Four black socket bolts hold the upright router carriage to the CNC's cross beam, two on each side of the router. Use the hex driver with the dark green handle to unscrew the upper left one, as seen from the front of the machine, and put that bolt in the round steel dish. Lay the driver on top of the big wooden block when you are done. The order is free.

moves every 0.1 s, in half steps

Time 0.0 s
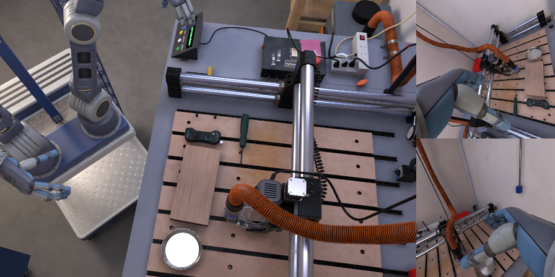C565 R416696318578550537544498410081t513490603i518589604m503590605r489590602e323701387 L477692431500600500438500578081t513510603i518411604m503411605r489410602e409702434

R498498501 L498498501
hold
Li501500500r500509501
Lm501500500r500536496
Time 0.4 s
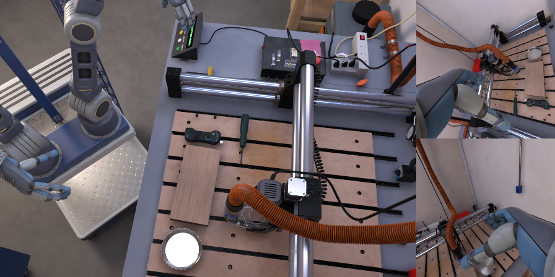C565 R416696318578550537544498410081t513490603i518589604m503590605r489590602e323701387 L477692431500600500438500578081t513510603i518411604m503411605r489416603e410702434

Li502500500m502500500r502554473
Lr502544457
Lr502520462
hold
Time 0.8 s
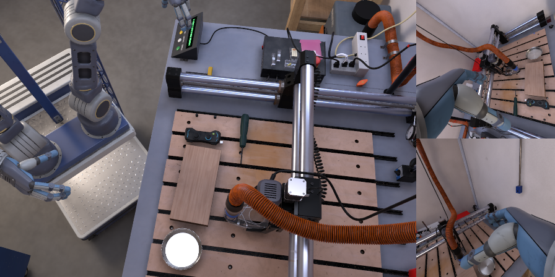C565 R416696318578550537544498410081t513490603i518589604m503590605r489590602e323701387 L477692431500600500438500578081t513510603i520411604m505411605r491467564e410702434

Lr500501494
Lr500500496
L500500503
L507506503497502500500
L520516503492504499500
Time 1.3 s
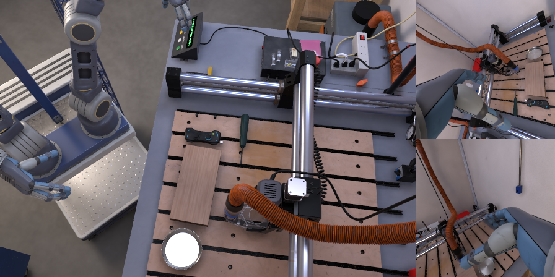C565 R416696318578550537544498410081t513490603i518589604m503590605r489590602e323701387 L477692431500600500438500578081t513511603i520411604m505411605r491467556e410702435

L536526501486506501500
L552538500481508501500e524508512
L565552498477508499500e530510511
L575566495473508500500e535512514
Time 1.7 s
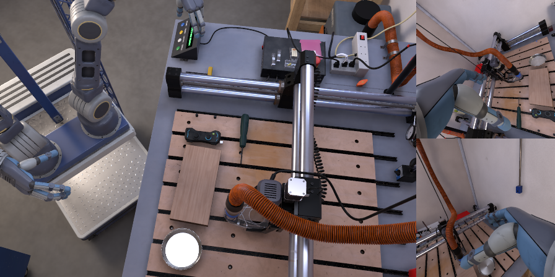C565 R416696318578550537544498410081t513490603i518589604m503590605r489590602e323701387 L489701430499599486443511581081t513511603i520411604m505411605r491467556e414704437

L587580491468506501500e542516517
L597596487465502503500e549518514
L600612482465496506500e555520507
L601628476466490507500e558524502
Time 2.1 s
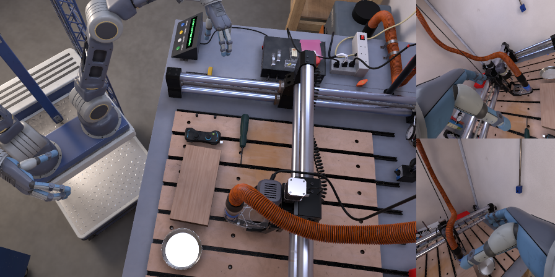C565 R416696318578550537544498410081t513490603i518589604m503590605r489590602e323701387 L506718427497594466444527578081t513511603i520411604m505411605r491467556e425708440

L599646473470484509500e563528494
L592660473474476512500e565530485
L581672476481470514500e564530476
L565680480489466515500e563532467
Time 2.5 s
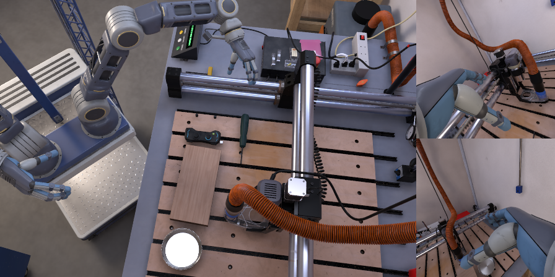C565 R417696318578550537544498410081t513490603i518589604m503590605r489590602e323701387 L527750421496584446432537563081t513511603i520411604m505411605r491467556e439714438

L548684488498464518500e560532459
L528680497507462520500e555532453
L510672510512462521500e549532448
L494660519518464519500e543530447
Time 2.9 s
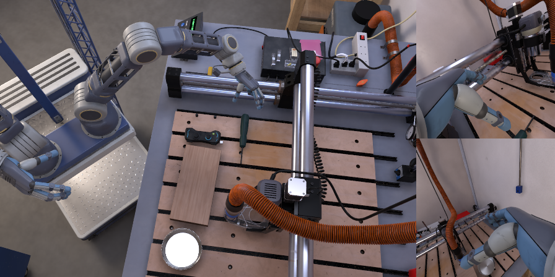C565 R417696318578550537544498410081t513490603i518589604m503590605r489590602e323701387 L536794419499584446411524539081t513511603i520411604m505411605r491467556e451721428

L480642527523466518500e535528445
L472620533525470517500e527524448
L467596533526474516500e520522453
R497498502 L467574533524480512500e515516459
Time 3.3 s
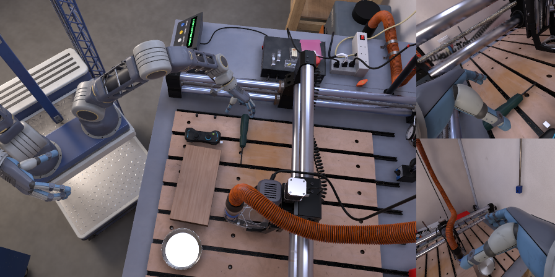C565 R417696318578550537544498410081t513490603i518589604m503590605r489590602e323701387 L531821426499592461402507520081t513511603i520411604m505411605r491467556e458727418

L469554529519484509500e513514466
L478534524512488506500e507510475
L487518512508494504500
L494506505
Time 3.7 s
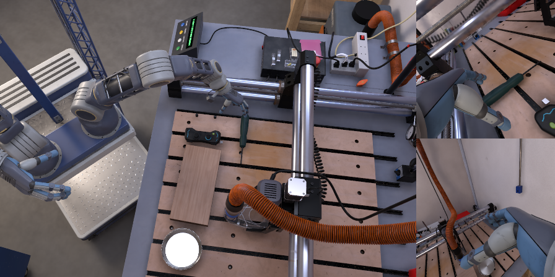C565 R416696318578550537544498410081t513490603i518589604m503590605r489590602e323701387 L527830431497595470401500511081t513511603i520411604m505411605r491467556e460730413

hold
hold
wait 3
L497496502
hold
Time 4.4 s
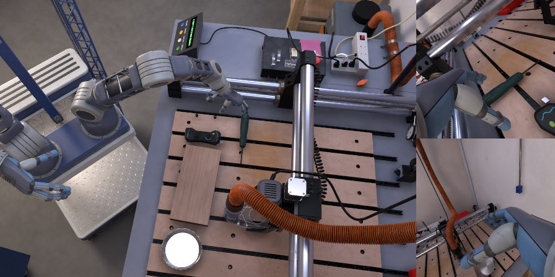C565 R416696318578550537544498410081t513490603i518589604m503590605r489590602e323701387 L526830431497596471401500512081t513511603i520411604m505411605r491467556e460729413

L497496502
hold
hold
L512510496t500495501i500507501m500506500
L527524490t500488501i500515501m500512500
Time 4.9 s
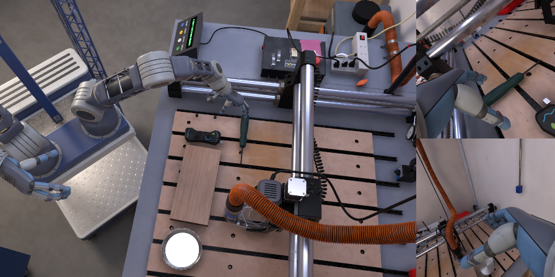C565 R416696318578550537544498410081t513490603i518589604m503590605r489590602e323701387 L528832430497596471401500512080t513508604i520416605m505414605r491467556e460730413

L540540484t500488501m500512500
L548548480t500495501i500499500m500501500
L548556480t500490500i500503500m500504500r500499499
L540558484t500496500i500503500m500505500
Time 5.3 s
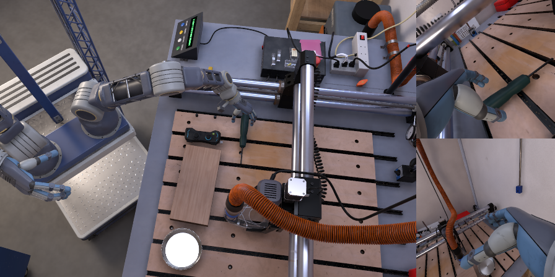C565 R416696318578550537544498410081t513490603i518589604m503590605r489590602e323701387 L538843426496596471401500512060t513496605i520424606m505422605r491466555e468740411

L523556491t500498500i500503500m500505500
L508550497t500496500i500502500m500503500
L501540502t501484499i500507500m500508499r500500498
L500530500t500497500i500502500m500503500r500501500
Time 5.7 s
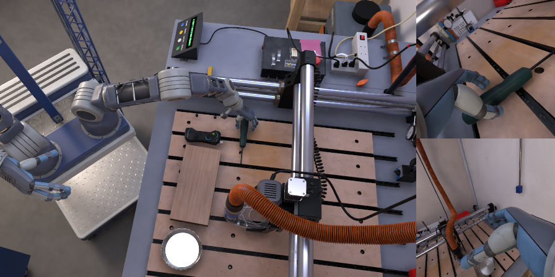C565 R416696318578550537544498410081t513490603i518589604m503590605r489590602e323701387 L540853426496596471401500512044t513486605i520429606m505430605r491466554e473749412

L498516501t500505500i500499500m500499500
hold
Lr500500501
Lt500502499
Lt500496499i500505499m500506500
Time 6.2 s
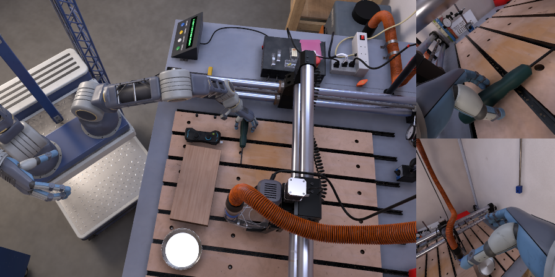C565 R416696318578550537544498410081t513490603i518589604m503590605r489590602e323701387 L540855426497596471401500512055t513494605i520427606m505427605r491467555e474751412

Lt500490500i500511500m500512500
Lt500488500i500511500m500512500
Lt500489500i500512500m500512500
Lt500490500i500511500
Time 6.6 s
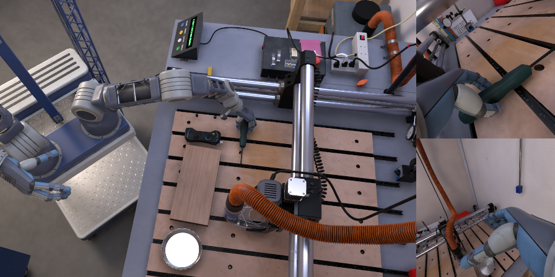C565 R416696318578550537544498410081t513490603i518589604m503590605r489590602e323701387 L540855426497596471401500512034t513485605i520438606m505438605r491467556e474751412

Lt500491500i500506500m500505500
Lt500496499i500502499m500503499
Lt501484495i499507497m500508496r500499498
Lt503474490i498513495m499513494r500500497
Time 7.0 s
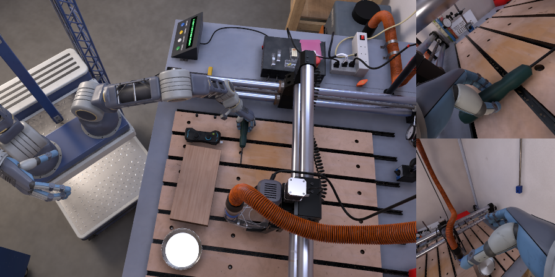C565 R417696318578550537544498410081t513490603i518589604m503590605r489590602e323701387 L540855426497596471401500512026t513482605i520443605m505443605r491466555e474751412

Lt503470489i498515496m499514494
Lt503470488i498516495m499515494r500500498
Lr500500498
Lr500500498
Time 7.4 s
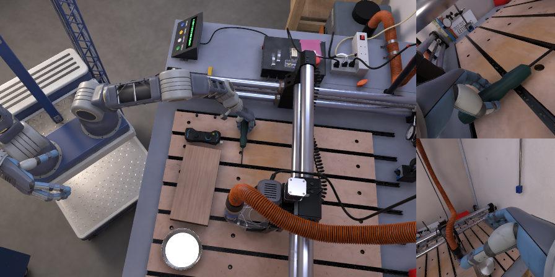C565 R417696318578550537544498410081t513490603i518589604m503590605r489590602e323701387 L540855426497596471401500512025t513480604i520443605m505443605r491466551e474751412

Lt503471489r500500498
hold
L498494501r500499498
L498472497
L497446492
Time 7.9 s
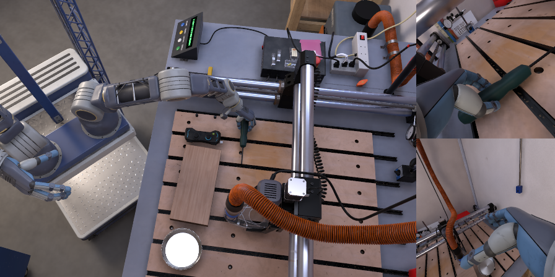C565 R417696318578550537544498410081t513490603i518589604m503590605r489590602e323701387 L540851425497596471401500512025t513480604i520443605m505443605r491465549e473749412

L497422485498496504500r500499498
L494410477493492510500
L489424471487488517500
L485448469482484523500
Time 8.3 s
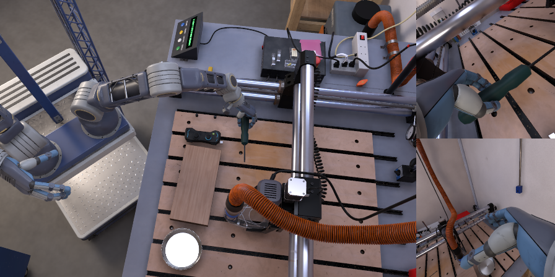C565 R416696318578550537544498410081t513490603i518589604m503590605r489590602e323701387 L539835420491593464400492505025t513480604i520443605m505443605r491464547e466738409

L484464465479480525500e486486481
L485470466479480525500e490490480
L485472466479480525500
L485474469479480525500
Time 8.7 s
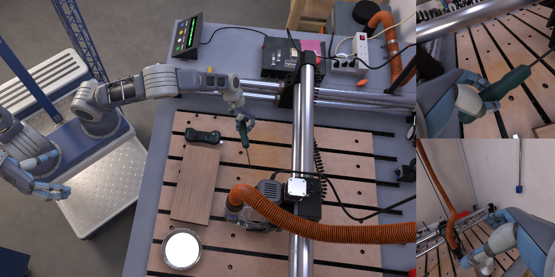C565 R416696318578550537544498410081t513490603i518589604m503590605r489590602e323701387 L535829411480583448404473493025t513480604i520443605m505443605r491464547e464735405

L484474467479480525500
L484474467479480525500
L484474467479482525500
L484474467479482525500
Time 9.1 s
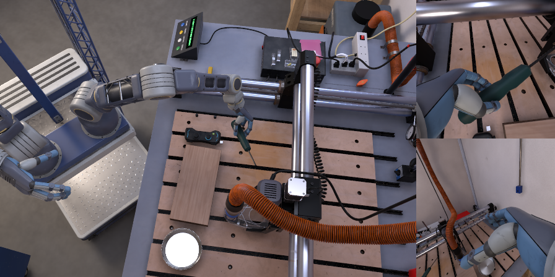C565 R416696318578550537544498410081t513490603i518589604m503590605r489590602e323701387 L533824405475572435411457486025t513480604i520443605m505443605r491464547e462733404

L484474467479480525500
L484476467479480525500
L483476466479480525500
L481476467479482525500
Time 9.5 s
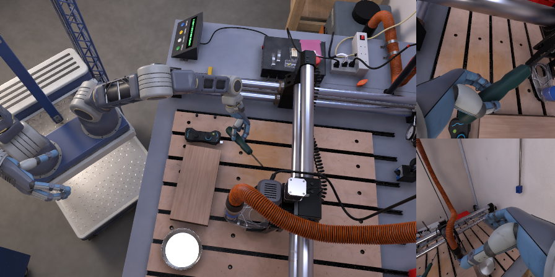C565 R416696318578550537544498410081t513490603i518589604m503590605r489590602e323701387 L529818396474553419425436482025t513480604i520443605m505443605r491464547e460732402

L481474467479482525500t502471489r500499500
L484474467480480527500
L483474466480480527500e490494490
L483476466479482525500e490494490
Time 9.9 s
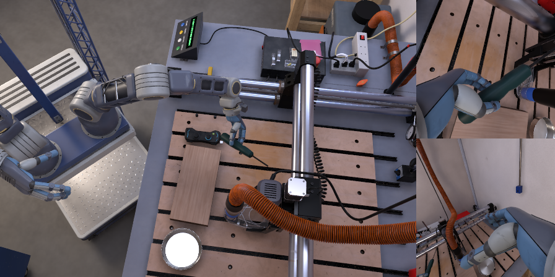C565 R416696318578550537544498410081t513490603i518589604m503590605r489590602e323701387 L526813388478535409441421484025t513480604i520443605m505443605r491464547e458730401

L481476467480482524500
L481474467480480524500
L480474465479480525500
L481476467479480525500
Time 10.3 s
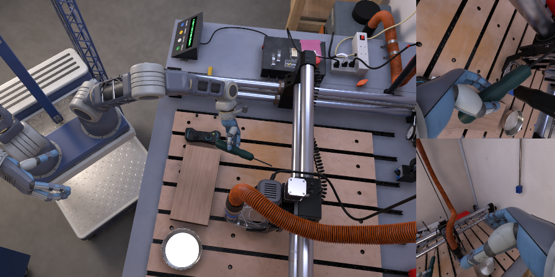C565 R416696318578550537544498410081t513490603i518589604m503590605r489590602e323701387 L522807380487517402459409489025t513480604i520443605m505443605r491464547e455727400

L483476466479482525500
L481476464479482525500
L480474465479480525500
L480474465480480524500
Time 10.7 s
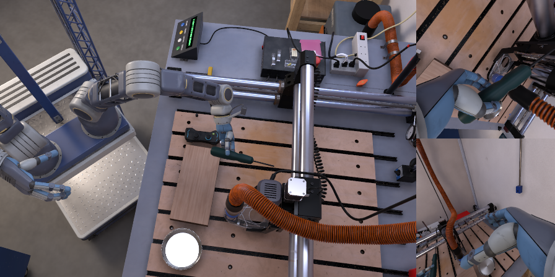C565 R416696318578550537544498410081t513490603i518589604m503590605r489590602e323701387 L519802372500500400478403500025t513480604i520443605m505443605r491464547e452724400

L480474465480482524500
L480474462479482525500
L484470457479480525500
L490462448482482523500
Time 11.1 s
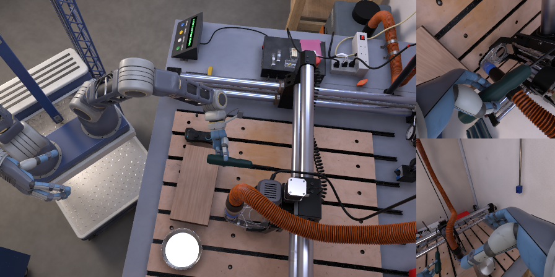C565 R416696318578550537544498410081t513490603i518589604m503590605r489590602e323701387 L516795363515487402495401513025t513480604i520443605m505443605r491464547e448721399

L501454440487488517500
L514452441493494507500
L519458447497498502500
L515466459
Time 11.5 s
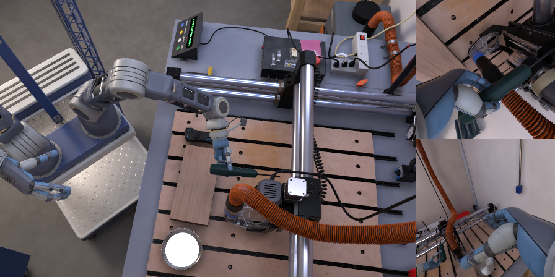C565 R416696318578550537544498410081t513490603i518589604m503590605r489590602e323701387 L519787352520483404500402517025t513480604i520443605m505443605r491464547e444719396

L508480480
L502492496
hold
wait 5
L503498498
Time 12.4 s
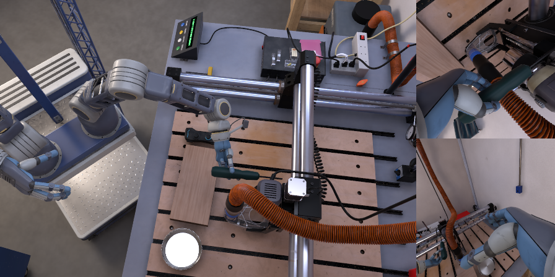C565 R416696318578550537544498410081t513490603i518589604m503590605r489590602e323701387 L520785349520483404500402517025t513480604i520443605m505443605r491464547e443718396

L507496493
L511496487
L511496487500498500500
L509496489
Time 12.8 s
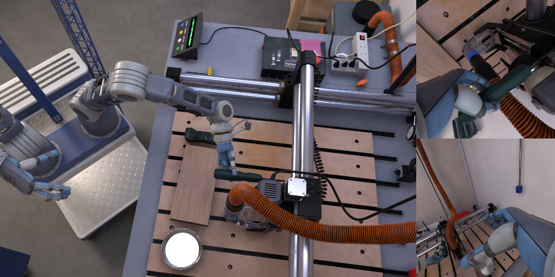C565 R416696318578550537544498410081t513490603i518589604m503590605r489590602e323701387 L522785347520483404500402517025t513480604i520443605m505443605r491464547e444720395

L507496490
Le502506489
hold
L498496501
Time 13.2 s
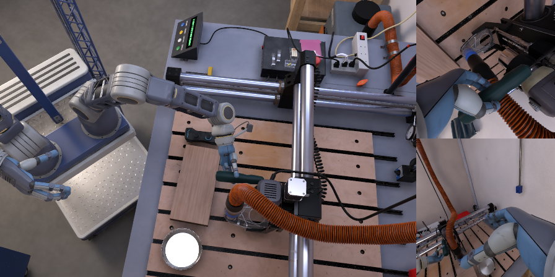C565 R416696318578550537544498410081t513490603i518589604m503590605r489590602e323701387 L524785345521483404500401517025t513480604i520443605m505443605r491464547e445720393

hold
hold
hold
L500498497
L504498495
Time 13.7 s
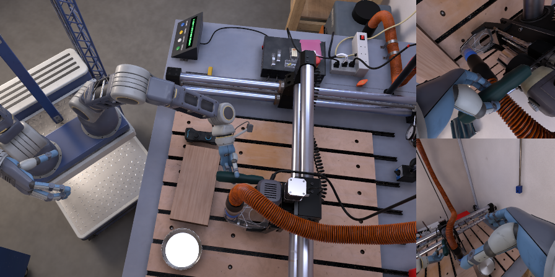C565 R416696318578550537544498410081t513490603i518589604m503590605r489590602e323701387 L524785345521483404500402517025t513480604i520443605m505443605r491464547e445721393

L502498496
hold
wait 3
L498500501
L500500500
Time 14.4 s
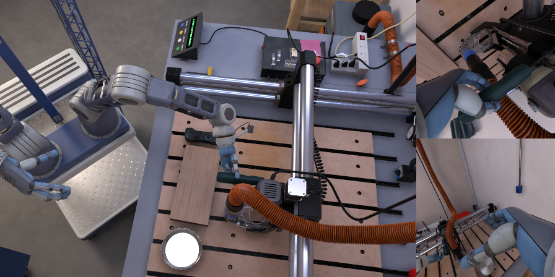C565 R416696318578550537544498410081t513490603i518589604m503590605r489590602e323701387 L525785345521483404500402517025t513480604i520443605m505443605r491464547e445721393

L500500497
L500498497
L502498499
L503498500
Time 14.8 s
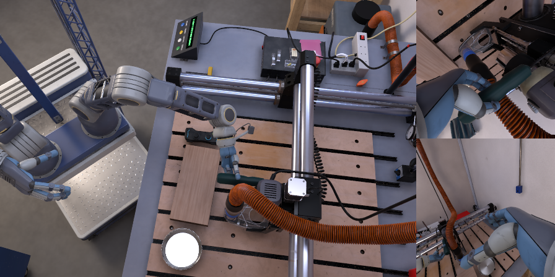C565 R416696318578550537544498410081t513490603i518589604m503590605r489590602e323701387 L525785344521483404500402517024t512480604i520443605m504443605r491464547e445721392

L503498500
L504496502
L506496501
L498498501500500500500
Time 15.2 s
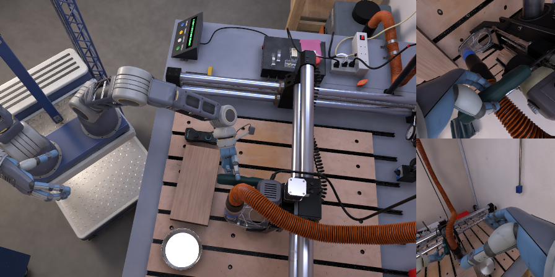C565 R416696318578550537544498410081t513490603i518589604m503590605r489590602e323701387 L525785343521483404501401517024t511480604i520443605m504443605r491464547e446722392

L498496504
hold
L500496503
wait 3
L499494506
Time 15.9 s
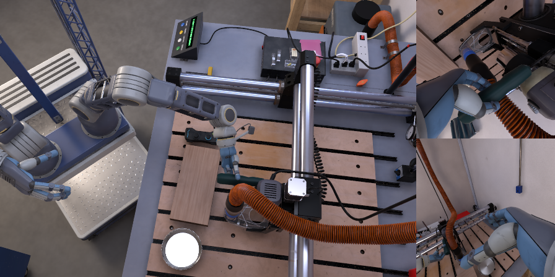C565 R416696318578550537544498410081t513490603i518589604m503590605r489590602e323701387 L525785344521483404501401517024t512480604i520443605m504443605r491464547e446722392

L497492507
hold
Li498517494
hold
hold
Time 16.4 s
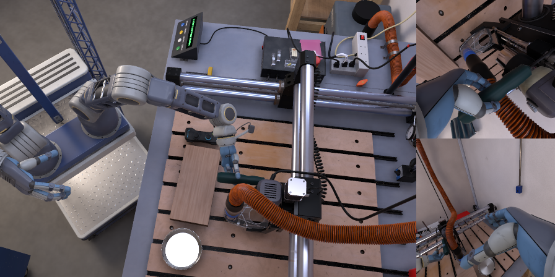C565 R416696318578550537544498410081t513490603i518589604m503590605r489590602e323701387 L525784344521483404500401517024t512480604i520443605m504443605r491464547e445721393

L498500501
L498502501
hold
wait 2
L497498500
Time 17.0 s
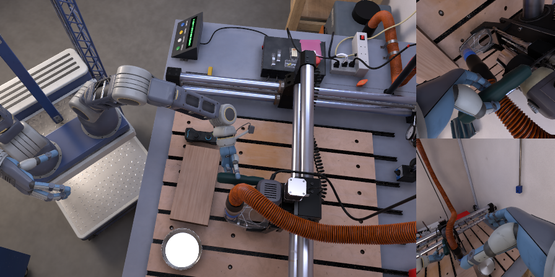C565 R416696318578550537544498410081t513490603i518589604m503590605r489590602e323701387 L525785344521483404500401517024t512480604i520443605m504443605r491464547e446721393

hold
L497496500
hold
hold
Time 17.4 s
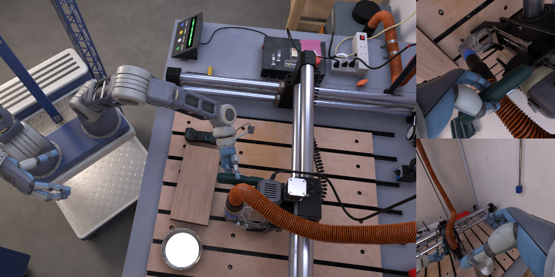C565 R416696318578550537544498410081t513490603i518589604m503590605r489590602e323701387 L525785344521483404500401517024t512480604i520443605m504443605r491464547e445721393

L498498501
hold
L500498500
L501498502
L501498502
L501498502
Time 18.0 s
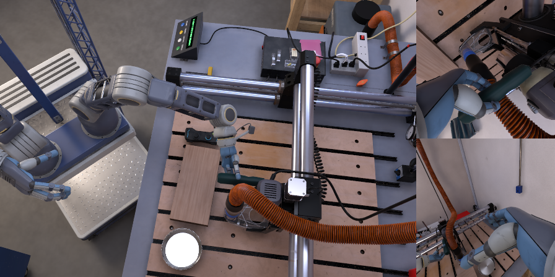C565 R416696318578550537544498410081t513490603i518589604m503590605r489590602e323701387 L525785344521483404501401517024t512480604i520443605m504443605r491464547e446721392

L503496500
L503496500
L501498502
L504498502
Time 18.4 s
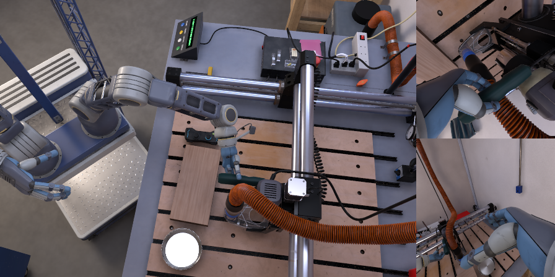C565 R416696318578550537544498410081t513490603i518589604m503590605r489590602e323701387 L526785344521483404501401517024t512480604i520443605m504443605r491464547e446722392

hold
L504496502
hold
L498498501500500500500
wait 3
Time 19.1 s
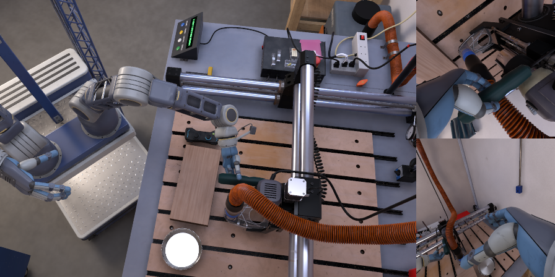C565 R416696318578550537544498410081t513490603i518589604m503590605r489590602e323701387 L526785344520483403501401517024t512480604i519443605m504443605r491464547e446722392

L500496503t505471489
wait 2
L500496503499498498500
L501496504
L501496504
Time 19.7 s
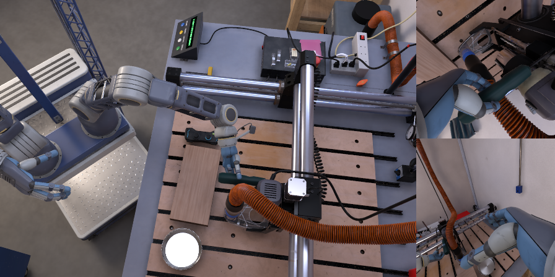C565 R416696318578550537544498410081t513490603i518589604m503590605r489590602e323701387 L526785344521483404500402518024t512480604i519443605m504443605r491464547e446722392

L501496504
L501494504
hold
hold
L498498501
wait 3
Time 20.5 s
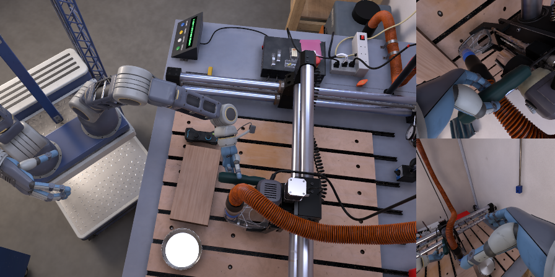C565 R416696318578550537544498410081t513490603i518589604m503590605r489590602e323701387 L526785344521483404500402518024t513480604i519443605m504443605r491464547e446722393

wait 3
L498498501
hold
Lt502480494i499512497m500510497
Lt500495499i500503499m500502499
Lt500501500i500498500m500499500
Lt500503500i500496500m500496500
Lt500506500i500494500m500494500r500500501
Lt500515500i500484500m500484500r500501504
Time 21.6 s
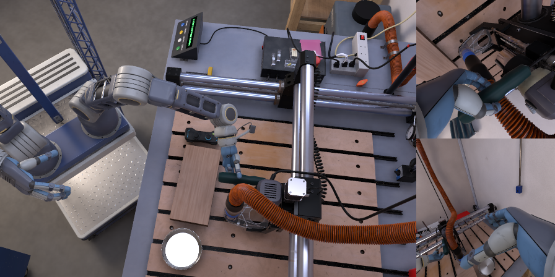C565 R416696318578550537544498410081t513490603i518589604m503590605r489590602e323701387 L526785344521483404500402518032t512484604i520439605m504439605r491464547e446722393

Lt500512500i500488500m500487500r500501504
Lt500507500i500493500m501492500r500501504
Lt500501500m501499500r500501504
hold
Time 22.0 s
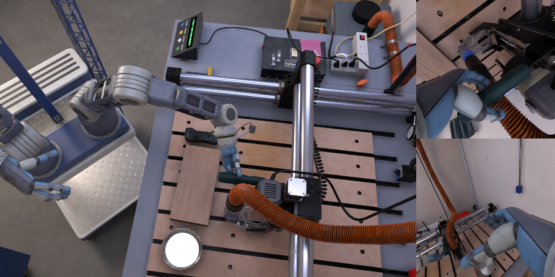C565 R416696318578550537544498410081t513490603i518589604m503590605r489590602e323701387 L526785344521483404500402518055t512495604i520427605m505427605r491465552e446722393

Lr500501503
hold
hold
L499496506503506498500t500501500i500498500m500498500
L498496511506514498500t500504500i500496500m500496500
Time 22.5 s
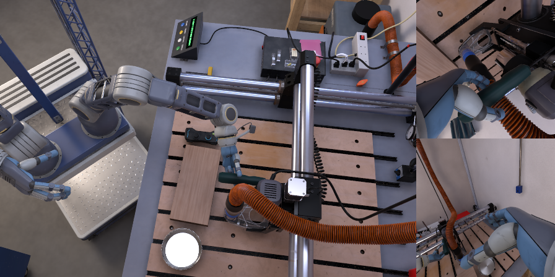C565 R416696318578550537544498410081t513490603i518589604m503590605r489590602e323701387 L526785345519484403500401517055t512495605i520427605m505427605r491466555e446722393

L492496513513520498500
L484496509519520496500t500504500i500496500m500496500
L475494506525518494500m500497500
L467492506529516496500t500504500i500496500m500496500
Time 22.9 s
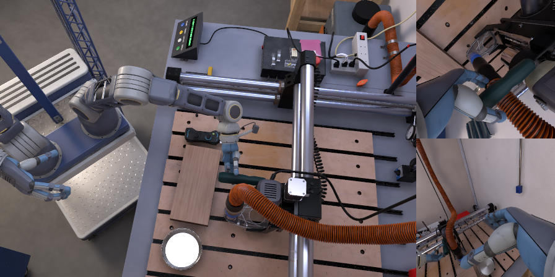C565 R416696318578550537544498410081t513490603i518589604m503590605r489590602e323701387 L523785346505496400499400503064t512499605i520422605m506422605r491466555e446721393

L465492506532514497500
L465494503532514497500
L467494502530514498500
L470494502529512499500t500502500i500498500m500498500
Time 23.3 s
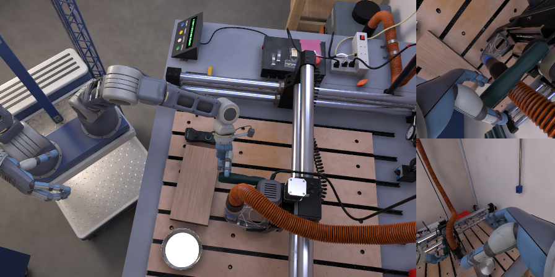C565 R416696318578550537544498410081t513490603i518589604m503590605r489590602e323701387 L515784347495520402496402481070t512502605i520420606m506420605r491466555e439718390

L472494503524510500500
L477496502522508499500m500498500
L487496502513504501500
hold
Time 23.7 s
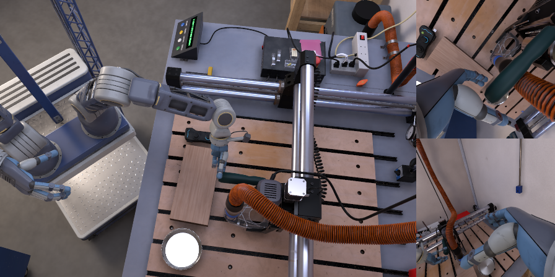C565 R416696318578550537544498410081t513490603i518589604m503590605r489590602e323701387 L511784347490534406495406467074t512504604i520418605m506418605r491466555e435716388

L498498501500500500500
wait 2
Lt501501500i500499500r500500501
Lt501503500i499497500m499498500r500502511
Lt500505499i498495499m498495500r499490535
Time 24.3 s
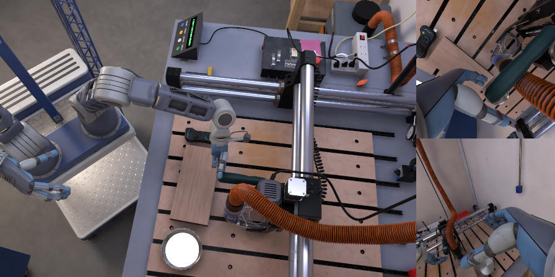C565 R416696318578550537544498410081t513490603i518589604m503590605r489590602e323701387 L511784347490534407495406466078t513506604i519415605m505416605r491468562e435716388

Lt500505499i498495499m498494500r498463545
Lm499495500r498448534
Lr499458513
hold
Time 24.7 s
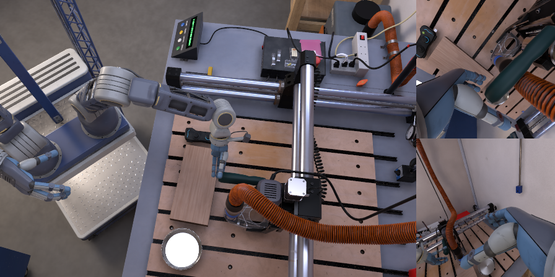C565 R416696318578550537544498410081t513490603i518589604m503590605r489590602e323701387 L511784347490534407495406466081t513510603i518411604m504411606r489419604e435716388

Lr500488498
L500498500t500496501i500504501m500505500r500498498
L500500493t500493502m500502500r500500499
L500504483t500494501m500503500r500503499
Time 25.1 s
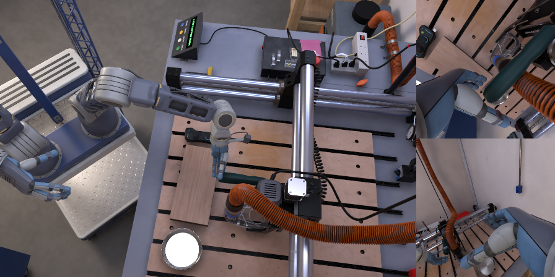C565 R416696318578550537544498410081t513490603i518589604m503590605r489590602e323701387 L511784346490534407495406466079t513506605i518415605m504414606r489415602e435716388

L502508472t500494500i500506500m500504500r500505500
L504510465t500491500i500511500m500510500r500510500
L509510464t500491500i500511500m500511500r500506500
L511508467t500496500i500504500m500511500r500505500
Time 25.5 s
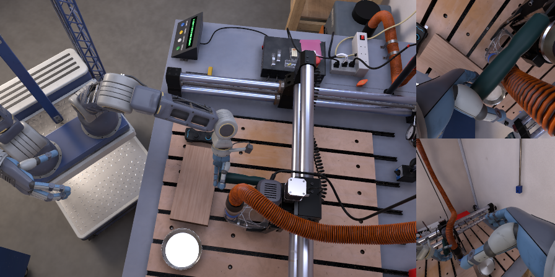C565 R416696318578550537544498410081t513490603i518589604m503590605r489590602e323701387 L513787339490534407495406466059t513496605i518426605m504424606r489423602e437719385

L512508472t500497500i500505500m500505500r500505500
L511504477t500497500i500503500m500504500r500505500
L508502487r500504500
Lt500499500m500501500
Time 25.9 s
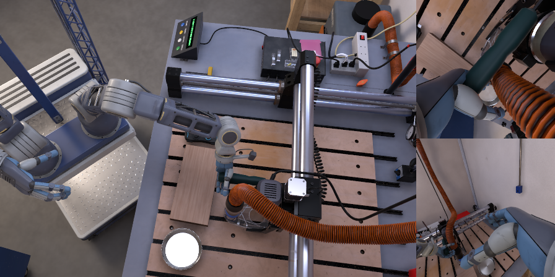C565 R416696318578550537544498410081t513490603i518589604m503590605r489590602e323701387 L515788334490534407495406466052t513493605i518429605m504429606r489428602e440722382

Lt500489499i500507499m500504499
Lt500497500i500503500m500502500
Lt500498500i500504500m500504500r500505500
Lt500490500i500511500m500512500r500512500
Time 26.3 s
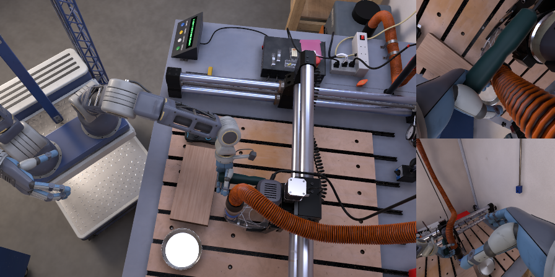C565 R416696318578550537544498410081t513490603i518589604m503590605r489590602e323701387 L515788334490534407495406466043t513489605i518434605m504433605r489431602e440722382

Lr500512500
Lt500490500i500505500m500505500r500510500
Li500503500m500504500
Lt500495499i500503500r500503500
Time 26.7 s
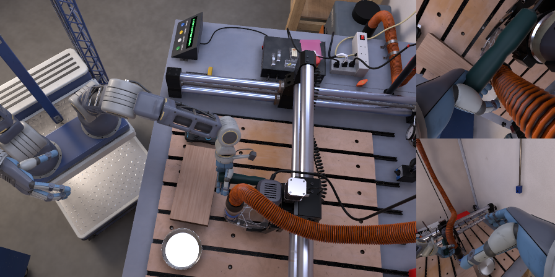C565 R416696318578550537544498410081t513490603i518589604m503590605r489590602e323701387 L515788334490534407495406466022t513478605i518443605m504442605r489443602e440722382

Lt501485495i500510497m500506498
Lt500495498i500503499m500501499
Lt499504501i500498501m499500501
Lm499499501
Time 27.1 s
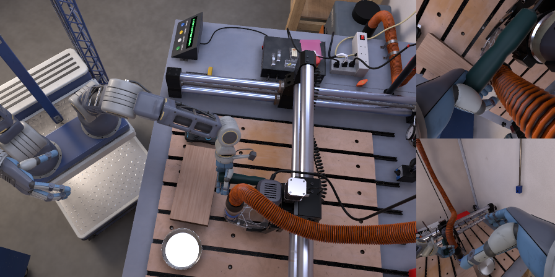C565 R416696318578550537544498410081t513490603i518589604m503590605r489590602e323701387 L515788334490534407495406466015t513473603i518446605m503444605r489444602e440722382

hold
hold
hold
Lt504499500i500496500m500499500
Lt524488498i501478500m500489503r500496501
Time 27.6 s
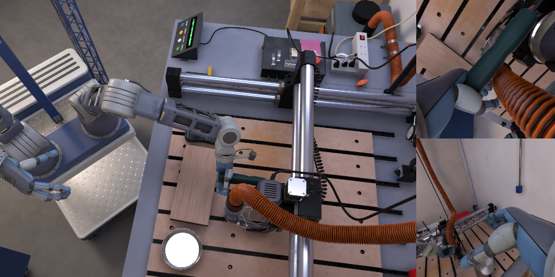C565 R416696318578550537544498410081t513490603i518589604m503590605r489590602e323701387 L515788334490534407495406466020t515476605i518442606m503444605r489444602e440722382

Lt539473487i502460495m500462502r498477502
Lt539458474i504446481m500447494r497453494
Lt520446462i503461480m501442479r496445482
Lt504445461i502478484
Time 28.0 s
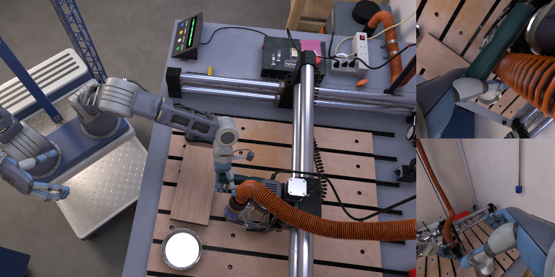C565 R416696318578550537544498410081t513490603i518589604m503590605r489590602e323701387 L513787333488534407492406467064t550467600i521390592m503390601r486399598e438721382

L510510510i501492492m501482486r499482487
Lt504453468i500502501m500497496
Lt506463478i499535516m500520513r501507505
Lt496466483i496572503m500567514r503546516
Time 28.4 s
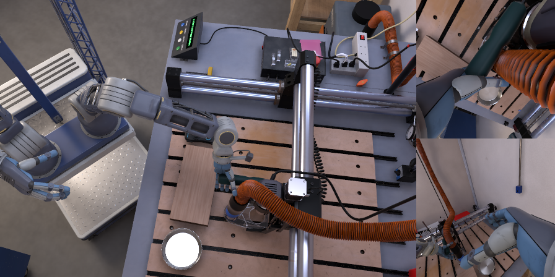C565 R416696318578550537544498410081t513490603i518589604m503590605r489590602e323701387 L513786333486534407489406467061t553467597i521403597m504386598r486387590e438721382

Lt485472488i496575468m501588481r505580495
Lt476477489i498547454m501567451r505574461
Lt480476487i499513466r500540449
Lt488485488i500500484r500509469
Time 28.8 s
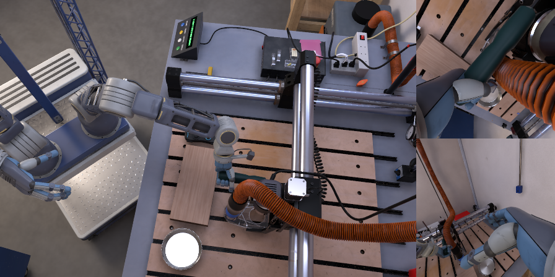C565 R417696318578550537544498410081t513490603i518589604m503590605r489590602e323701387 L515788334491535407493406466000t532447589i517467565m504468565r491470563e438721382

L504498502t494496494i500498486m500499488r501499484
Lt496499496i500497486m500498488r501498484
L502498503496502505500t497499496i500496485m500497487r501497483
L503494500483502507500t497498496i501495485m501496486r501496483
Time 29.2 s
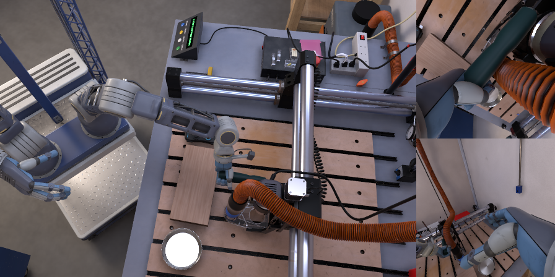C565 R416696318578550537544498410081t513490603i518589604m503590605r489590602e323701387 L515788334491535407494406466000t529446584i517468564m504469564r491471562e438721382

L502492499469502508500i501494484m501496486r501495482
L500490500459502508500t498497497i501494483m501494487r501495481
L503488500457502509500i501492484m500494484r501494481
L503488500454502508500t498497498i501493482r500493480
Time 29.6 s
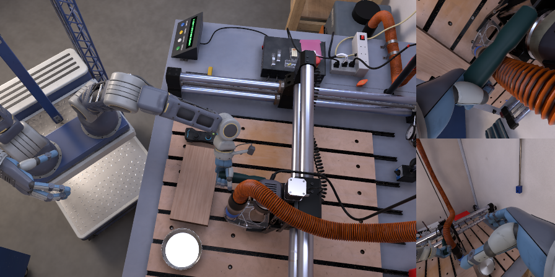C565 R416696318578550537544498410081t513490603i518589604m503590605r489590602e323701387 L514785333490513401496401488000t528446583i517467564m504468564r492470562e441721386

L503484500453500510500m500494483r500493479
L504486505450502509500t499497499i501494481m501494482
L504486505450502509500r500494478
L504486502447500509500m501494481r500494477
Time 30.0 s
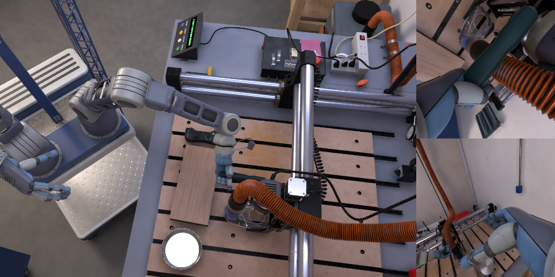C565 R416696318578550537544498410081t513490603i518589604m503590605r489590602e323701387 L514783334491491401499400509000t528446584i517467564m505467564r492470562e445722391

L504484505445500510500t499496499i502494481r500494476
L503488508444502508500i502495480m500494480
L504488509447502509500t500496499i502495480m500494480r500493476
L504494502463502507500t499496499i501493481m500493482r500492479
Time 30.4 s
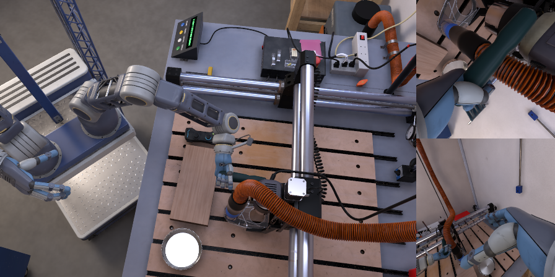C565 R416696318578550537544498410081t513490603i518589604m503590605r489590602e323701387 L515779335494458410502409542000t530447585i517469563m504470562r492473559e451725395

Lt499495499i501493481m500492482r500491479
Lm500492481r500491479
L503500500i501493480
L502500503t499498498i500496492m500497493r500496492
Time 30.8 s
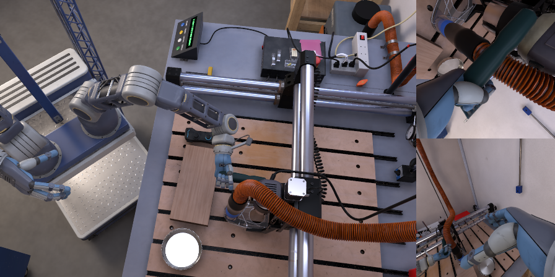C565 R416696318578550537544498410081t513490603i518589604m503590605r489590602e323701387 L515778335495454411501411546000t530448588i517469562m504470561r492473559e452726395

L503500500498508504500t499501502i500499501m500497496
Lt497516512i501496523m500497509r500499501
Lt491540519i502474540m500478534r499493521
Lt487551513i502450538m499453540r497467540
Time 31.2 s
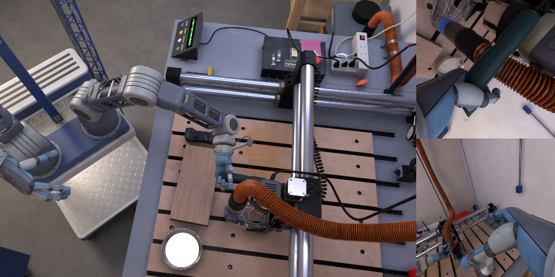C565 R416696318578550537544498410081t513490603i518589604m503590605r489590602e323701387 L515779335494454412503411546000t528465600i517465587m504467576r492471567e453727395

Lt486544504i500450519m499446530r496446536
Lt490527498i500466500m499461510r499451519
Lt494513497m500481500
Lm500493499r501486498
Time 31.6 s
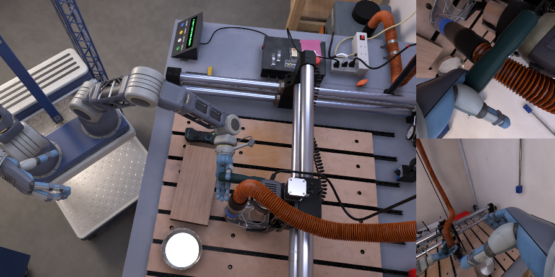C565 R416696318578550537544498410081t513490603i518589604m503590605r489590602e323701387 L516779335493453412504411546081t513508604i518413605m503413606r489418604e454727395

Lt499503499r500492498
L492498503
L473500507
L451504511502502499500r500499500
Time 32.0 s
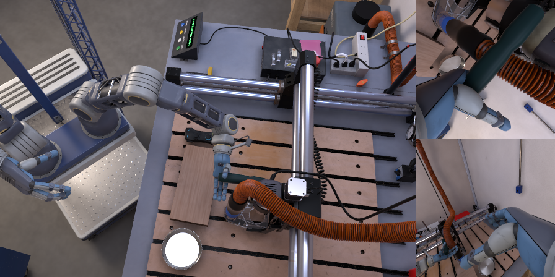C565 R416696318578550537544498410081t513490603i518589604m503590605r489590602e323701387 L513779335492453412504412546081t512511603i518411604m503411605r489410602e453726396

L434508518503502498500
L435514522512494499500
L462514520532468507500
L489514515548444512500
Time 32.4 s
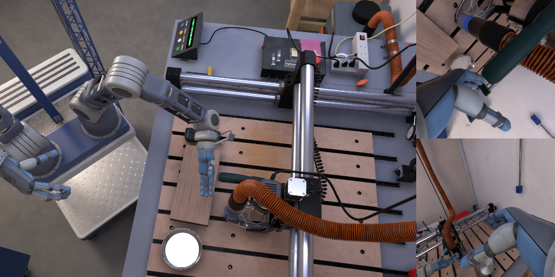C565 R416696318578550537544498410081t513490603i518589604m503590605r489590602e323701387 L503783339507468405501405532081t512511603i518411604m503411605r489410602e442717397

L499510516556434509500
L498508518557434503500
L497504517556436496500
L496502515553442491500
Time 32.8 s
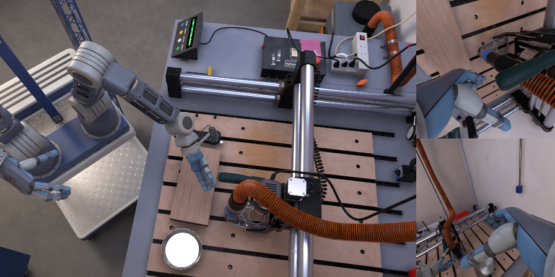C565 R416696318578550537544498410081t513490603i518589604m503590605r489590602e323701387 L504786342551506414497400491081t512511603i518411604m503411605r489410602e420706399

L497498512540460491500
L499498508526476491500
L499498506520484493500
L498500504518488494500
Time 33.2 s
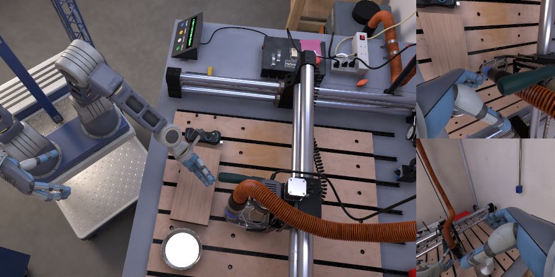C565 R416696318578550537544498410081t513490603i518589604m503590605r489590602e323701387 L504786344566518427494405471081t512511603i518411604m503411605r489410602e413704399

L498498504515488494500
L497500502515488494500
L497500502515488494500
L497498502515488494500
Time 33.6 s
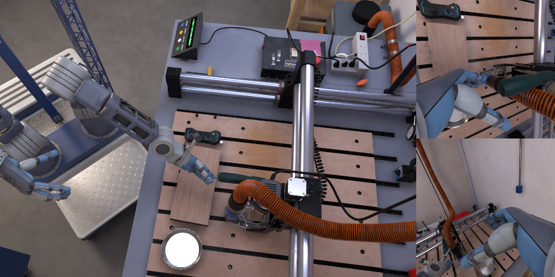C565 R416696318578550537544498410081t513490603i518589604m503590605r489590602e323701387 L504787345573523436493409459081t512511603i518411604m503411605r489410602e405706387

L496498505521486492500
L496496505531482485500
L495494504539478479500
L492492503541478478500
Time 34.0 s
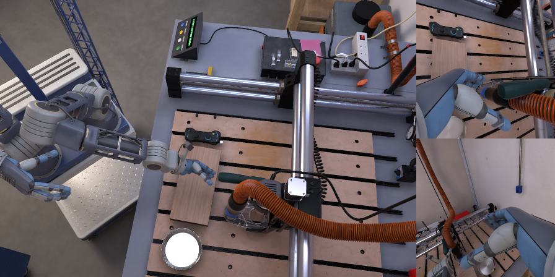C565 R416696318578550537544498410081t513490603i518589604m503590605r489590602e323701387 L503786346583528452491422438081t512511603i518411604m503411605r489410602e389720362

L492494503544478476500
L495496504547480473500
L494498502551482471500
L492498503555484467500
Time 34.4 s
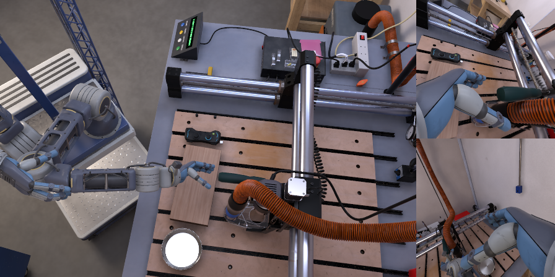C565 R416696318578550537544498410081t513490603i518589604m503590605r489590602e323701387 L502785347594524474488452413081t512511603i518411604m503411605r489410602e375754338

L494500502563488464500
L496502501573492465500
L497502502580494467500
L498502501581498469500
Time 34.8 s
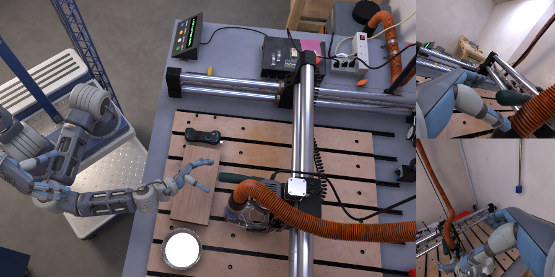C565 R416696318578550537544498410081t513490603i518589604m503590605r489590602e323701387 L502785347599510489488507401081t512511603i518411604m503411605r489410602e372796331

L501502502582500470500e519664526
L504500502580502474500
L507500503575504481500e529624541
L508498504563502484500e524578530
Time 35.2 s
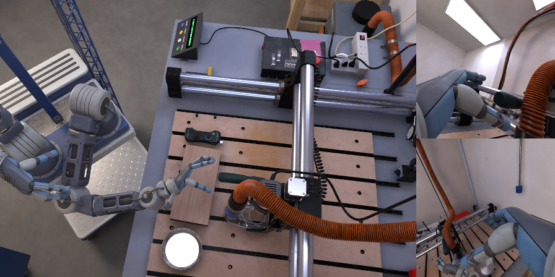C565 R416696318578550537544498410081t513490603i518589604m503590605r489590602e323701387 L503785347599499489492561422081t512511603i518411604m503411605r489410602e377827338

L507498503546502489500e512532513
L506500501533502494500e505508504
L503502500519500499500
L501500502507500500500
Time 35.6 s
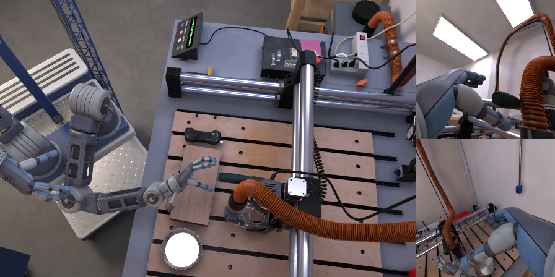C565 R416696318578550537544498410081t513490603i518589604m503590605r489590602e323701387 L504785347599498488494576436081t512511603i518411604m503411605r489410602e379831340

hold
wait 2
Li501500500r500503501
Lm501500500r500522500
Li502500500r501550483
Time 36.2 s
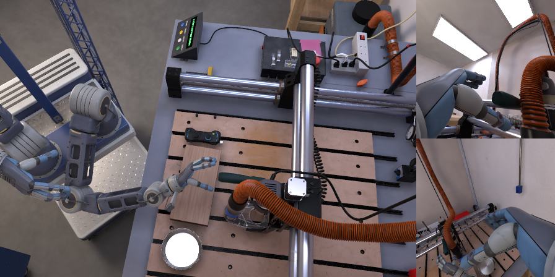C565 R416696318578550537544498410081t513490603i518589604m503590605r489590602e323701387 L504785347599498488494577436081t512511603i518411604m504411605r489416603e379831340

Lm502500500r502551461
Lr502531456
Lr501508470
Lr501501490
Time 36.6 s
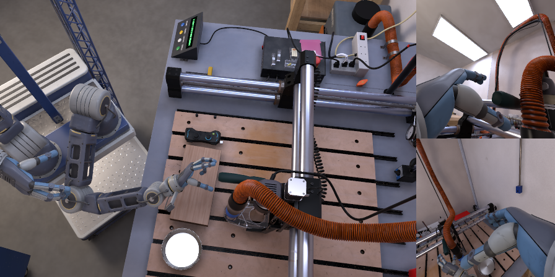C565 R416696318578550537544498410081t513490603i518589604m503590605r489590602e323701387 L504785347599498488494577436081t512511603i520411604m505411605r491466559e379831340

Lr500500496
L501498502t500495501i500506501m500505500r500500498
L510496500
L522496499t500488501i500513500m500512500
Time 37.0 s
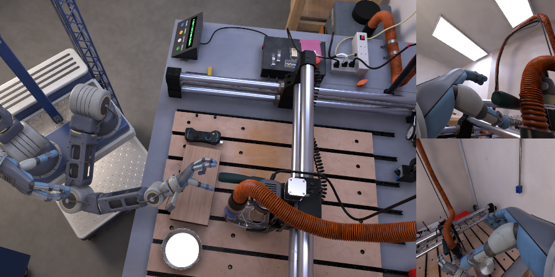C565 R416696318578550537544498410081t513490603i518589604m503590605r489590602e323701387 L505785347599498488494577436079t513507604i520416605m505414605r491466556e380831340

L532498497t500487500i500511500m500512500
L536498496t500488500i500511500m500512500
L535496497t500495500i500505500m500505500
L529496499t500495500i500504500m500505500
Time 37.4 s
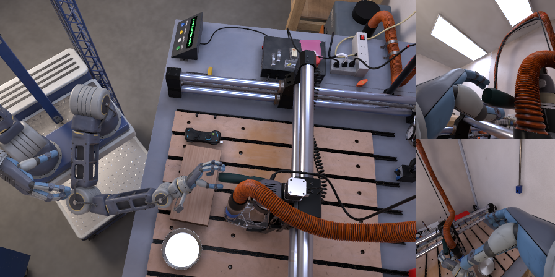C565 R416696318578550537544498410081t513490603i518589604m503590605r489590602e323701387 L512785346599498488494577436053t513494604i520429605m505427605r491466555e387831339

L516498501t500493500m500502500
Lt500499500
L498498501t500493500i500504500m500504500
Lt500501500i500501500m500502500
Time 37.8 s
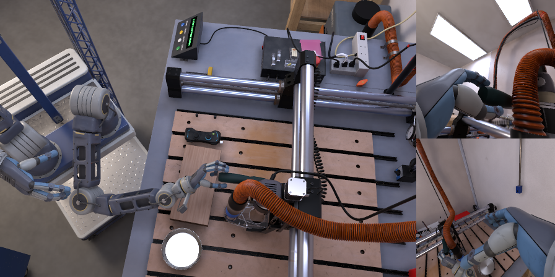C565 R416696318578550537544498410081t513490603i518589604m503590605r489590602e323701387 L514785346599498488494577436047t513490604i519431605m505429605r491466555e389831338

Lt500493500i500507500m500508500
Lt500489500i500512500m500512500
Li500512500m500512500
Lt500498500i500501500m500502500
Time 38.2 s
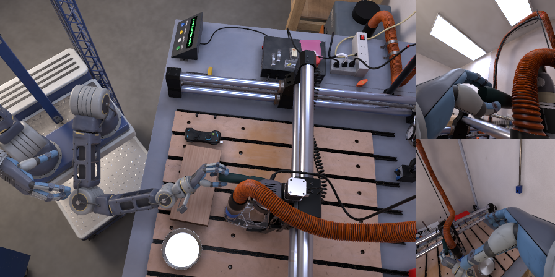C565 R416696318578550537544498410081t513490603i518589604m503590605r489590602e323701387 L514785345599498488494577436029t513482605i520441606m505440605r491466555e389831338

L500498503t501490497i500504498m500504498r500500499
Lt502478493i499509497m500509496r500500497
Lt503471488i498515495m499514494
Lt502473490
L498498501486498501500t502473489i498515495m499516494r500500498
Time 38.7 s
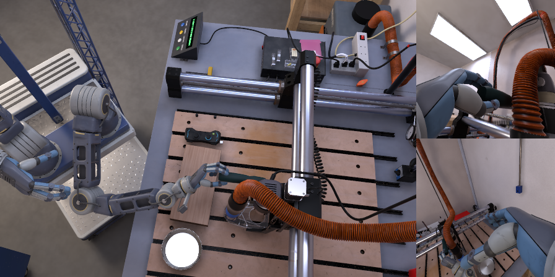C565 R416696318578550537544498410081t513490603i518589604m503590605r489590602e323701387 L515785346599498488494576435023t513478604i519443605m504441605r491466553e389831338

L500498503445500505500r500500498e485428469
L501496502407502511500r500500498e482388458
L501498502390502515500r500500498e487374462
L501500502387502515500e493384473
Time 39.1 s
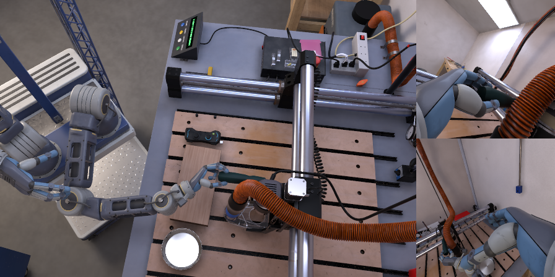C565 R416696318578550537544498410081t513490603i518589604m503590605r489590602e323701387 L515785346599498489490519402023t513478604i519443605m504442605r491466550e386811331

L501500502387502515500r500499498e497394482
L501498502387504515500e497380490
L503498500387504515500e500370497
L501498502387502515500i499515496r500499499
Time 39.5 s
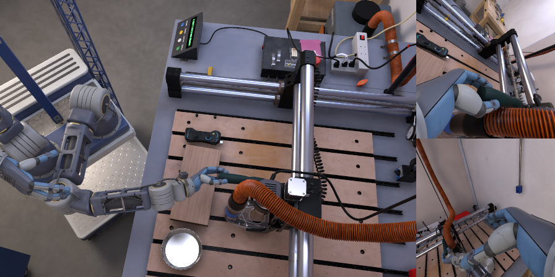C565 R416696318578550537544498410081t513490603i518589604m503590605r489590602e323701387 L515785345599498489490440421023t513478604i519443605m504442605r491465548e385786329

L501498502392502514500
L502496503398502512500
L502496503415502509500e518344556
L502496503430502509500
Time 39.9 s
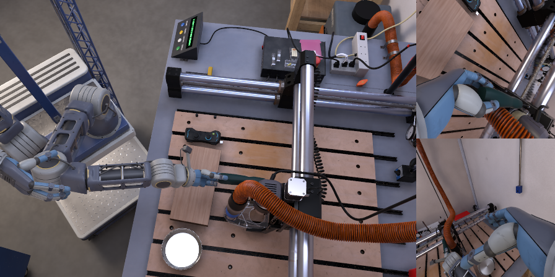C565 R416696318578550537544498410081t513490603i518589604m503590605r489590602e323701387 L515785345599498488495403478023t512478604i521444605m505442605r491465548e386751337

L504498502439502507500
L502498503439500507500
L502498503439500507500
L504498505439500507500
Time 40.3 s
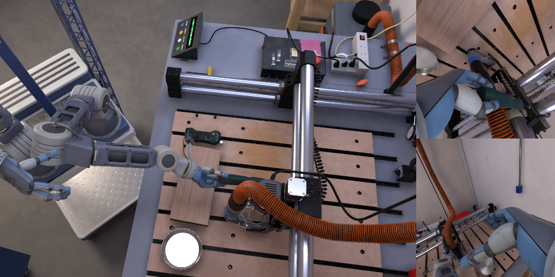C565 R416696318578550537544498410081t513490603i518589604m503590605r489590602e323701387 L515785345599498489500402518023t512478604i521444605m505442605r491465548e392730351

L502498503439502507500
L502500503423502509500
L504500505402502511500e551490513
L504498505391502512500
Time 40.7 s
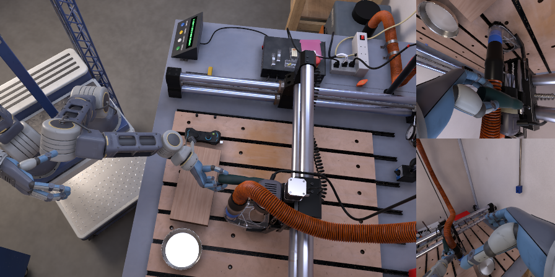C565 R416696318578550537544498410081t513490603i518589604m503590605r489590602e323701387 L515785345599498489507435576023t512478604i521444605m505442605r491465548e399728353

L504496505389502514500e580494519
L505496506417502508500
L505498506456502504500
L505500504481500501500
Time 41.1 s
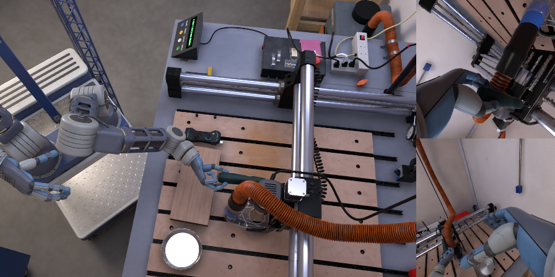C565 R416696318578550537544498410081t513490603i518589604m503590605r489590602e323701387 L515784345599498489511480597023t512478604i521444605m505442605r491465548e410727356

L504502502488500501500
L504502502490500503500
L505502504490500503500t505472489i497514495m500515494r500499499
L505502504490500503500
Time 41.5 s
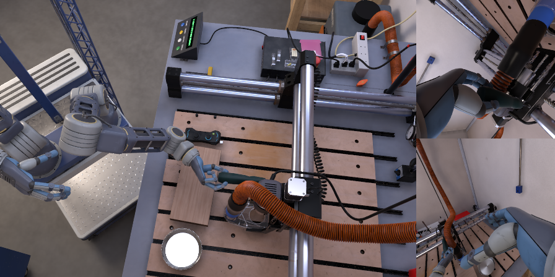C565 R416696318578550537544498410081t513490603i518589604m503590605r489590602e323701387 L515785345599498489511489599023t512478604i520444605m505442605r491464547e412727357

L505504504490500503500e521496512
L505502504488500501500e524488522
L507514507488500504500e542478541
L510526510489498508500e568464577
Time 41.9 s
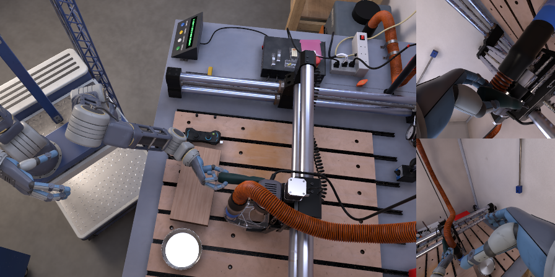C565 R416696318578550537544498410081t513490603i518589604m503590605r489590602e323701387 L515786345599498489511497599023t513478604i520444605m505442605r491464547e417724362

L507510507489500505500e574450609
L503488500490502500500e565454618
L504492499490502500500e562474603
L504500499490502503500e560490590
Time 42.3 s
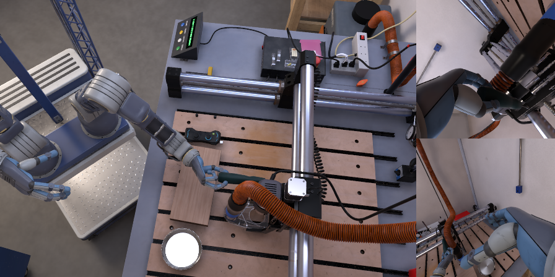C565 R416696318578550537544498410081t513490603i518589604m503590605r489590602e323701387 L515786345599499489511507599023t513478604i519444605m505442604r491464547e431715384

L503494500488502501500e554496582
L504492502488500501500e544502564
L504498502488500501500e538508546
L504502502484502502500e543516543
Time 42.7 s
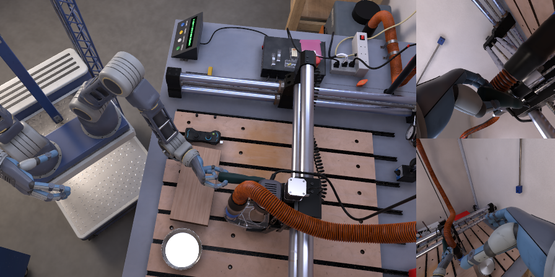C565 R416696318578550537544498410081t513490603i518589604m503590605r489590602e323701387 L515785345599498489511516598023t513479604i519444605m505442604r491464547e439715398

L504502502466502505500e564532550
L504502502447502506500e577548548
L504502502439502507500e580560539
L506502501425504509500e589578537
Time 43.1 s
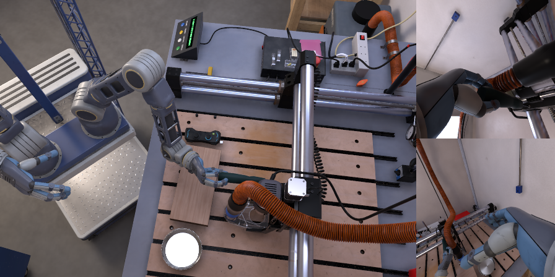C565 R416696318578550537544498410081t513490603i518589604m503590605r489590602e323701387 L515785345599498490510546588023t513478604i519444605m505442604r491464547e453723407

L506502501405504512500e608612548
L505502504415502509500
L506502505454502504500t502472489m500514495
L505500504486502501500
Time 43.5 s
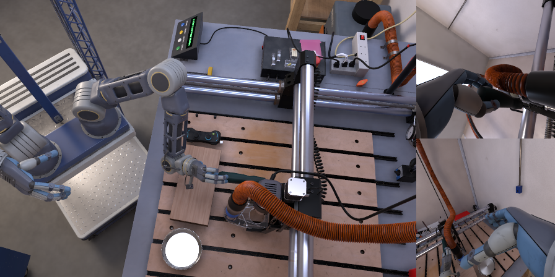C565 R416696318578550537544498410081t513490603i518589604m503590605r489590602e323701387 L515785345599498489508584553023t513478604i519444605m505442604r491464547e468740413

hold
hold
L498498501
hold
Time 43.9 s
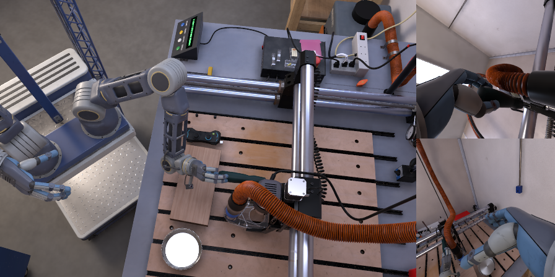C565 R416696318578550537544498410081t513490603i518589604m503590605r489590602e323701387 L514784346599498489507585552023t512478604i519444605m505442605r491464547e468740414

hold
hold
L498498501500500500500
hold
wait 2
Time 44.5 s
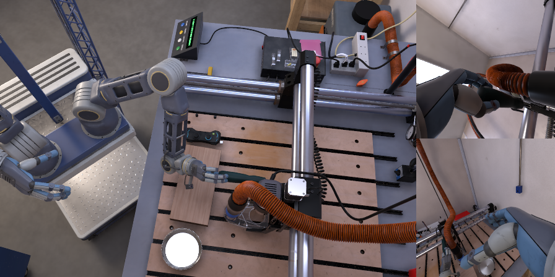C565 R416696318578550537544498410081t513490603i518589604m503590605r489590602e323701387 L514784346599498489507585552023t512478604i519444605m505442605r491464547e468740414

hold
Lt501485496i499507498m500508497
Lt500500499i500501500m500501500
Lt500502500i500498500m500498500
Lt500503500i500496500m500496500
Lt500507500i500491500m500491500r500501502
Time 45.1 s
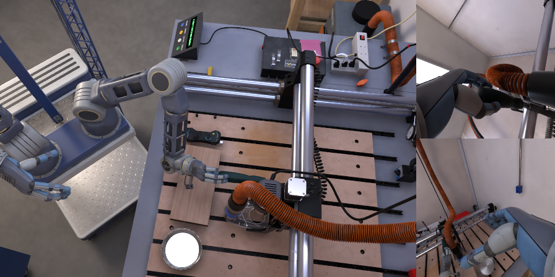C565 R416696318578550537544498410081t513490603i518589604m503590605r489590602e323701387 L514784346599498489507585552029t512482604i520442605m505440605r491464547e468740414

Lt500507500i500491500m500493500r500501504
Lt500506500i500495500m500497500r500501504
Lt500502500r500501505
L500500503525500497500t500504500i500496500m500496500r500501504e487480509
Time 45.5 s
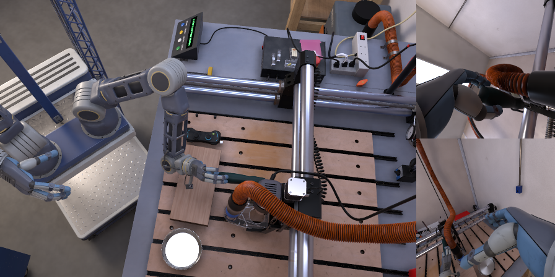C565 R416696318578550537544498410081t513490603i518589604m503590605r489590602e323701387 L514784346599498489507585552042t512489604i520434605m505434605r491465551e468740414

L503502500569500492500r500501504
L503502500602498488500
L500500500611498486500i500498500
L498500501596498490500
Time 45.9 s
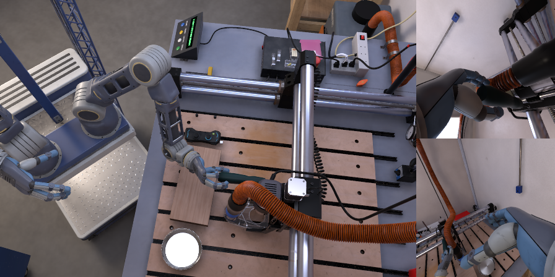C565 R416696318578550537544498410081t513490603i518589604m503590605r489590602e323701387 L515785345599497489512536593049t512492604i520430605m505430605r491466555e454723414

L497500502569498492500e426444477
L497502502548500495500e432458450
L498498501541500495500e429464436
L498494501539498496500e433470445
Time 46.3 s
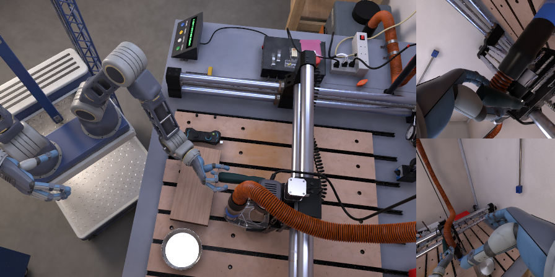C565 R416696318578550537544498410081t513490603i518589604m503590605r489590602e323701387 L515785345599497488512494599050t512492604i520429605m505430605r491466555e439713404

L498496501541498495500e441478456
L497498502548498495500e440480457
L497498502557498493500e434484454
L497498502561498493500e432488450
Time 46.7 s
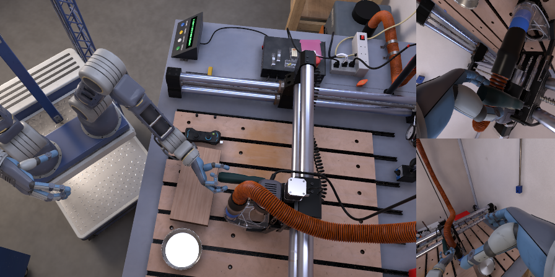C565 R416696318578550537544498410081t513490603i518589604m503590605r489590602e323701387 L515785345599498488510459591050t512492604i520429605m505430605r491466555e426709395

L498498501563498492500e435496448
L498498501564498493500e437502444
L500498503566498492500
L497498502569498492500
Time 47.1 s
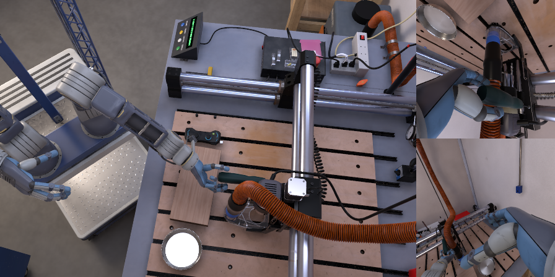C565 R416696318578550537544498410081t513490603i518589604m503590605r489590602e323701387 L515785345599498488506421561050t512492604i520429605m505430605r491466555e413709383

L497500502582496490500e429536406
L496498501597498487500
L496496501605498485500e438564397
L498496504611496486500e466560419
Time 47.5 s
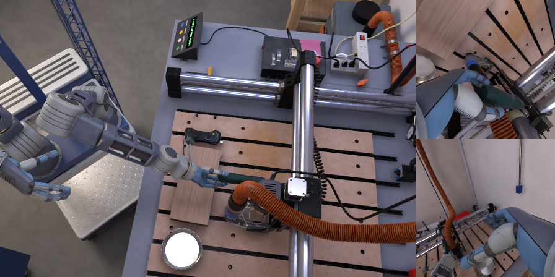C565 R416696318578550537544498410081t513490603i518589604m503590605r489590602e323701387 L514786345599499487499400498050t512492604i520429605m505430605r491466555e400718364

L501494504613496482500e484562430
L500498503612496484500
L497500502613496485500
L497498502613496485500
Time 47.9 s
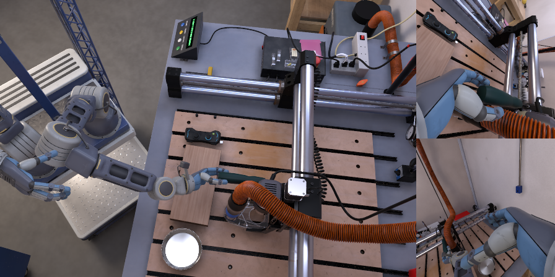C565 R416696318578550537544498410081t513490603i518589604m503590605r489590602e323701387 L515785345599498488490427432050t512492604i520429605m505430605r491466555e397733349

L497500502611496486500e486602429
L500500503610496485500t500496500i500504500m500504500
L498500504610498485500t501492500m500503500
L498500504611498486500t500497500m500503500
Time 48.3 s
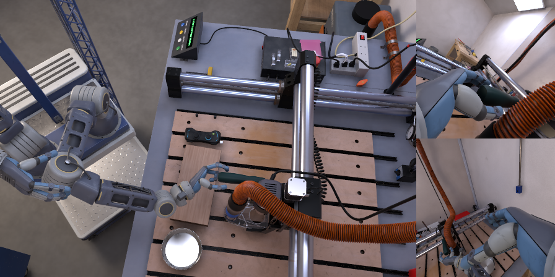C565 R416696318578550537544498410081t513490603i518589604m503590605r489590602e323701387 L514785345599498489489513402044t513489604i520432605m505432605r491466555e394755336

L498498504611498486500t501490499i500505500m500505499r500500499
L498498501605498485500t500501500i500501500m500501500r500500501e489620471
L498498501569498490500
L498498501526500496500r500500501
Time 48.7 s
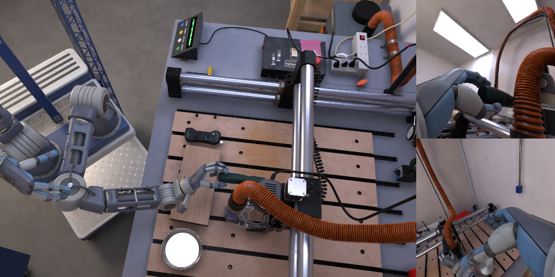C565 R416696318578550537544498410081t513490603i518589604m503590605r489590602e323701387 L514785345599498489494573432037t513484604i520435605m505435605r491466555e392777330

Li500499500
Lt500496500i500504500m500504500
Lt500488500i500512500m500512500
Lm500512500
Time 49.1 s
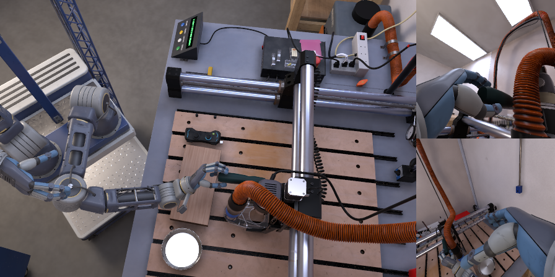C565 R416696318578550537544498410081t513490603i518589604m503590605r489590602e323701387 L514785345599498488494576436032t513483604i520438605m505438605r491466556e392778329

Lt500494499i500502499m500502499r500500499
Lt501484496i499504499m500505497r500500497
Lt503473491i499509497m500510495
L500498503496500501500t503472490i498513497m499514495
L501498504459500505500t502478493i499512497m499513496r500500498
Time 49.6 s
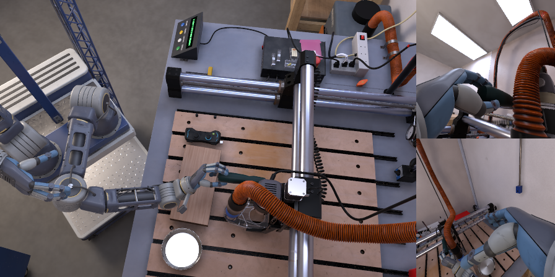C565 R416696318578550537544498410081t513490603i518589604m503590605r489590602e323701387 L514785345599498488494576435025t513478604i520441605m505440605r491466553e392777330

L502498503414500510500t502482494i499511497m500512496r500500498
L501498502392502514500t502480493i499512497r500500498
L501498502387502515500t502476492i498513497m500513496r500500498
L501498502387502515500t503473490i498514496m499514495r500500498e514388547
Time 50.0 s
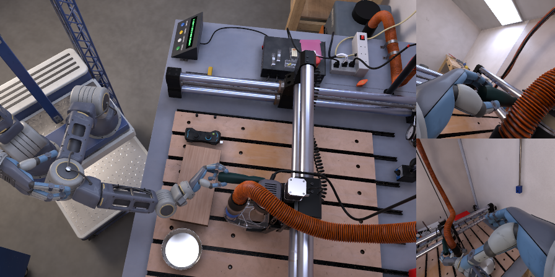C565 R416696318578550537544498410081t513490603i518589604m503590605r489590602e323701387 L514785346599498489490525404025t513479604i520442605m505441605r491466551e394755336

L501498502387502515500t503476492i498512497m499513496r500500498
L503498500386504513500t503473490i498513496m500514495r500499498
L504498502386502513500t503472489i498514495m500514494r500499498
L502498503387502515500
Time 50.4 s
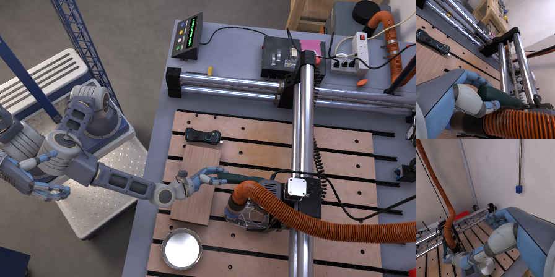C565 R416696318578550537544498410081t513490603i518589604m503590605r489590602e323701387 L514785345599497489490436424024t513479604i520442605m505441605r491465548e397733348

L502498503387504515500i498514496r500499499
L504498502387504515500r500499499
L504498502387504515500
L502496503386502513500
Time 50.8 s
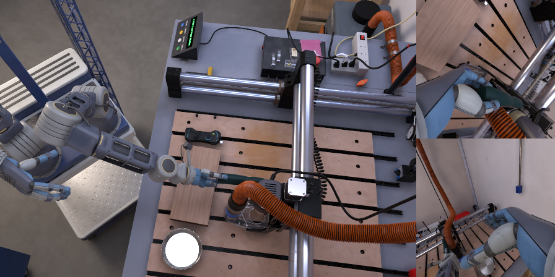C565 R416696318578550537544498410081t513490603i518589604m503590605r489590602e323701387 L514785345599498489498400496024t513478604i520442605m505441605r491464547e399719363

L502498503386502513500
L504498502387504515500
L505498504387504515500
L505496504386502513500
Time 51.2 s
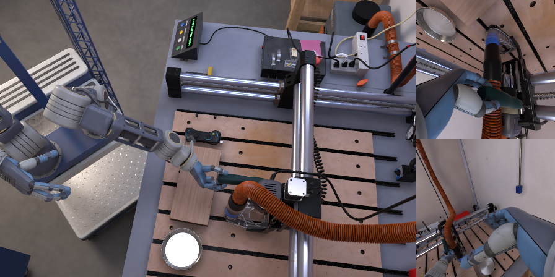C565 R416696318578550537544498410081t513490603i518589604m503590605r489590602e323701387 L514785345599498489507430571024t513478604i520442605m505441605r491464547e407714372

L505496504391502512500e571518503
L504498505424502508500
L504500505461502504500
L505498504481502501500
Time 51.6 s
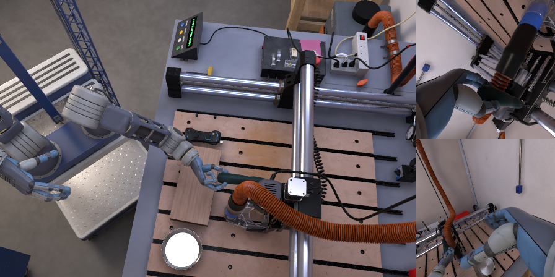C565 R416696318578550537544498410081t513490603i518589604m503590605r489590602e323701387 L514785345599498489510478597024t513478604i519442605m504441605r491464547e417716372

L505500504487502502500
L504500502488500501500e518504502
L504500502486500501500
L505500504486500501500
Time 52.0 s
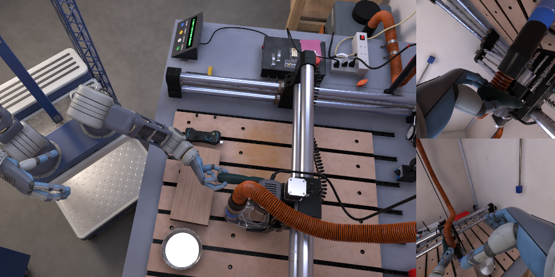C565 R416696318578550537544498410081t513490603i518589604m503590605r489590602e323701387 L514785345599498489511489599024t513478604i519442605m504441605r491464547e420717373

L505500504488500501500
L505504504490500503500e523502515
L505508504488500504500e542494544
L505500504487500502500e548488564
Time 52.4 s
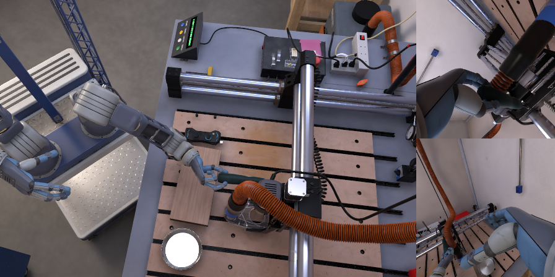C565 R416696318578550537544498410081t513490603i518589604m503590605r489590602e323701387 L514785345599499489511498599024t513478604i519442605m504441605r491464547e425716377

L505504504487500502500e558490574
L505504504487500502500e565496584
L505494504487500499500e560498587
L504490502487502499500e549504571
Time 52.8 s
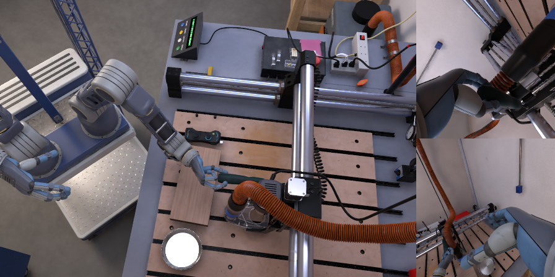C565 R416696318578550537544498410081t513490603i518589604m503590605r489590602e323701387 L514786345599498489511510599024t513478604i519442605m504441605r491464547e436715394

L504494502486502501500e541510550
L506500501477502502500e548520546
L504500502456500504500e571538550
L505500504439500507500e583556546
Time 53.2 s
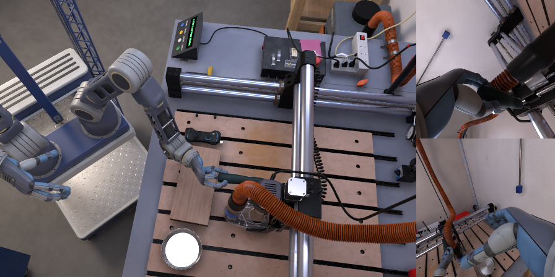C565 R416696318578550537544498410081t513490603i518589604m503590605r489590602e323701387 L514785345599498489511529595024t513478604i519442605m504441605r491464547e447719404

L505500504427502508500e587570536
L506500501414504510500e596592534
L506500501407502511500e603616547
L506500505436500507500
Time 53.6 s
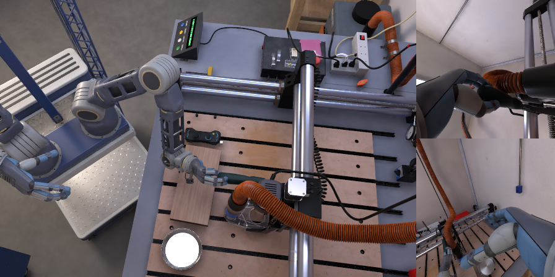C565 R416696318578550537544498410081t513490603i518589604m503590605r489590602e323701387 L514785345599499488508578562024t513478604i519442605m504441605r491464547e466736413

L506500508474500502500
hold
hold
L498498501
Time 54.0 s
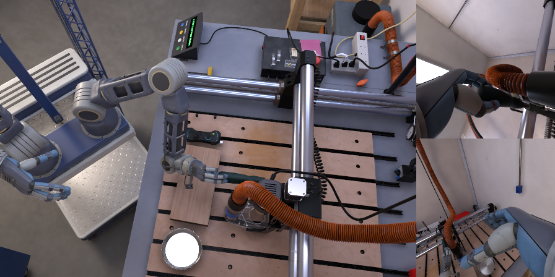C565 R416696318578550537544498410081t513490603i518589604m503590605r489590602e323701387 L514785346599498489508585552024t513478604i519442605m504441605r491464547e469741414

hold
hold
hold
L498498501
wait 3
Lt502474490m500513495
Lt501487496i499507498m500507498
Lt500501500i500499500m500499500
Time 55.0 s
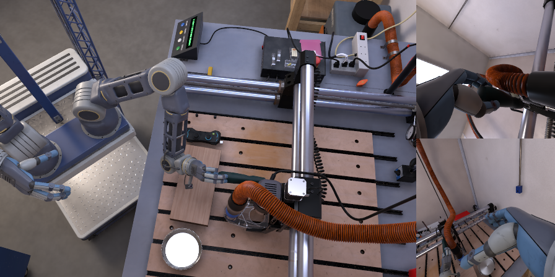C565 R416696318578550537544498410081t513490603i518589604m503590605r489590602e323701387 L514784346599498489508585552025t512479604i519442605m504441605r491464547e468740414

Lt500502500i500497500m500498500
Lt500503500i500495500m500496500
Lt500508500i500493500m500493500r500501502
Lt500508500i500496500m501495500r500502505
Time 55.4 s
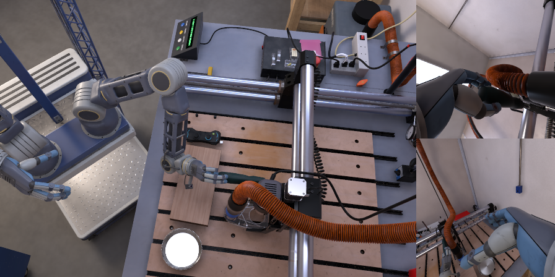C565 R416696318578550537544498410081t513490603i518589604m503590605r489590602e323701387 L514784346599498489508585552037t513485604i520436605m504435605r491465548e468740414

Lt500505500m501498500r500502505
Li500499500m501500500r500501505
L501498502529500496500t500504500i500495500m500495500r500500504e484476509
L503500500573498492500m500495500
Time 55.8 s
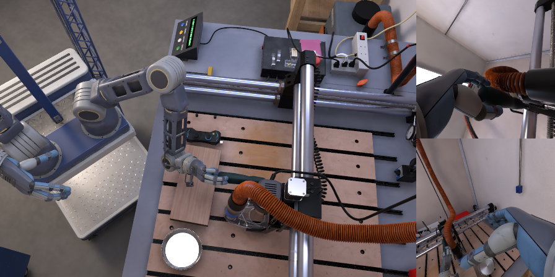C565 R416696318578550537544498410081t513490603i518589604m503590605r489590602e323701387 L515785345599498489509576565045t512490604i520432605m505432605r492466554e467739415

L503500500602498488500
L500500500611498486500r500500501
L498500504595498488500
L498500504567498494500e420442464
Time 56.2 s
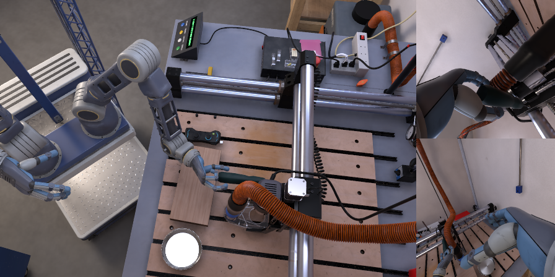C565 R416696318578550537544498410081t513490603i518589604m503590605r489590602e323701387 L515785346599497489512513599050t512492604i520430605m505429605r492466555e449719413

L498502501548498495500e423456435
L497496500541500495500e425464431
L497494502541498495500e434472449
L498496504545498494500e439478460
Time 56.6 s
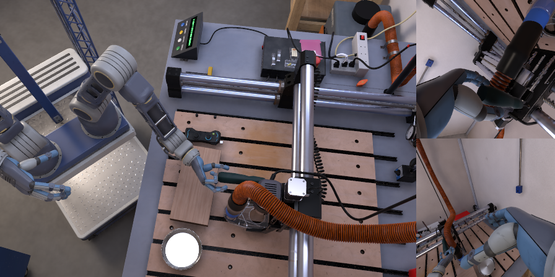C565 R416696318578550537544498410081t513490603i518589604m503590605r489590602e323701387 L515785345599497489511480597050t512492604i520430605m505429605r492466555e434711401

L498500501553498494500e438482458
L498498501560498494500e434486454
L497498502561498493500e434490449
L497498502561498493500e436498445
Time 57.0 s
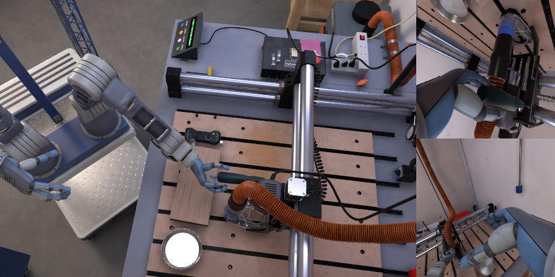C565 R416696318578550537544498410081t513490603i518589604m503590605r489590602e323701387 L515785345599498488509445583050t512492604i520430605m505429605r492466555e421708391

L498498501564498493500e438504441
L498498501566498492500
L498498504572498490500
L498500504586498490500e429544401
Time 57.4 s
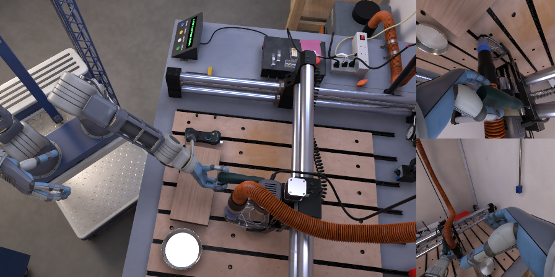C565 R416696318578550537544498410081t513490603i518589604m503590605r489590602e323701387 L515785346599498488503408540050t512492604i520430605m505429605r492466555e409710379

L496498501602496488500
L496494501610496485500e446562405
L497496502610496485500
L501496504612496484500e488562432
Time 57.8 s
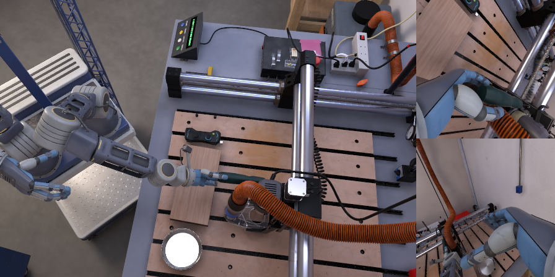C565 R416696318578550537544498410081t513490603i518589604m503590605r489590602e323701387 L514785345599498488494408461050t512492604i520430605m505429605r492466555e398723359

L498500501613496485500
L500498503613496485500
L497500502611498486500
L498500504611498486500e485604432
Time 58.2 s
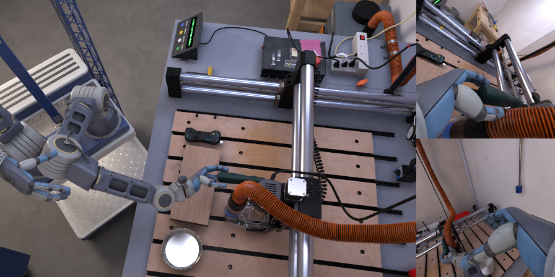C565 R416696318578550537544498410081t513490603i518589604m503590605r489590602e323701387 L514785345599499488488468406050t512492604i520430605m505429605r491466555e396739345

L498498504610496485500t500498500i500501500
L498498504612496484500t501489500i500505500m500505500r500500499
L497500502610498485500t500498500i500501500m500501500r501500500
L498500501611498486500t501487499i500507500m500507499r500500499e486624463
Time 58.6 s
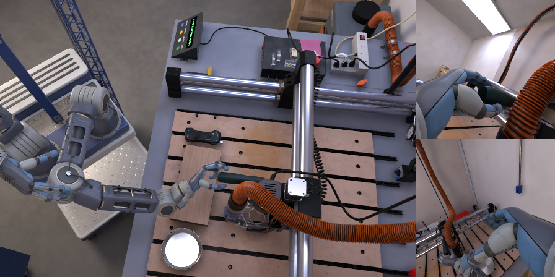C565 R416696318578550537544498410081t513490603i518589604m503590605r489590602e323701387 L514785345599498489490539409041t513486604i520433605m505432605r492466555e393763333

L500498503597498487500t500502500i500501500m500501500r500500501
L500498503556498492500
L497498502518500497500
hold
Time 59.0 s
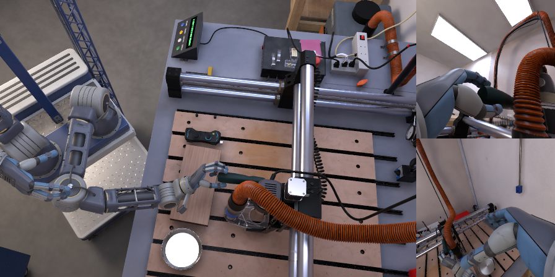C565 R416696318578550537544498410081t513490603i518589604m503590605r489590602e323701387 L514785345599498489495577436041t513487604i520434605m505433605r492466556e392778329

Lt500492500i500508500m500508500
Lt500488500i500512500m500512500
Lt500489500m500512500
Lt500495499i500502499m500502499r500500499
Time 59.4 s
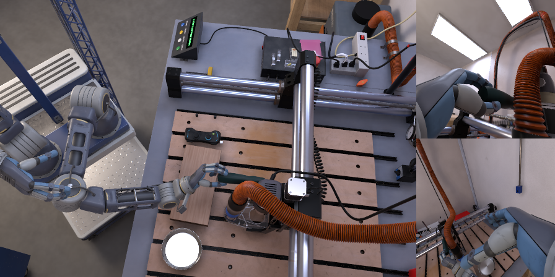C565 R416696318578550537544498410081t513490603i518589604m503590605r489590602e323701387 L514785345599498489494576436026t513481605i520443606m505442606r492466556e392778329

Lt501485496i499504498m500504497r500500497
L501498502t502475492i499509497m499509496
L500498503486500501500t502475491i499512497m499512496
L502498503443502507500t503474490i498514496m499515495r500500498
L502498503405502512500t503474490i498515496r500500498
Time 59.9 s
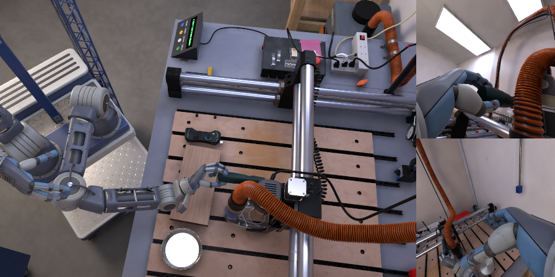C565 R416696318578550537544498410081t513490603i518589604m503590605r489590602e323701387 L514785345599497489494570429023t513478604i520442605m505441605r492466553e392772330

L501496502390502515500t503473489m500516494r500500498
L503498500387502515500t502472489r500500498
L503498500387502515500r500500498e514390549
L504498502387502515500r500500498
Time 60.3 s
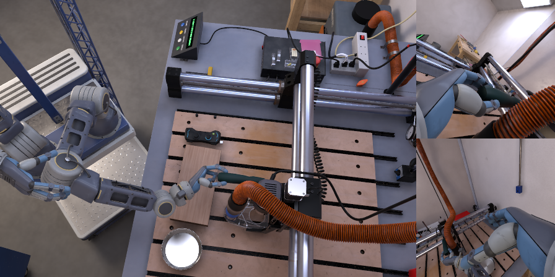C565 R416696318578550537544498410081t513490603i518589604m503590605r489590602e323701387 L514785346599498489489487401023t513478604i520443605m505441605r492466550e395748339

L504498502386504513500r500499498
L504498502386504513500
L504498502386502516500
L504496502386502516500r500499499
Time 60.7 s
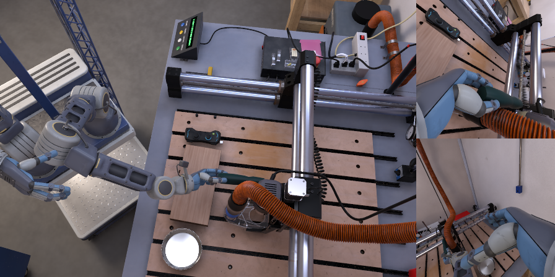C565 R416696318578550537544498410081t513490603i518589604m503590605r489590602e323701387 L514785345599497489491425435023t513478604i520443605m505441605r492465548e397727354

L504496502386502513500
L504496502386504513500
L505496504386504513500
L505498504385502514500
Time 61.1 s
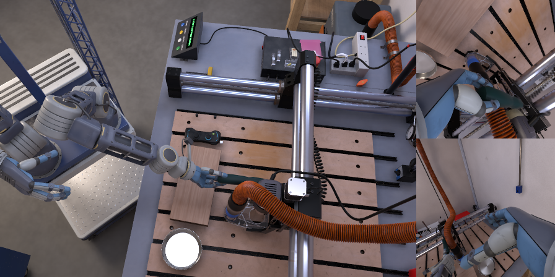C565 R416696318578550537544498410081t513490603i518589604m503590605r489590602e323701387 L514785345599498489499401513023t513478604i520443605m505441605r492464547e400717366

L505498504385502514500
L505496504386504513500
L505494504386504513500
L505496504398502512500e570518498
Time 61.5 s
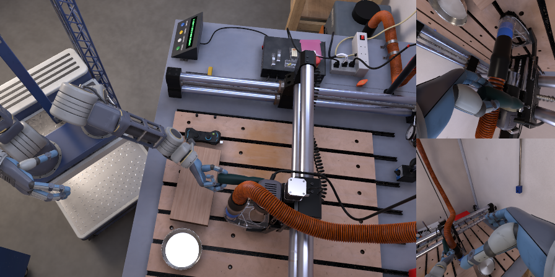C565 R416696318578550537544498410081t513490603i518589604m503590605r489590602e323701387 L514785345599498489508443582023t513478604i520443605m505441605r492464547e412714373

L506496505436502507500
L505498504470502502500
L505498504484500502500
L505500504487500502500
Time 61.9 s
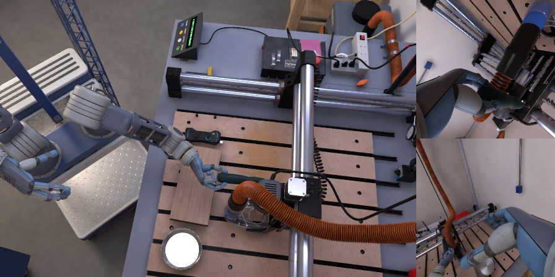C565 R416696318578550537544498410081t513490603i518589604m503590605r489590602e323701387 L514785345599498489511483598023t513478604i520443605m505441605r492464547e418716372

L505498504488500501500
L505498504488500501500e516504505
L507498503488500501500
L507498503488500501500
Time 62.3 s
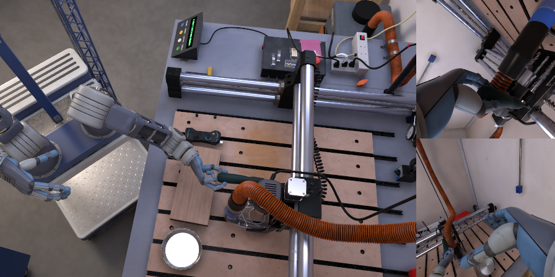C565 R416696318578550537544498410081t513490603i518589604m503590605r489590602e323701387 L514785345599498489511490599023t513478604i520443605m505441605r492464547e420717373

L505500504487500502500e518506502
L506506505487500502500e534498527
L508504504488500501500e549490554
L507498503488500501500e552486569
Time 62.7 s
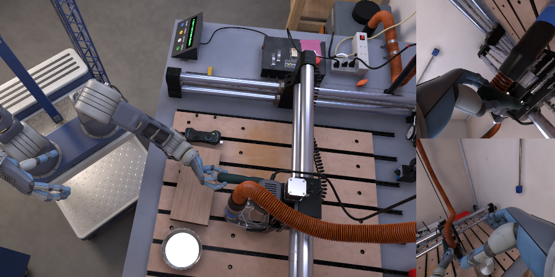C565 R416696318578550537544498410081t513490603i518589604m503590605r489590602e323701387 L514786345599499489511500599023t513478604i520443605m505441605r492464547e426716379

L507504503490500503500e558492577
L507504503487500502500e564498585
L505490504486500501500t504472488r500499499e556500588
L505486504487500499500e544502567
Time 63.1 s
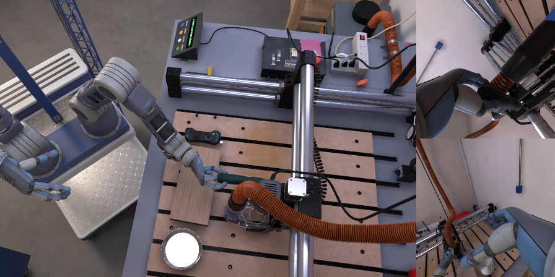C565 R416696318578550537544498410081t513490603i518589604m503590605r489590602e323701387 L514786345599499489511510599023t513478604i520443605m505441605r492464547e437715395

L507492503487502499500e533508543
L506498501481502501500e539518536
L507498503459500505500e563536543
L505498504434500508500e586556544
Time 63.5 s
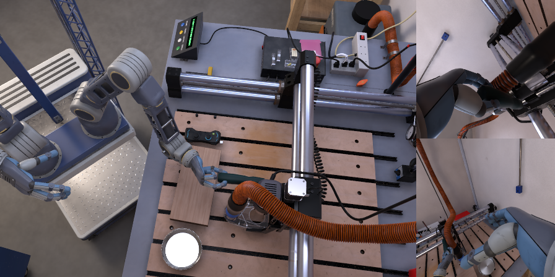C565 R416696318578550537544498410081t513490603i518589604m503590605r489590602e323701387 L514785345599498489512527596023t514478604i520443605m505441605r492463547e446718404

L506498505420502509500e594576538
L507500503407502511500e600600536
L507500503407502511500e602616545
L507498507440500506500
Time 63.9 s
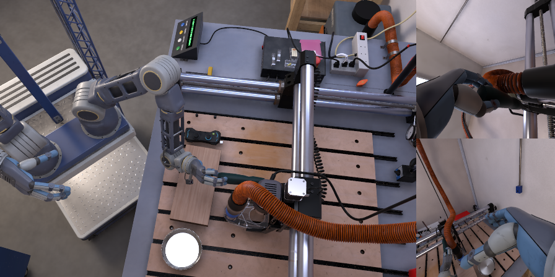C565 R416696318578550537544498410081t513490603i518589604m503590605r489590602e323701387 L514785345599499488508579561023t514478604i520443605m505442605r492463547e466737413

L507498507477500502500
hold
hold
L498498501
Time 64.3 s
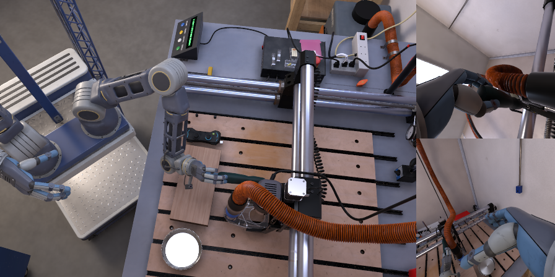C565 R416696318578550537544498410081t513490603i518589604m503590605r489590602e323701387 L514785345599498488508585552023t514478604i520443605m505442605r492463547e469741414

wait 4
L498498501t502472489i498515495
hold
hold
hold
Lt501480493i498511497m500511496
Lt500494498i499503499m500503499
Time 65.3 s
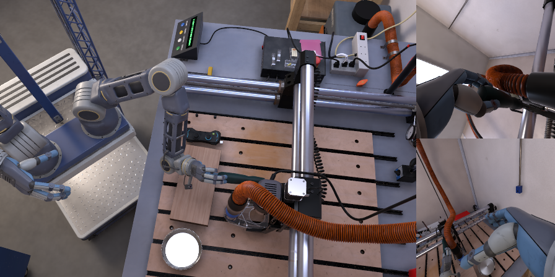C565 R416696318578550537544498410081t513490603i518589604m503590605r489590602e323701387 L514785345599498488508585552023t514478604i520443605m505442605r492463547e469741414

Lt500501500i500499500m500499500
Lt500503500i500496500m500496500
Lt500505500i500495500m500494500
Lt500508500i500492500m500492500r500501504
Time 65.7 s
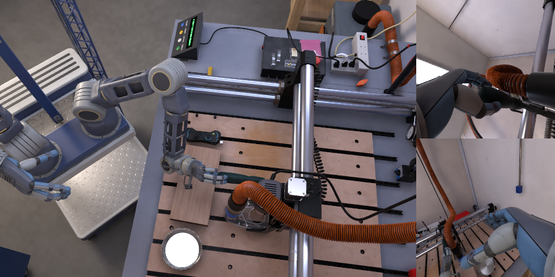C565 R416696318578550537544498410081t513490603i518589604m503590605r489590602e323701387 L514785345599498488508585552033t514483604i520439605m505437605r492463547e469741414

Lt499508500i500495500m500496500
Lt499504500r500501504
L500498503510500497500t499505500i500494500m500496500r500501504
L502498503550498494500r500501504e468454511
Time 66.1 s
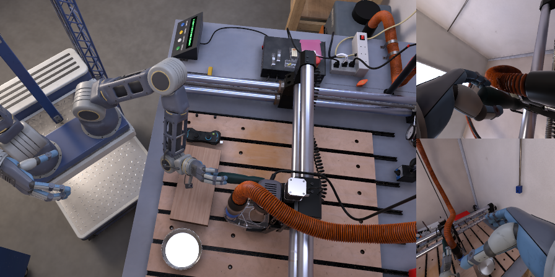C565 R416696318578550537544498410081t513490603i518589604m503590605r489590602e323701387 L514785345599498488509581558046t513490604i520432605m505432605r492465552e468740414

L504498502591498489500r500501504
L502498503608498486500
L500500503604498487500
L498500501580498491500e416430472
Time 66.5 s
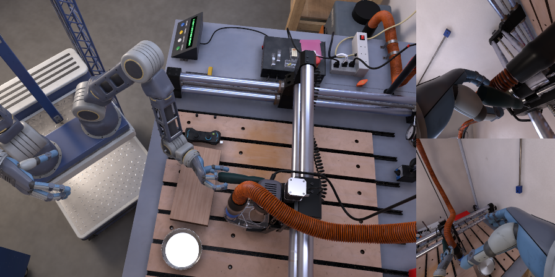C565 R416696318578550537544498410081t513490603i518589604m503590605r489590602e323701387 L515785345599497488512519597050t512492604i520429605m505430605r492466555e452721414

L497500502555498495500e420446444
L497498502544498496500e421458429
L497496500539498496500e429470440
L498496501539498496500e441478459
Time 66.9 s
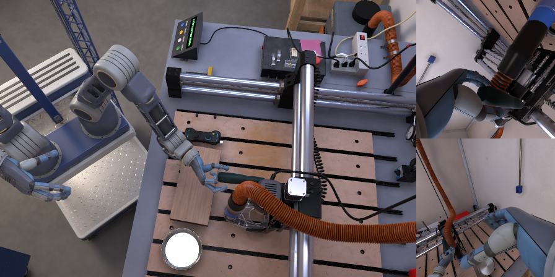C565 R416696318578550537544498410081t513490603i518589604m503590605r489590602e323701387 L515785345599498489511486598050t512492604i520429605m505430605r492466555e436712402

L500498503546498496500e441480463
L498498504557498493500e437482457
L497498502561498493500e433488452
L498498501563498492500e434494449
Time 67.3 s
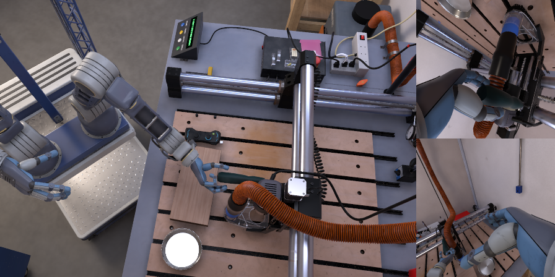C565 R416696318578550537544498410081t513490603i518589604m503590605r489590602e323701387 L515785345599498489509452587050t512492604i520429605m505430605r492466555e423708393

L498498501564498493500e436502445
L497498502566498492500e438506438
L497498502566498492500
L498500501579498490500e435530416
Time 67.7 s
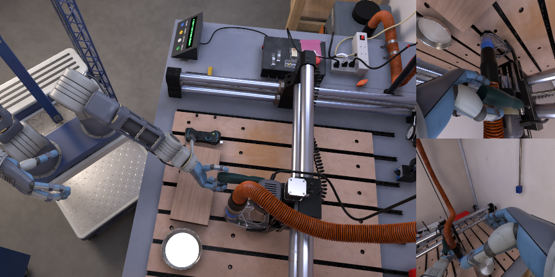C565 R416696318578550537544498410081t513490603i518589604m503590605r489590602e323701387 L515785345599498488505416554050t512492604i520429605m505430605r492466555e410709381

L497500502598498489500
L496496501608498486500e433564393
L497496502611496486500e460562413
L501494504615496481500
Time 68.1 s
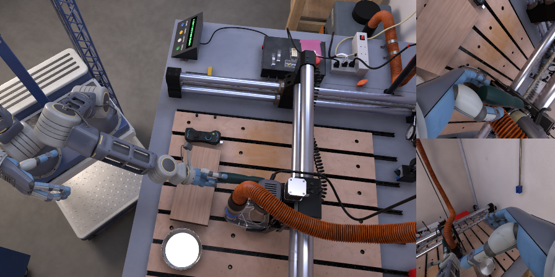C565 R416696318578550537544498410081t513490603i518589604m503590605r489590602e323701387 L514785345599499488495404471050t512492604i520429605m505430605r492466555e398721361

L500496503613496482500e488568429
L497498502613496485500
L498500504611496486500
L498500504611496486500e487602428
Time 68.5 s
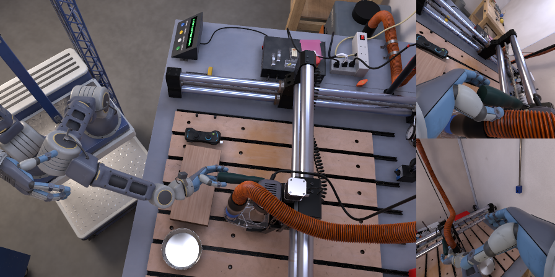C565 R416696318578550537544498410081t513490603i518589604m503590605r489590602e323701387 L514785346599498488489458410050t512492604i520429605m505430605r492466555e396736346

L500500503611496486500t500497500i500503500m500502500
L497498502610498485500t501494500
L497498502610498485500t500498500i500502500m500501500
L497498502613498485500t500492500i499504500m500504500e485624459
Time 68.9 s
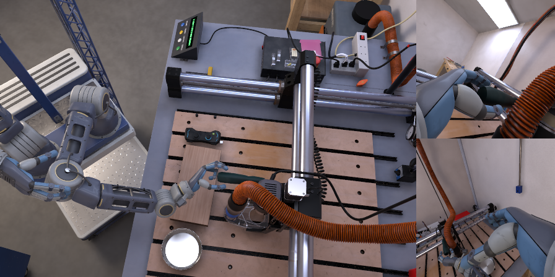C565 R416696318578550537544498410081t513490603i518589604m503590605r489590602e323701387 L514785345599498489490539409044t513488604i520432605m505431605r492466555e393759334

L500500503610498485500t500500501i500501500m500501500
L500500503576498489500t500493500i500504500m500503500
L500500503534498495500t500502500i501500500m500500501
Lm500500501
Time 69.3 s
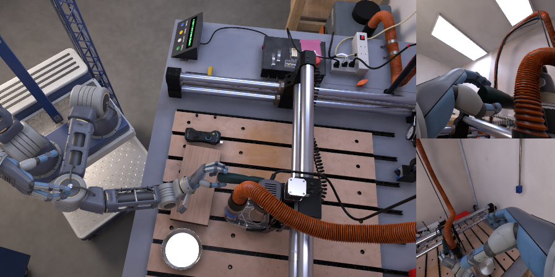C565 R416696318578550537544498410081t513490603i518589604m503590605r489590602e323701387 L514785345599498489495577436038t513485604i520435605m505433606r492466555e392777329

Lt500499500i500502500m500502500
Lt500489500i500512500m500513499
L498498501t500494500i499503500m500504499
Lt501484496i499508498m500508497r500500498
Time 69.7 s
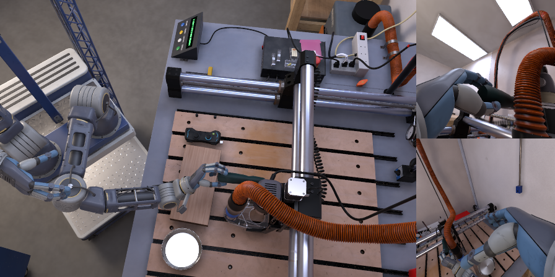C565 R416696318578550537544498410081t513490603i518589604m503590605r489590602e323701387 L514785346599498489495576436028t512481605i520441605m505440605r492466555e392777329

Lt503474491i498511497m500511496
Lt503471489i498515496m499515495r500500497
L498498504497500500500i498515496
L500498503466502505500i498516495m500515494r500500498
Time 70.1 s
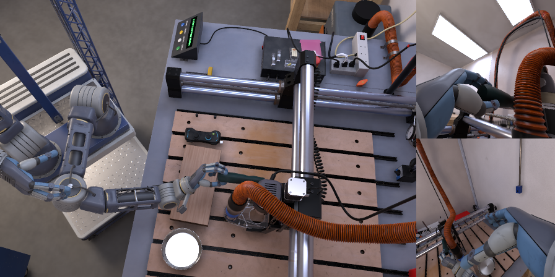C565 R416696318578550537544498410081t513490603i518589604m503590605r489590602e323701387 L514785346599498489495576435024t513478604i520441605m504441605r492466552e392777329

L501498502423502509500t503472489m500514495r500500498
L501496502395502512500r500500498
L501498502387502515500
L501498502387504515500i499515496r500500498e514386547
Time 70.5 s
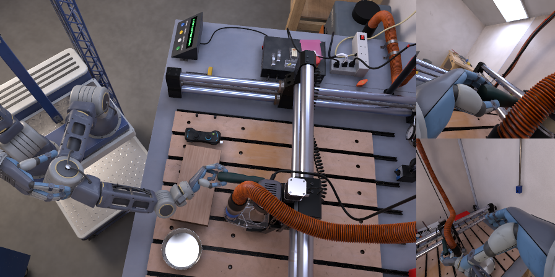C565 R416696318578550537544498410081t513490603i518589604m503590605r489590602e323701387 L514785345599498489489508401024t513478604i520441605m504442605r492466550e394756335

L501498502387504515500
L502498503387502515500
L502498503387502515500r500499498e515402568
L502498503387502515500
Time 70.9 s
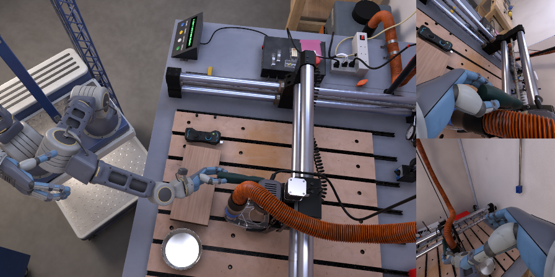C565 R416696318578550537544498410081t513490603i518589604m503590605r489590602e323701387 L514785345599498489490432428024t513478604i521442605m504442605r492465548e396734348

L501498502386504513500
L502498503386504513500
L504498502387502515500r500499499
L504496502387502515500
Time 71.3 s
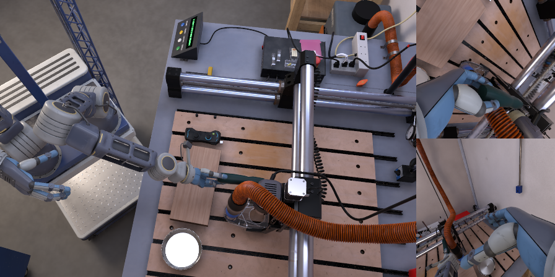C565 R416696318578550537544498410081t513490603i518589604m503590605r489590602e323701387 L514785345599498489498400502024t513478604i521442605m504442605r492464547e398720362

L502496503386504513500
L504498505386504513500
L504498505387504515500
L505498504387502515500e569496524
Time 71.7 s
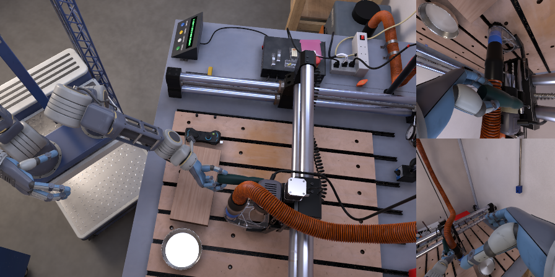C565 R416696318578550537544498410081t513490603i518589604m503590605r489590602e323701387 L514785345599498489507435575024t512478604i521442605m504442605r492464546e406714372

L505498504388502512500
L504498505415502509500
L505498506455502506500
L504498502480502502500
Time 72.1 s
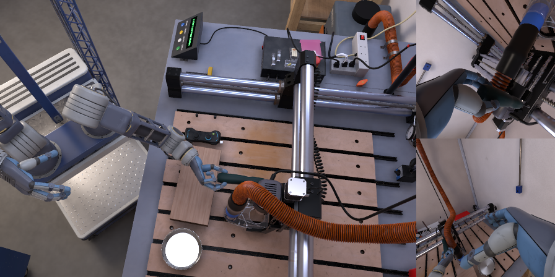C565 R416696318578550537544498410081t513490603i518589604m503590605r489590602e323701387 L514785345599498489510479597024t513478604i521442605m504442605r492464546e417716373

L504500502488500501500
L504502502488500501500
L505502504488500501500
L505500504488500501500
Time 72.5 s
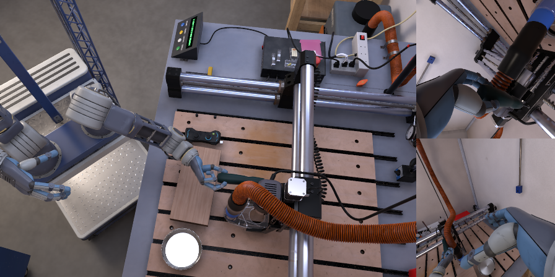C565 R416696318578550537544498410081t513490603i518589604m503590605r489590602e323701387 L514785345599498489511490599024t513478604i521442605m504442605r492464546e419717372

L505500504488500501500
L505500504488500501500
L506508505490500503500e530500521
L506510505490500503500e547490552
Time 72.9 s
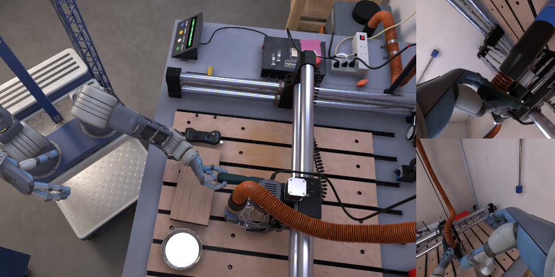C565 R416696318578550537544498410081t513490603i518589604m503590605r489590602e323701387 L514786345599499489511499599024t512478604i521442605m504442605r492464546e422717374

L505500504488500501500e553482573
L504500502488500501500e556486578
L504506502490500503500e564496582
L504500502488502501500e562500589
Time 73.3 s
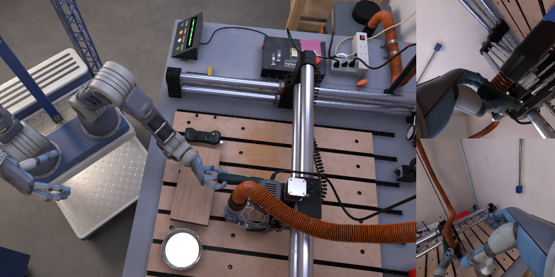C565 R416696318578550537544498410081t513490603i518589604m503590605r489590602e323701387 L514786345599499489511508599024t512478604i521442605m504442605r492464546e434714390

L504490502487502499500e552504579
L504490502487500499500e537508552
L504496502488500501500t502472488m501513495e529510533
L504500502471502504500e550528535
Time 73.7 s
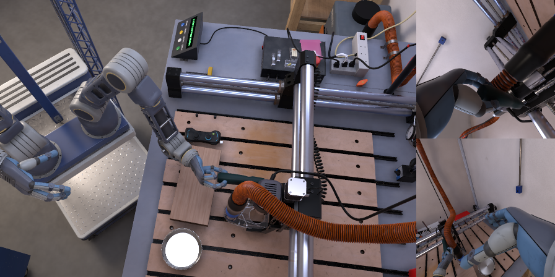C565 R416696318578550537544498410081t513490603i518589604m503590605r489590602e323701387 L514785345599498489511518598024t512478604i521442605m505441605r492464546e441715402

L506500501436502507500e586556544
L504502502409502511500e606584542
L504502502398502512500e617612546
L505500504402502511500e611626555
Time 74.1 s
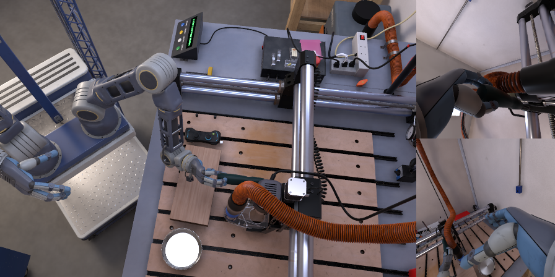C565 R416696318578550537544498410081t513490603i518589604m503590605r489590602e323701387 L514785345599498489509574567024t510478604i521442605m506441605r492464546e461731411

L506500508439500507500
L505500506477500502500t506472489e526538518
hold
hold
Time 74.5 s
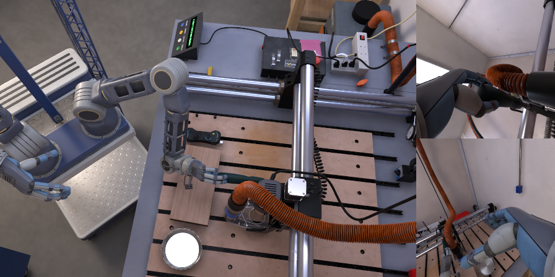C565 R416696318578550537544498410081t513490603i518589604m503590605r489590602e323701387 L514785346599498489508585552024t511478604i521442605m506441605r492464546e470742416

hold
L498498501
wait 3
L498498501t505472489i497515495
hold
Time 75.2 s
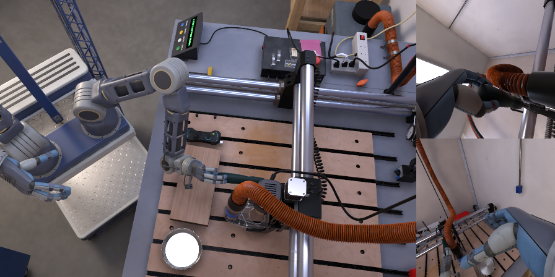C565 R416696318578550537544498410081t513490603i518589604m503590605r489590602e323701387 L514785346599498489508585552024t512478604i521442605m506441605r492464546e469742416

hold
hold
Lt505473490m499513496
Lt502486496i499507498m499506498
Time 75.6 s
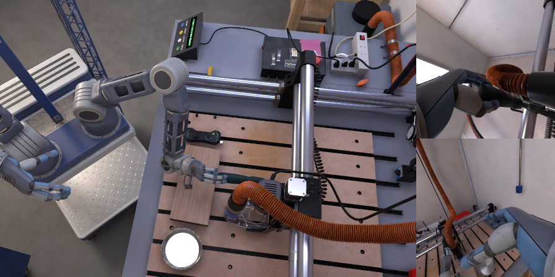C565 R416696318578550537544498410081t513490603i518589604m503590605r489590602e323701387 L514785346599498489508585552024t513478604i521442605m506441605r492464546e469742416

Lt499500500i500499500m500499500
Lt499502500i500498500m501497500
Lt499504500i500496500m501496500
Lt500508500i500493500m500493500r500501503
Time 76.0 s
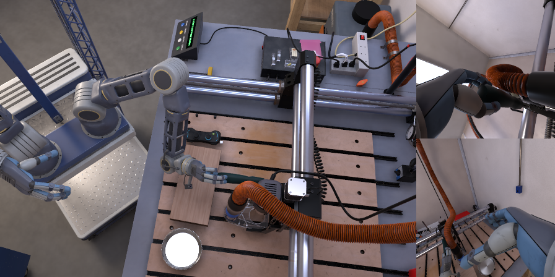C565 R416696318578550537544498410081t513490603i518589604m503590605r489590602e323701387 L514785346599498489508585552030t512481604i521439605m506438605r492464546e469742416

Lt500508500r500501504
Li499498500m499498500r500501505
Lt500502500i499500500r500501505
L501498502529500496500t500504500i499496500m500496500r500501504e484476509
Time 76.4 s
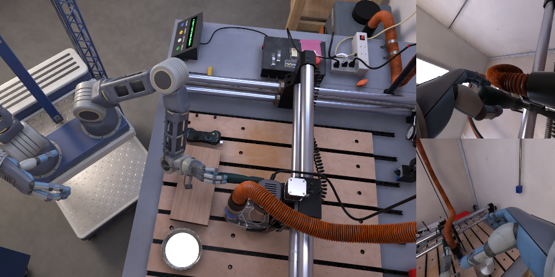C565 R416696318578550537544498410081t513490603i518589604m503590605r489590602e323701387 L514785345599498489508584554042t512489604i520434605m505434605r492466553e469742416

L503500500575498491500r500501503
L502500503604498487500i500496500r500500502
L500500503611498486500
L498498504589498490500
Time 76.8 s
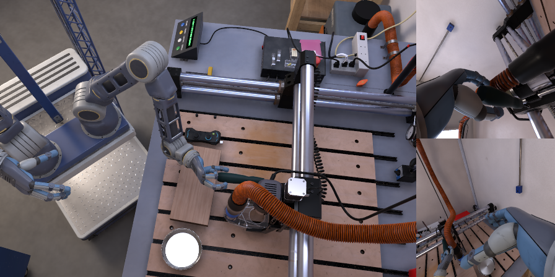C565 R416696318578550537544498410081t513490603i518589604m503590605r489590602e323701387 L515785345599497488512526596049t512492604i520430605m506430605r492466555e455724416

L496502501558498495500e435448471
L497502500536500499500e438460441
L498496501528500497500e434466429
L498492501526498496500e442474443
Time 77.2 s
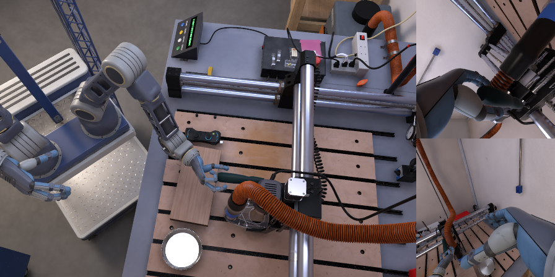C565 R416696318578550537544498410081t513490603i518589604m503590605r489590602e323701387 L514785345599498488512498599050t512492604i520430605m506430605r492466555e440714405

L498496501528498497500e453482462
L500498503528498497500e461486474
L498498504528498497500e465488479
L498500501538500495500e456486473
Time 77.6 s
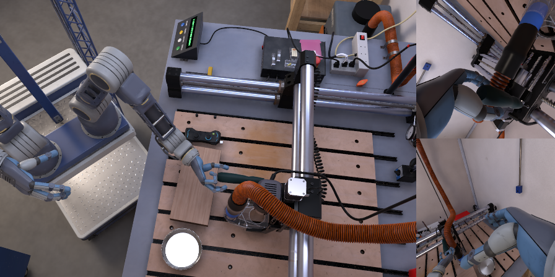C565 R416696318578550537544498410081t513490603i518589604m503590605r489590602e323701387 L515785346599498489510476597050t512492604i520430605m506430605r492466555e432711399

L498498501553500494500e442486461
L498498501561498493500e434488454
L497496502563498492500e434494449
L497498502566498492500e436502445
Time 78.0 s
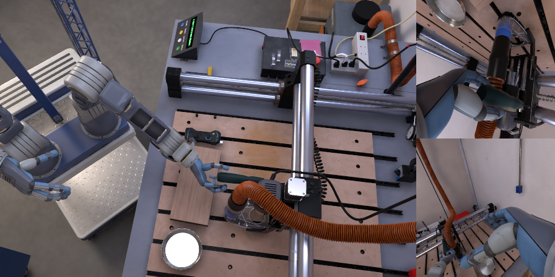C565 R416696318578550537544498410081t513490603i518589604m503590605r489590602e323701387 L514785345599498488508436577050t512492604i520430605m506430605r492466555e419708389

L497498502566498492500
L497498502566498492500
L498500501580498491500e430534407
L497500500599498487500
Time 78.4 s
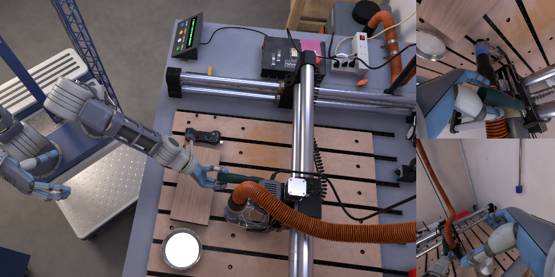C565 R416696318578550537544498410081t513490603i518589604m503590605r489590602e323701387 L514786345599499488503405530050t512492604i520430605m506430605r492466555e406712375

L496496501610496485500
L497496502613496485500e463560418
L498496504613496485500
L501494504613496482500
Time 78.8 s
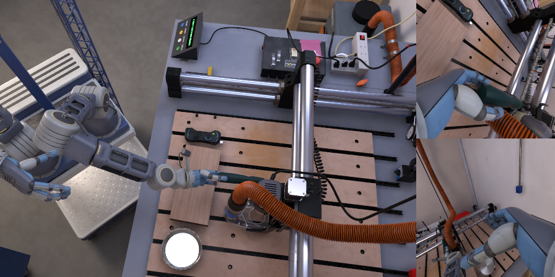C565 R416696318578550537544498410081t513490603i518589604m503590605r489590602e323701387 L514785346599498488493414450050t512492604i520430605m506430605r492466555e397724357

L498500501612498484500
L497500502611498486500
L498498504611496486500
L498498504610496485500t500496500i500504500m500503500
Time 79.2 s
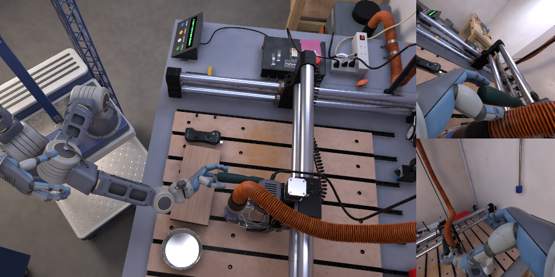C565 R416696318578550537544498410081t513490603i518589604m503590605r489590602e323701387 L514785346599499488488470405050t512492604i520430605m506430605r492466555e395742342

L498500501610498485500t501493500
L497500502613498485500t500497500i500502500m500502500e484622450
L498498504613498485500t501491500i500504500m500504500
L498498504608498486500t500501500i500501500m500501500
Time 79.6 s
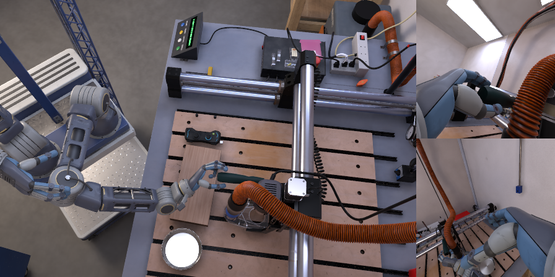C565 R416696318578550537544498410081t513490603i518589604m503590605r489590602e323701387 L514785346599498488492560420038t513485604i520434605m506434605r492466555e392767332

L498500501572498490500
L498500501528498495500i500499500
L500498503504500499500
L500498503t500497500i500503500m500503500
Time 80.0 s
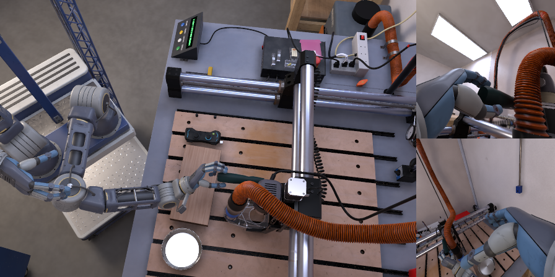C565 R416696318578550537544498410081t513490603i518589604m503590605r489590602e323701387 L514785346599498489494577436042t513488604i520434605m506433605r492466555e392777330

Lt500488500i500512500m500512500
Lt500488500
Lt500498500i500501500m500501500
Lt501489497i499503499m499503498r500500499
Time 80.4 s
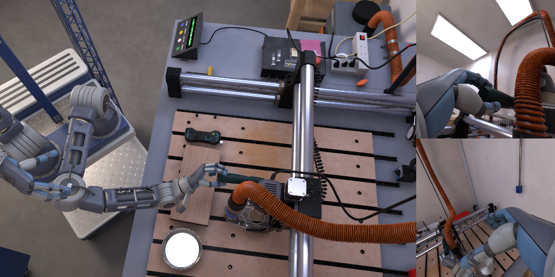C565 R416696318578550537544498410081t513490603i518589604m503590605r489590602e323701387 L513785346599498489494576436028t512482605i520442606m506441606r492466555e391777330

Lt502477492i499509497m499508496r500500497
L500498503497500500500t503471489i498514496m499513495
L500498503462500503500t503474490m500513495
L501498502418502510500t502473490i498516495m500516494r500500498
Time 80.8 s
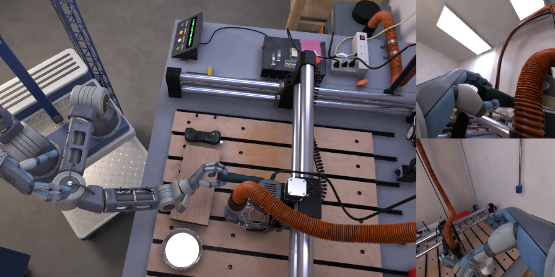C565 R416696318578550537544498410081t513490603i518589604m503590605r489590602e323701387 L514785346599497489493563422024t513477604i520442605m505440605r492466552e392774330

L501498502393502513500r500500498e510392527
L501498502387502515500r500500498
L501498502387502515500i498514496r500500498
L502498503387502515500
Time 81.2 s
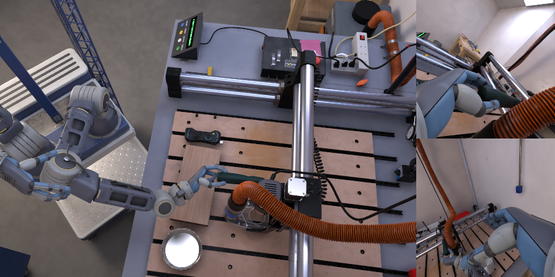C565 R416696318578550537544498410081t513490603i518589604m503590605r489590602e323701387 L514785345599498489489485402023t513478604i520443605m505441605r492466550e394750338

L502498503387502515500r500500498
L502498503387504515500e512404568
L502498503386504513500
L503498500386502513500r500499499
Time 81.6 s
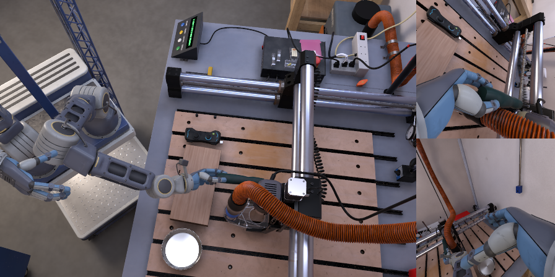C565 R416696318578550537544498410081t513490603i518589604m503590605r489590602e323701387 L514785345599497489492416446023t513478604i520443605m505441605r492466548e396729352

L504498502387502515500
L504498505387504515500
L504496505387504515500
L504498502387502515500r499499499
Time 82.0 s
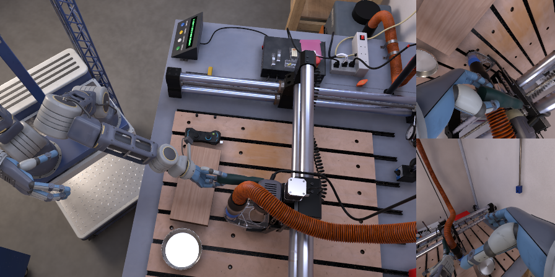C565 R416696318578550537544498410081t513490603i518589604m503590605r489590602e323701387 L514785345599498489500401515023t513478604i520443605m505441605r492465547e399717365

L504498502387502515500e544478540
L505498504386502513500
L505498504386504513500
L504498505391504512500
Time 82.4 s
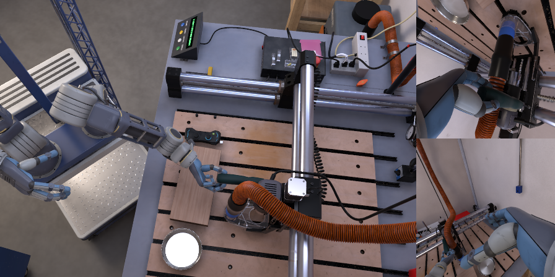C565 R416696318578550537544498410081t513490603i518589604m503590605r489590602e323701387 L514785345599498489509454588023t513478604i520443605m505441605r491464547e410714372

L505498506420502509500
L505498504459502505500
L505498504481502501500
L505500504487500502500
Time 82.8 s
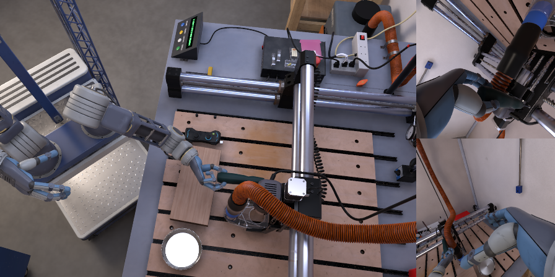C565 R416696318578550537544498410081t513490603i518589604m503590605r489590602e323701387 L514785345599498489511483598023t513478604i520443605m505441605r491464547e418716373

L505502504487500502500
L505502504488500501500
L505502504488500501500
L504500502488500501500
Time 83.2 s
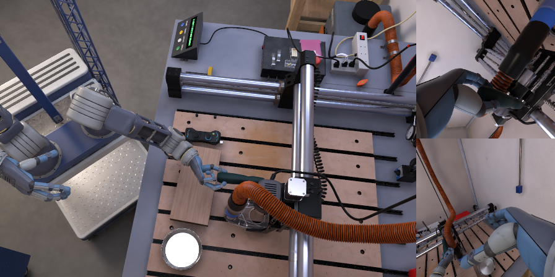C565 R416696318578550537544498410081t513490603i518589604m503590605r489590602e323701387 L514785345599498489511491599023t513478604i520443605m505441605r491464547e420717372

L505502504488500501500e521504505
L506512505488500504500e543494536
L506510505488500504500e559484571
L505498504488500501500e559482588
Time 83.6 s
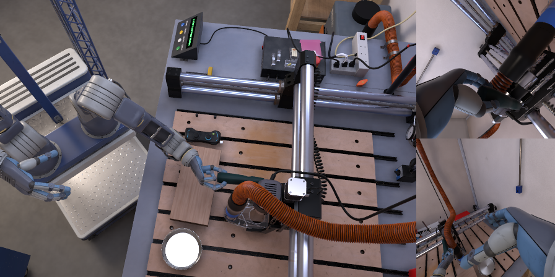C565 R416696318578550537544498410081t513490603i518589604m503590605r489590602e323701387 L514786346599499489511501599023t513478604i520443605m505441604r491464547e427716380

L506500501488502501500e562490589
L506502501488502501500e564500589
L504492502487500499500e558504587
L505488504487500499500e543506563
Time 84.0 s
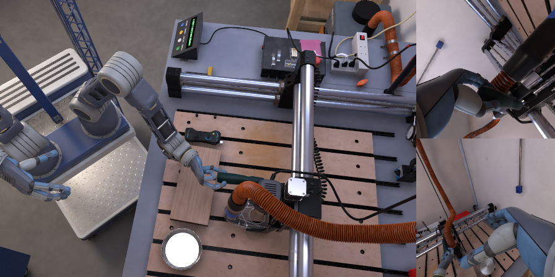C565 R416696318578550537544498410081t513490603i518589604m503590605r489590602e323701387 L514785345599498489511511599023t513478604i520443605m505441604r491464547e438715398

L505494504488502501500e533510538
L504500502475502503500e542522531
L506502501439502507500e583554539
L506502501405502512500e612588542
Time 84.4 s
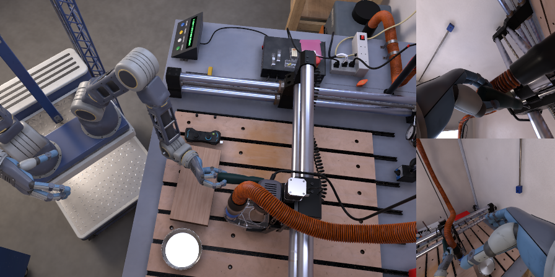C565 R416696318578550537544498410081t513490603i518589604m503590605r489590602e323701387 L514785345599498489511542590023t512478604i520443605m505441604r491464547e449720406

L505502504392502514500e622616550
L505500504399502511500e614632556
L506498505437502506500m499514495
hold
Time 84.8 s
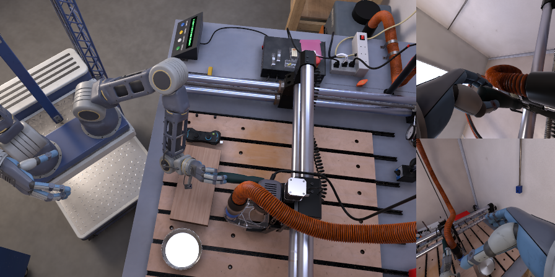C565 R416696318578550537544498410081t513490603i518589604m503590605r489590602e323701387 L514785345599498489507584554023t512478604i520443605m505441604r491464547e469741415

L505500504
hold
L498498501
hold
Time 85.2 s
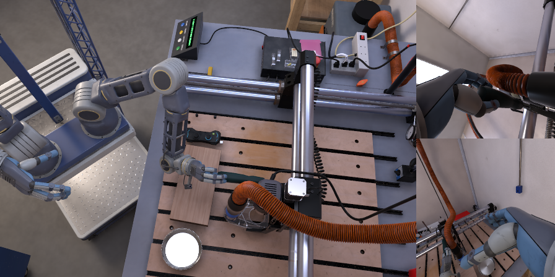C565 R416696318578550537544498410081t513490603i518589604m503590605r489590602e323701387 L513784345599498489508585552023t513478604i520443605m504441605r491464547e469741416

hold
hold
L498498501
hold
hold
hold
L498498501
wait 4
Lt501486496i499508498m501508498
Lt500499500i500501500m500501500
Lt500502500i500498500m500498500
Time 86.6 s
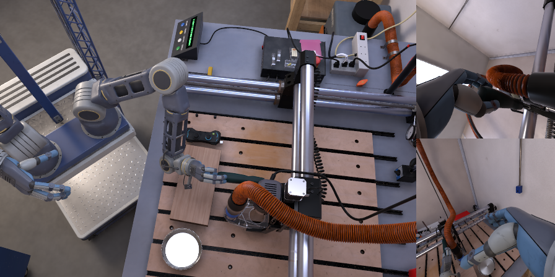C565 R416696318578550537544498410081t513490603i518589604m503590605r489590602e323701387 L513784345599498488508585553025t513479604i520443605m505441605r491464547e469741416

Lt500503500i500496500m499496500
Lt500508500i500492500m500492500r500501502
Lt500508500i500493500r501502505
Lt500507500i500496500m501498500r501502506
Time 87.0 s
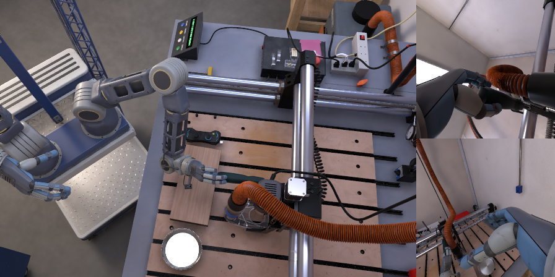C565 R416696318578550537544498410081t513490603i518589604m503590605r489590602e323701387 L513784345599498488508585553039t513486604i520435605m504434605r491465549e469741416

Lt500502500r500501505
L500498503522498496500t500504500i500495500m501496500r500500504e489482508
L504502502563498492500
L505502504593498489500r500500502
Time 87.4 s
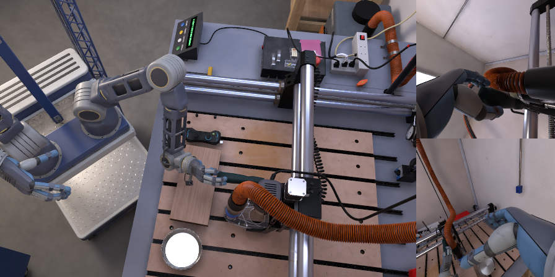C565 R416696318578550537544498410081t513490603i518589604m503590605r489590602e323701387 L514785345599498489510572569047t512491604i520431605m505431605r492466554e465736417

L501500502605498488500
L497498502587498491500
L498498504554498493500
L498500501530500498500
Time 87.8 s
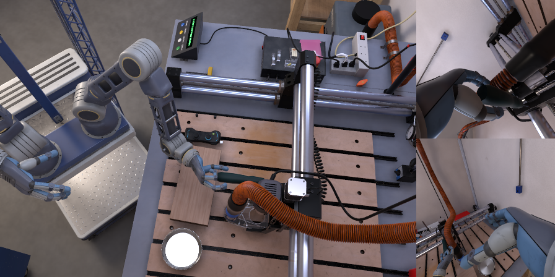C565 R416696318578550537544498410081t513490603i518589604m503590605r489590602e323701387 L514785346599497489511518598050t512492604i520430605m506429605r492466555e450719414

L498502501523500498500e470478479
L498500501520500498500e452472444
L497496500520500498500e442470431
L496492501520498498500e447476447
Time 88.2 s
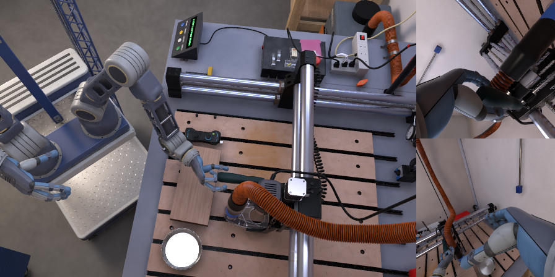C565 R416696318578550537544498410081t513490603i518589604m503590605r489590602e323701387 L514785345599498488512502599050t512492604i520430605m505429605r492466555e441714405

L498494504520498498500e461484469
L500498503520498498500e470488479
L498498501523500498500e472488481
L497498502538500495500e457484474
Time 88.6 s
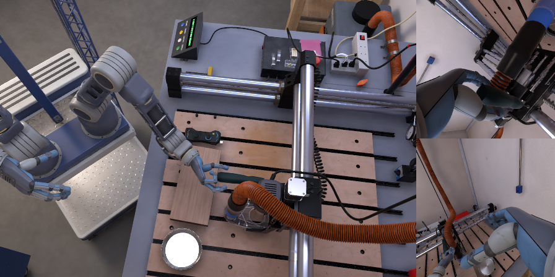C565 R416696318578550537544498410081t513490603i518589604m503590605r489590602e323701387 L514785345599498489511488599050t512492604i520430605m505429605r492466555e433711400

L497500502554498493500e440484465
L497498500561498493500e431486456
L498496501563498494500e432490450
L497498502564498493500e435496448
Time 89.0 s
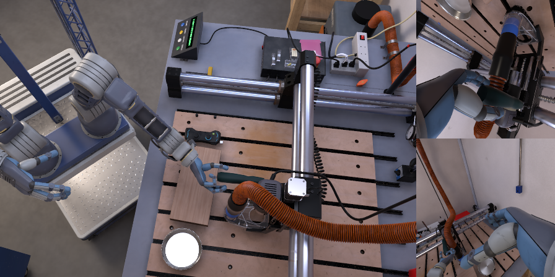C565 R416696318578550537544498410081t513490603i518589604m503590605r489590602e323701387 L514785345599498488509445583050t512492604i520430605m506429605r492466555e420708391

L497498502563498492500e440506445
L498498501567498491500
L498498501579498490500e432528416
L497498502591498489500e424546395
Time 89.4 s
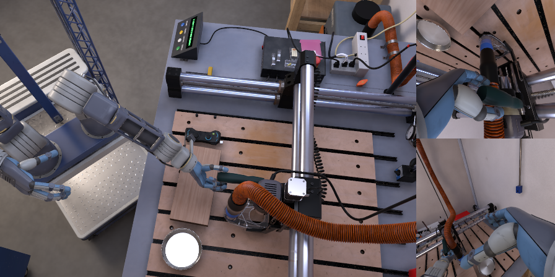C565 R416696318578550537544498410081t513490603i518589604m503590605r489590602e323701387 L514786346599498488504411545050t512492604i520430605m506429605r492466555e407711377

L496496501599498487500
L497496502604496487500e456556418
L498498504605496485500
L501496504604496484500e488560435
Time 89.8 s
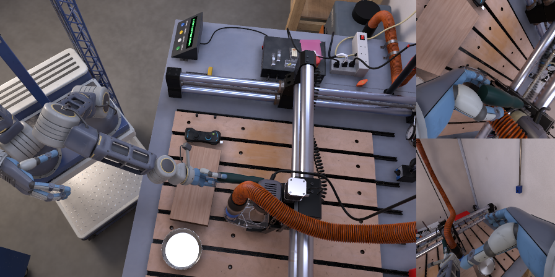C565 R416696318578550537544498410081t513490603i518589604m503590605r489590602e323701387 L514785346599498488495404471050t512492604i520430605m506429605r492466555e397722359

L500498503605496485500
L498498504604496487500
L497500502604496487500
L497500502604498487500t500498500m500501500e486598433
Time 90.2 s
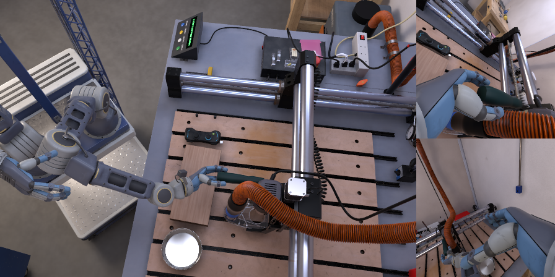C565 R416696318578550537544498410081t513490603i518589604m503590605r489590602e323701387 L514785346599498489489453412050t512492604i520430605m506429605r492466555e396737345

L498500501604498487500t501490500i500504500m500504500r500500499
L498498504604498487500t500496500r500500501
L498498504604498487500t501488499i500506500m500506499r500500499
L498498504594498486500t500502500i500501500m500501500r500500501e489606464
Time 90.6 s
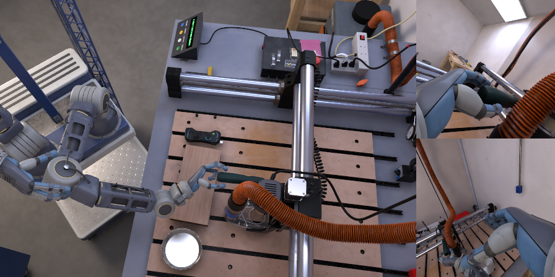C565 R416696318578550537544498410081t513490603i518589604m503590605r489590602e323701387 L513785346599498488489520403041t513486604i520433605m505433605r492466555e393759334

L498500501556498492500
L498500501519500496500
L500496503502500499500
L500498503t500493500i500507500m500507500
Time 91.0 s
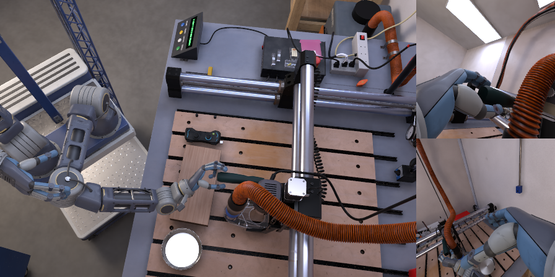C565 R416696318578550537544498410081t513490603i518589604m503590605r489590602e323701387 L513785345599498489491553416042t513488604i520433605m506434605r492466556e392768331

Lt500488500i500512500m500512500
Li500512500m500511500
Lt500496499i500502499m500502499r500500499
Lt501484496i499505498m499506497r500500497
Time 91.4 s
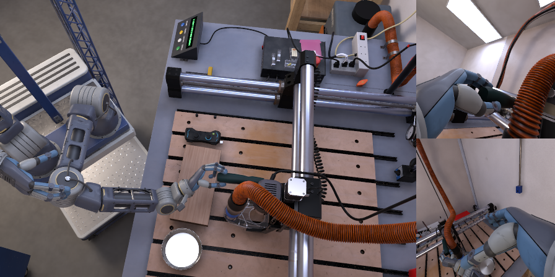C565 R416696318578550537544498410081t513490603i518589604m503590605r489590602e323701387 L513785346599498489492553415027t513481605i520443606m506442606r492466556e392768331

Lt503473490i498510496m499511495
L500498503490500500500t503471489i498513496m499513494
L500498503452502505500t503472489i498515496m500516494r500500498
L501498502415502512500r500500498
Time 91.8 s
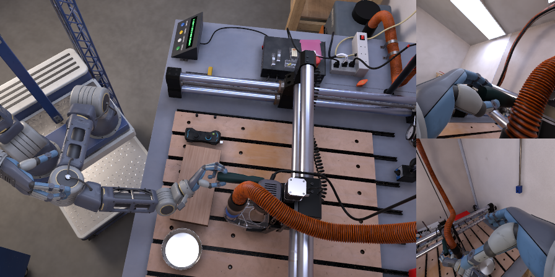C565 R416696318578550537544498410081t513490603i518589604m503590605r489590602e323701387 L513785346599497489491547412023t513478604i520442605m505441605r492466553e392764332

L501498502397502515500r500500498
L501498502393502513500t502472489r500500498e512398548
L501498502393502513500
L501498502395502515500r500500498
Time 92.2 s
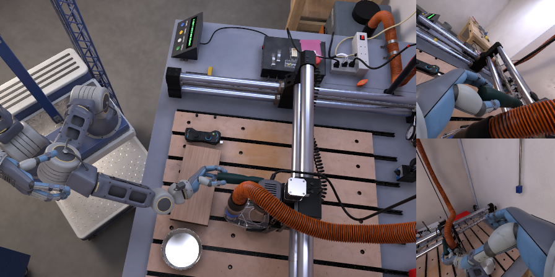C565 R416696318578550537544498410081t513490603i518589604m503590605r489590602e323701387 L513785345599498489489464407023t513478604i520443605m506442605r492466550e395742342

L502498503395502515500
L501498502395502512500r500499498
L502498503393502513500
L502498503393504513500
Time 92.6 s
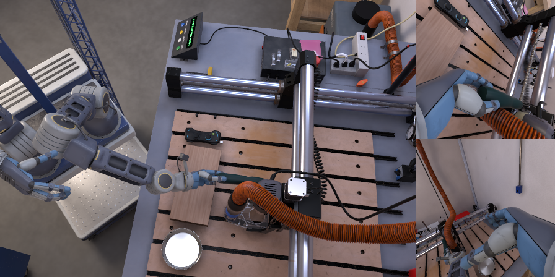C565 R416696318578550537544498410081t513490603i518589604m503590605r489590602e323701387 L513785345599498489493409459023t513478604i520443605m506442605r492465548e397724357

L502498503393504513500
L503498500395504515500r500499499
L502498503395502515500
L502498503393502513500
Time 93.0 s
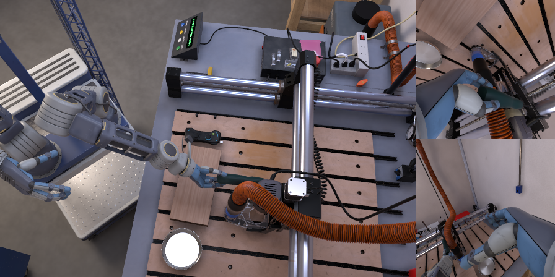C565 R416696318578550537544498410081t513490603i518589604m503590605r489590602e323701387 L513785345599498489501403526023t513478604i520443605m506442605r492465547e401716368

L504498502393502513500
L505498504395502512500e564498520
L505498504395504512500
L505498504402504511500
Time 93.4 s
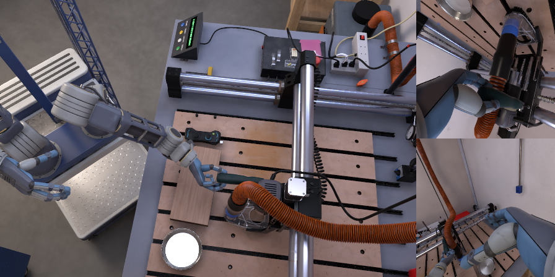C565 R416696318578550537544498410081t513490603i518589604m503590605r489590602e323701387 L513785345599498489509458590023t513478604i520443605m506442605r492464547e413714373

L504498505436502507500
L504498505470500502500
L505500504484500502500
L505500504488500501500
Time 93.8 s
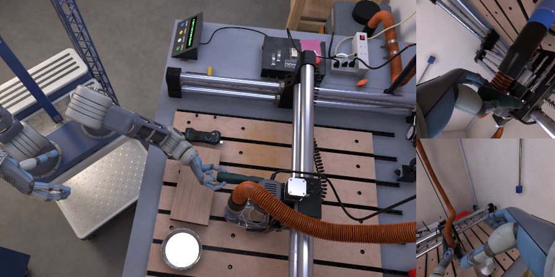C565 R416696318578550537544498410081t513490603i518589604m503590605r489590602e323701387 L513785345599498489511490599023t513478604i520443605m506442605r492464547e419717372

L504500502488500501500
L505504504488500501500e522504506
L506512505490500503500e544494540
L506508505490500503500e557484572
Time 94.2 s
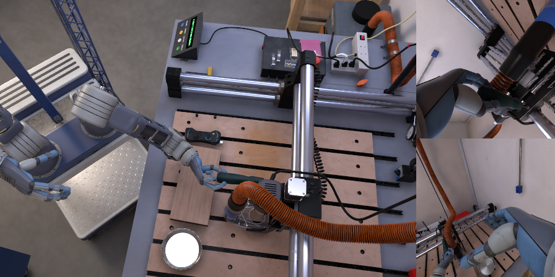C565 R416696318578550537544498410081t513490603i518589604m503590605r489590602e323701387 L513786346599499489511499599023t513478604i520443605m506442605r492464547e424717376

L505496504488500501500e558482587
L504500502491500501500e560490587
L506502501491502501500e563500588
L504492502487502499500e556504585
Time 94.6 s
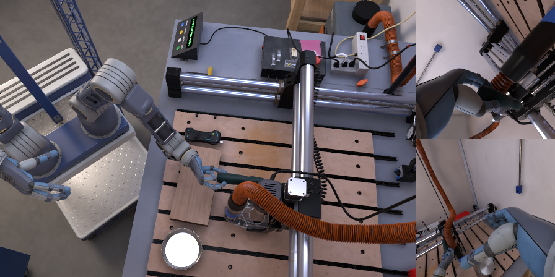C565 R416696318578550537544498410081t513490603i518589604m503590605r489590602e323701387 L513786345599499489511507599023t513478604i520443605m506442605r492464547e436714394

L504488502487500499500e541508564
L504494502488500501500e531510539
L504498502488500501500e528512524
L505500504488500501500
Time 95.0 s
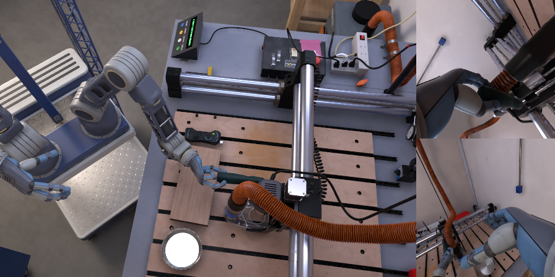C565 R416696318578550537544498410081t513490603i518589604m503590605r489590602e323701387 L513785345599498489511515598023t513478604i520443605m506442605r492464547e442716404

L505502504488500501500e521514512
L504502502477502502500
L506500501443502507500e569550524
L506500501412502512500e601582533
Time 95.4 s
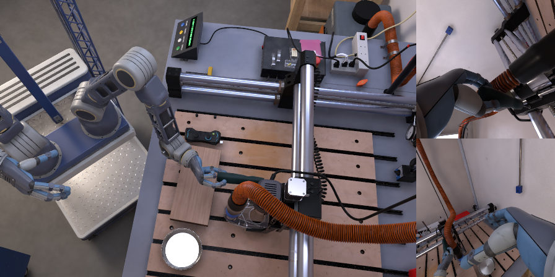C565 R416696318578550537544498410081t513490603i518589604m503590605r489590602e323701387 L513785345599498488512530595023t513478604i520443605m506441605r492464547e450721407

L505502504398502512500e615612543
L505502504407502511500e607626553
L506500505443500507500
L506498505478500501500
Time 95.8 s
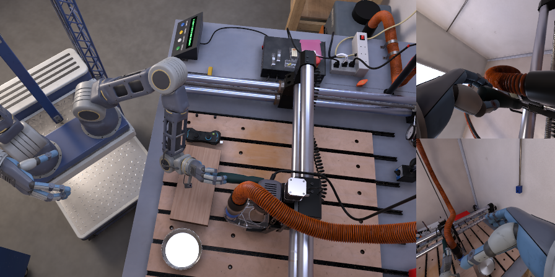C565 R416696318578550537544498410081t513490603i518589604m503590605r489590602e323701387 L513785345599499489507584554023t513478604i520443605m506442605r492464547e469741416

hold
hold
L498498501
hold
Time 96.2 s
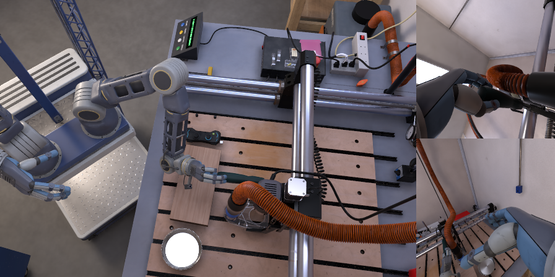C565 R416696318578550537544498410081t513490603i518589604m503590605r489590602e323701387 L513785345599498488508585552023t513478604i520443605m506442605r492464547e469742416

hold
hold
L498498501
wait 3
Lt503474490i498512496m499514494
Lt501488497i499506499m500507498
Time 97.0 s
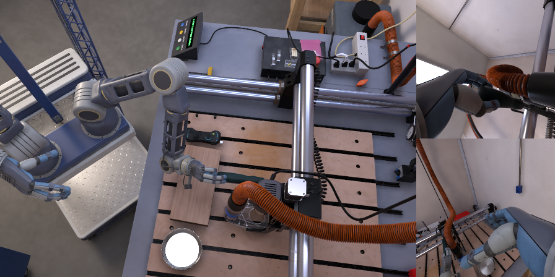C565 R416696318578550537544498410081t513490603i518589604m503590605r489590602e323701387 L513784345599498489508585553023t513478604i520443605m505441605r492464547e469742416

Lt500501500i500499500m500499500
Lt500502500i500497500m500497500
Lt500504500i500496500m500495500
Lt500511500i500489500m500489500r500501503
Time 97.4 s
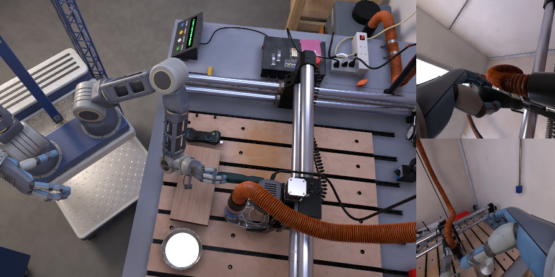C565 R416696318578550537544498410081t513490603i518589604m503590605r489590602e323701387 L513784345599498489508585553028t513481604i520441605m505439605r492464547e469742416

Lt500512500i500491500m500492500r500502505
Lm500496500r500502505
Lt500502500r500501505
Lt500499500
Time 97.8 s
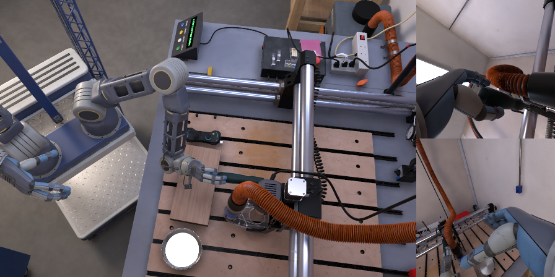C565 R416696318578550537544498410081t513490603i518589604m503590605r489590602e323701387 L513784345599498488508585553048t513492604i520431605m505431605r492466553e469742416

Lt500498500
Lr500500501
Lr500500501
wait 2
L501500504516498498500e498496518
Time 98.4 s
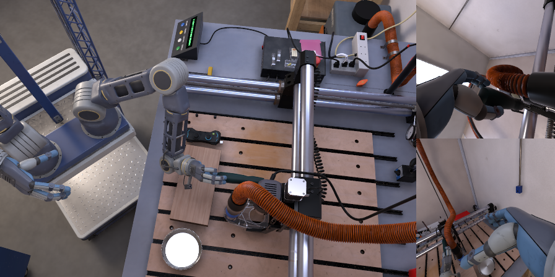C565 R416696318578550537544498410081t513490603i518589604m503590605r489590602e323701387 L513785345599498489508584554047t513491604i520431605m505431605r492466555e469742416

L504502505535498497500t500501500i500498500m500498500e494490536
L500500503553500494500e483474544
L494500502563500492500t500503500i500497500m500496500
L490498503569500492500
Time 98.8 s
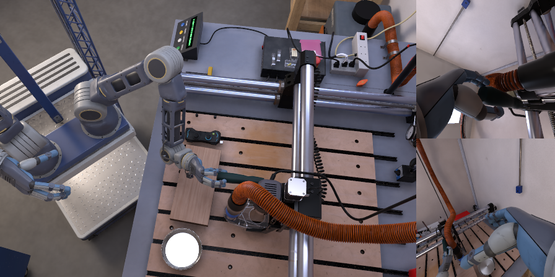C565 R416696318578550537544498410081t513490603i518589604m503590605r489590602e323701387 L513785346599498489511556582051t513492604i520429605m505428605r492466555e465736422

L491498504567498494500i500498500
L492498503548498495500
L497498502526500496500t500501500
L497500502516500498500
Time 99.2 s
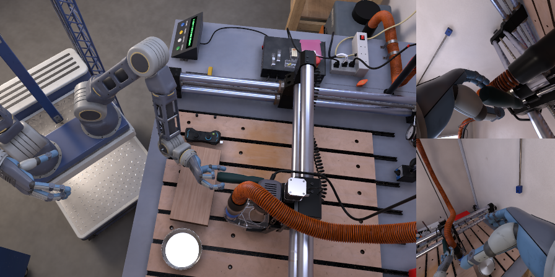C565 R417696318578550537544498410081t513490603i518589604m503590605r489590602e323701387 L512785346599498489511527596054t513494604i520427605m505427605r492466555e455724420

L497498502513500498500
L496498501512500499500
L496498501512500499500e481484487
L497500502514500499500e472478476
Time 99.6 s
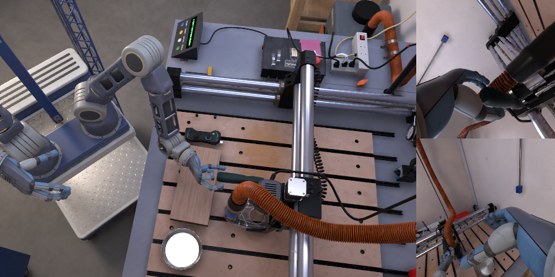C565 R416696318578550537544498410081t513490603i518589604m503590605r489590602e323701387 L512786346599498489512518598054t513494604i520427605m505427605r492466555e452721419

L497504502516500498500e463474455
L497510500516502501500e451470425
L498500501514500499500t500502500i500498500m500498500e435468406
L497494502513498498500e432476406
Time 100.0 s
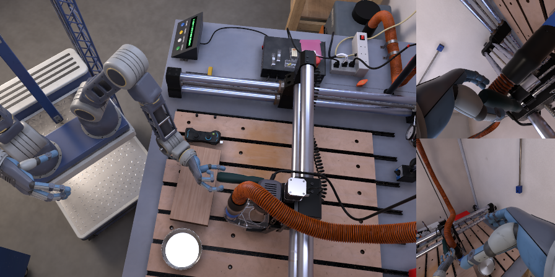C565 R416696318578550537544498410081t513490603i518589604m503590605r489590602e323701387 L512787346599499488512506599056t513495604i520426605m505426605r492466555e441715405

L496498505512498499500e438488411
L498492504510498497500e439494418
L497486502510498497500e453494448
L497490502510498497500e472494481
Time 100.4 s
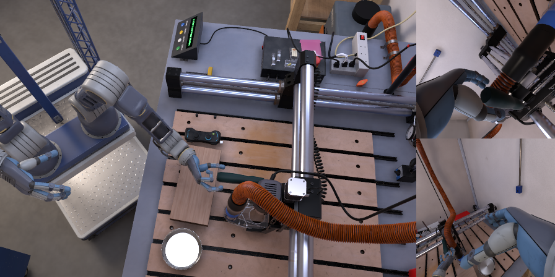C565 R416696318578550537544498410081t513490603i518589604m503590605r489590602e323701387 L511785346599499488512499599057t513495604i520426605m505425605r492466555e429713389

L498498504513498498500
L497500502513500498500
L497498502513500498500
L497498502512500499500
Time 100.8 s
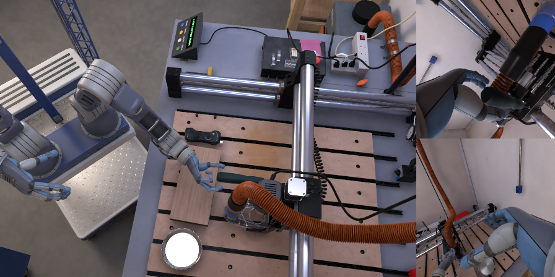C565 R416696318578550537544498410081t513490603i518589604m503590605r489590602e323701387 L511785346599498489511489599057t513495604i520426605m505425605r492466555e427711389

L498498501512500499500
L498498501513500498500
L497498502516500498500
L494498502536498496500
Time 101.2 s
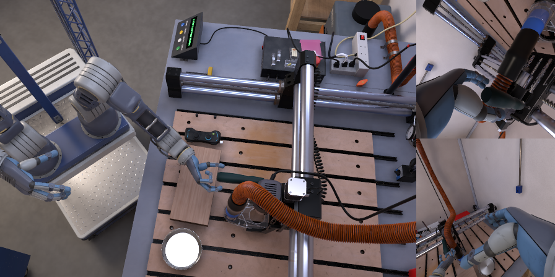C565 R416696318578550537544498410081t513490603i518589604m503590605r489590602e323701387 L511786346599499489511477597057t513495604i520426605m505425605r492466555e425710390

L492500503559498492500e457482502
L491500504569502487500e448486486
L491500504569506482500e446496470
L491498504564512476500e457500472
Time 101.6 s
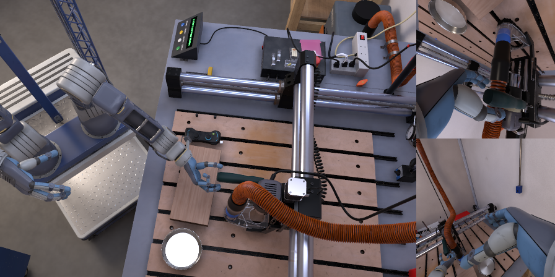C565 R416696318578550537544498410081t513490603i518589604m503590605r489590602e323701387 L509786346599494484508432573057t513495604i520426605m505425605r492466555e414708387

L489500505562520473500
L491500509558528471500
L494500509555536470500
L495498511553542474500
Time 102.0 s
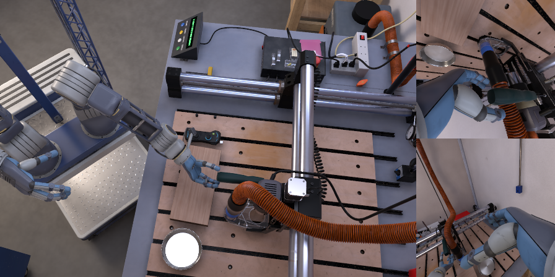C565 R416696318578550537544498410081t513490603i518589604m503590605r489590602e323701387 L508786347590486458503407537057t513495604i520426605m505425605r492466555e411708386

L495498511551544478500
L497496510549548482500
L497494507548550488500
L500492507547548493500
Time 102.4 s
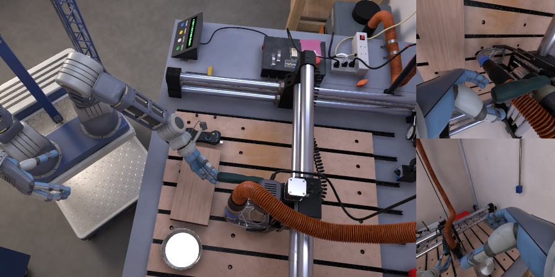C565 R416696318578550537544498410081t513490603i518589604m503590605r489590602e323701387 L507786347571496430499400505057t513495604i520426605m505425605r492466555e413706391

L503492508545544497500e507498513
L507492507543544501500e507508485
L512492503542548504500e514516468
L518492502546548509500e529522462
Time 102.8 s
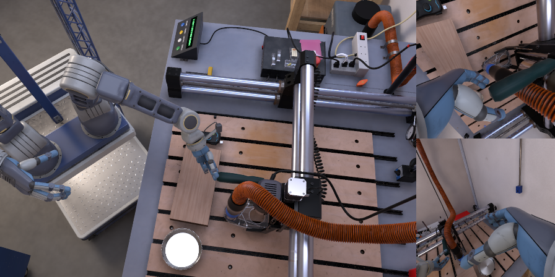C565 R416696318578550537544498410081t513490603i518589604m503590605r489590602e323701387 L508785347544521413496403475057t513495604i520426605m505425605r492466555e415707390

L528492502550546511500
L540492501548538512500t500497500i500502500m500501500
L549494496540522508500t500492500i500504500m500504500r500500499
L551496493528510502500t500497500i500502500m500502500r500499500
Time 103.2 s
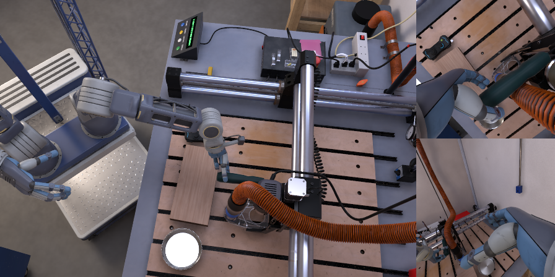C565 R416696318578550537544498410081t513490603i518589604m503590605r489590602e323701387 L515785347518553417493417445053t513493604i520427605m505427605r492466555e425715379

L549496492514504499500t500501500r500500501
L544498493507500500500t500501500i500501500m500501500r500500501
L537498493
L526498496
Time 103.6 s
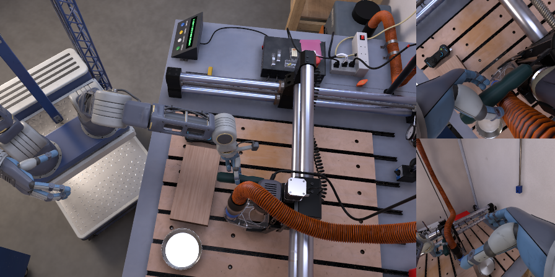C565 R416696318578550537544498410081t513490603i518589604m503590605r489590602e323701387 L525785345516560421492421439051t513492604i520429605m505428605r492466556e433722374

Lm500501500
Lt501500500
hold
Lt503500500
Lt502489500i500511500m500511500
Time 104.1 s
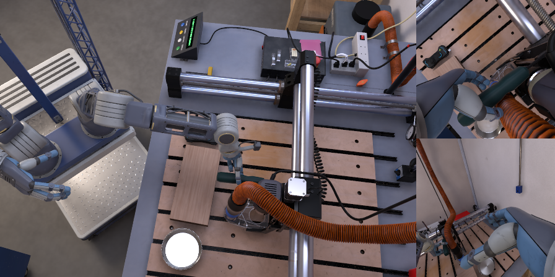C565 R416696318578550537544498410081t513490603i518589604m503590605r489590602e323701387 L527785345517559421492421439050t511492604i520430605m505430605r492466556e434723374

Lt502488500i500512500m500512500
Lt502488500i500512500m500512500
Lt501490500i500505500m500506500
Lt500502500i500501500m500506500
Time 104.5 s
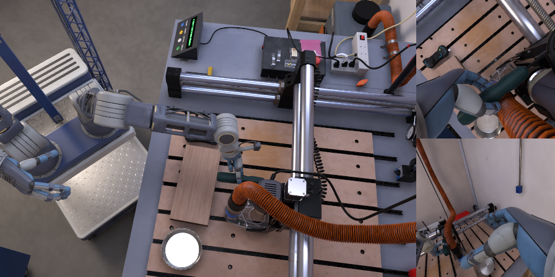C565 R416696318578550537544498410081t513490603i518589604m503590605r489590602e323701387 L527785345517559421492421439028t512482605i520441606m505441606r492466556e434723374

Lt501492498i499505499m500505498r500500499
Lt502480494i499511497m499510496r500500497
Lt503468488i498515495m499513493
Lt503470489m499513494
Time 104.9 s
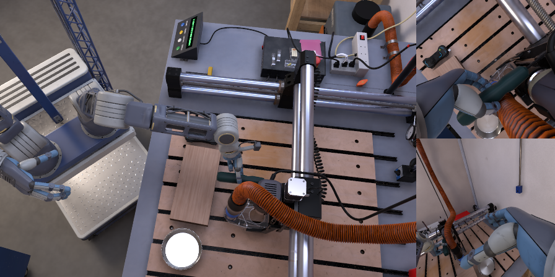C565 R416696318578550537544498410081t513490603i518589604m503590605r489590602e323701387 L527785345517559421492421439025t512481604i520443605m505443605r492466553e434723374

Lt503469488i498516495m500515494r500500498
Lr500500498
L498498501r500500498
hold
Lr500500498
L498500501497500500500
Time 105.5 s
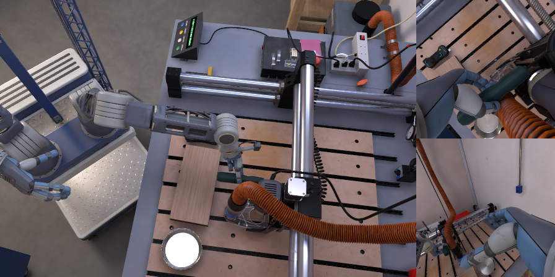C565 R416696318578550537544498410081t513490603i518589604m503590605r489590602e323701387 L527785345517559421492421439025t512480604i520443605m506443605r492466550e434723374

L500502503486502501500
L501502504472502503500m498515494r500499498
L501500502466500505500
L501502502464500504500
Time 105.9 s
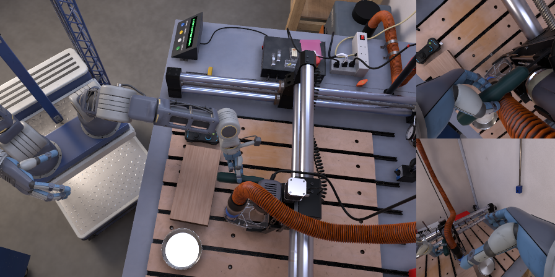C565 R416696318578550537544498410081t513490603i518589604m503590605r489590602e323701387 L527785345515546412493412453025t512480604i520443605m505443605r492465548e436722379

L500502503464500504500
L500502503464500504500r500499499
L500502500464500504500
L500502500464500504500
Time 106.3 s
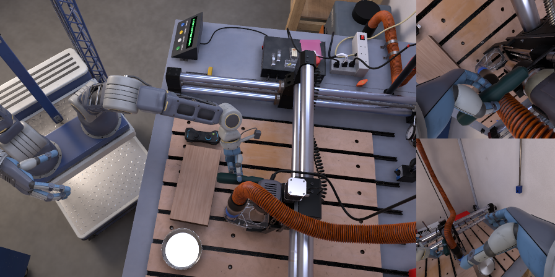C565 R416696318578550537544498410081t513490603i518589604m503590605r489590602e323701387 L527785345514525404496403474025t511480604i520443605m505443605r492465547e441721385

L500500500462500505500
L500502500464500504500
L500502500464500504500
L500502500464500504500
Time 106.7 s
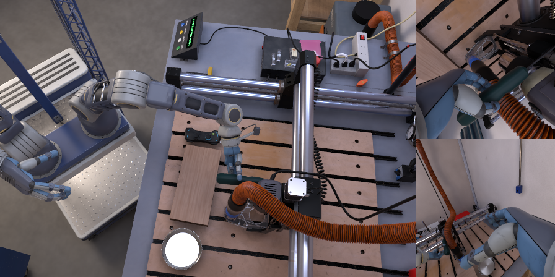C565 R416696318578550537544498410081t513490603i518589604m503590605r489590602e323701387 L527785344514496401500400504025t511480604i519443605m505443605r492464547e446722390

L500502500464500504500
L500502500464500504500
L499500498464500504500e532526507
L499500498464500504500
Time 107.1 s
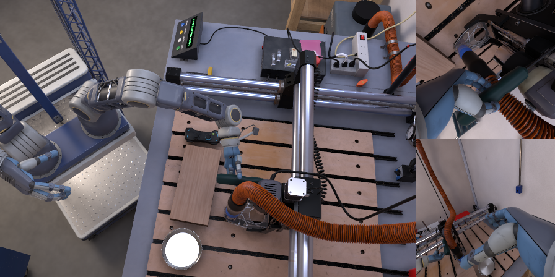C565 R416696318578550537544498410081t513490603i518589604m503590605r489590602e323701387 L527785344515470406503405530025t511480604i519443605m505443605r492464547e452727393

L499500498464500504500
L500500500464500504500
L500500497464500504500
L500500497464500504500
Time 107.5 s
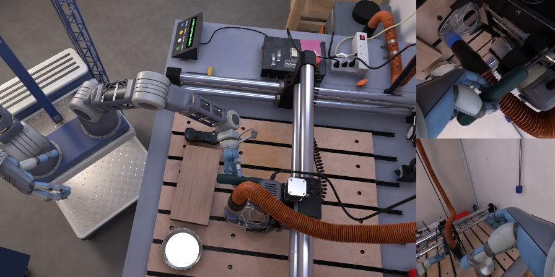C565 R416696318578550537544498410081t513490603i518589604m503590605r489590602e323701387 L527785343516447417506416554025t511480604i519443605m505443605r492464547e458732395

L500504497462500503500
L500500500461502504500t505468488i498518495m500517493
L500496497462502505500
L499496496464500504500
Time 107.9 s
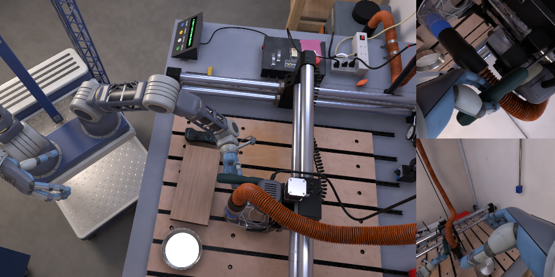C565 R416696318578550537544498410081t513490603i518589604m503590605r489590602e323701387 L527785344518427434509434575025t511480604i519443606m505443605r492464547e465740397

L499498496462500503500
L501498494461500504500
L501494494462500505500e529542516
L499494496464500504500e528540524
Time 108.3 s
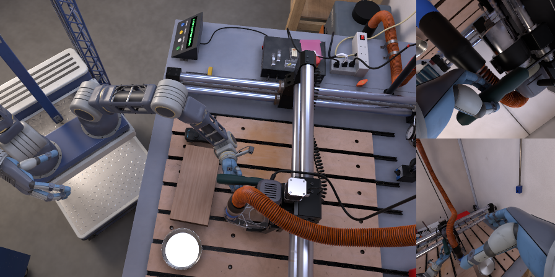C565 R416696318578550537544498410081t513490603i518589604m503590605r489590602e323701387 L527785343520414452510453588025t511481604i519443606m505443605r492464547e470748399

L502494499477500502500
L502498499490500500500
hold
hold
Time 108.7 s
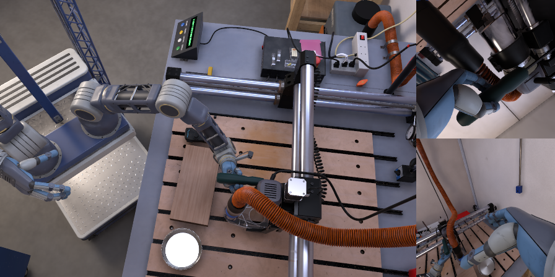C565 R416696318578550537544498410081t513490603i518589604m503590605r489590602e323701387 L527785343521409465511466593025t511481604i519444606m505444605r492464547e473752401

L496494501e501498509
L494494502e502498513
L494496502e501498509
hold
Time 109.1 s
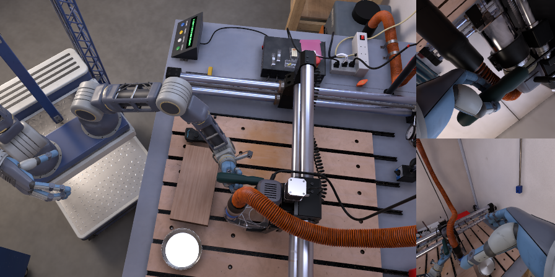C565 R416696318578550537544498410081t513490603i518589604m503590605r489590602e323701387 L526785344521409465510466594025t512481604i519444606m505444605r492464547e473752403

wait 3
L497496500t504468488
hold
L497496500
hold
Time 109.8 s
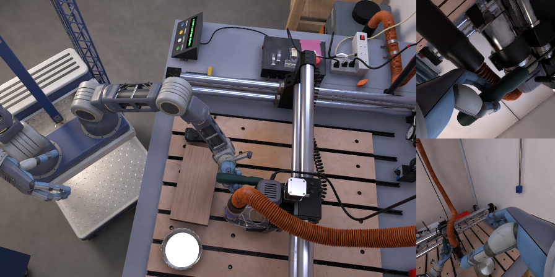C565 R416696318578550537544498410081t513490603i518589604m503590605r489590602e323701387 L526785343521409465510466594025t512481604i519444606m505444605r492464547e473751402

hold
L491496501
L485496503e499494513
L482496503e500494517
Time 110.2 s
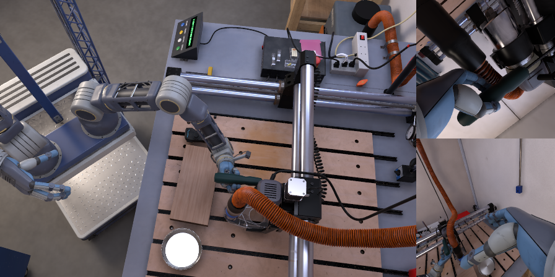C565 R416696318578550537544498410081t513490603i518589604m503590605r489590602e323701387 L524785343521409465510466594025t512481604i519444606m505444605r492464547e473751403

L484498505e500494517
L482498503t503469489m499516494e501496514
L484498505e501496514
L490496503e499496508
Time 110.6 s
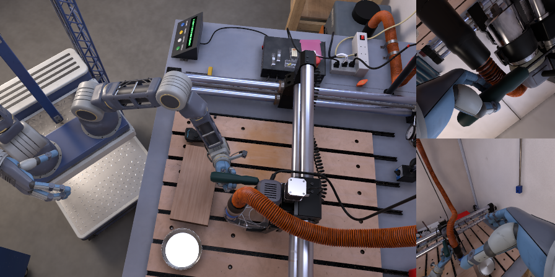C565 R416696318578550537544498410081t513490603i518589604m503590605r489590602e323701387 L521785344521409465510466594025t512481605i519444606m505444605r492464547e473750407

Li499516495
Lt503470489m500515494
Lt503470490i499515495
Lt503471490m499514494
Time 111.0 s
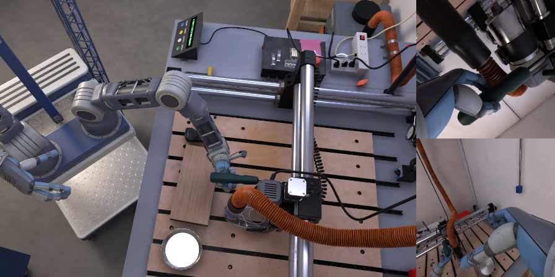C565 R416696318578550537544498410081t513490603i518589604m503590605r489590602e323701387 L521784344521409465510466594025t512482605i521444606m506444606r492464547e473749407

Lt503472491i498514496
Lt503473491i497513496
R500508503497500500500 L495498504506500498500m500513495
R502522503492498499500t500502501i500498501m500498500r500498500 L491496509516500498500t503473492
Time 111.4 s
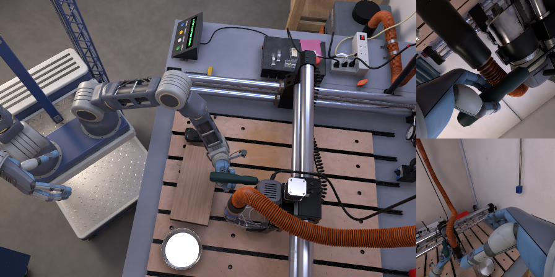C565 R417697318578550537544497410081t513490603i518589604m503590605r489590602e322701387 L521785344521409463510465593025t512482605i520444606m505444606r492464547e472749407

R505534504486496498500t500505501i500497501 L488496514526500496500
R505542504483496500500t500502501i500498501m500498500r500498500 L487496519533502494500
R508550504480496500500t500501500i500498500m500497500r500498500 L485494521535502494500
R510556503477496499500t500502500i500497500m500497500r500497500 L484496519537500493500
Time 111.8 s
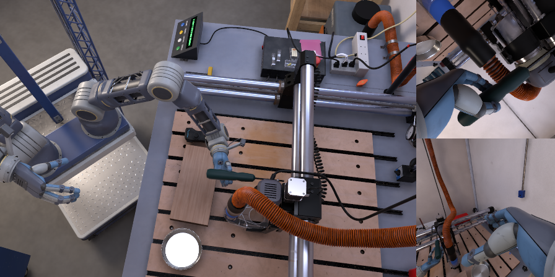C565 R419708319578554532547484413080t513493604i518584606m503586605r490587602e319702388 L518784347517421441509442581025t512482605i519444606m506444606r492464547e467739409

R511560505476494498500t500507501m500499500r500497500 L482494520537502493500
R511562505476494498500t500504500i500502499m500498500 L482492520538502495500
R511562505477494499500i500501499m500496500r500497500 L485494521537502493500
R510560503476494498500t500501500i500502499m500495500r500496500 L488494524537504493500
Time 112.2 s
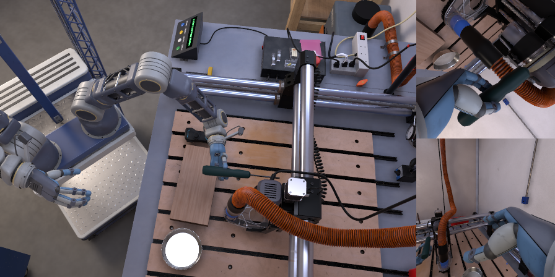C565 R422721319577558526551469420071t513498604i517580607m503583605r490583602e314703385 L514785350513440421507421561025t512482605i519444606m506444606r492464547e459729409

R511560505476494498500i500502499m500496500r500496500 L492500523537504490500
R511560505476496498500t500503500i500500498m500496500r500496500 L493498525537506490500
R511558505477496499500t500506501i500505499m500499500r500498500 L493502525535506490500
R509558506477494499500t500502500i500506498m500498500r500498500e499500471 L496502525532506489500
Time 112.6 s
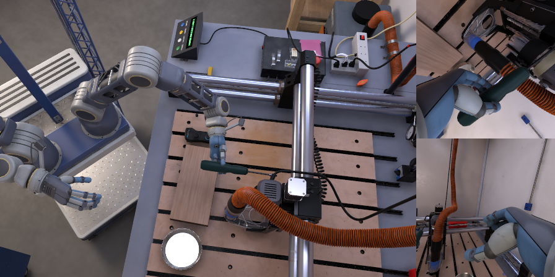C565 R424734320577560519553455428067t513502605i517582606m503579605r490579602e308705375 L513786355506462408503408538025t512482605i519444606m506444606r492464547e452722409

R509560506477494499500t500504500i500493499m500495500r500495500e533488501 L497504527533508488500
R511560505476494498500i500491499e552482514 L499504530533510488500
R512558503474494499500t500503500m500495500r500495500e559482509 L501504529533510488500
R512560503474496499500t500503500i500499499m500495500r500496500 L503506532535512487500
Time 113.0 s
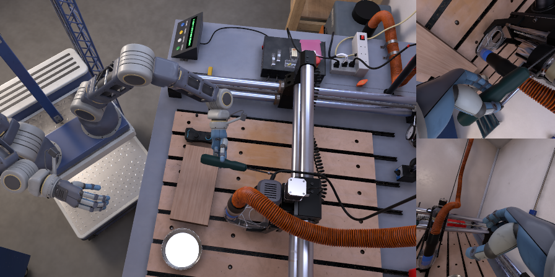C565 R427747320577562512555443439057t513505605i517575605m503574605r490574602e317702376 L513788361497486401497401514025t512482605i519444606m506444606r492464547e448719408

R511560505476496498500t500503500i500495500m500495500r500496500 L503506532535512487500
R511560505476494498500t500503500i500494500m500496500r500496500 L505506531533512488500
R512562503474494499500t500503500i500495500m500497500r500496500 L507510530532512487500
R514564505476494500500t500503500i500496500m500497500r500496500 L506510533532514487500
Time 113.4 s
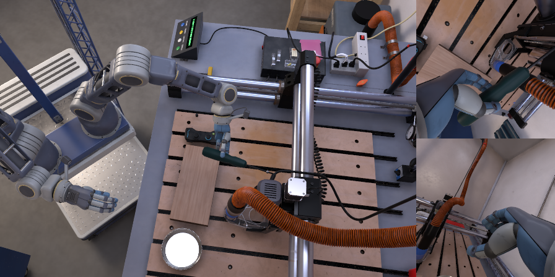C565 R430761320578563504556433452048t513508605i517569605m504569605r490569602e332699374 L514792368488512401488401490025t512482605i519444606m506444606r492464547e445717407

R515564504478494501500t500503500i500496500m500496500r500497500 L507510534532516487500
R518564504478494501500t500504500i500496500m500496500r500497500 L506510533534516485500
R521566505477494502500t500504500i500496500m500496500r500497500 L505512528531516485500
R522566506478494504500t500504500m500498500 L504512526530516483500
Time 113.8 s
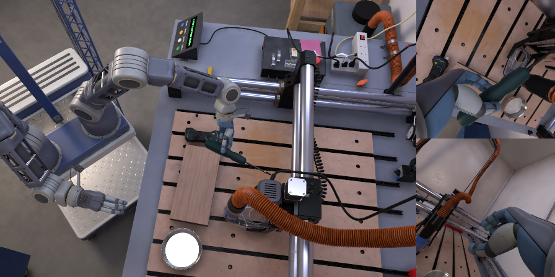C565 R434775321577564496559427467039t513512605i517564605m504564605r490565602e352700368 L516795374479536409475408469025t512482605i519444606m506444606r492464547e444717405

R524564505482494506500t500505499i500497500m500498500 L503516525529518482500t504473491i499513496m499514494
R526562506483494507500t501514498i500492499m500496499r500497500 L501518522528518480500
R531560505484494509500t500504500i500498500m500498500e585530485 L498518518525520480500
R534558505485494511500t500512498i500493499m500495499r500496500 L497518517525522480500
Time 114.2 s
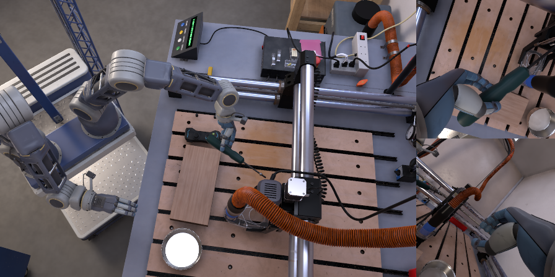C565 R440789321574567492565427478027t513521604i517559605m504561605r490562602e370706364 L516800379474557422457421457025t513482605i520444606m506444606r492464547e443716402

R537556507489494513500t499501500i500499500m500499500 L495518514523522481500
R541554505491496514500t500508498i500495499m500497499 L493518510522522479500
R545550504493496517500t500494501i500503501m500500501 L491520509521524478500
R548546505495496521500 L489522505518524477500
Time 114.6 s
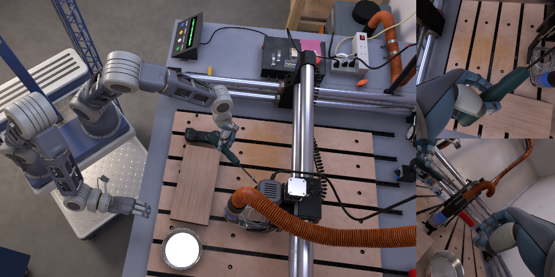C565 R450801322566575490573434485022t513524603i517557605m504559605r490560602e384712363 L515805382471573438438436454025t513482605i520444606m506444606r492464547e440715400

R548542505498498521500 L490524503515526477500
R550536504501500522500 L487522499515526477500
R551532505503500525500 L483522497514526478500
R551530505505500524500 L482524496511528477500
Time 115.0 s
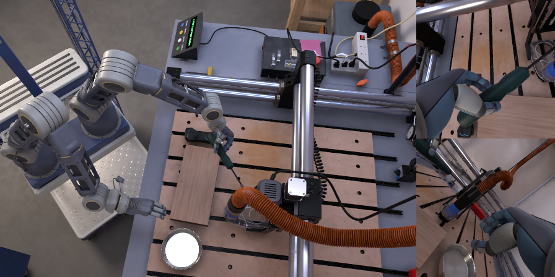C565 R460810323552585491584447486028t513519604i517559605m504559605r490560602e390715366 L512811381474583451421453462025t513482605i520444606m506444605r492464547e436713399

R550530504505500524500 L485524496511530477500
R550528504505500524500 L481522494511528477500
R551528505504500522500 L480524490508528477500
R548530505504500522500 L481524491508530477500
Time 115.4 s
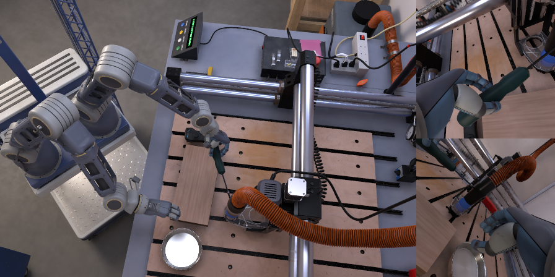C565 R471817324536593494592463484028t513519604i517559605m504559605r490560602e396719367 L509817380479590463407470478025t513482605i520444606m506444605r492464547e435712402

R547532508503500525500 L483524493509530479500
R546532509503500525500 L481522491509530479500
R543532511504500522500 L481528491506530478500
R538532512505500521500 L480528492506530478500
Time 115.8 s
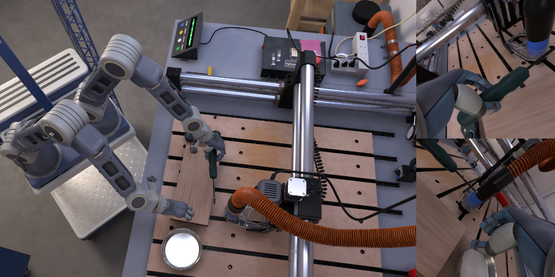C565 R480824326519598497597480483028t513519604i517559605m504559605r490560602e401724365 L506823379487595473401486498025t513482605i520444606m506444605r492464547e438712411

R534530513504500519500 L480530492508530477500
R529528513503500518500 L478538486508530477500
R525524514503500518500 L477550485505522484500
R523520511502500513500 L478564486501512492500
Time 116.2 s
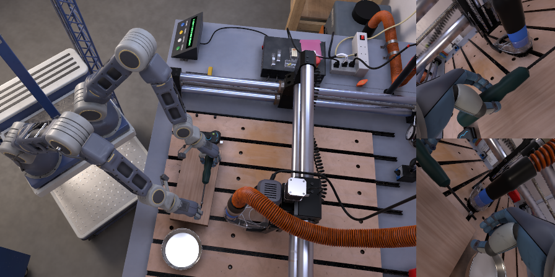C565 R486831329506600499598494483028t513519604i517559605m504559605r490560602e404729358 L502833376496598480401499516025t513482605i520444606m506444605r492464547e446717421

R517516507503500510500 L485562489500506497500
R514514509501500509500 L488552494
R507508507500500507500 L492530496
L494512499
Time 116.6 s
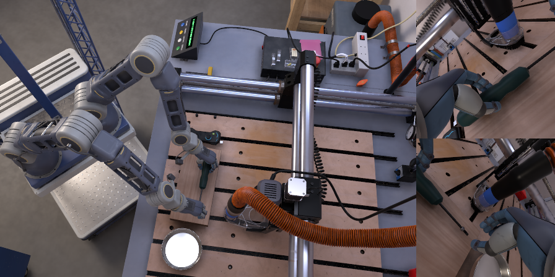C565 R489833330500600500599500483028t513519604i517559605m504559605r490560602e409734362 L500843375496598480402500518025t513482605i520444606m506444605r492464547e456725422

hold
R497498500
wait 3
R497496502
hold
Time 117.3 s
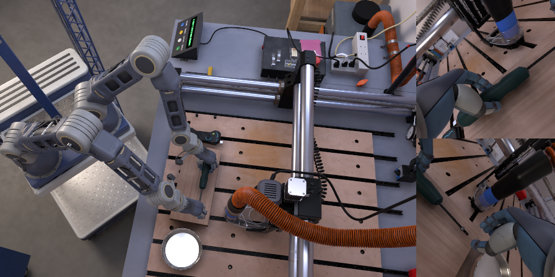C565 R489833330500600500599500483028t513519604i517559605m504559605r490560602e409734362 L500843375496598480402499517025t513482605i520444606m506444605r492464547e456725422

hold
hold
L497502502494500499500
L497506502486502501500
L498508504482504503500
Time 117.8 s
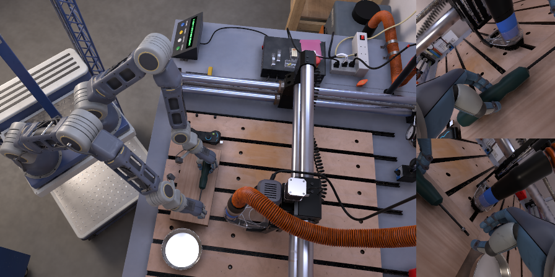C565 R489833330500600500599500483028t513519604i517559605m504559605r490560602e409734362 L499844375495596474402500518025t513482605i520444606m506444605r492464547e458727426

L500508503487504502500
L500508500
L498506501
L498504501
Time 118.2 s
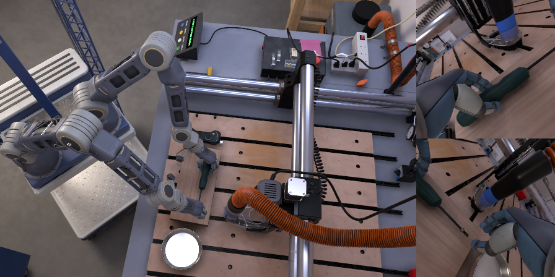C565 R489833330500600500599500483028t513519604i517559605m504559605r490560602e409734362 L500846375494595470402500520025t513482605i520444606m506444605r492464547e461731432

L498504501
L498506501
L498496501
L498496501t502472491
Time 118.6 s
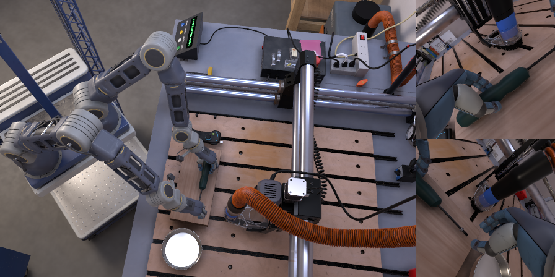C565 R489833330500600500599500483028t513519604i517559605m504559605r490560602e409734362 L500846375494595470402500520025t514482605i520444606m506445605r492464547e461732432

hold
hold
hold
hold
R501508504
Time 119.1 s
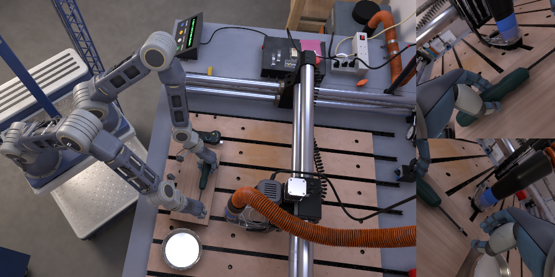C565 R489833330500600500599500483028t513519604i517559605m504559605r490560602e409734362 L500846375494595470402500520025t513482605i520444606m506445605r492464547e461732432

R504518509t500501500i500499500m500499500r500498500 L497498500t502471490i498513496
R505528514t500506499i500496499m500498499
R506532515t500501500i500499500m500499500
R505536511500502500500t500506499i500496499m500498499
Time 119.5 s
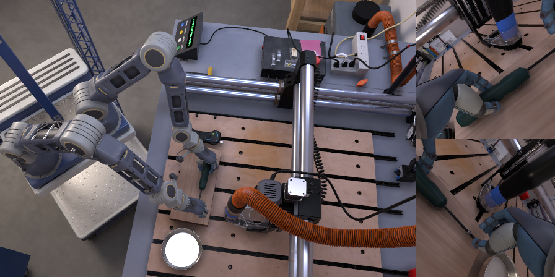C565 R491840333500600500599500483023t513522604i517557605m504558605r490558602e411737360 L500846374494595470402500520025t513482605i520444606m506445605r492464547e461732432

R503534508t500499500i500501500m499500500
R500528503
R498520501t500497501m500500501
R498510501
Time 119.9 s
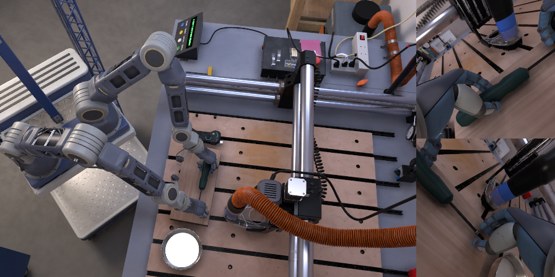C565 R491846333500600500598500482024t513521604i517558605m503558605r490558602e412740355 L500846374494595470402500520025t513482605i520444606m506445605r492464547e461732432

hold
hold
hold
Rt500506500i500496501m500494500r500495500
L498498501
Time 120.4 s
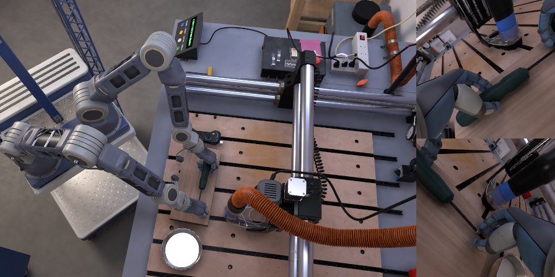C565 R491846333500600500598500482020t513523605i517556606m503555606r490556602e412740354 L500846374494595470402500520025t513482605i520444606m506445605r492464547e461732432

Ri500495500m500494499r500495500
Rt500505500i500493500m500494500r500495500
Rt500504500i500493500m500494500r500495500
Rt500505500i500493500m500495500r500495500
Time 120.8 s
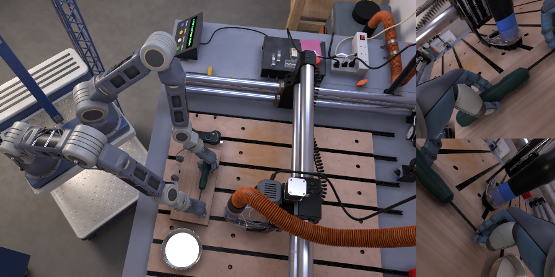C565 R491846333500600500598500482007t513529605i517549606m503547606r490549602e412740354 L500846375494595470402500520025t513482605i520444606m506445605r492464547e461732432

Rt500505500i500492500m500494500r500495500
Rr500495500
Rt500505498i500496498m500499499r500493500
Rt501511496i500494497m500499498
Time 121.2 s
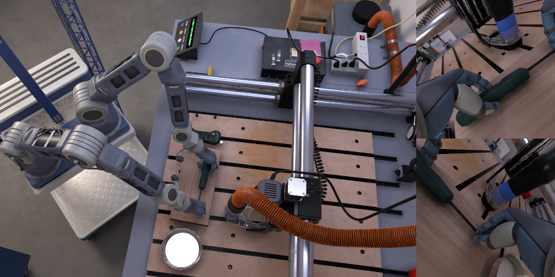C565 R491846333500600500598500482003t513529605i517546606m503544606r490544602e412740354 L500846375494595470402500520025t513482605i520444606m506445605r492464547e461732432

Rt501515494i500493496m500498497
Rt501513495
Ri499491497m500496499r500498500
hold
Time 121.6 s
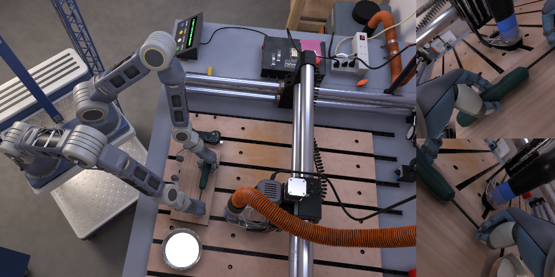C565 R491846333500600500598500482000t513536603i518545605m503542604r490540602e412741354 L500846375495595470402501520025t513482605i520444606m506445605r492464547e461731432

Ri499491497
hold
Rt500506498i500493497
R497498500t500504499i500494498
R496498495m500500499
R496498491t500501500i499496499m500501500
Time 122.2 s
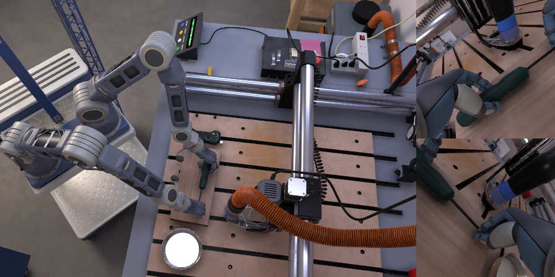C565 R491846333500600500598500482000t513535603i518543605m503541604r490539602e412741353 L500846375495595470402501520025t513482605i520444606m506445605r492464547e461731432

R496496488
R496496488t500502500
R495496489t500503499r500499500
R496498491
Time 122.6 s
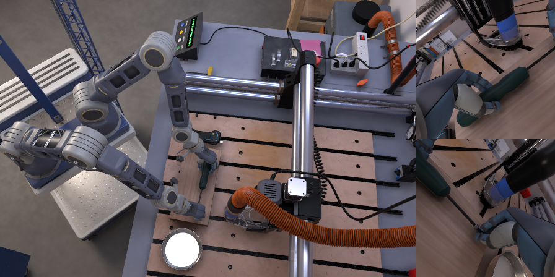C565 R490846330500600500598500482000t513534604i517543605m503542604r490538602e412741353 L500846375494595470402501520025t513482605i520444606m506445605r492464547e461731432

R496498495
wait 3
Rt500502499i500498499
Rt500501500i500499500
Rt500498500i500502500m500502500r500502500
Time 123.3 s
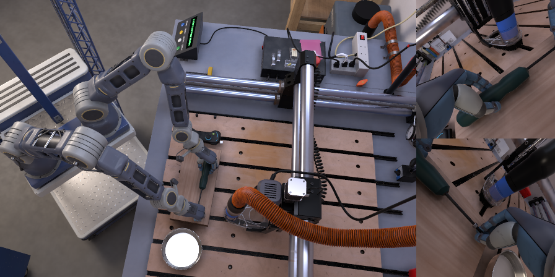C565 R490846330500600500598500482000t513533604i517544606m503542604r490538602e412741353 L500846375494595470402500520025t513482605i520444606m506445605r492464547e461731432

Rt500496500i500504500m500505500r500505500
Rt500489500i500513500m500511500r500516500
Rt500486500i500514500m500511501r500517500
Rt500490500i500510500m500510501r500512500
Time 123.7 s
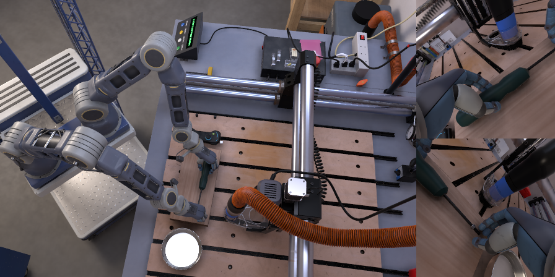C565 R490846330500600500598500482020t513522604i517556605m503553605r490553602e412741353 L500846375494595470402500520025t513482605i520444606m506445605r492464547e461732432

Rt500497500i500504500r500507500
hold
hold
R498498504m500501500
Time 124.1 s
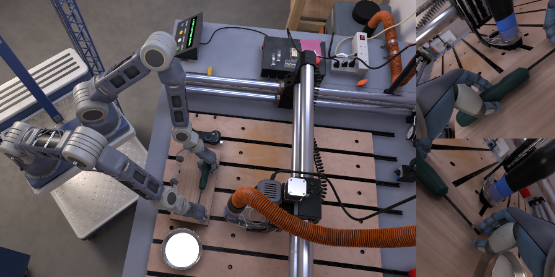C565 R490846330500600500598500482024t513521604i517558605m503557605r490558602e412741353 L500846375494595470402500520025t513482605i520444606m506445605r492464547e461732432

R499496508
R499496513t499500500
R500496517
R501494519502500499500e503498510
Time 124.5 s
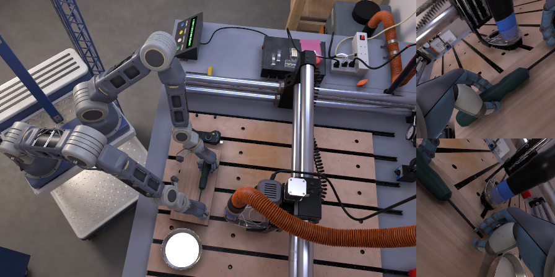C565 R491846333500600500598500482025t513521604i517558605m503558605r490558602e412740353 L500846375494595470402500520025t513482605i520444606m506445605r492464547e461732432

R501494519
R499496516
hold
hold
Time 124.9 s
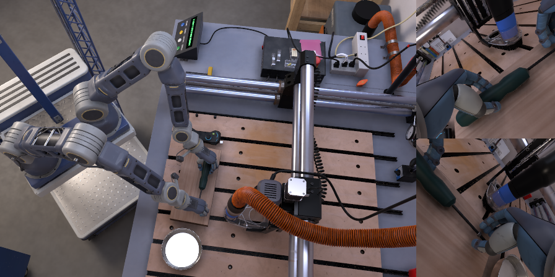C565 R491845335500600500598500482025t512521604i517558605m503558605r490558602e412740355 L500846375494595470402500520025t513482605i520444606m506445605r492464547e461732432

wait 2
R498500501t500504500i500494500m500495500r500495500
hold
Ri500494500m500495500r500494500
Rt500503500i500494499m500495500r500494500
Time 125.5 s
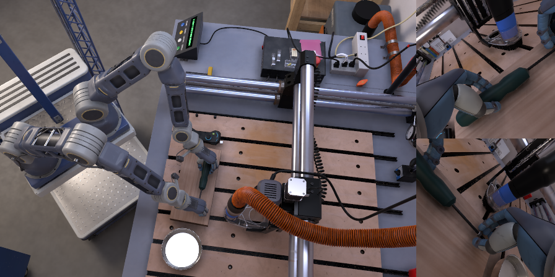C565 R491846335500600500598500482016t513524604i517553606m503553605r490553602e412740355 L500846375494595470402500520025t513482605i520444606m506445605r492464547e461732432

Rt500503500i500494500m500495500r500494500
Rt500503500i500495500m500495500r500494500
Rt500503500i500495500m500495500r500494500
Rt500504500i500494500m500495500r500495500
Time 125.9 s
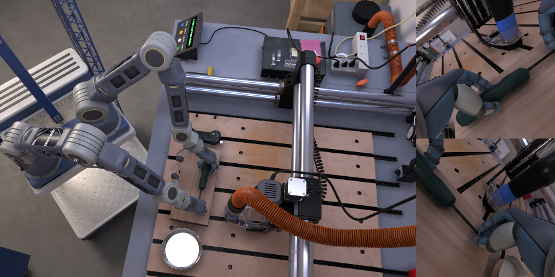C565 R491846335500600500598500482008t513527604i517547606m503547605r490546603e412740355 L500846375494595470402500520025t513482605i520444606m506445605r492464547e461732432

Rt500499500i500499499m500495500
Rt500503499i500497498m500500499r500496499
Rt501508498i500495498m500500499
Rt501512496i500494498r500498500
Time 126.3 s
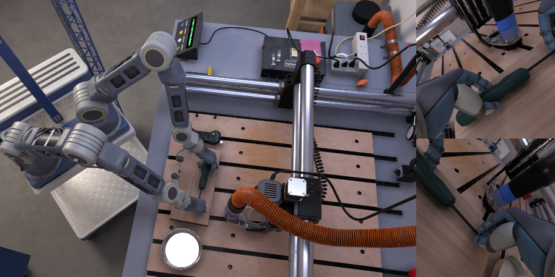C565 R491846335500600500598500482006t513527604i517546605m503544605r490541602e412740355 L500846375494595470402500520025t512482605i520444606m506445605r492464547e461732432

Rt501511497m501499499
Ri499492497m501497499r500499500
Ri499491497
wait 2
R498498497
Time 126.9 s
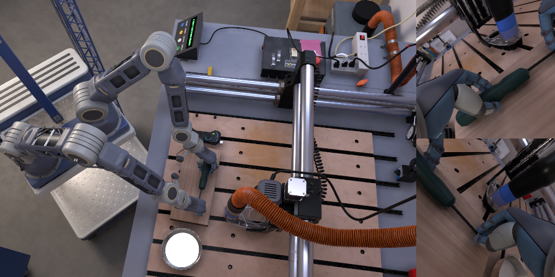C565 R491846335500600500598500482004t513529604i518546606m504544605r489540602e412740355 L500846375494595470402500520025t512482605i520444606m506445605r492464547e461732432

R497498492
R495498489
R493498487
R495498489
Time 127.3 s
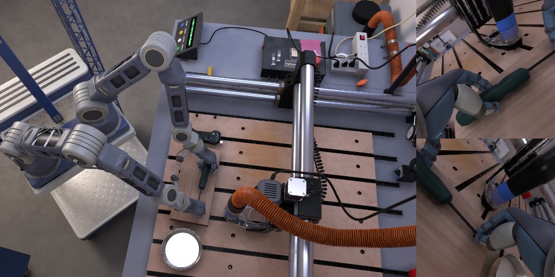C565 R491846333500600501598500482000t513532603i517542605m504543604r489540602e412740354 L500846375494595470402500520025t512482605i520444606m506445605r492464547e461732432

R496498491t501506498r500502500
R496498495
Rt500500502i500500501m499499502r500502500
hold
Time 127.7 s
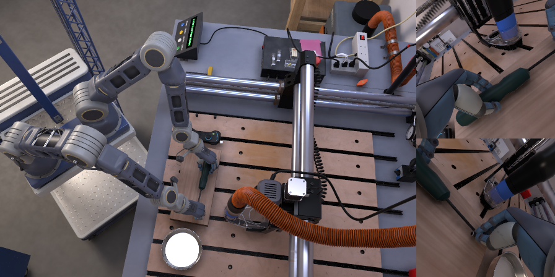C565 R490846332500600500598500483000t512534603i517542605m504542605r489541602e412740353 L500846375494595470402500520025t512482605i520444606m506445605r492464547e461732432

Rt500501501m500499501
R498494501t500492500i500507500m500510500r500511500 L498496501
R498482501t500490500i500513500 L497494502
R498472501500496500500m500510500r500508500 L495492504
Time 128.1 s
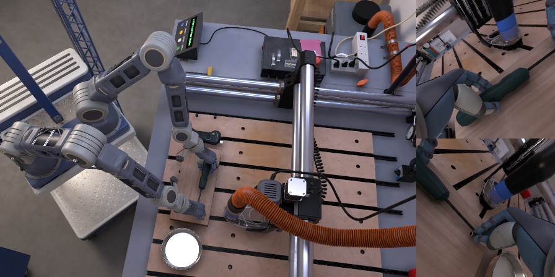C565 R491844332500600501598500482007t512528605i517547606m503549606r489549602e411739355 L500846375494595470402500520025t512482605i520444606m506445605r492464547e461731432

R498472501500484500500m500507500r500507500 L492490506
R498478501500474500500 L491490509
R499486498500468500500 L488492511
R500490500499466498500 L487496512
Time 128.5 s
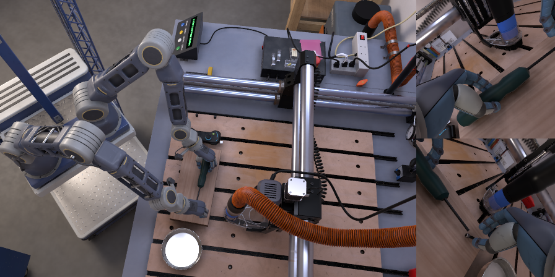C565 R491840332500600501600500499019t512523605i518555606m503555606r489556602e411738355 L498845376494595470402500520025t512482605i520444606m506445605r492464547e459730433

R500494500499466498500 L487498512
R500492500500468500500 L488500511
R500494500500468500500 L490502510
R500494500500470500500 L493504507
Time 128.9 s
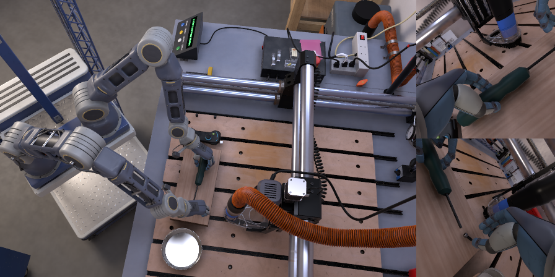C565 R491839331500600500597500523020t512523605i518555606m503556606r489556602e411740351 L496845378494595470402500520025t512482605i520444606m506445605r492464547e459730435

R498494501500474500500 L495504506
R498494501500480500500 L496504505
hold
hold
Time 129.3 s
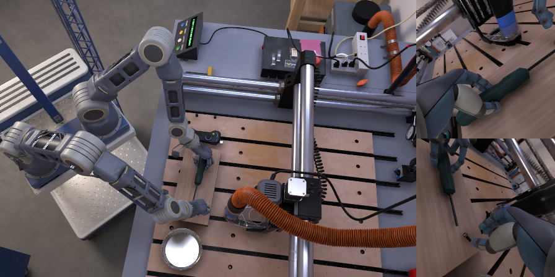C565 R491838331500600500593500537020t512523605i518555606m503556606r489556602e411742349 L495846379494595470402500520025t512482605i520444606m506445605r492464547e459731436

hold
Ri500501500
Rt500495501i499507501m500496497r500498499
Rt500484502i498518502m501485485r501487491
Rt500473500i496525500m501481470r502479477
Rt500472498i496526497m501488467r502480461
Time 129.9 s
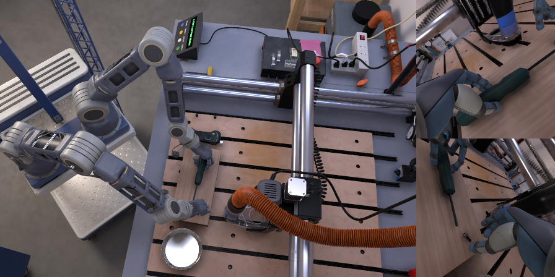C565 R491838331500600500593500537035t512509607i516573608m504541590r490543592e411742349 L495846379494595470402500520025t512482605i520444606m506445605r492464547e459731436

Rm501496474r501491465
Rt501490497
Rm501500494r500501492
Rr500500497
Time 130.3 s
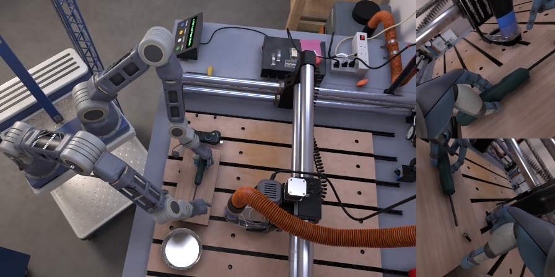C565 R491838331500600500593500537060t513490603i513589604m505537564r491534557e411742349 L495846379494595470402500520025t512482605i520444606m506445605r492464547e459731436

Rt500499500
Rm500500499
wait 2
Rt500507501i500492500
Rt500511498i500484492
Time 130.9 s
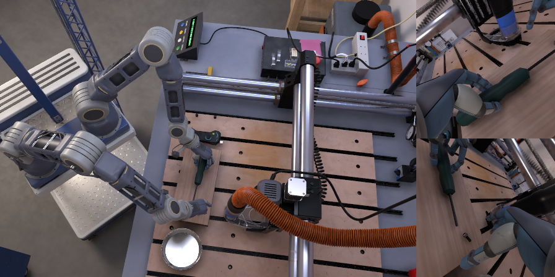C565 R491838331500600500593500537059t513491604i513587604m506537562r491533556e411742349 L495846379494595470402500520025t512482605i520444606m506445605r492464547e459731436

Rt500512495i500484489
Rt500512488i500489488
Rt500511489i501490494
Rt500512492i501490498
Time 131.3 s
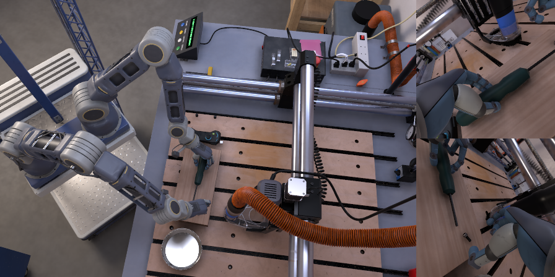C565 R491838331500600500593500537032t513507594i513567592m506537562r491533556e411742349 L495846379494595470402500520025t512482605i520444606m506445605r492464547e459731436

Rt500511496i501489499
Rt501509498i501494499
Rt502510500i501495500
Rt500499500i500499500
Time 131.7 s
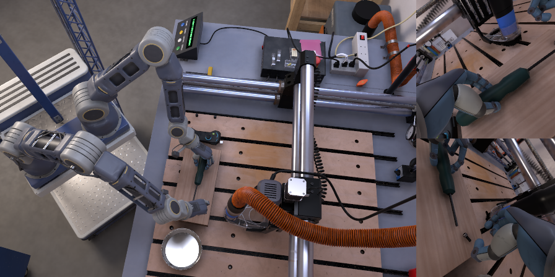C565 R491838331500600500593500537015t514519591i514557591m506537562r491533556e411742349 L495846379494595470402500520025t512482605i520444606m506445605r492464547e459731436

Rt500495500i500499500
Rt500500499i500498500
Rt500503500
hold
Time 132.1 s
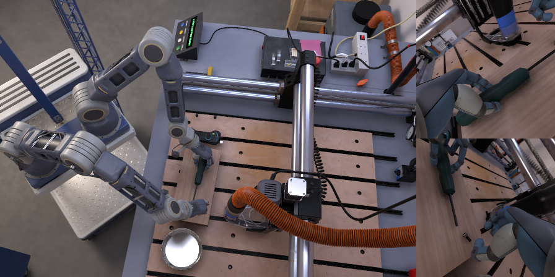C565 R491838331500600500593500537015t514518590i514556592m506537562r491533556e411742349 L495846379494595470402500520025t512482605i520444606m506445605r492464547e459731436

Rt500504500
Rt500501499i500498499
Rt500500499i500501500
Rt500500499i500499500
R498500501t500503499i500497499m500500499r500501498
R498504501t501506499i501494498m500500497r500500497
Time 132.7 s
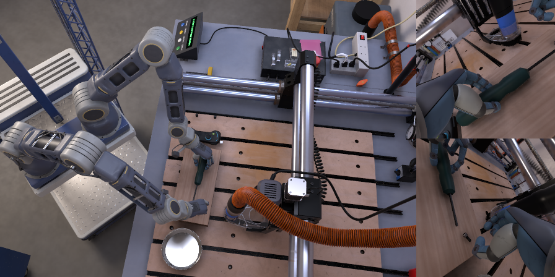C565 R491838332500600500593500537010t514523590i515554591m506537562r491534555e411742349 L495846379494595470402500520025t512482605i520444606m506445605r492464547e459731436

R498512501t500500501i500501500m499500500r500500499
R497518500t500500501m500500501r500500502 Lt504471490i498512497
R496522501500502500500
R497524502m500500501
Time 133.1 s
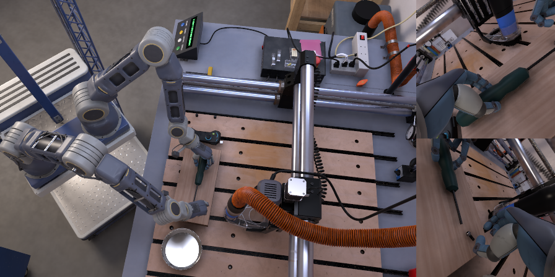C565 R491841331500600500593500537009t514524590i515554591m505537562r491534555e412744348 L495846379494595470402500520025t513482605i520444606m506444605r492464547e459731436

R498522504e508514501
R498520501 Lt503473491m499513495
R497516502 Lt502473491
R498508501500502500500
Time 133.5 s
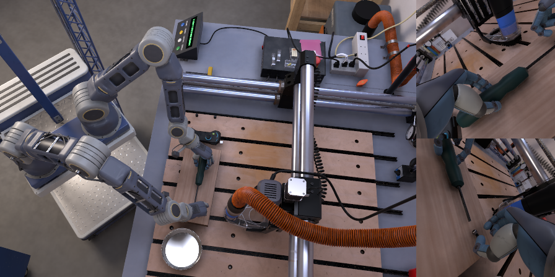C565 R491847332500600500593500536009t514524590i515554591m505537562r491534556e413747347 L495846379494595470402500520025t514482605i519443606m506445605r492464547e459731436

R498500501
Lt502474491
hold
hold
R497504500
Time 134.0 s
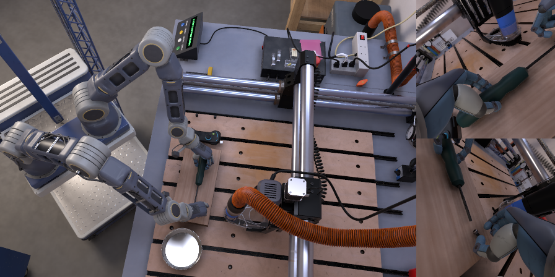C565 R491847332500600500594500535009t514524590i515554591m505537562r491534556e414747347 L495846379494595470402500520025t514482605i519443606m505444605r492464547e459731436

R497512500
R497516500
R497512500 Lt501474491
R497506500
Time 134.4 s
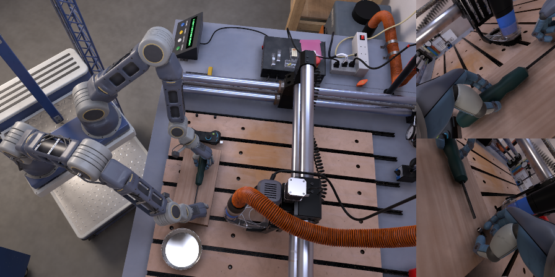C565 R491850332500600500594500535009t514524590i515555591m505537562r491534556e414749346 L495846379494595470402500520025t514482605i519443606m505444605r492464547e459731436

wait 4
R498498501
hold
hold
hold
Lt500473492
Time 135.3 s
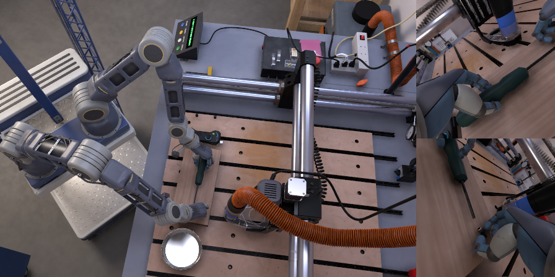C565 R491851332500600500594500535009t514524590i515555591m505537562r491534556e414749346 L495846379494595470402500520025t513482605i519444606m505444605r492464547e459731436

hold
hold
Lt502474492i499511497
R498502501
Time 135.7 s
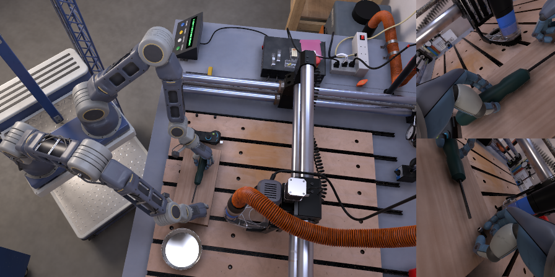C565 R491851332500600500594500535009t514524590i515555591m505537562r491534556e414749346 L495846379494595470402500520025t511482605i519444606m505444605r492464547e459731436

hold
hold
R498498501 Lt502475492i499510497m500512495
R498500501
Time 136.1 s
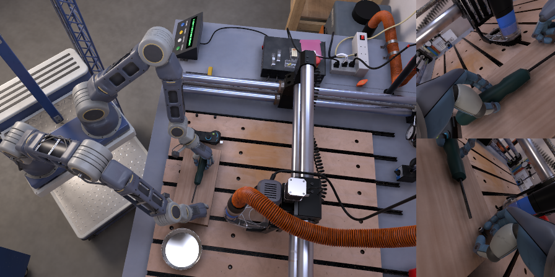C565 R491851332500600500594500535009t514524590i515555591m505537562r491534556e414749346 L495846379494595470402500520025t511482605i519444606m506444605r492464547e459731436

Lt503475492
R497500500
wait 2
R498498501
hold
R498500501
hold
R498500501t500502500i500499501 Lt504474492i499511497m498513495
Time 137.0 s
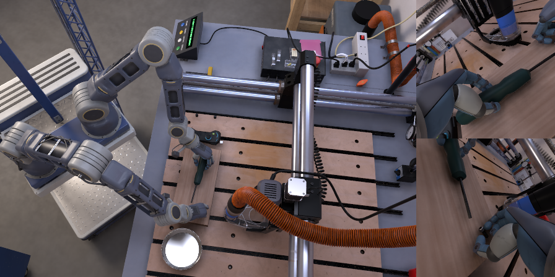C565 R491852332500600500594500535009t514524590i515554591m505537562r491534556e414750346 L495846379494595470402500520025t512482605i520444606m507444605r492464547e459731436

Rt500505500i500496501
R498502501
Ri500495500
R496502501i500495500
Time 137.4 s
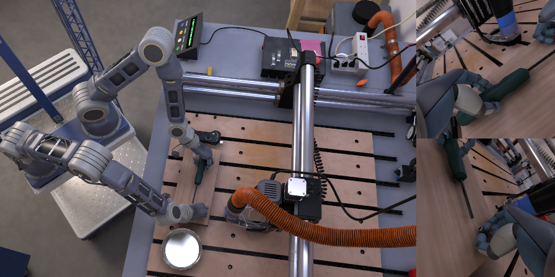C565 R491852332500600500594500535002t514529590i515551591m505537562r491534556e415750346 L495846379494595470402500520025t512482605i520444606m505444606r492464547e459731436

R496500501
Rt500502500i500496501
Rt500503500i500496500
Rt500503500i500496500
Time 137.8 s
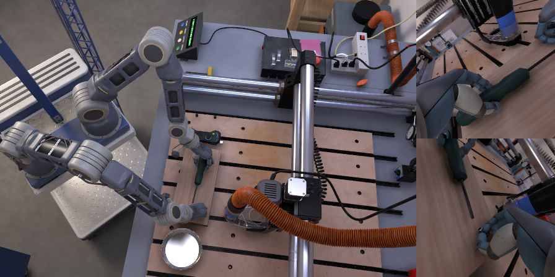C565 R491852332500600500594500535000t514530590i516547591m505537562r491534556e414750346 L495846379494595470402500520025t513482605i520444606m505444606r492464547e459731436

Rt501500500i500499500
Rt501502498i501498498m500500499r500500498
Rt501503498m500500497
R497500500t501504498i501496499r500500497
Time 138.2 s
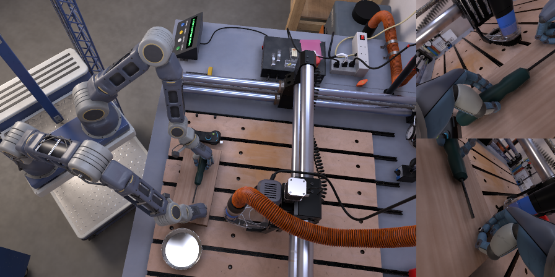C565 R491852332500600500594500535000t515531590i516545591m505537561r491534554e414750346 L495846379494595470402500520025t513482605i520444606m505444605r492464547e459731436

Rm500500497
Rt500503499i500497499m500500497r500500498
Rr500500498
Rm500500497r500500498
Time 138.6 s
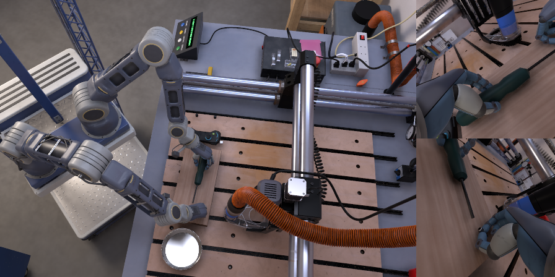C565 R491852332500600500594500535000t515531590i516545591m505537557r491534552e414750346 L495846379494595470402500520025t513482605i520444606m505444605r492464547e459731436

hold
Rm500500498r500500498
R498498501
R498494501
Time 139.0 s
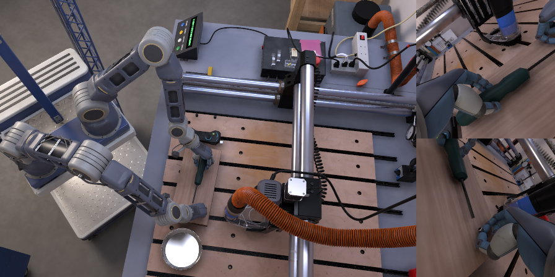C565 R491852332500600500594500535000t514531590i516545591m505537555r491534549e414750346 L495846379494595470402500520025t513482605i520444606m505444605r492464547e459731436

R497486500m500501499r500501499
R497480500
R498478501
R498480501
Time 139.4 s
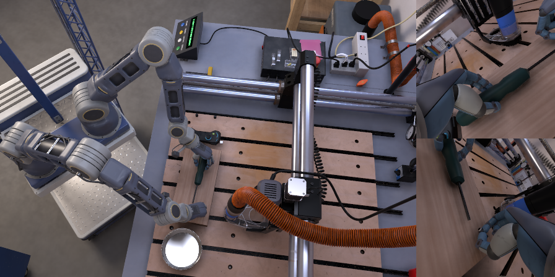C565 R491848332500600500594500535000t514532590i516545591m505538554r491535549e414748347 L495846379494595470402500520025t513482605i520444606m505444606r492464547e459731436

R498480501
R498478501
R498478501
R498484501
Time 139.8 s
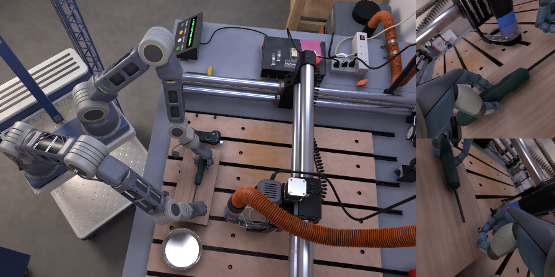C565 R491844332500600500594500535000t514532590i516545591m505538554r491535549e413745348 L495846379494595470402500520025t513482605i520444606m505444606r492464547e459731436

hold
hold
R491496484 Lt503477493i498510497m500511495
R485492466 Lt501490498i499505499m500505498
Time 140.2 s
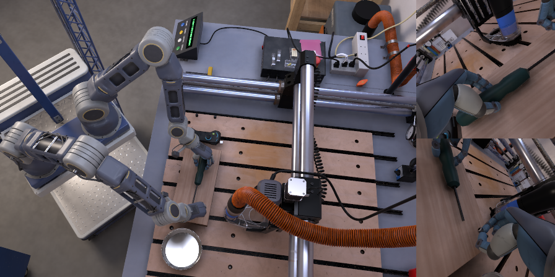C565 R490844329500600500594500535000t514532590i516545591m505538554r491535549e412745347 L495846379494595470402500520025t513482605i520444606m506444605r492464547e459731436

R480490448 Lt500501500i500499500m500499500
R474490437 Lt500502500i500497500m499497500
R471494429 Lt500504500i500495500m500495500
R470498428 L497494500t500501500m500498500r500500501
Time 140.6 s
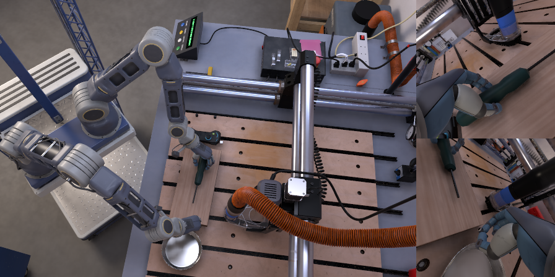C565 R485843316500600500594500535000t514532590i516545591m505538554r491535549e410745341 L495846379494595470402500520033t513486605i520440606m506440605r492464547e459731436

R470498428e492514469 L500476500500500503500t500504500i500494500m500495500r500501502
R470498428 L503454500502500506500t500504500i500494500m500494500r500501504
R474506433 L516434508503500508500t500511499i500487499m500486500r500501505
R475520439 L529422513502500506500t500502499i500496499m500495499r500501505
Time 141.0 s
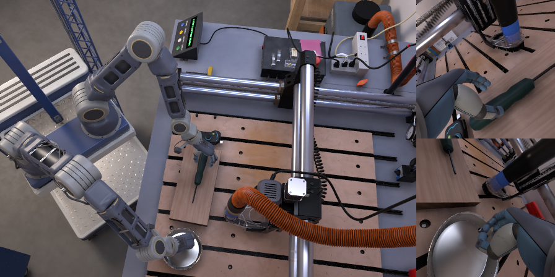C565 R480843302500600500594500535000t514532590i516545591m505538554r491535549e408749333 L497838380491595471402497520045t513490605i520432606m506433606r492465551e452723434

R484534460 L548424525500500503500t500508499i500491499m500490499r500501504
R492544481 L561432533498500497500t500505500m500494500
R498542497 L563440536498500494500t500507500i500492500m500492500r500500502
R497532500 L559446534498500494500i500496500
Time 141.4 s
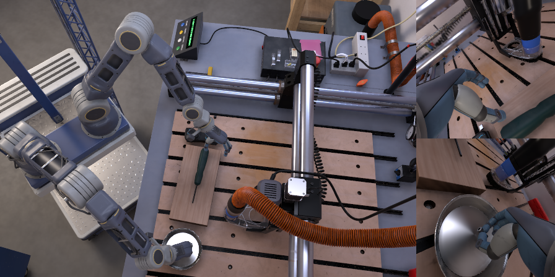C565 R478853296500600500594500535000t514532590i516545591m505538554r491535549e408756328 L510822386492595470402498520063t513498604i520422605m506423605r492466555e444717437

R497518500 L551456530499500496500t500504500i500496500m500496500
L539466524499500496500t500503500
L521480512
L505492506
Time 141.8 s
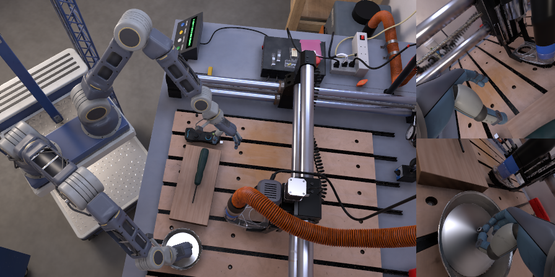C565 R478854296500600500594500535000t514532590i516545591m505538554r491535549e408758327 L518816390494595470402500520069t512502604i520420605m506420605r492466556e443717440

hold
hold
hold
R498500501
R498504501
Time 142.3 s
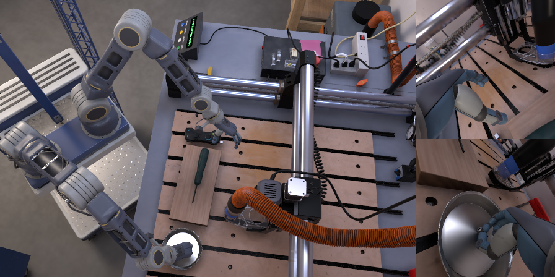C565 R478855296500600500594500535000t514532590i516545591m505538554r491535549e408758327 L518816391494595470402500520069t512502604i520420605m506420605r492466556e443717441

R498506501
R498504501
R498504501
R498504501
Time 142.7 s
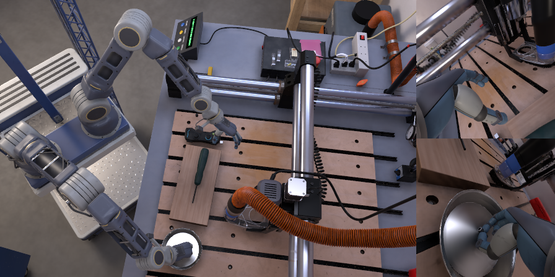C565 R478856296500600500594500535000t514532590i516545591m505538554r491535549e408759327 L518816391494595470402500520069t512502604i520420605m506420605r492466556e443717441

R498506501
R497506500
R498498501
hold
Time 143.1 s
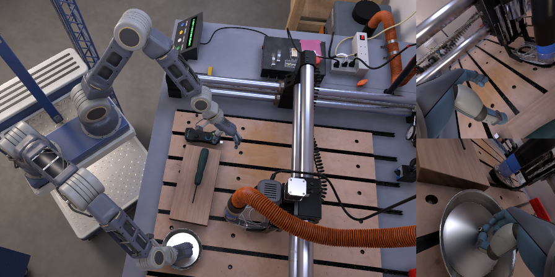C565 R479856296500600500594500535000t514531590i516545591m505538554r491535549e408759327 L518816391494595470402500520069t512502604i520420605m506420605r492466556e443717441

R497498502
hold
hold
hold
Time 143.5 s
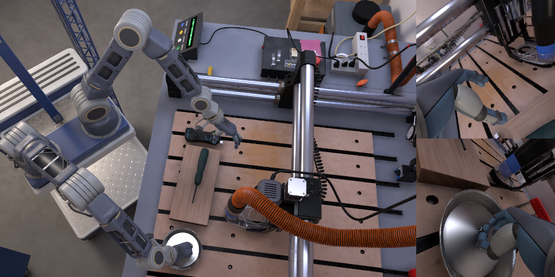C565 R478856297500600500594500535000t514532590i516545591m505538554r491535549e408759327 L518816391494595470402500520069t512502604i520420605m506420605r492466556e443717441

hold
R497498500t500501500i500499500
Rt500499500i500501500
Rt500496500i500503500
R498498501t500494501i500505500
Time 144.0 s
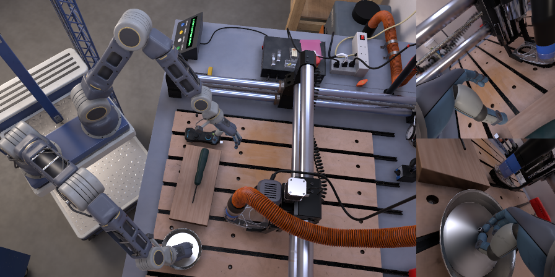C565 R478856296500600500594500535000t514529590i516547591m505538554r491535549e408759327 L518816391494595470402500520069t512502604i520420605m506420605r492466556e443717441

Rt500491502i499511500m500499504r500499503
Rt500495501i498509501m500499506r500499504
Rt500496500m500499506r500499505
Ri499501500m500500504r500500504
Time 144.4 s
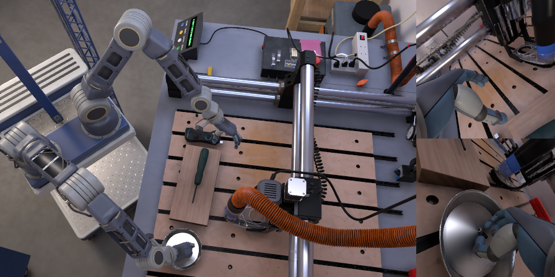C565 R478856296500600500594500535010t514523591i514556591m505537559r491534553e408758327 L518816391494595470402500520069t512502604i520420605m506420605r492466556e443717441

Rm500500503
Rt501500500
Rt500501500
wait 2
R498494501
R498474501i500501501
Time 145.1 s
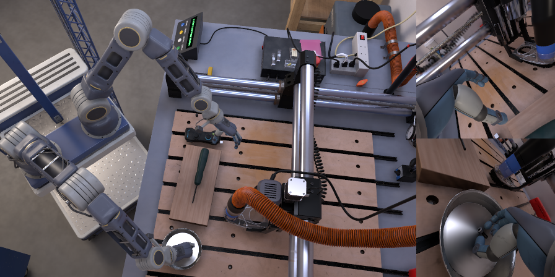C565 R478856296500600500594500535011t514523590i514556591m505536562r491534555e408758327 L518816391494595470402500520069t512502604i520420605m506420605r492466556e443717441

R497448502499500498500t500498500i500502500
R489422505495500494500
R478408511493500487500t500496500i500503500
R463410517490500480500
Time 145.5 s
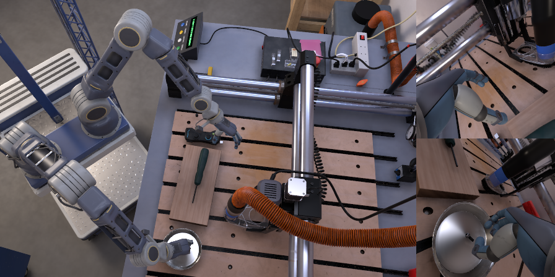C565 R476841297505600497594496535014t514521590i514558591m505537562r491534555e403746329 L518816391494595470402500520069t512502604i520420605m506420605r492466556e443717441

R450420524486500473500t499494500i499506500e425406505
R446426527482500468500e415414502
R446430527482498468500e414428500
R446438524483498470500e426440507
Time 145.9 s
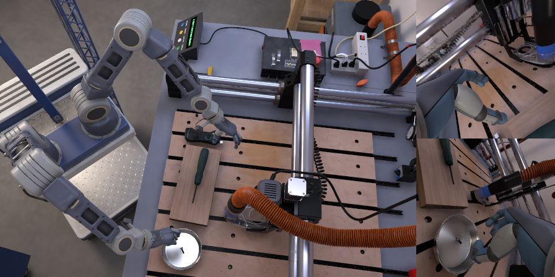C565 R467825302526596486591480537022t513516590i514564592m505537562r491534555e385727330 L518816391494595470402500520069t512502604i520420605m506420605r492466556e443717441

R450444524485500472500t500497500i500502500
R460452519487500475500
R467460516489498481500t500498500e482472533
R483476510495498489500e498484528
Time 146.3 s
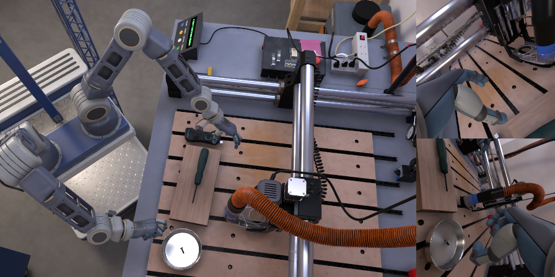C565 R458815306543588477586468539025t513513590i513565591m505537562r491534555e376718335 L517816390494595470402500520069t512502604i520420605m506420605r492466556e443717441

R494490505
hold
hold
hold
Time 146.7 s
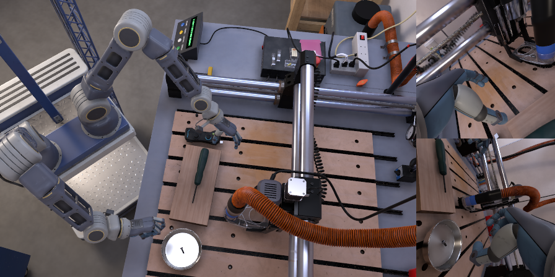C565 R458814306544587477586467540026t513513590i513565591m505537562r491534555e376718336 L517816390494595470402500520069t512502604i520420605m506420605r492466556e443717440

hold
hold
hold
hold
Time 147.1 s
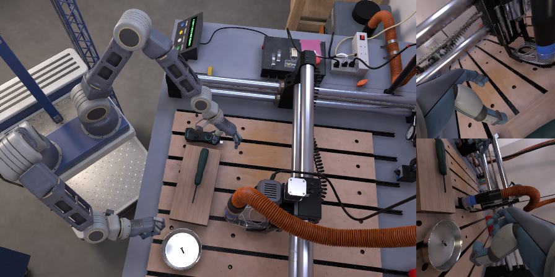C565 R458814306544587477586467540026t513513590i513565591m505537562r491534555e376718336 L517816390494595470402500520069t512502604i520420605m506420605r492466556e443717440

hold
hold
hold
hold
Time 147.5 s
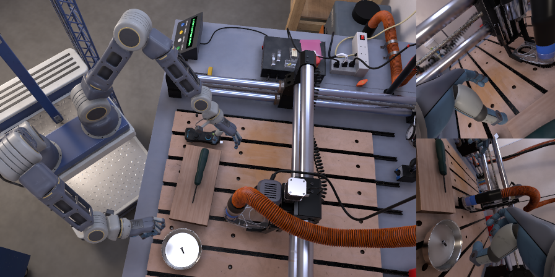C565 R458814306544587477586467540026t513513590i513565591m505537562r491534555e376718336 L517816390494595470402500520069t512502604i520420605m506420605r492466556e443717440

done
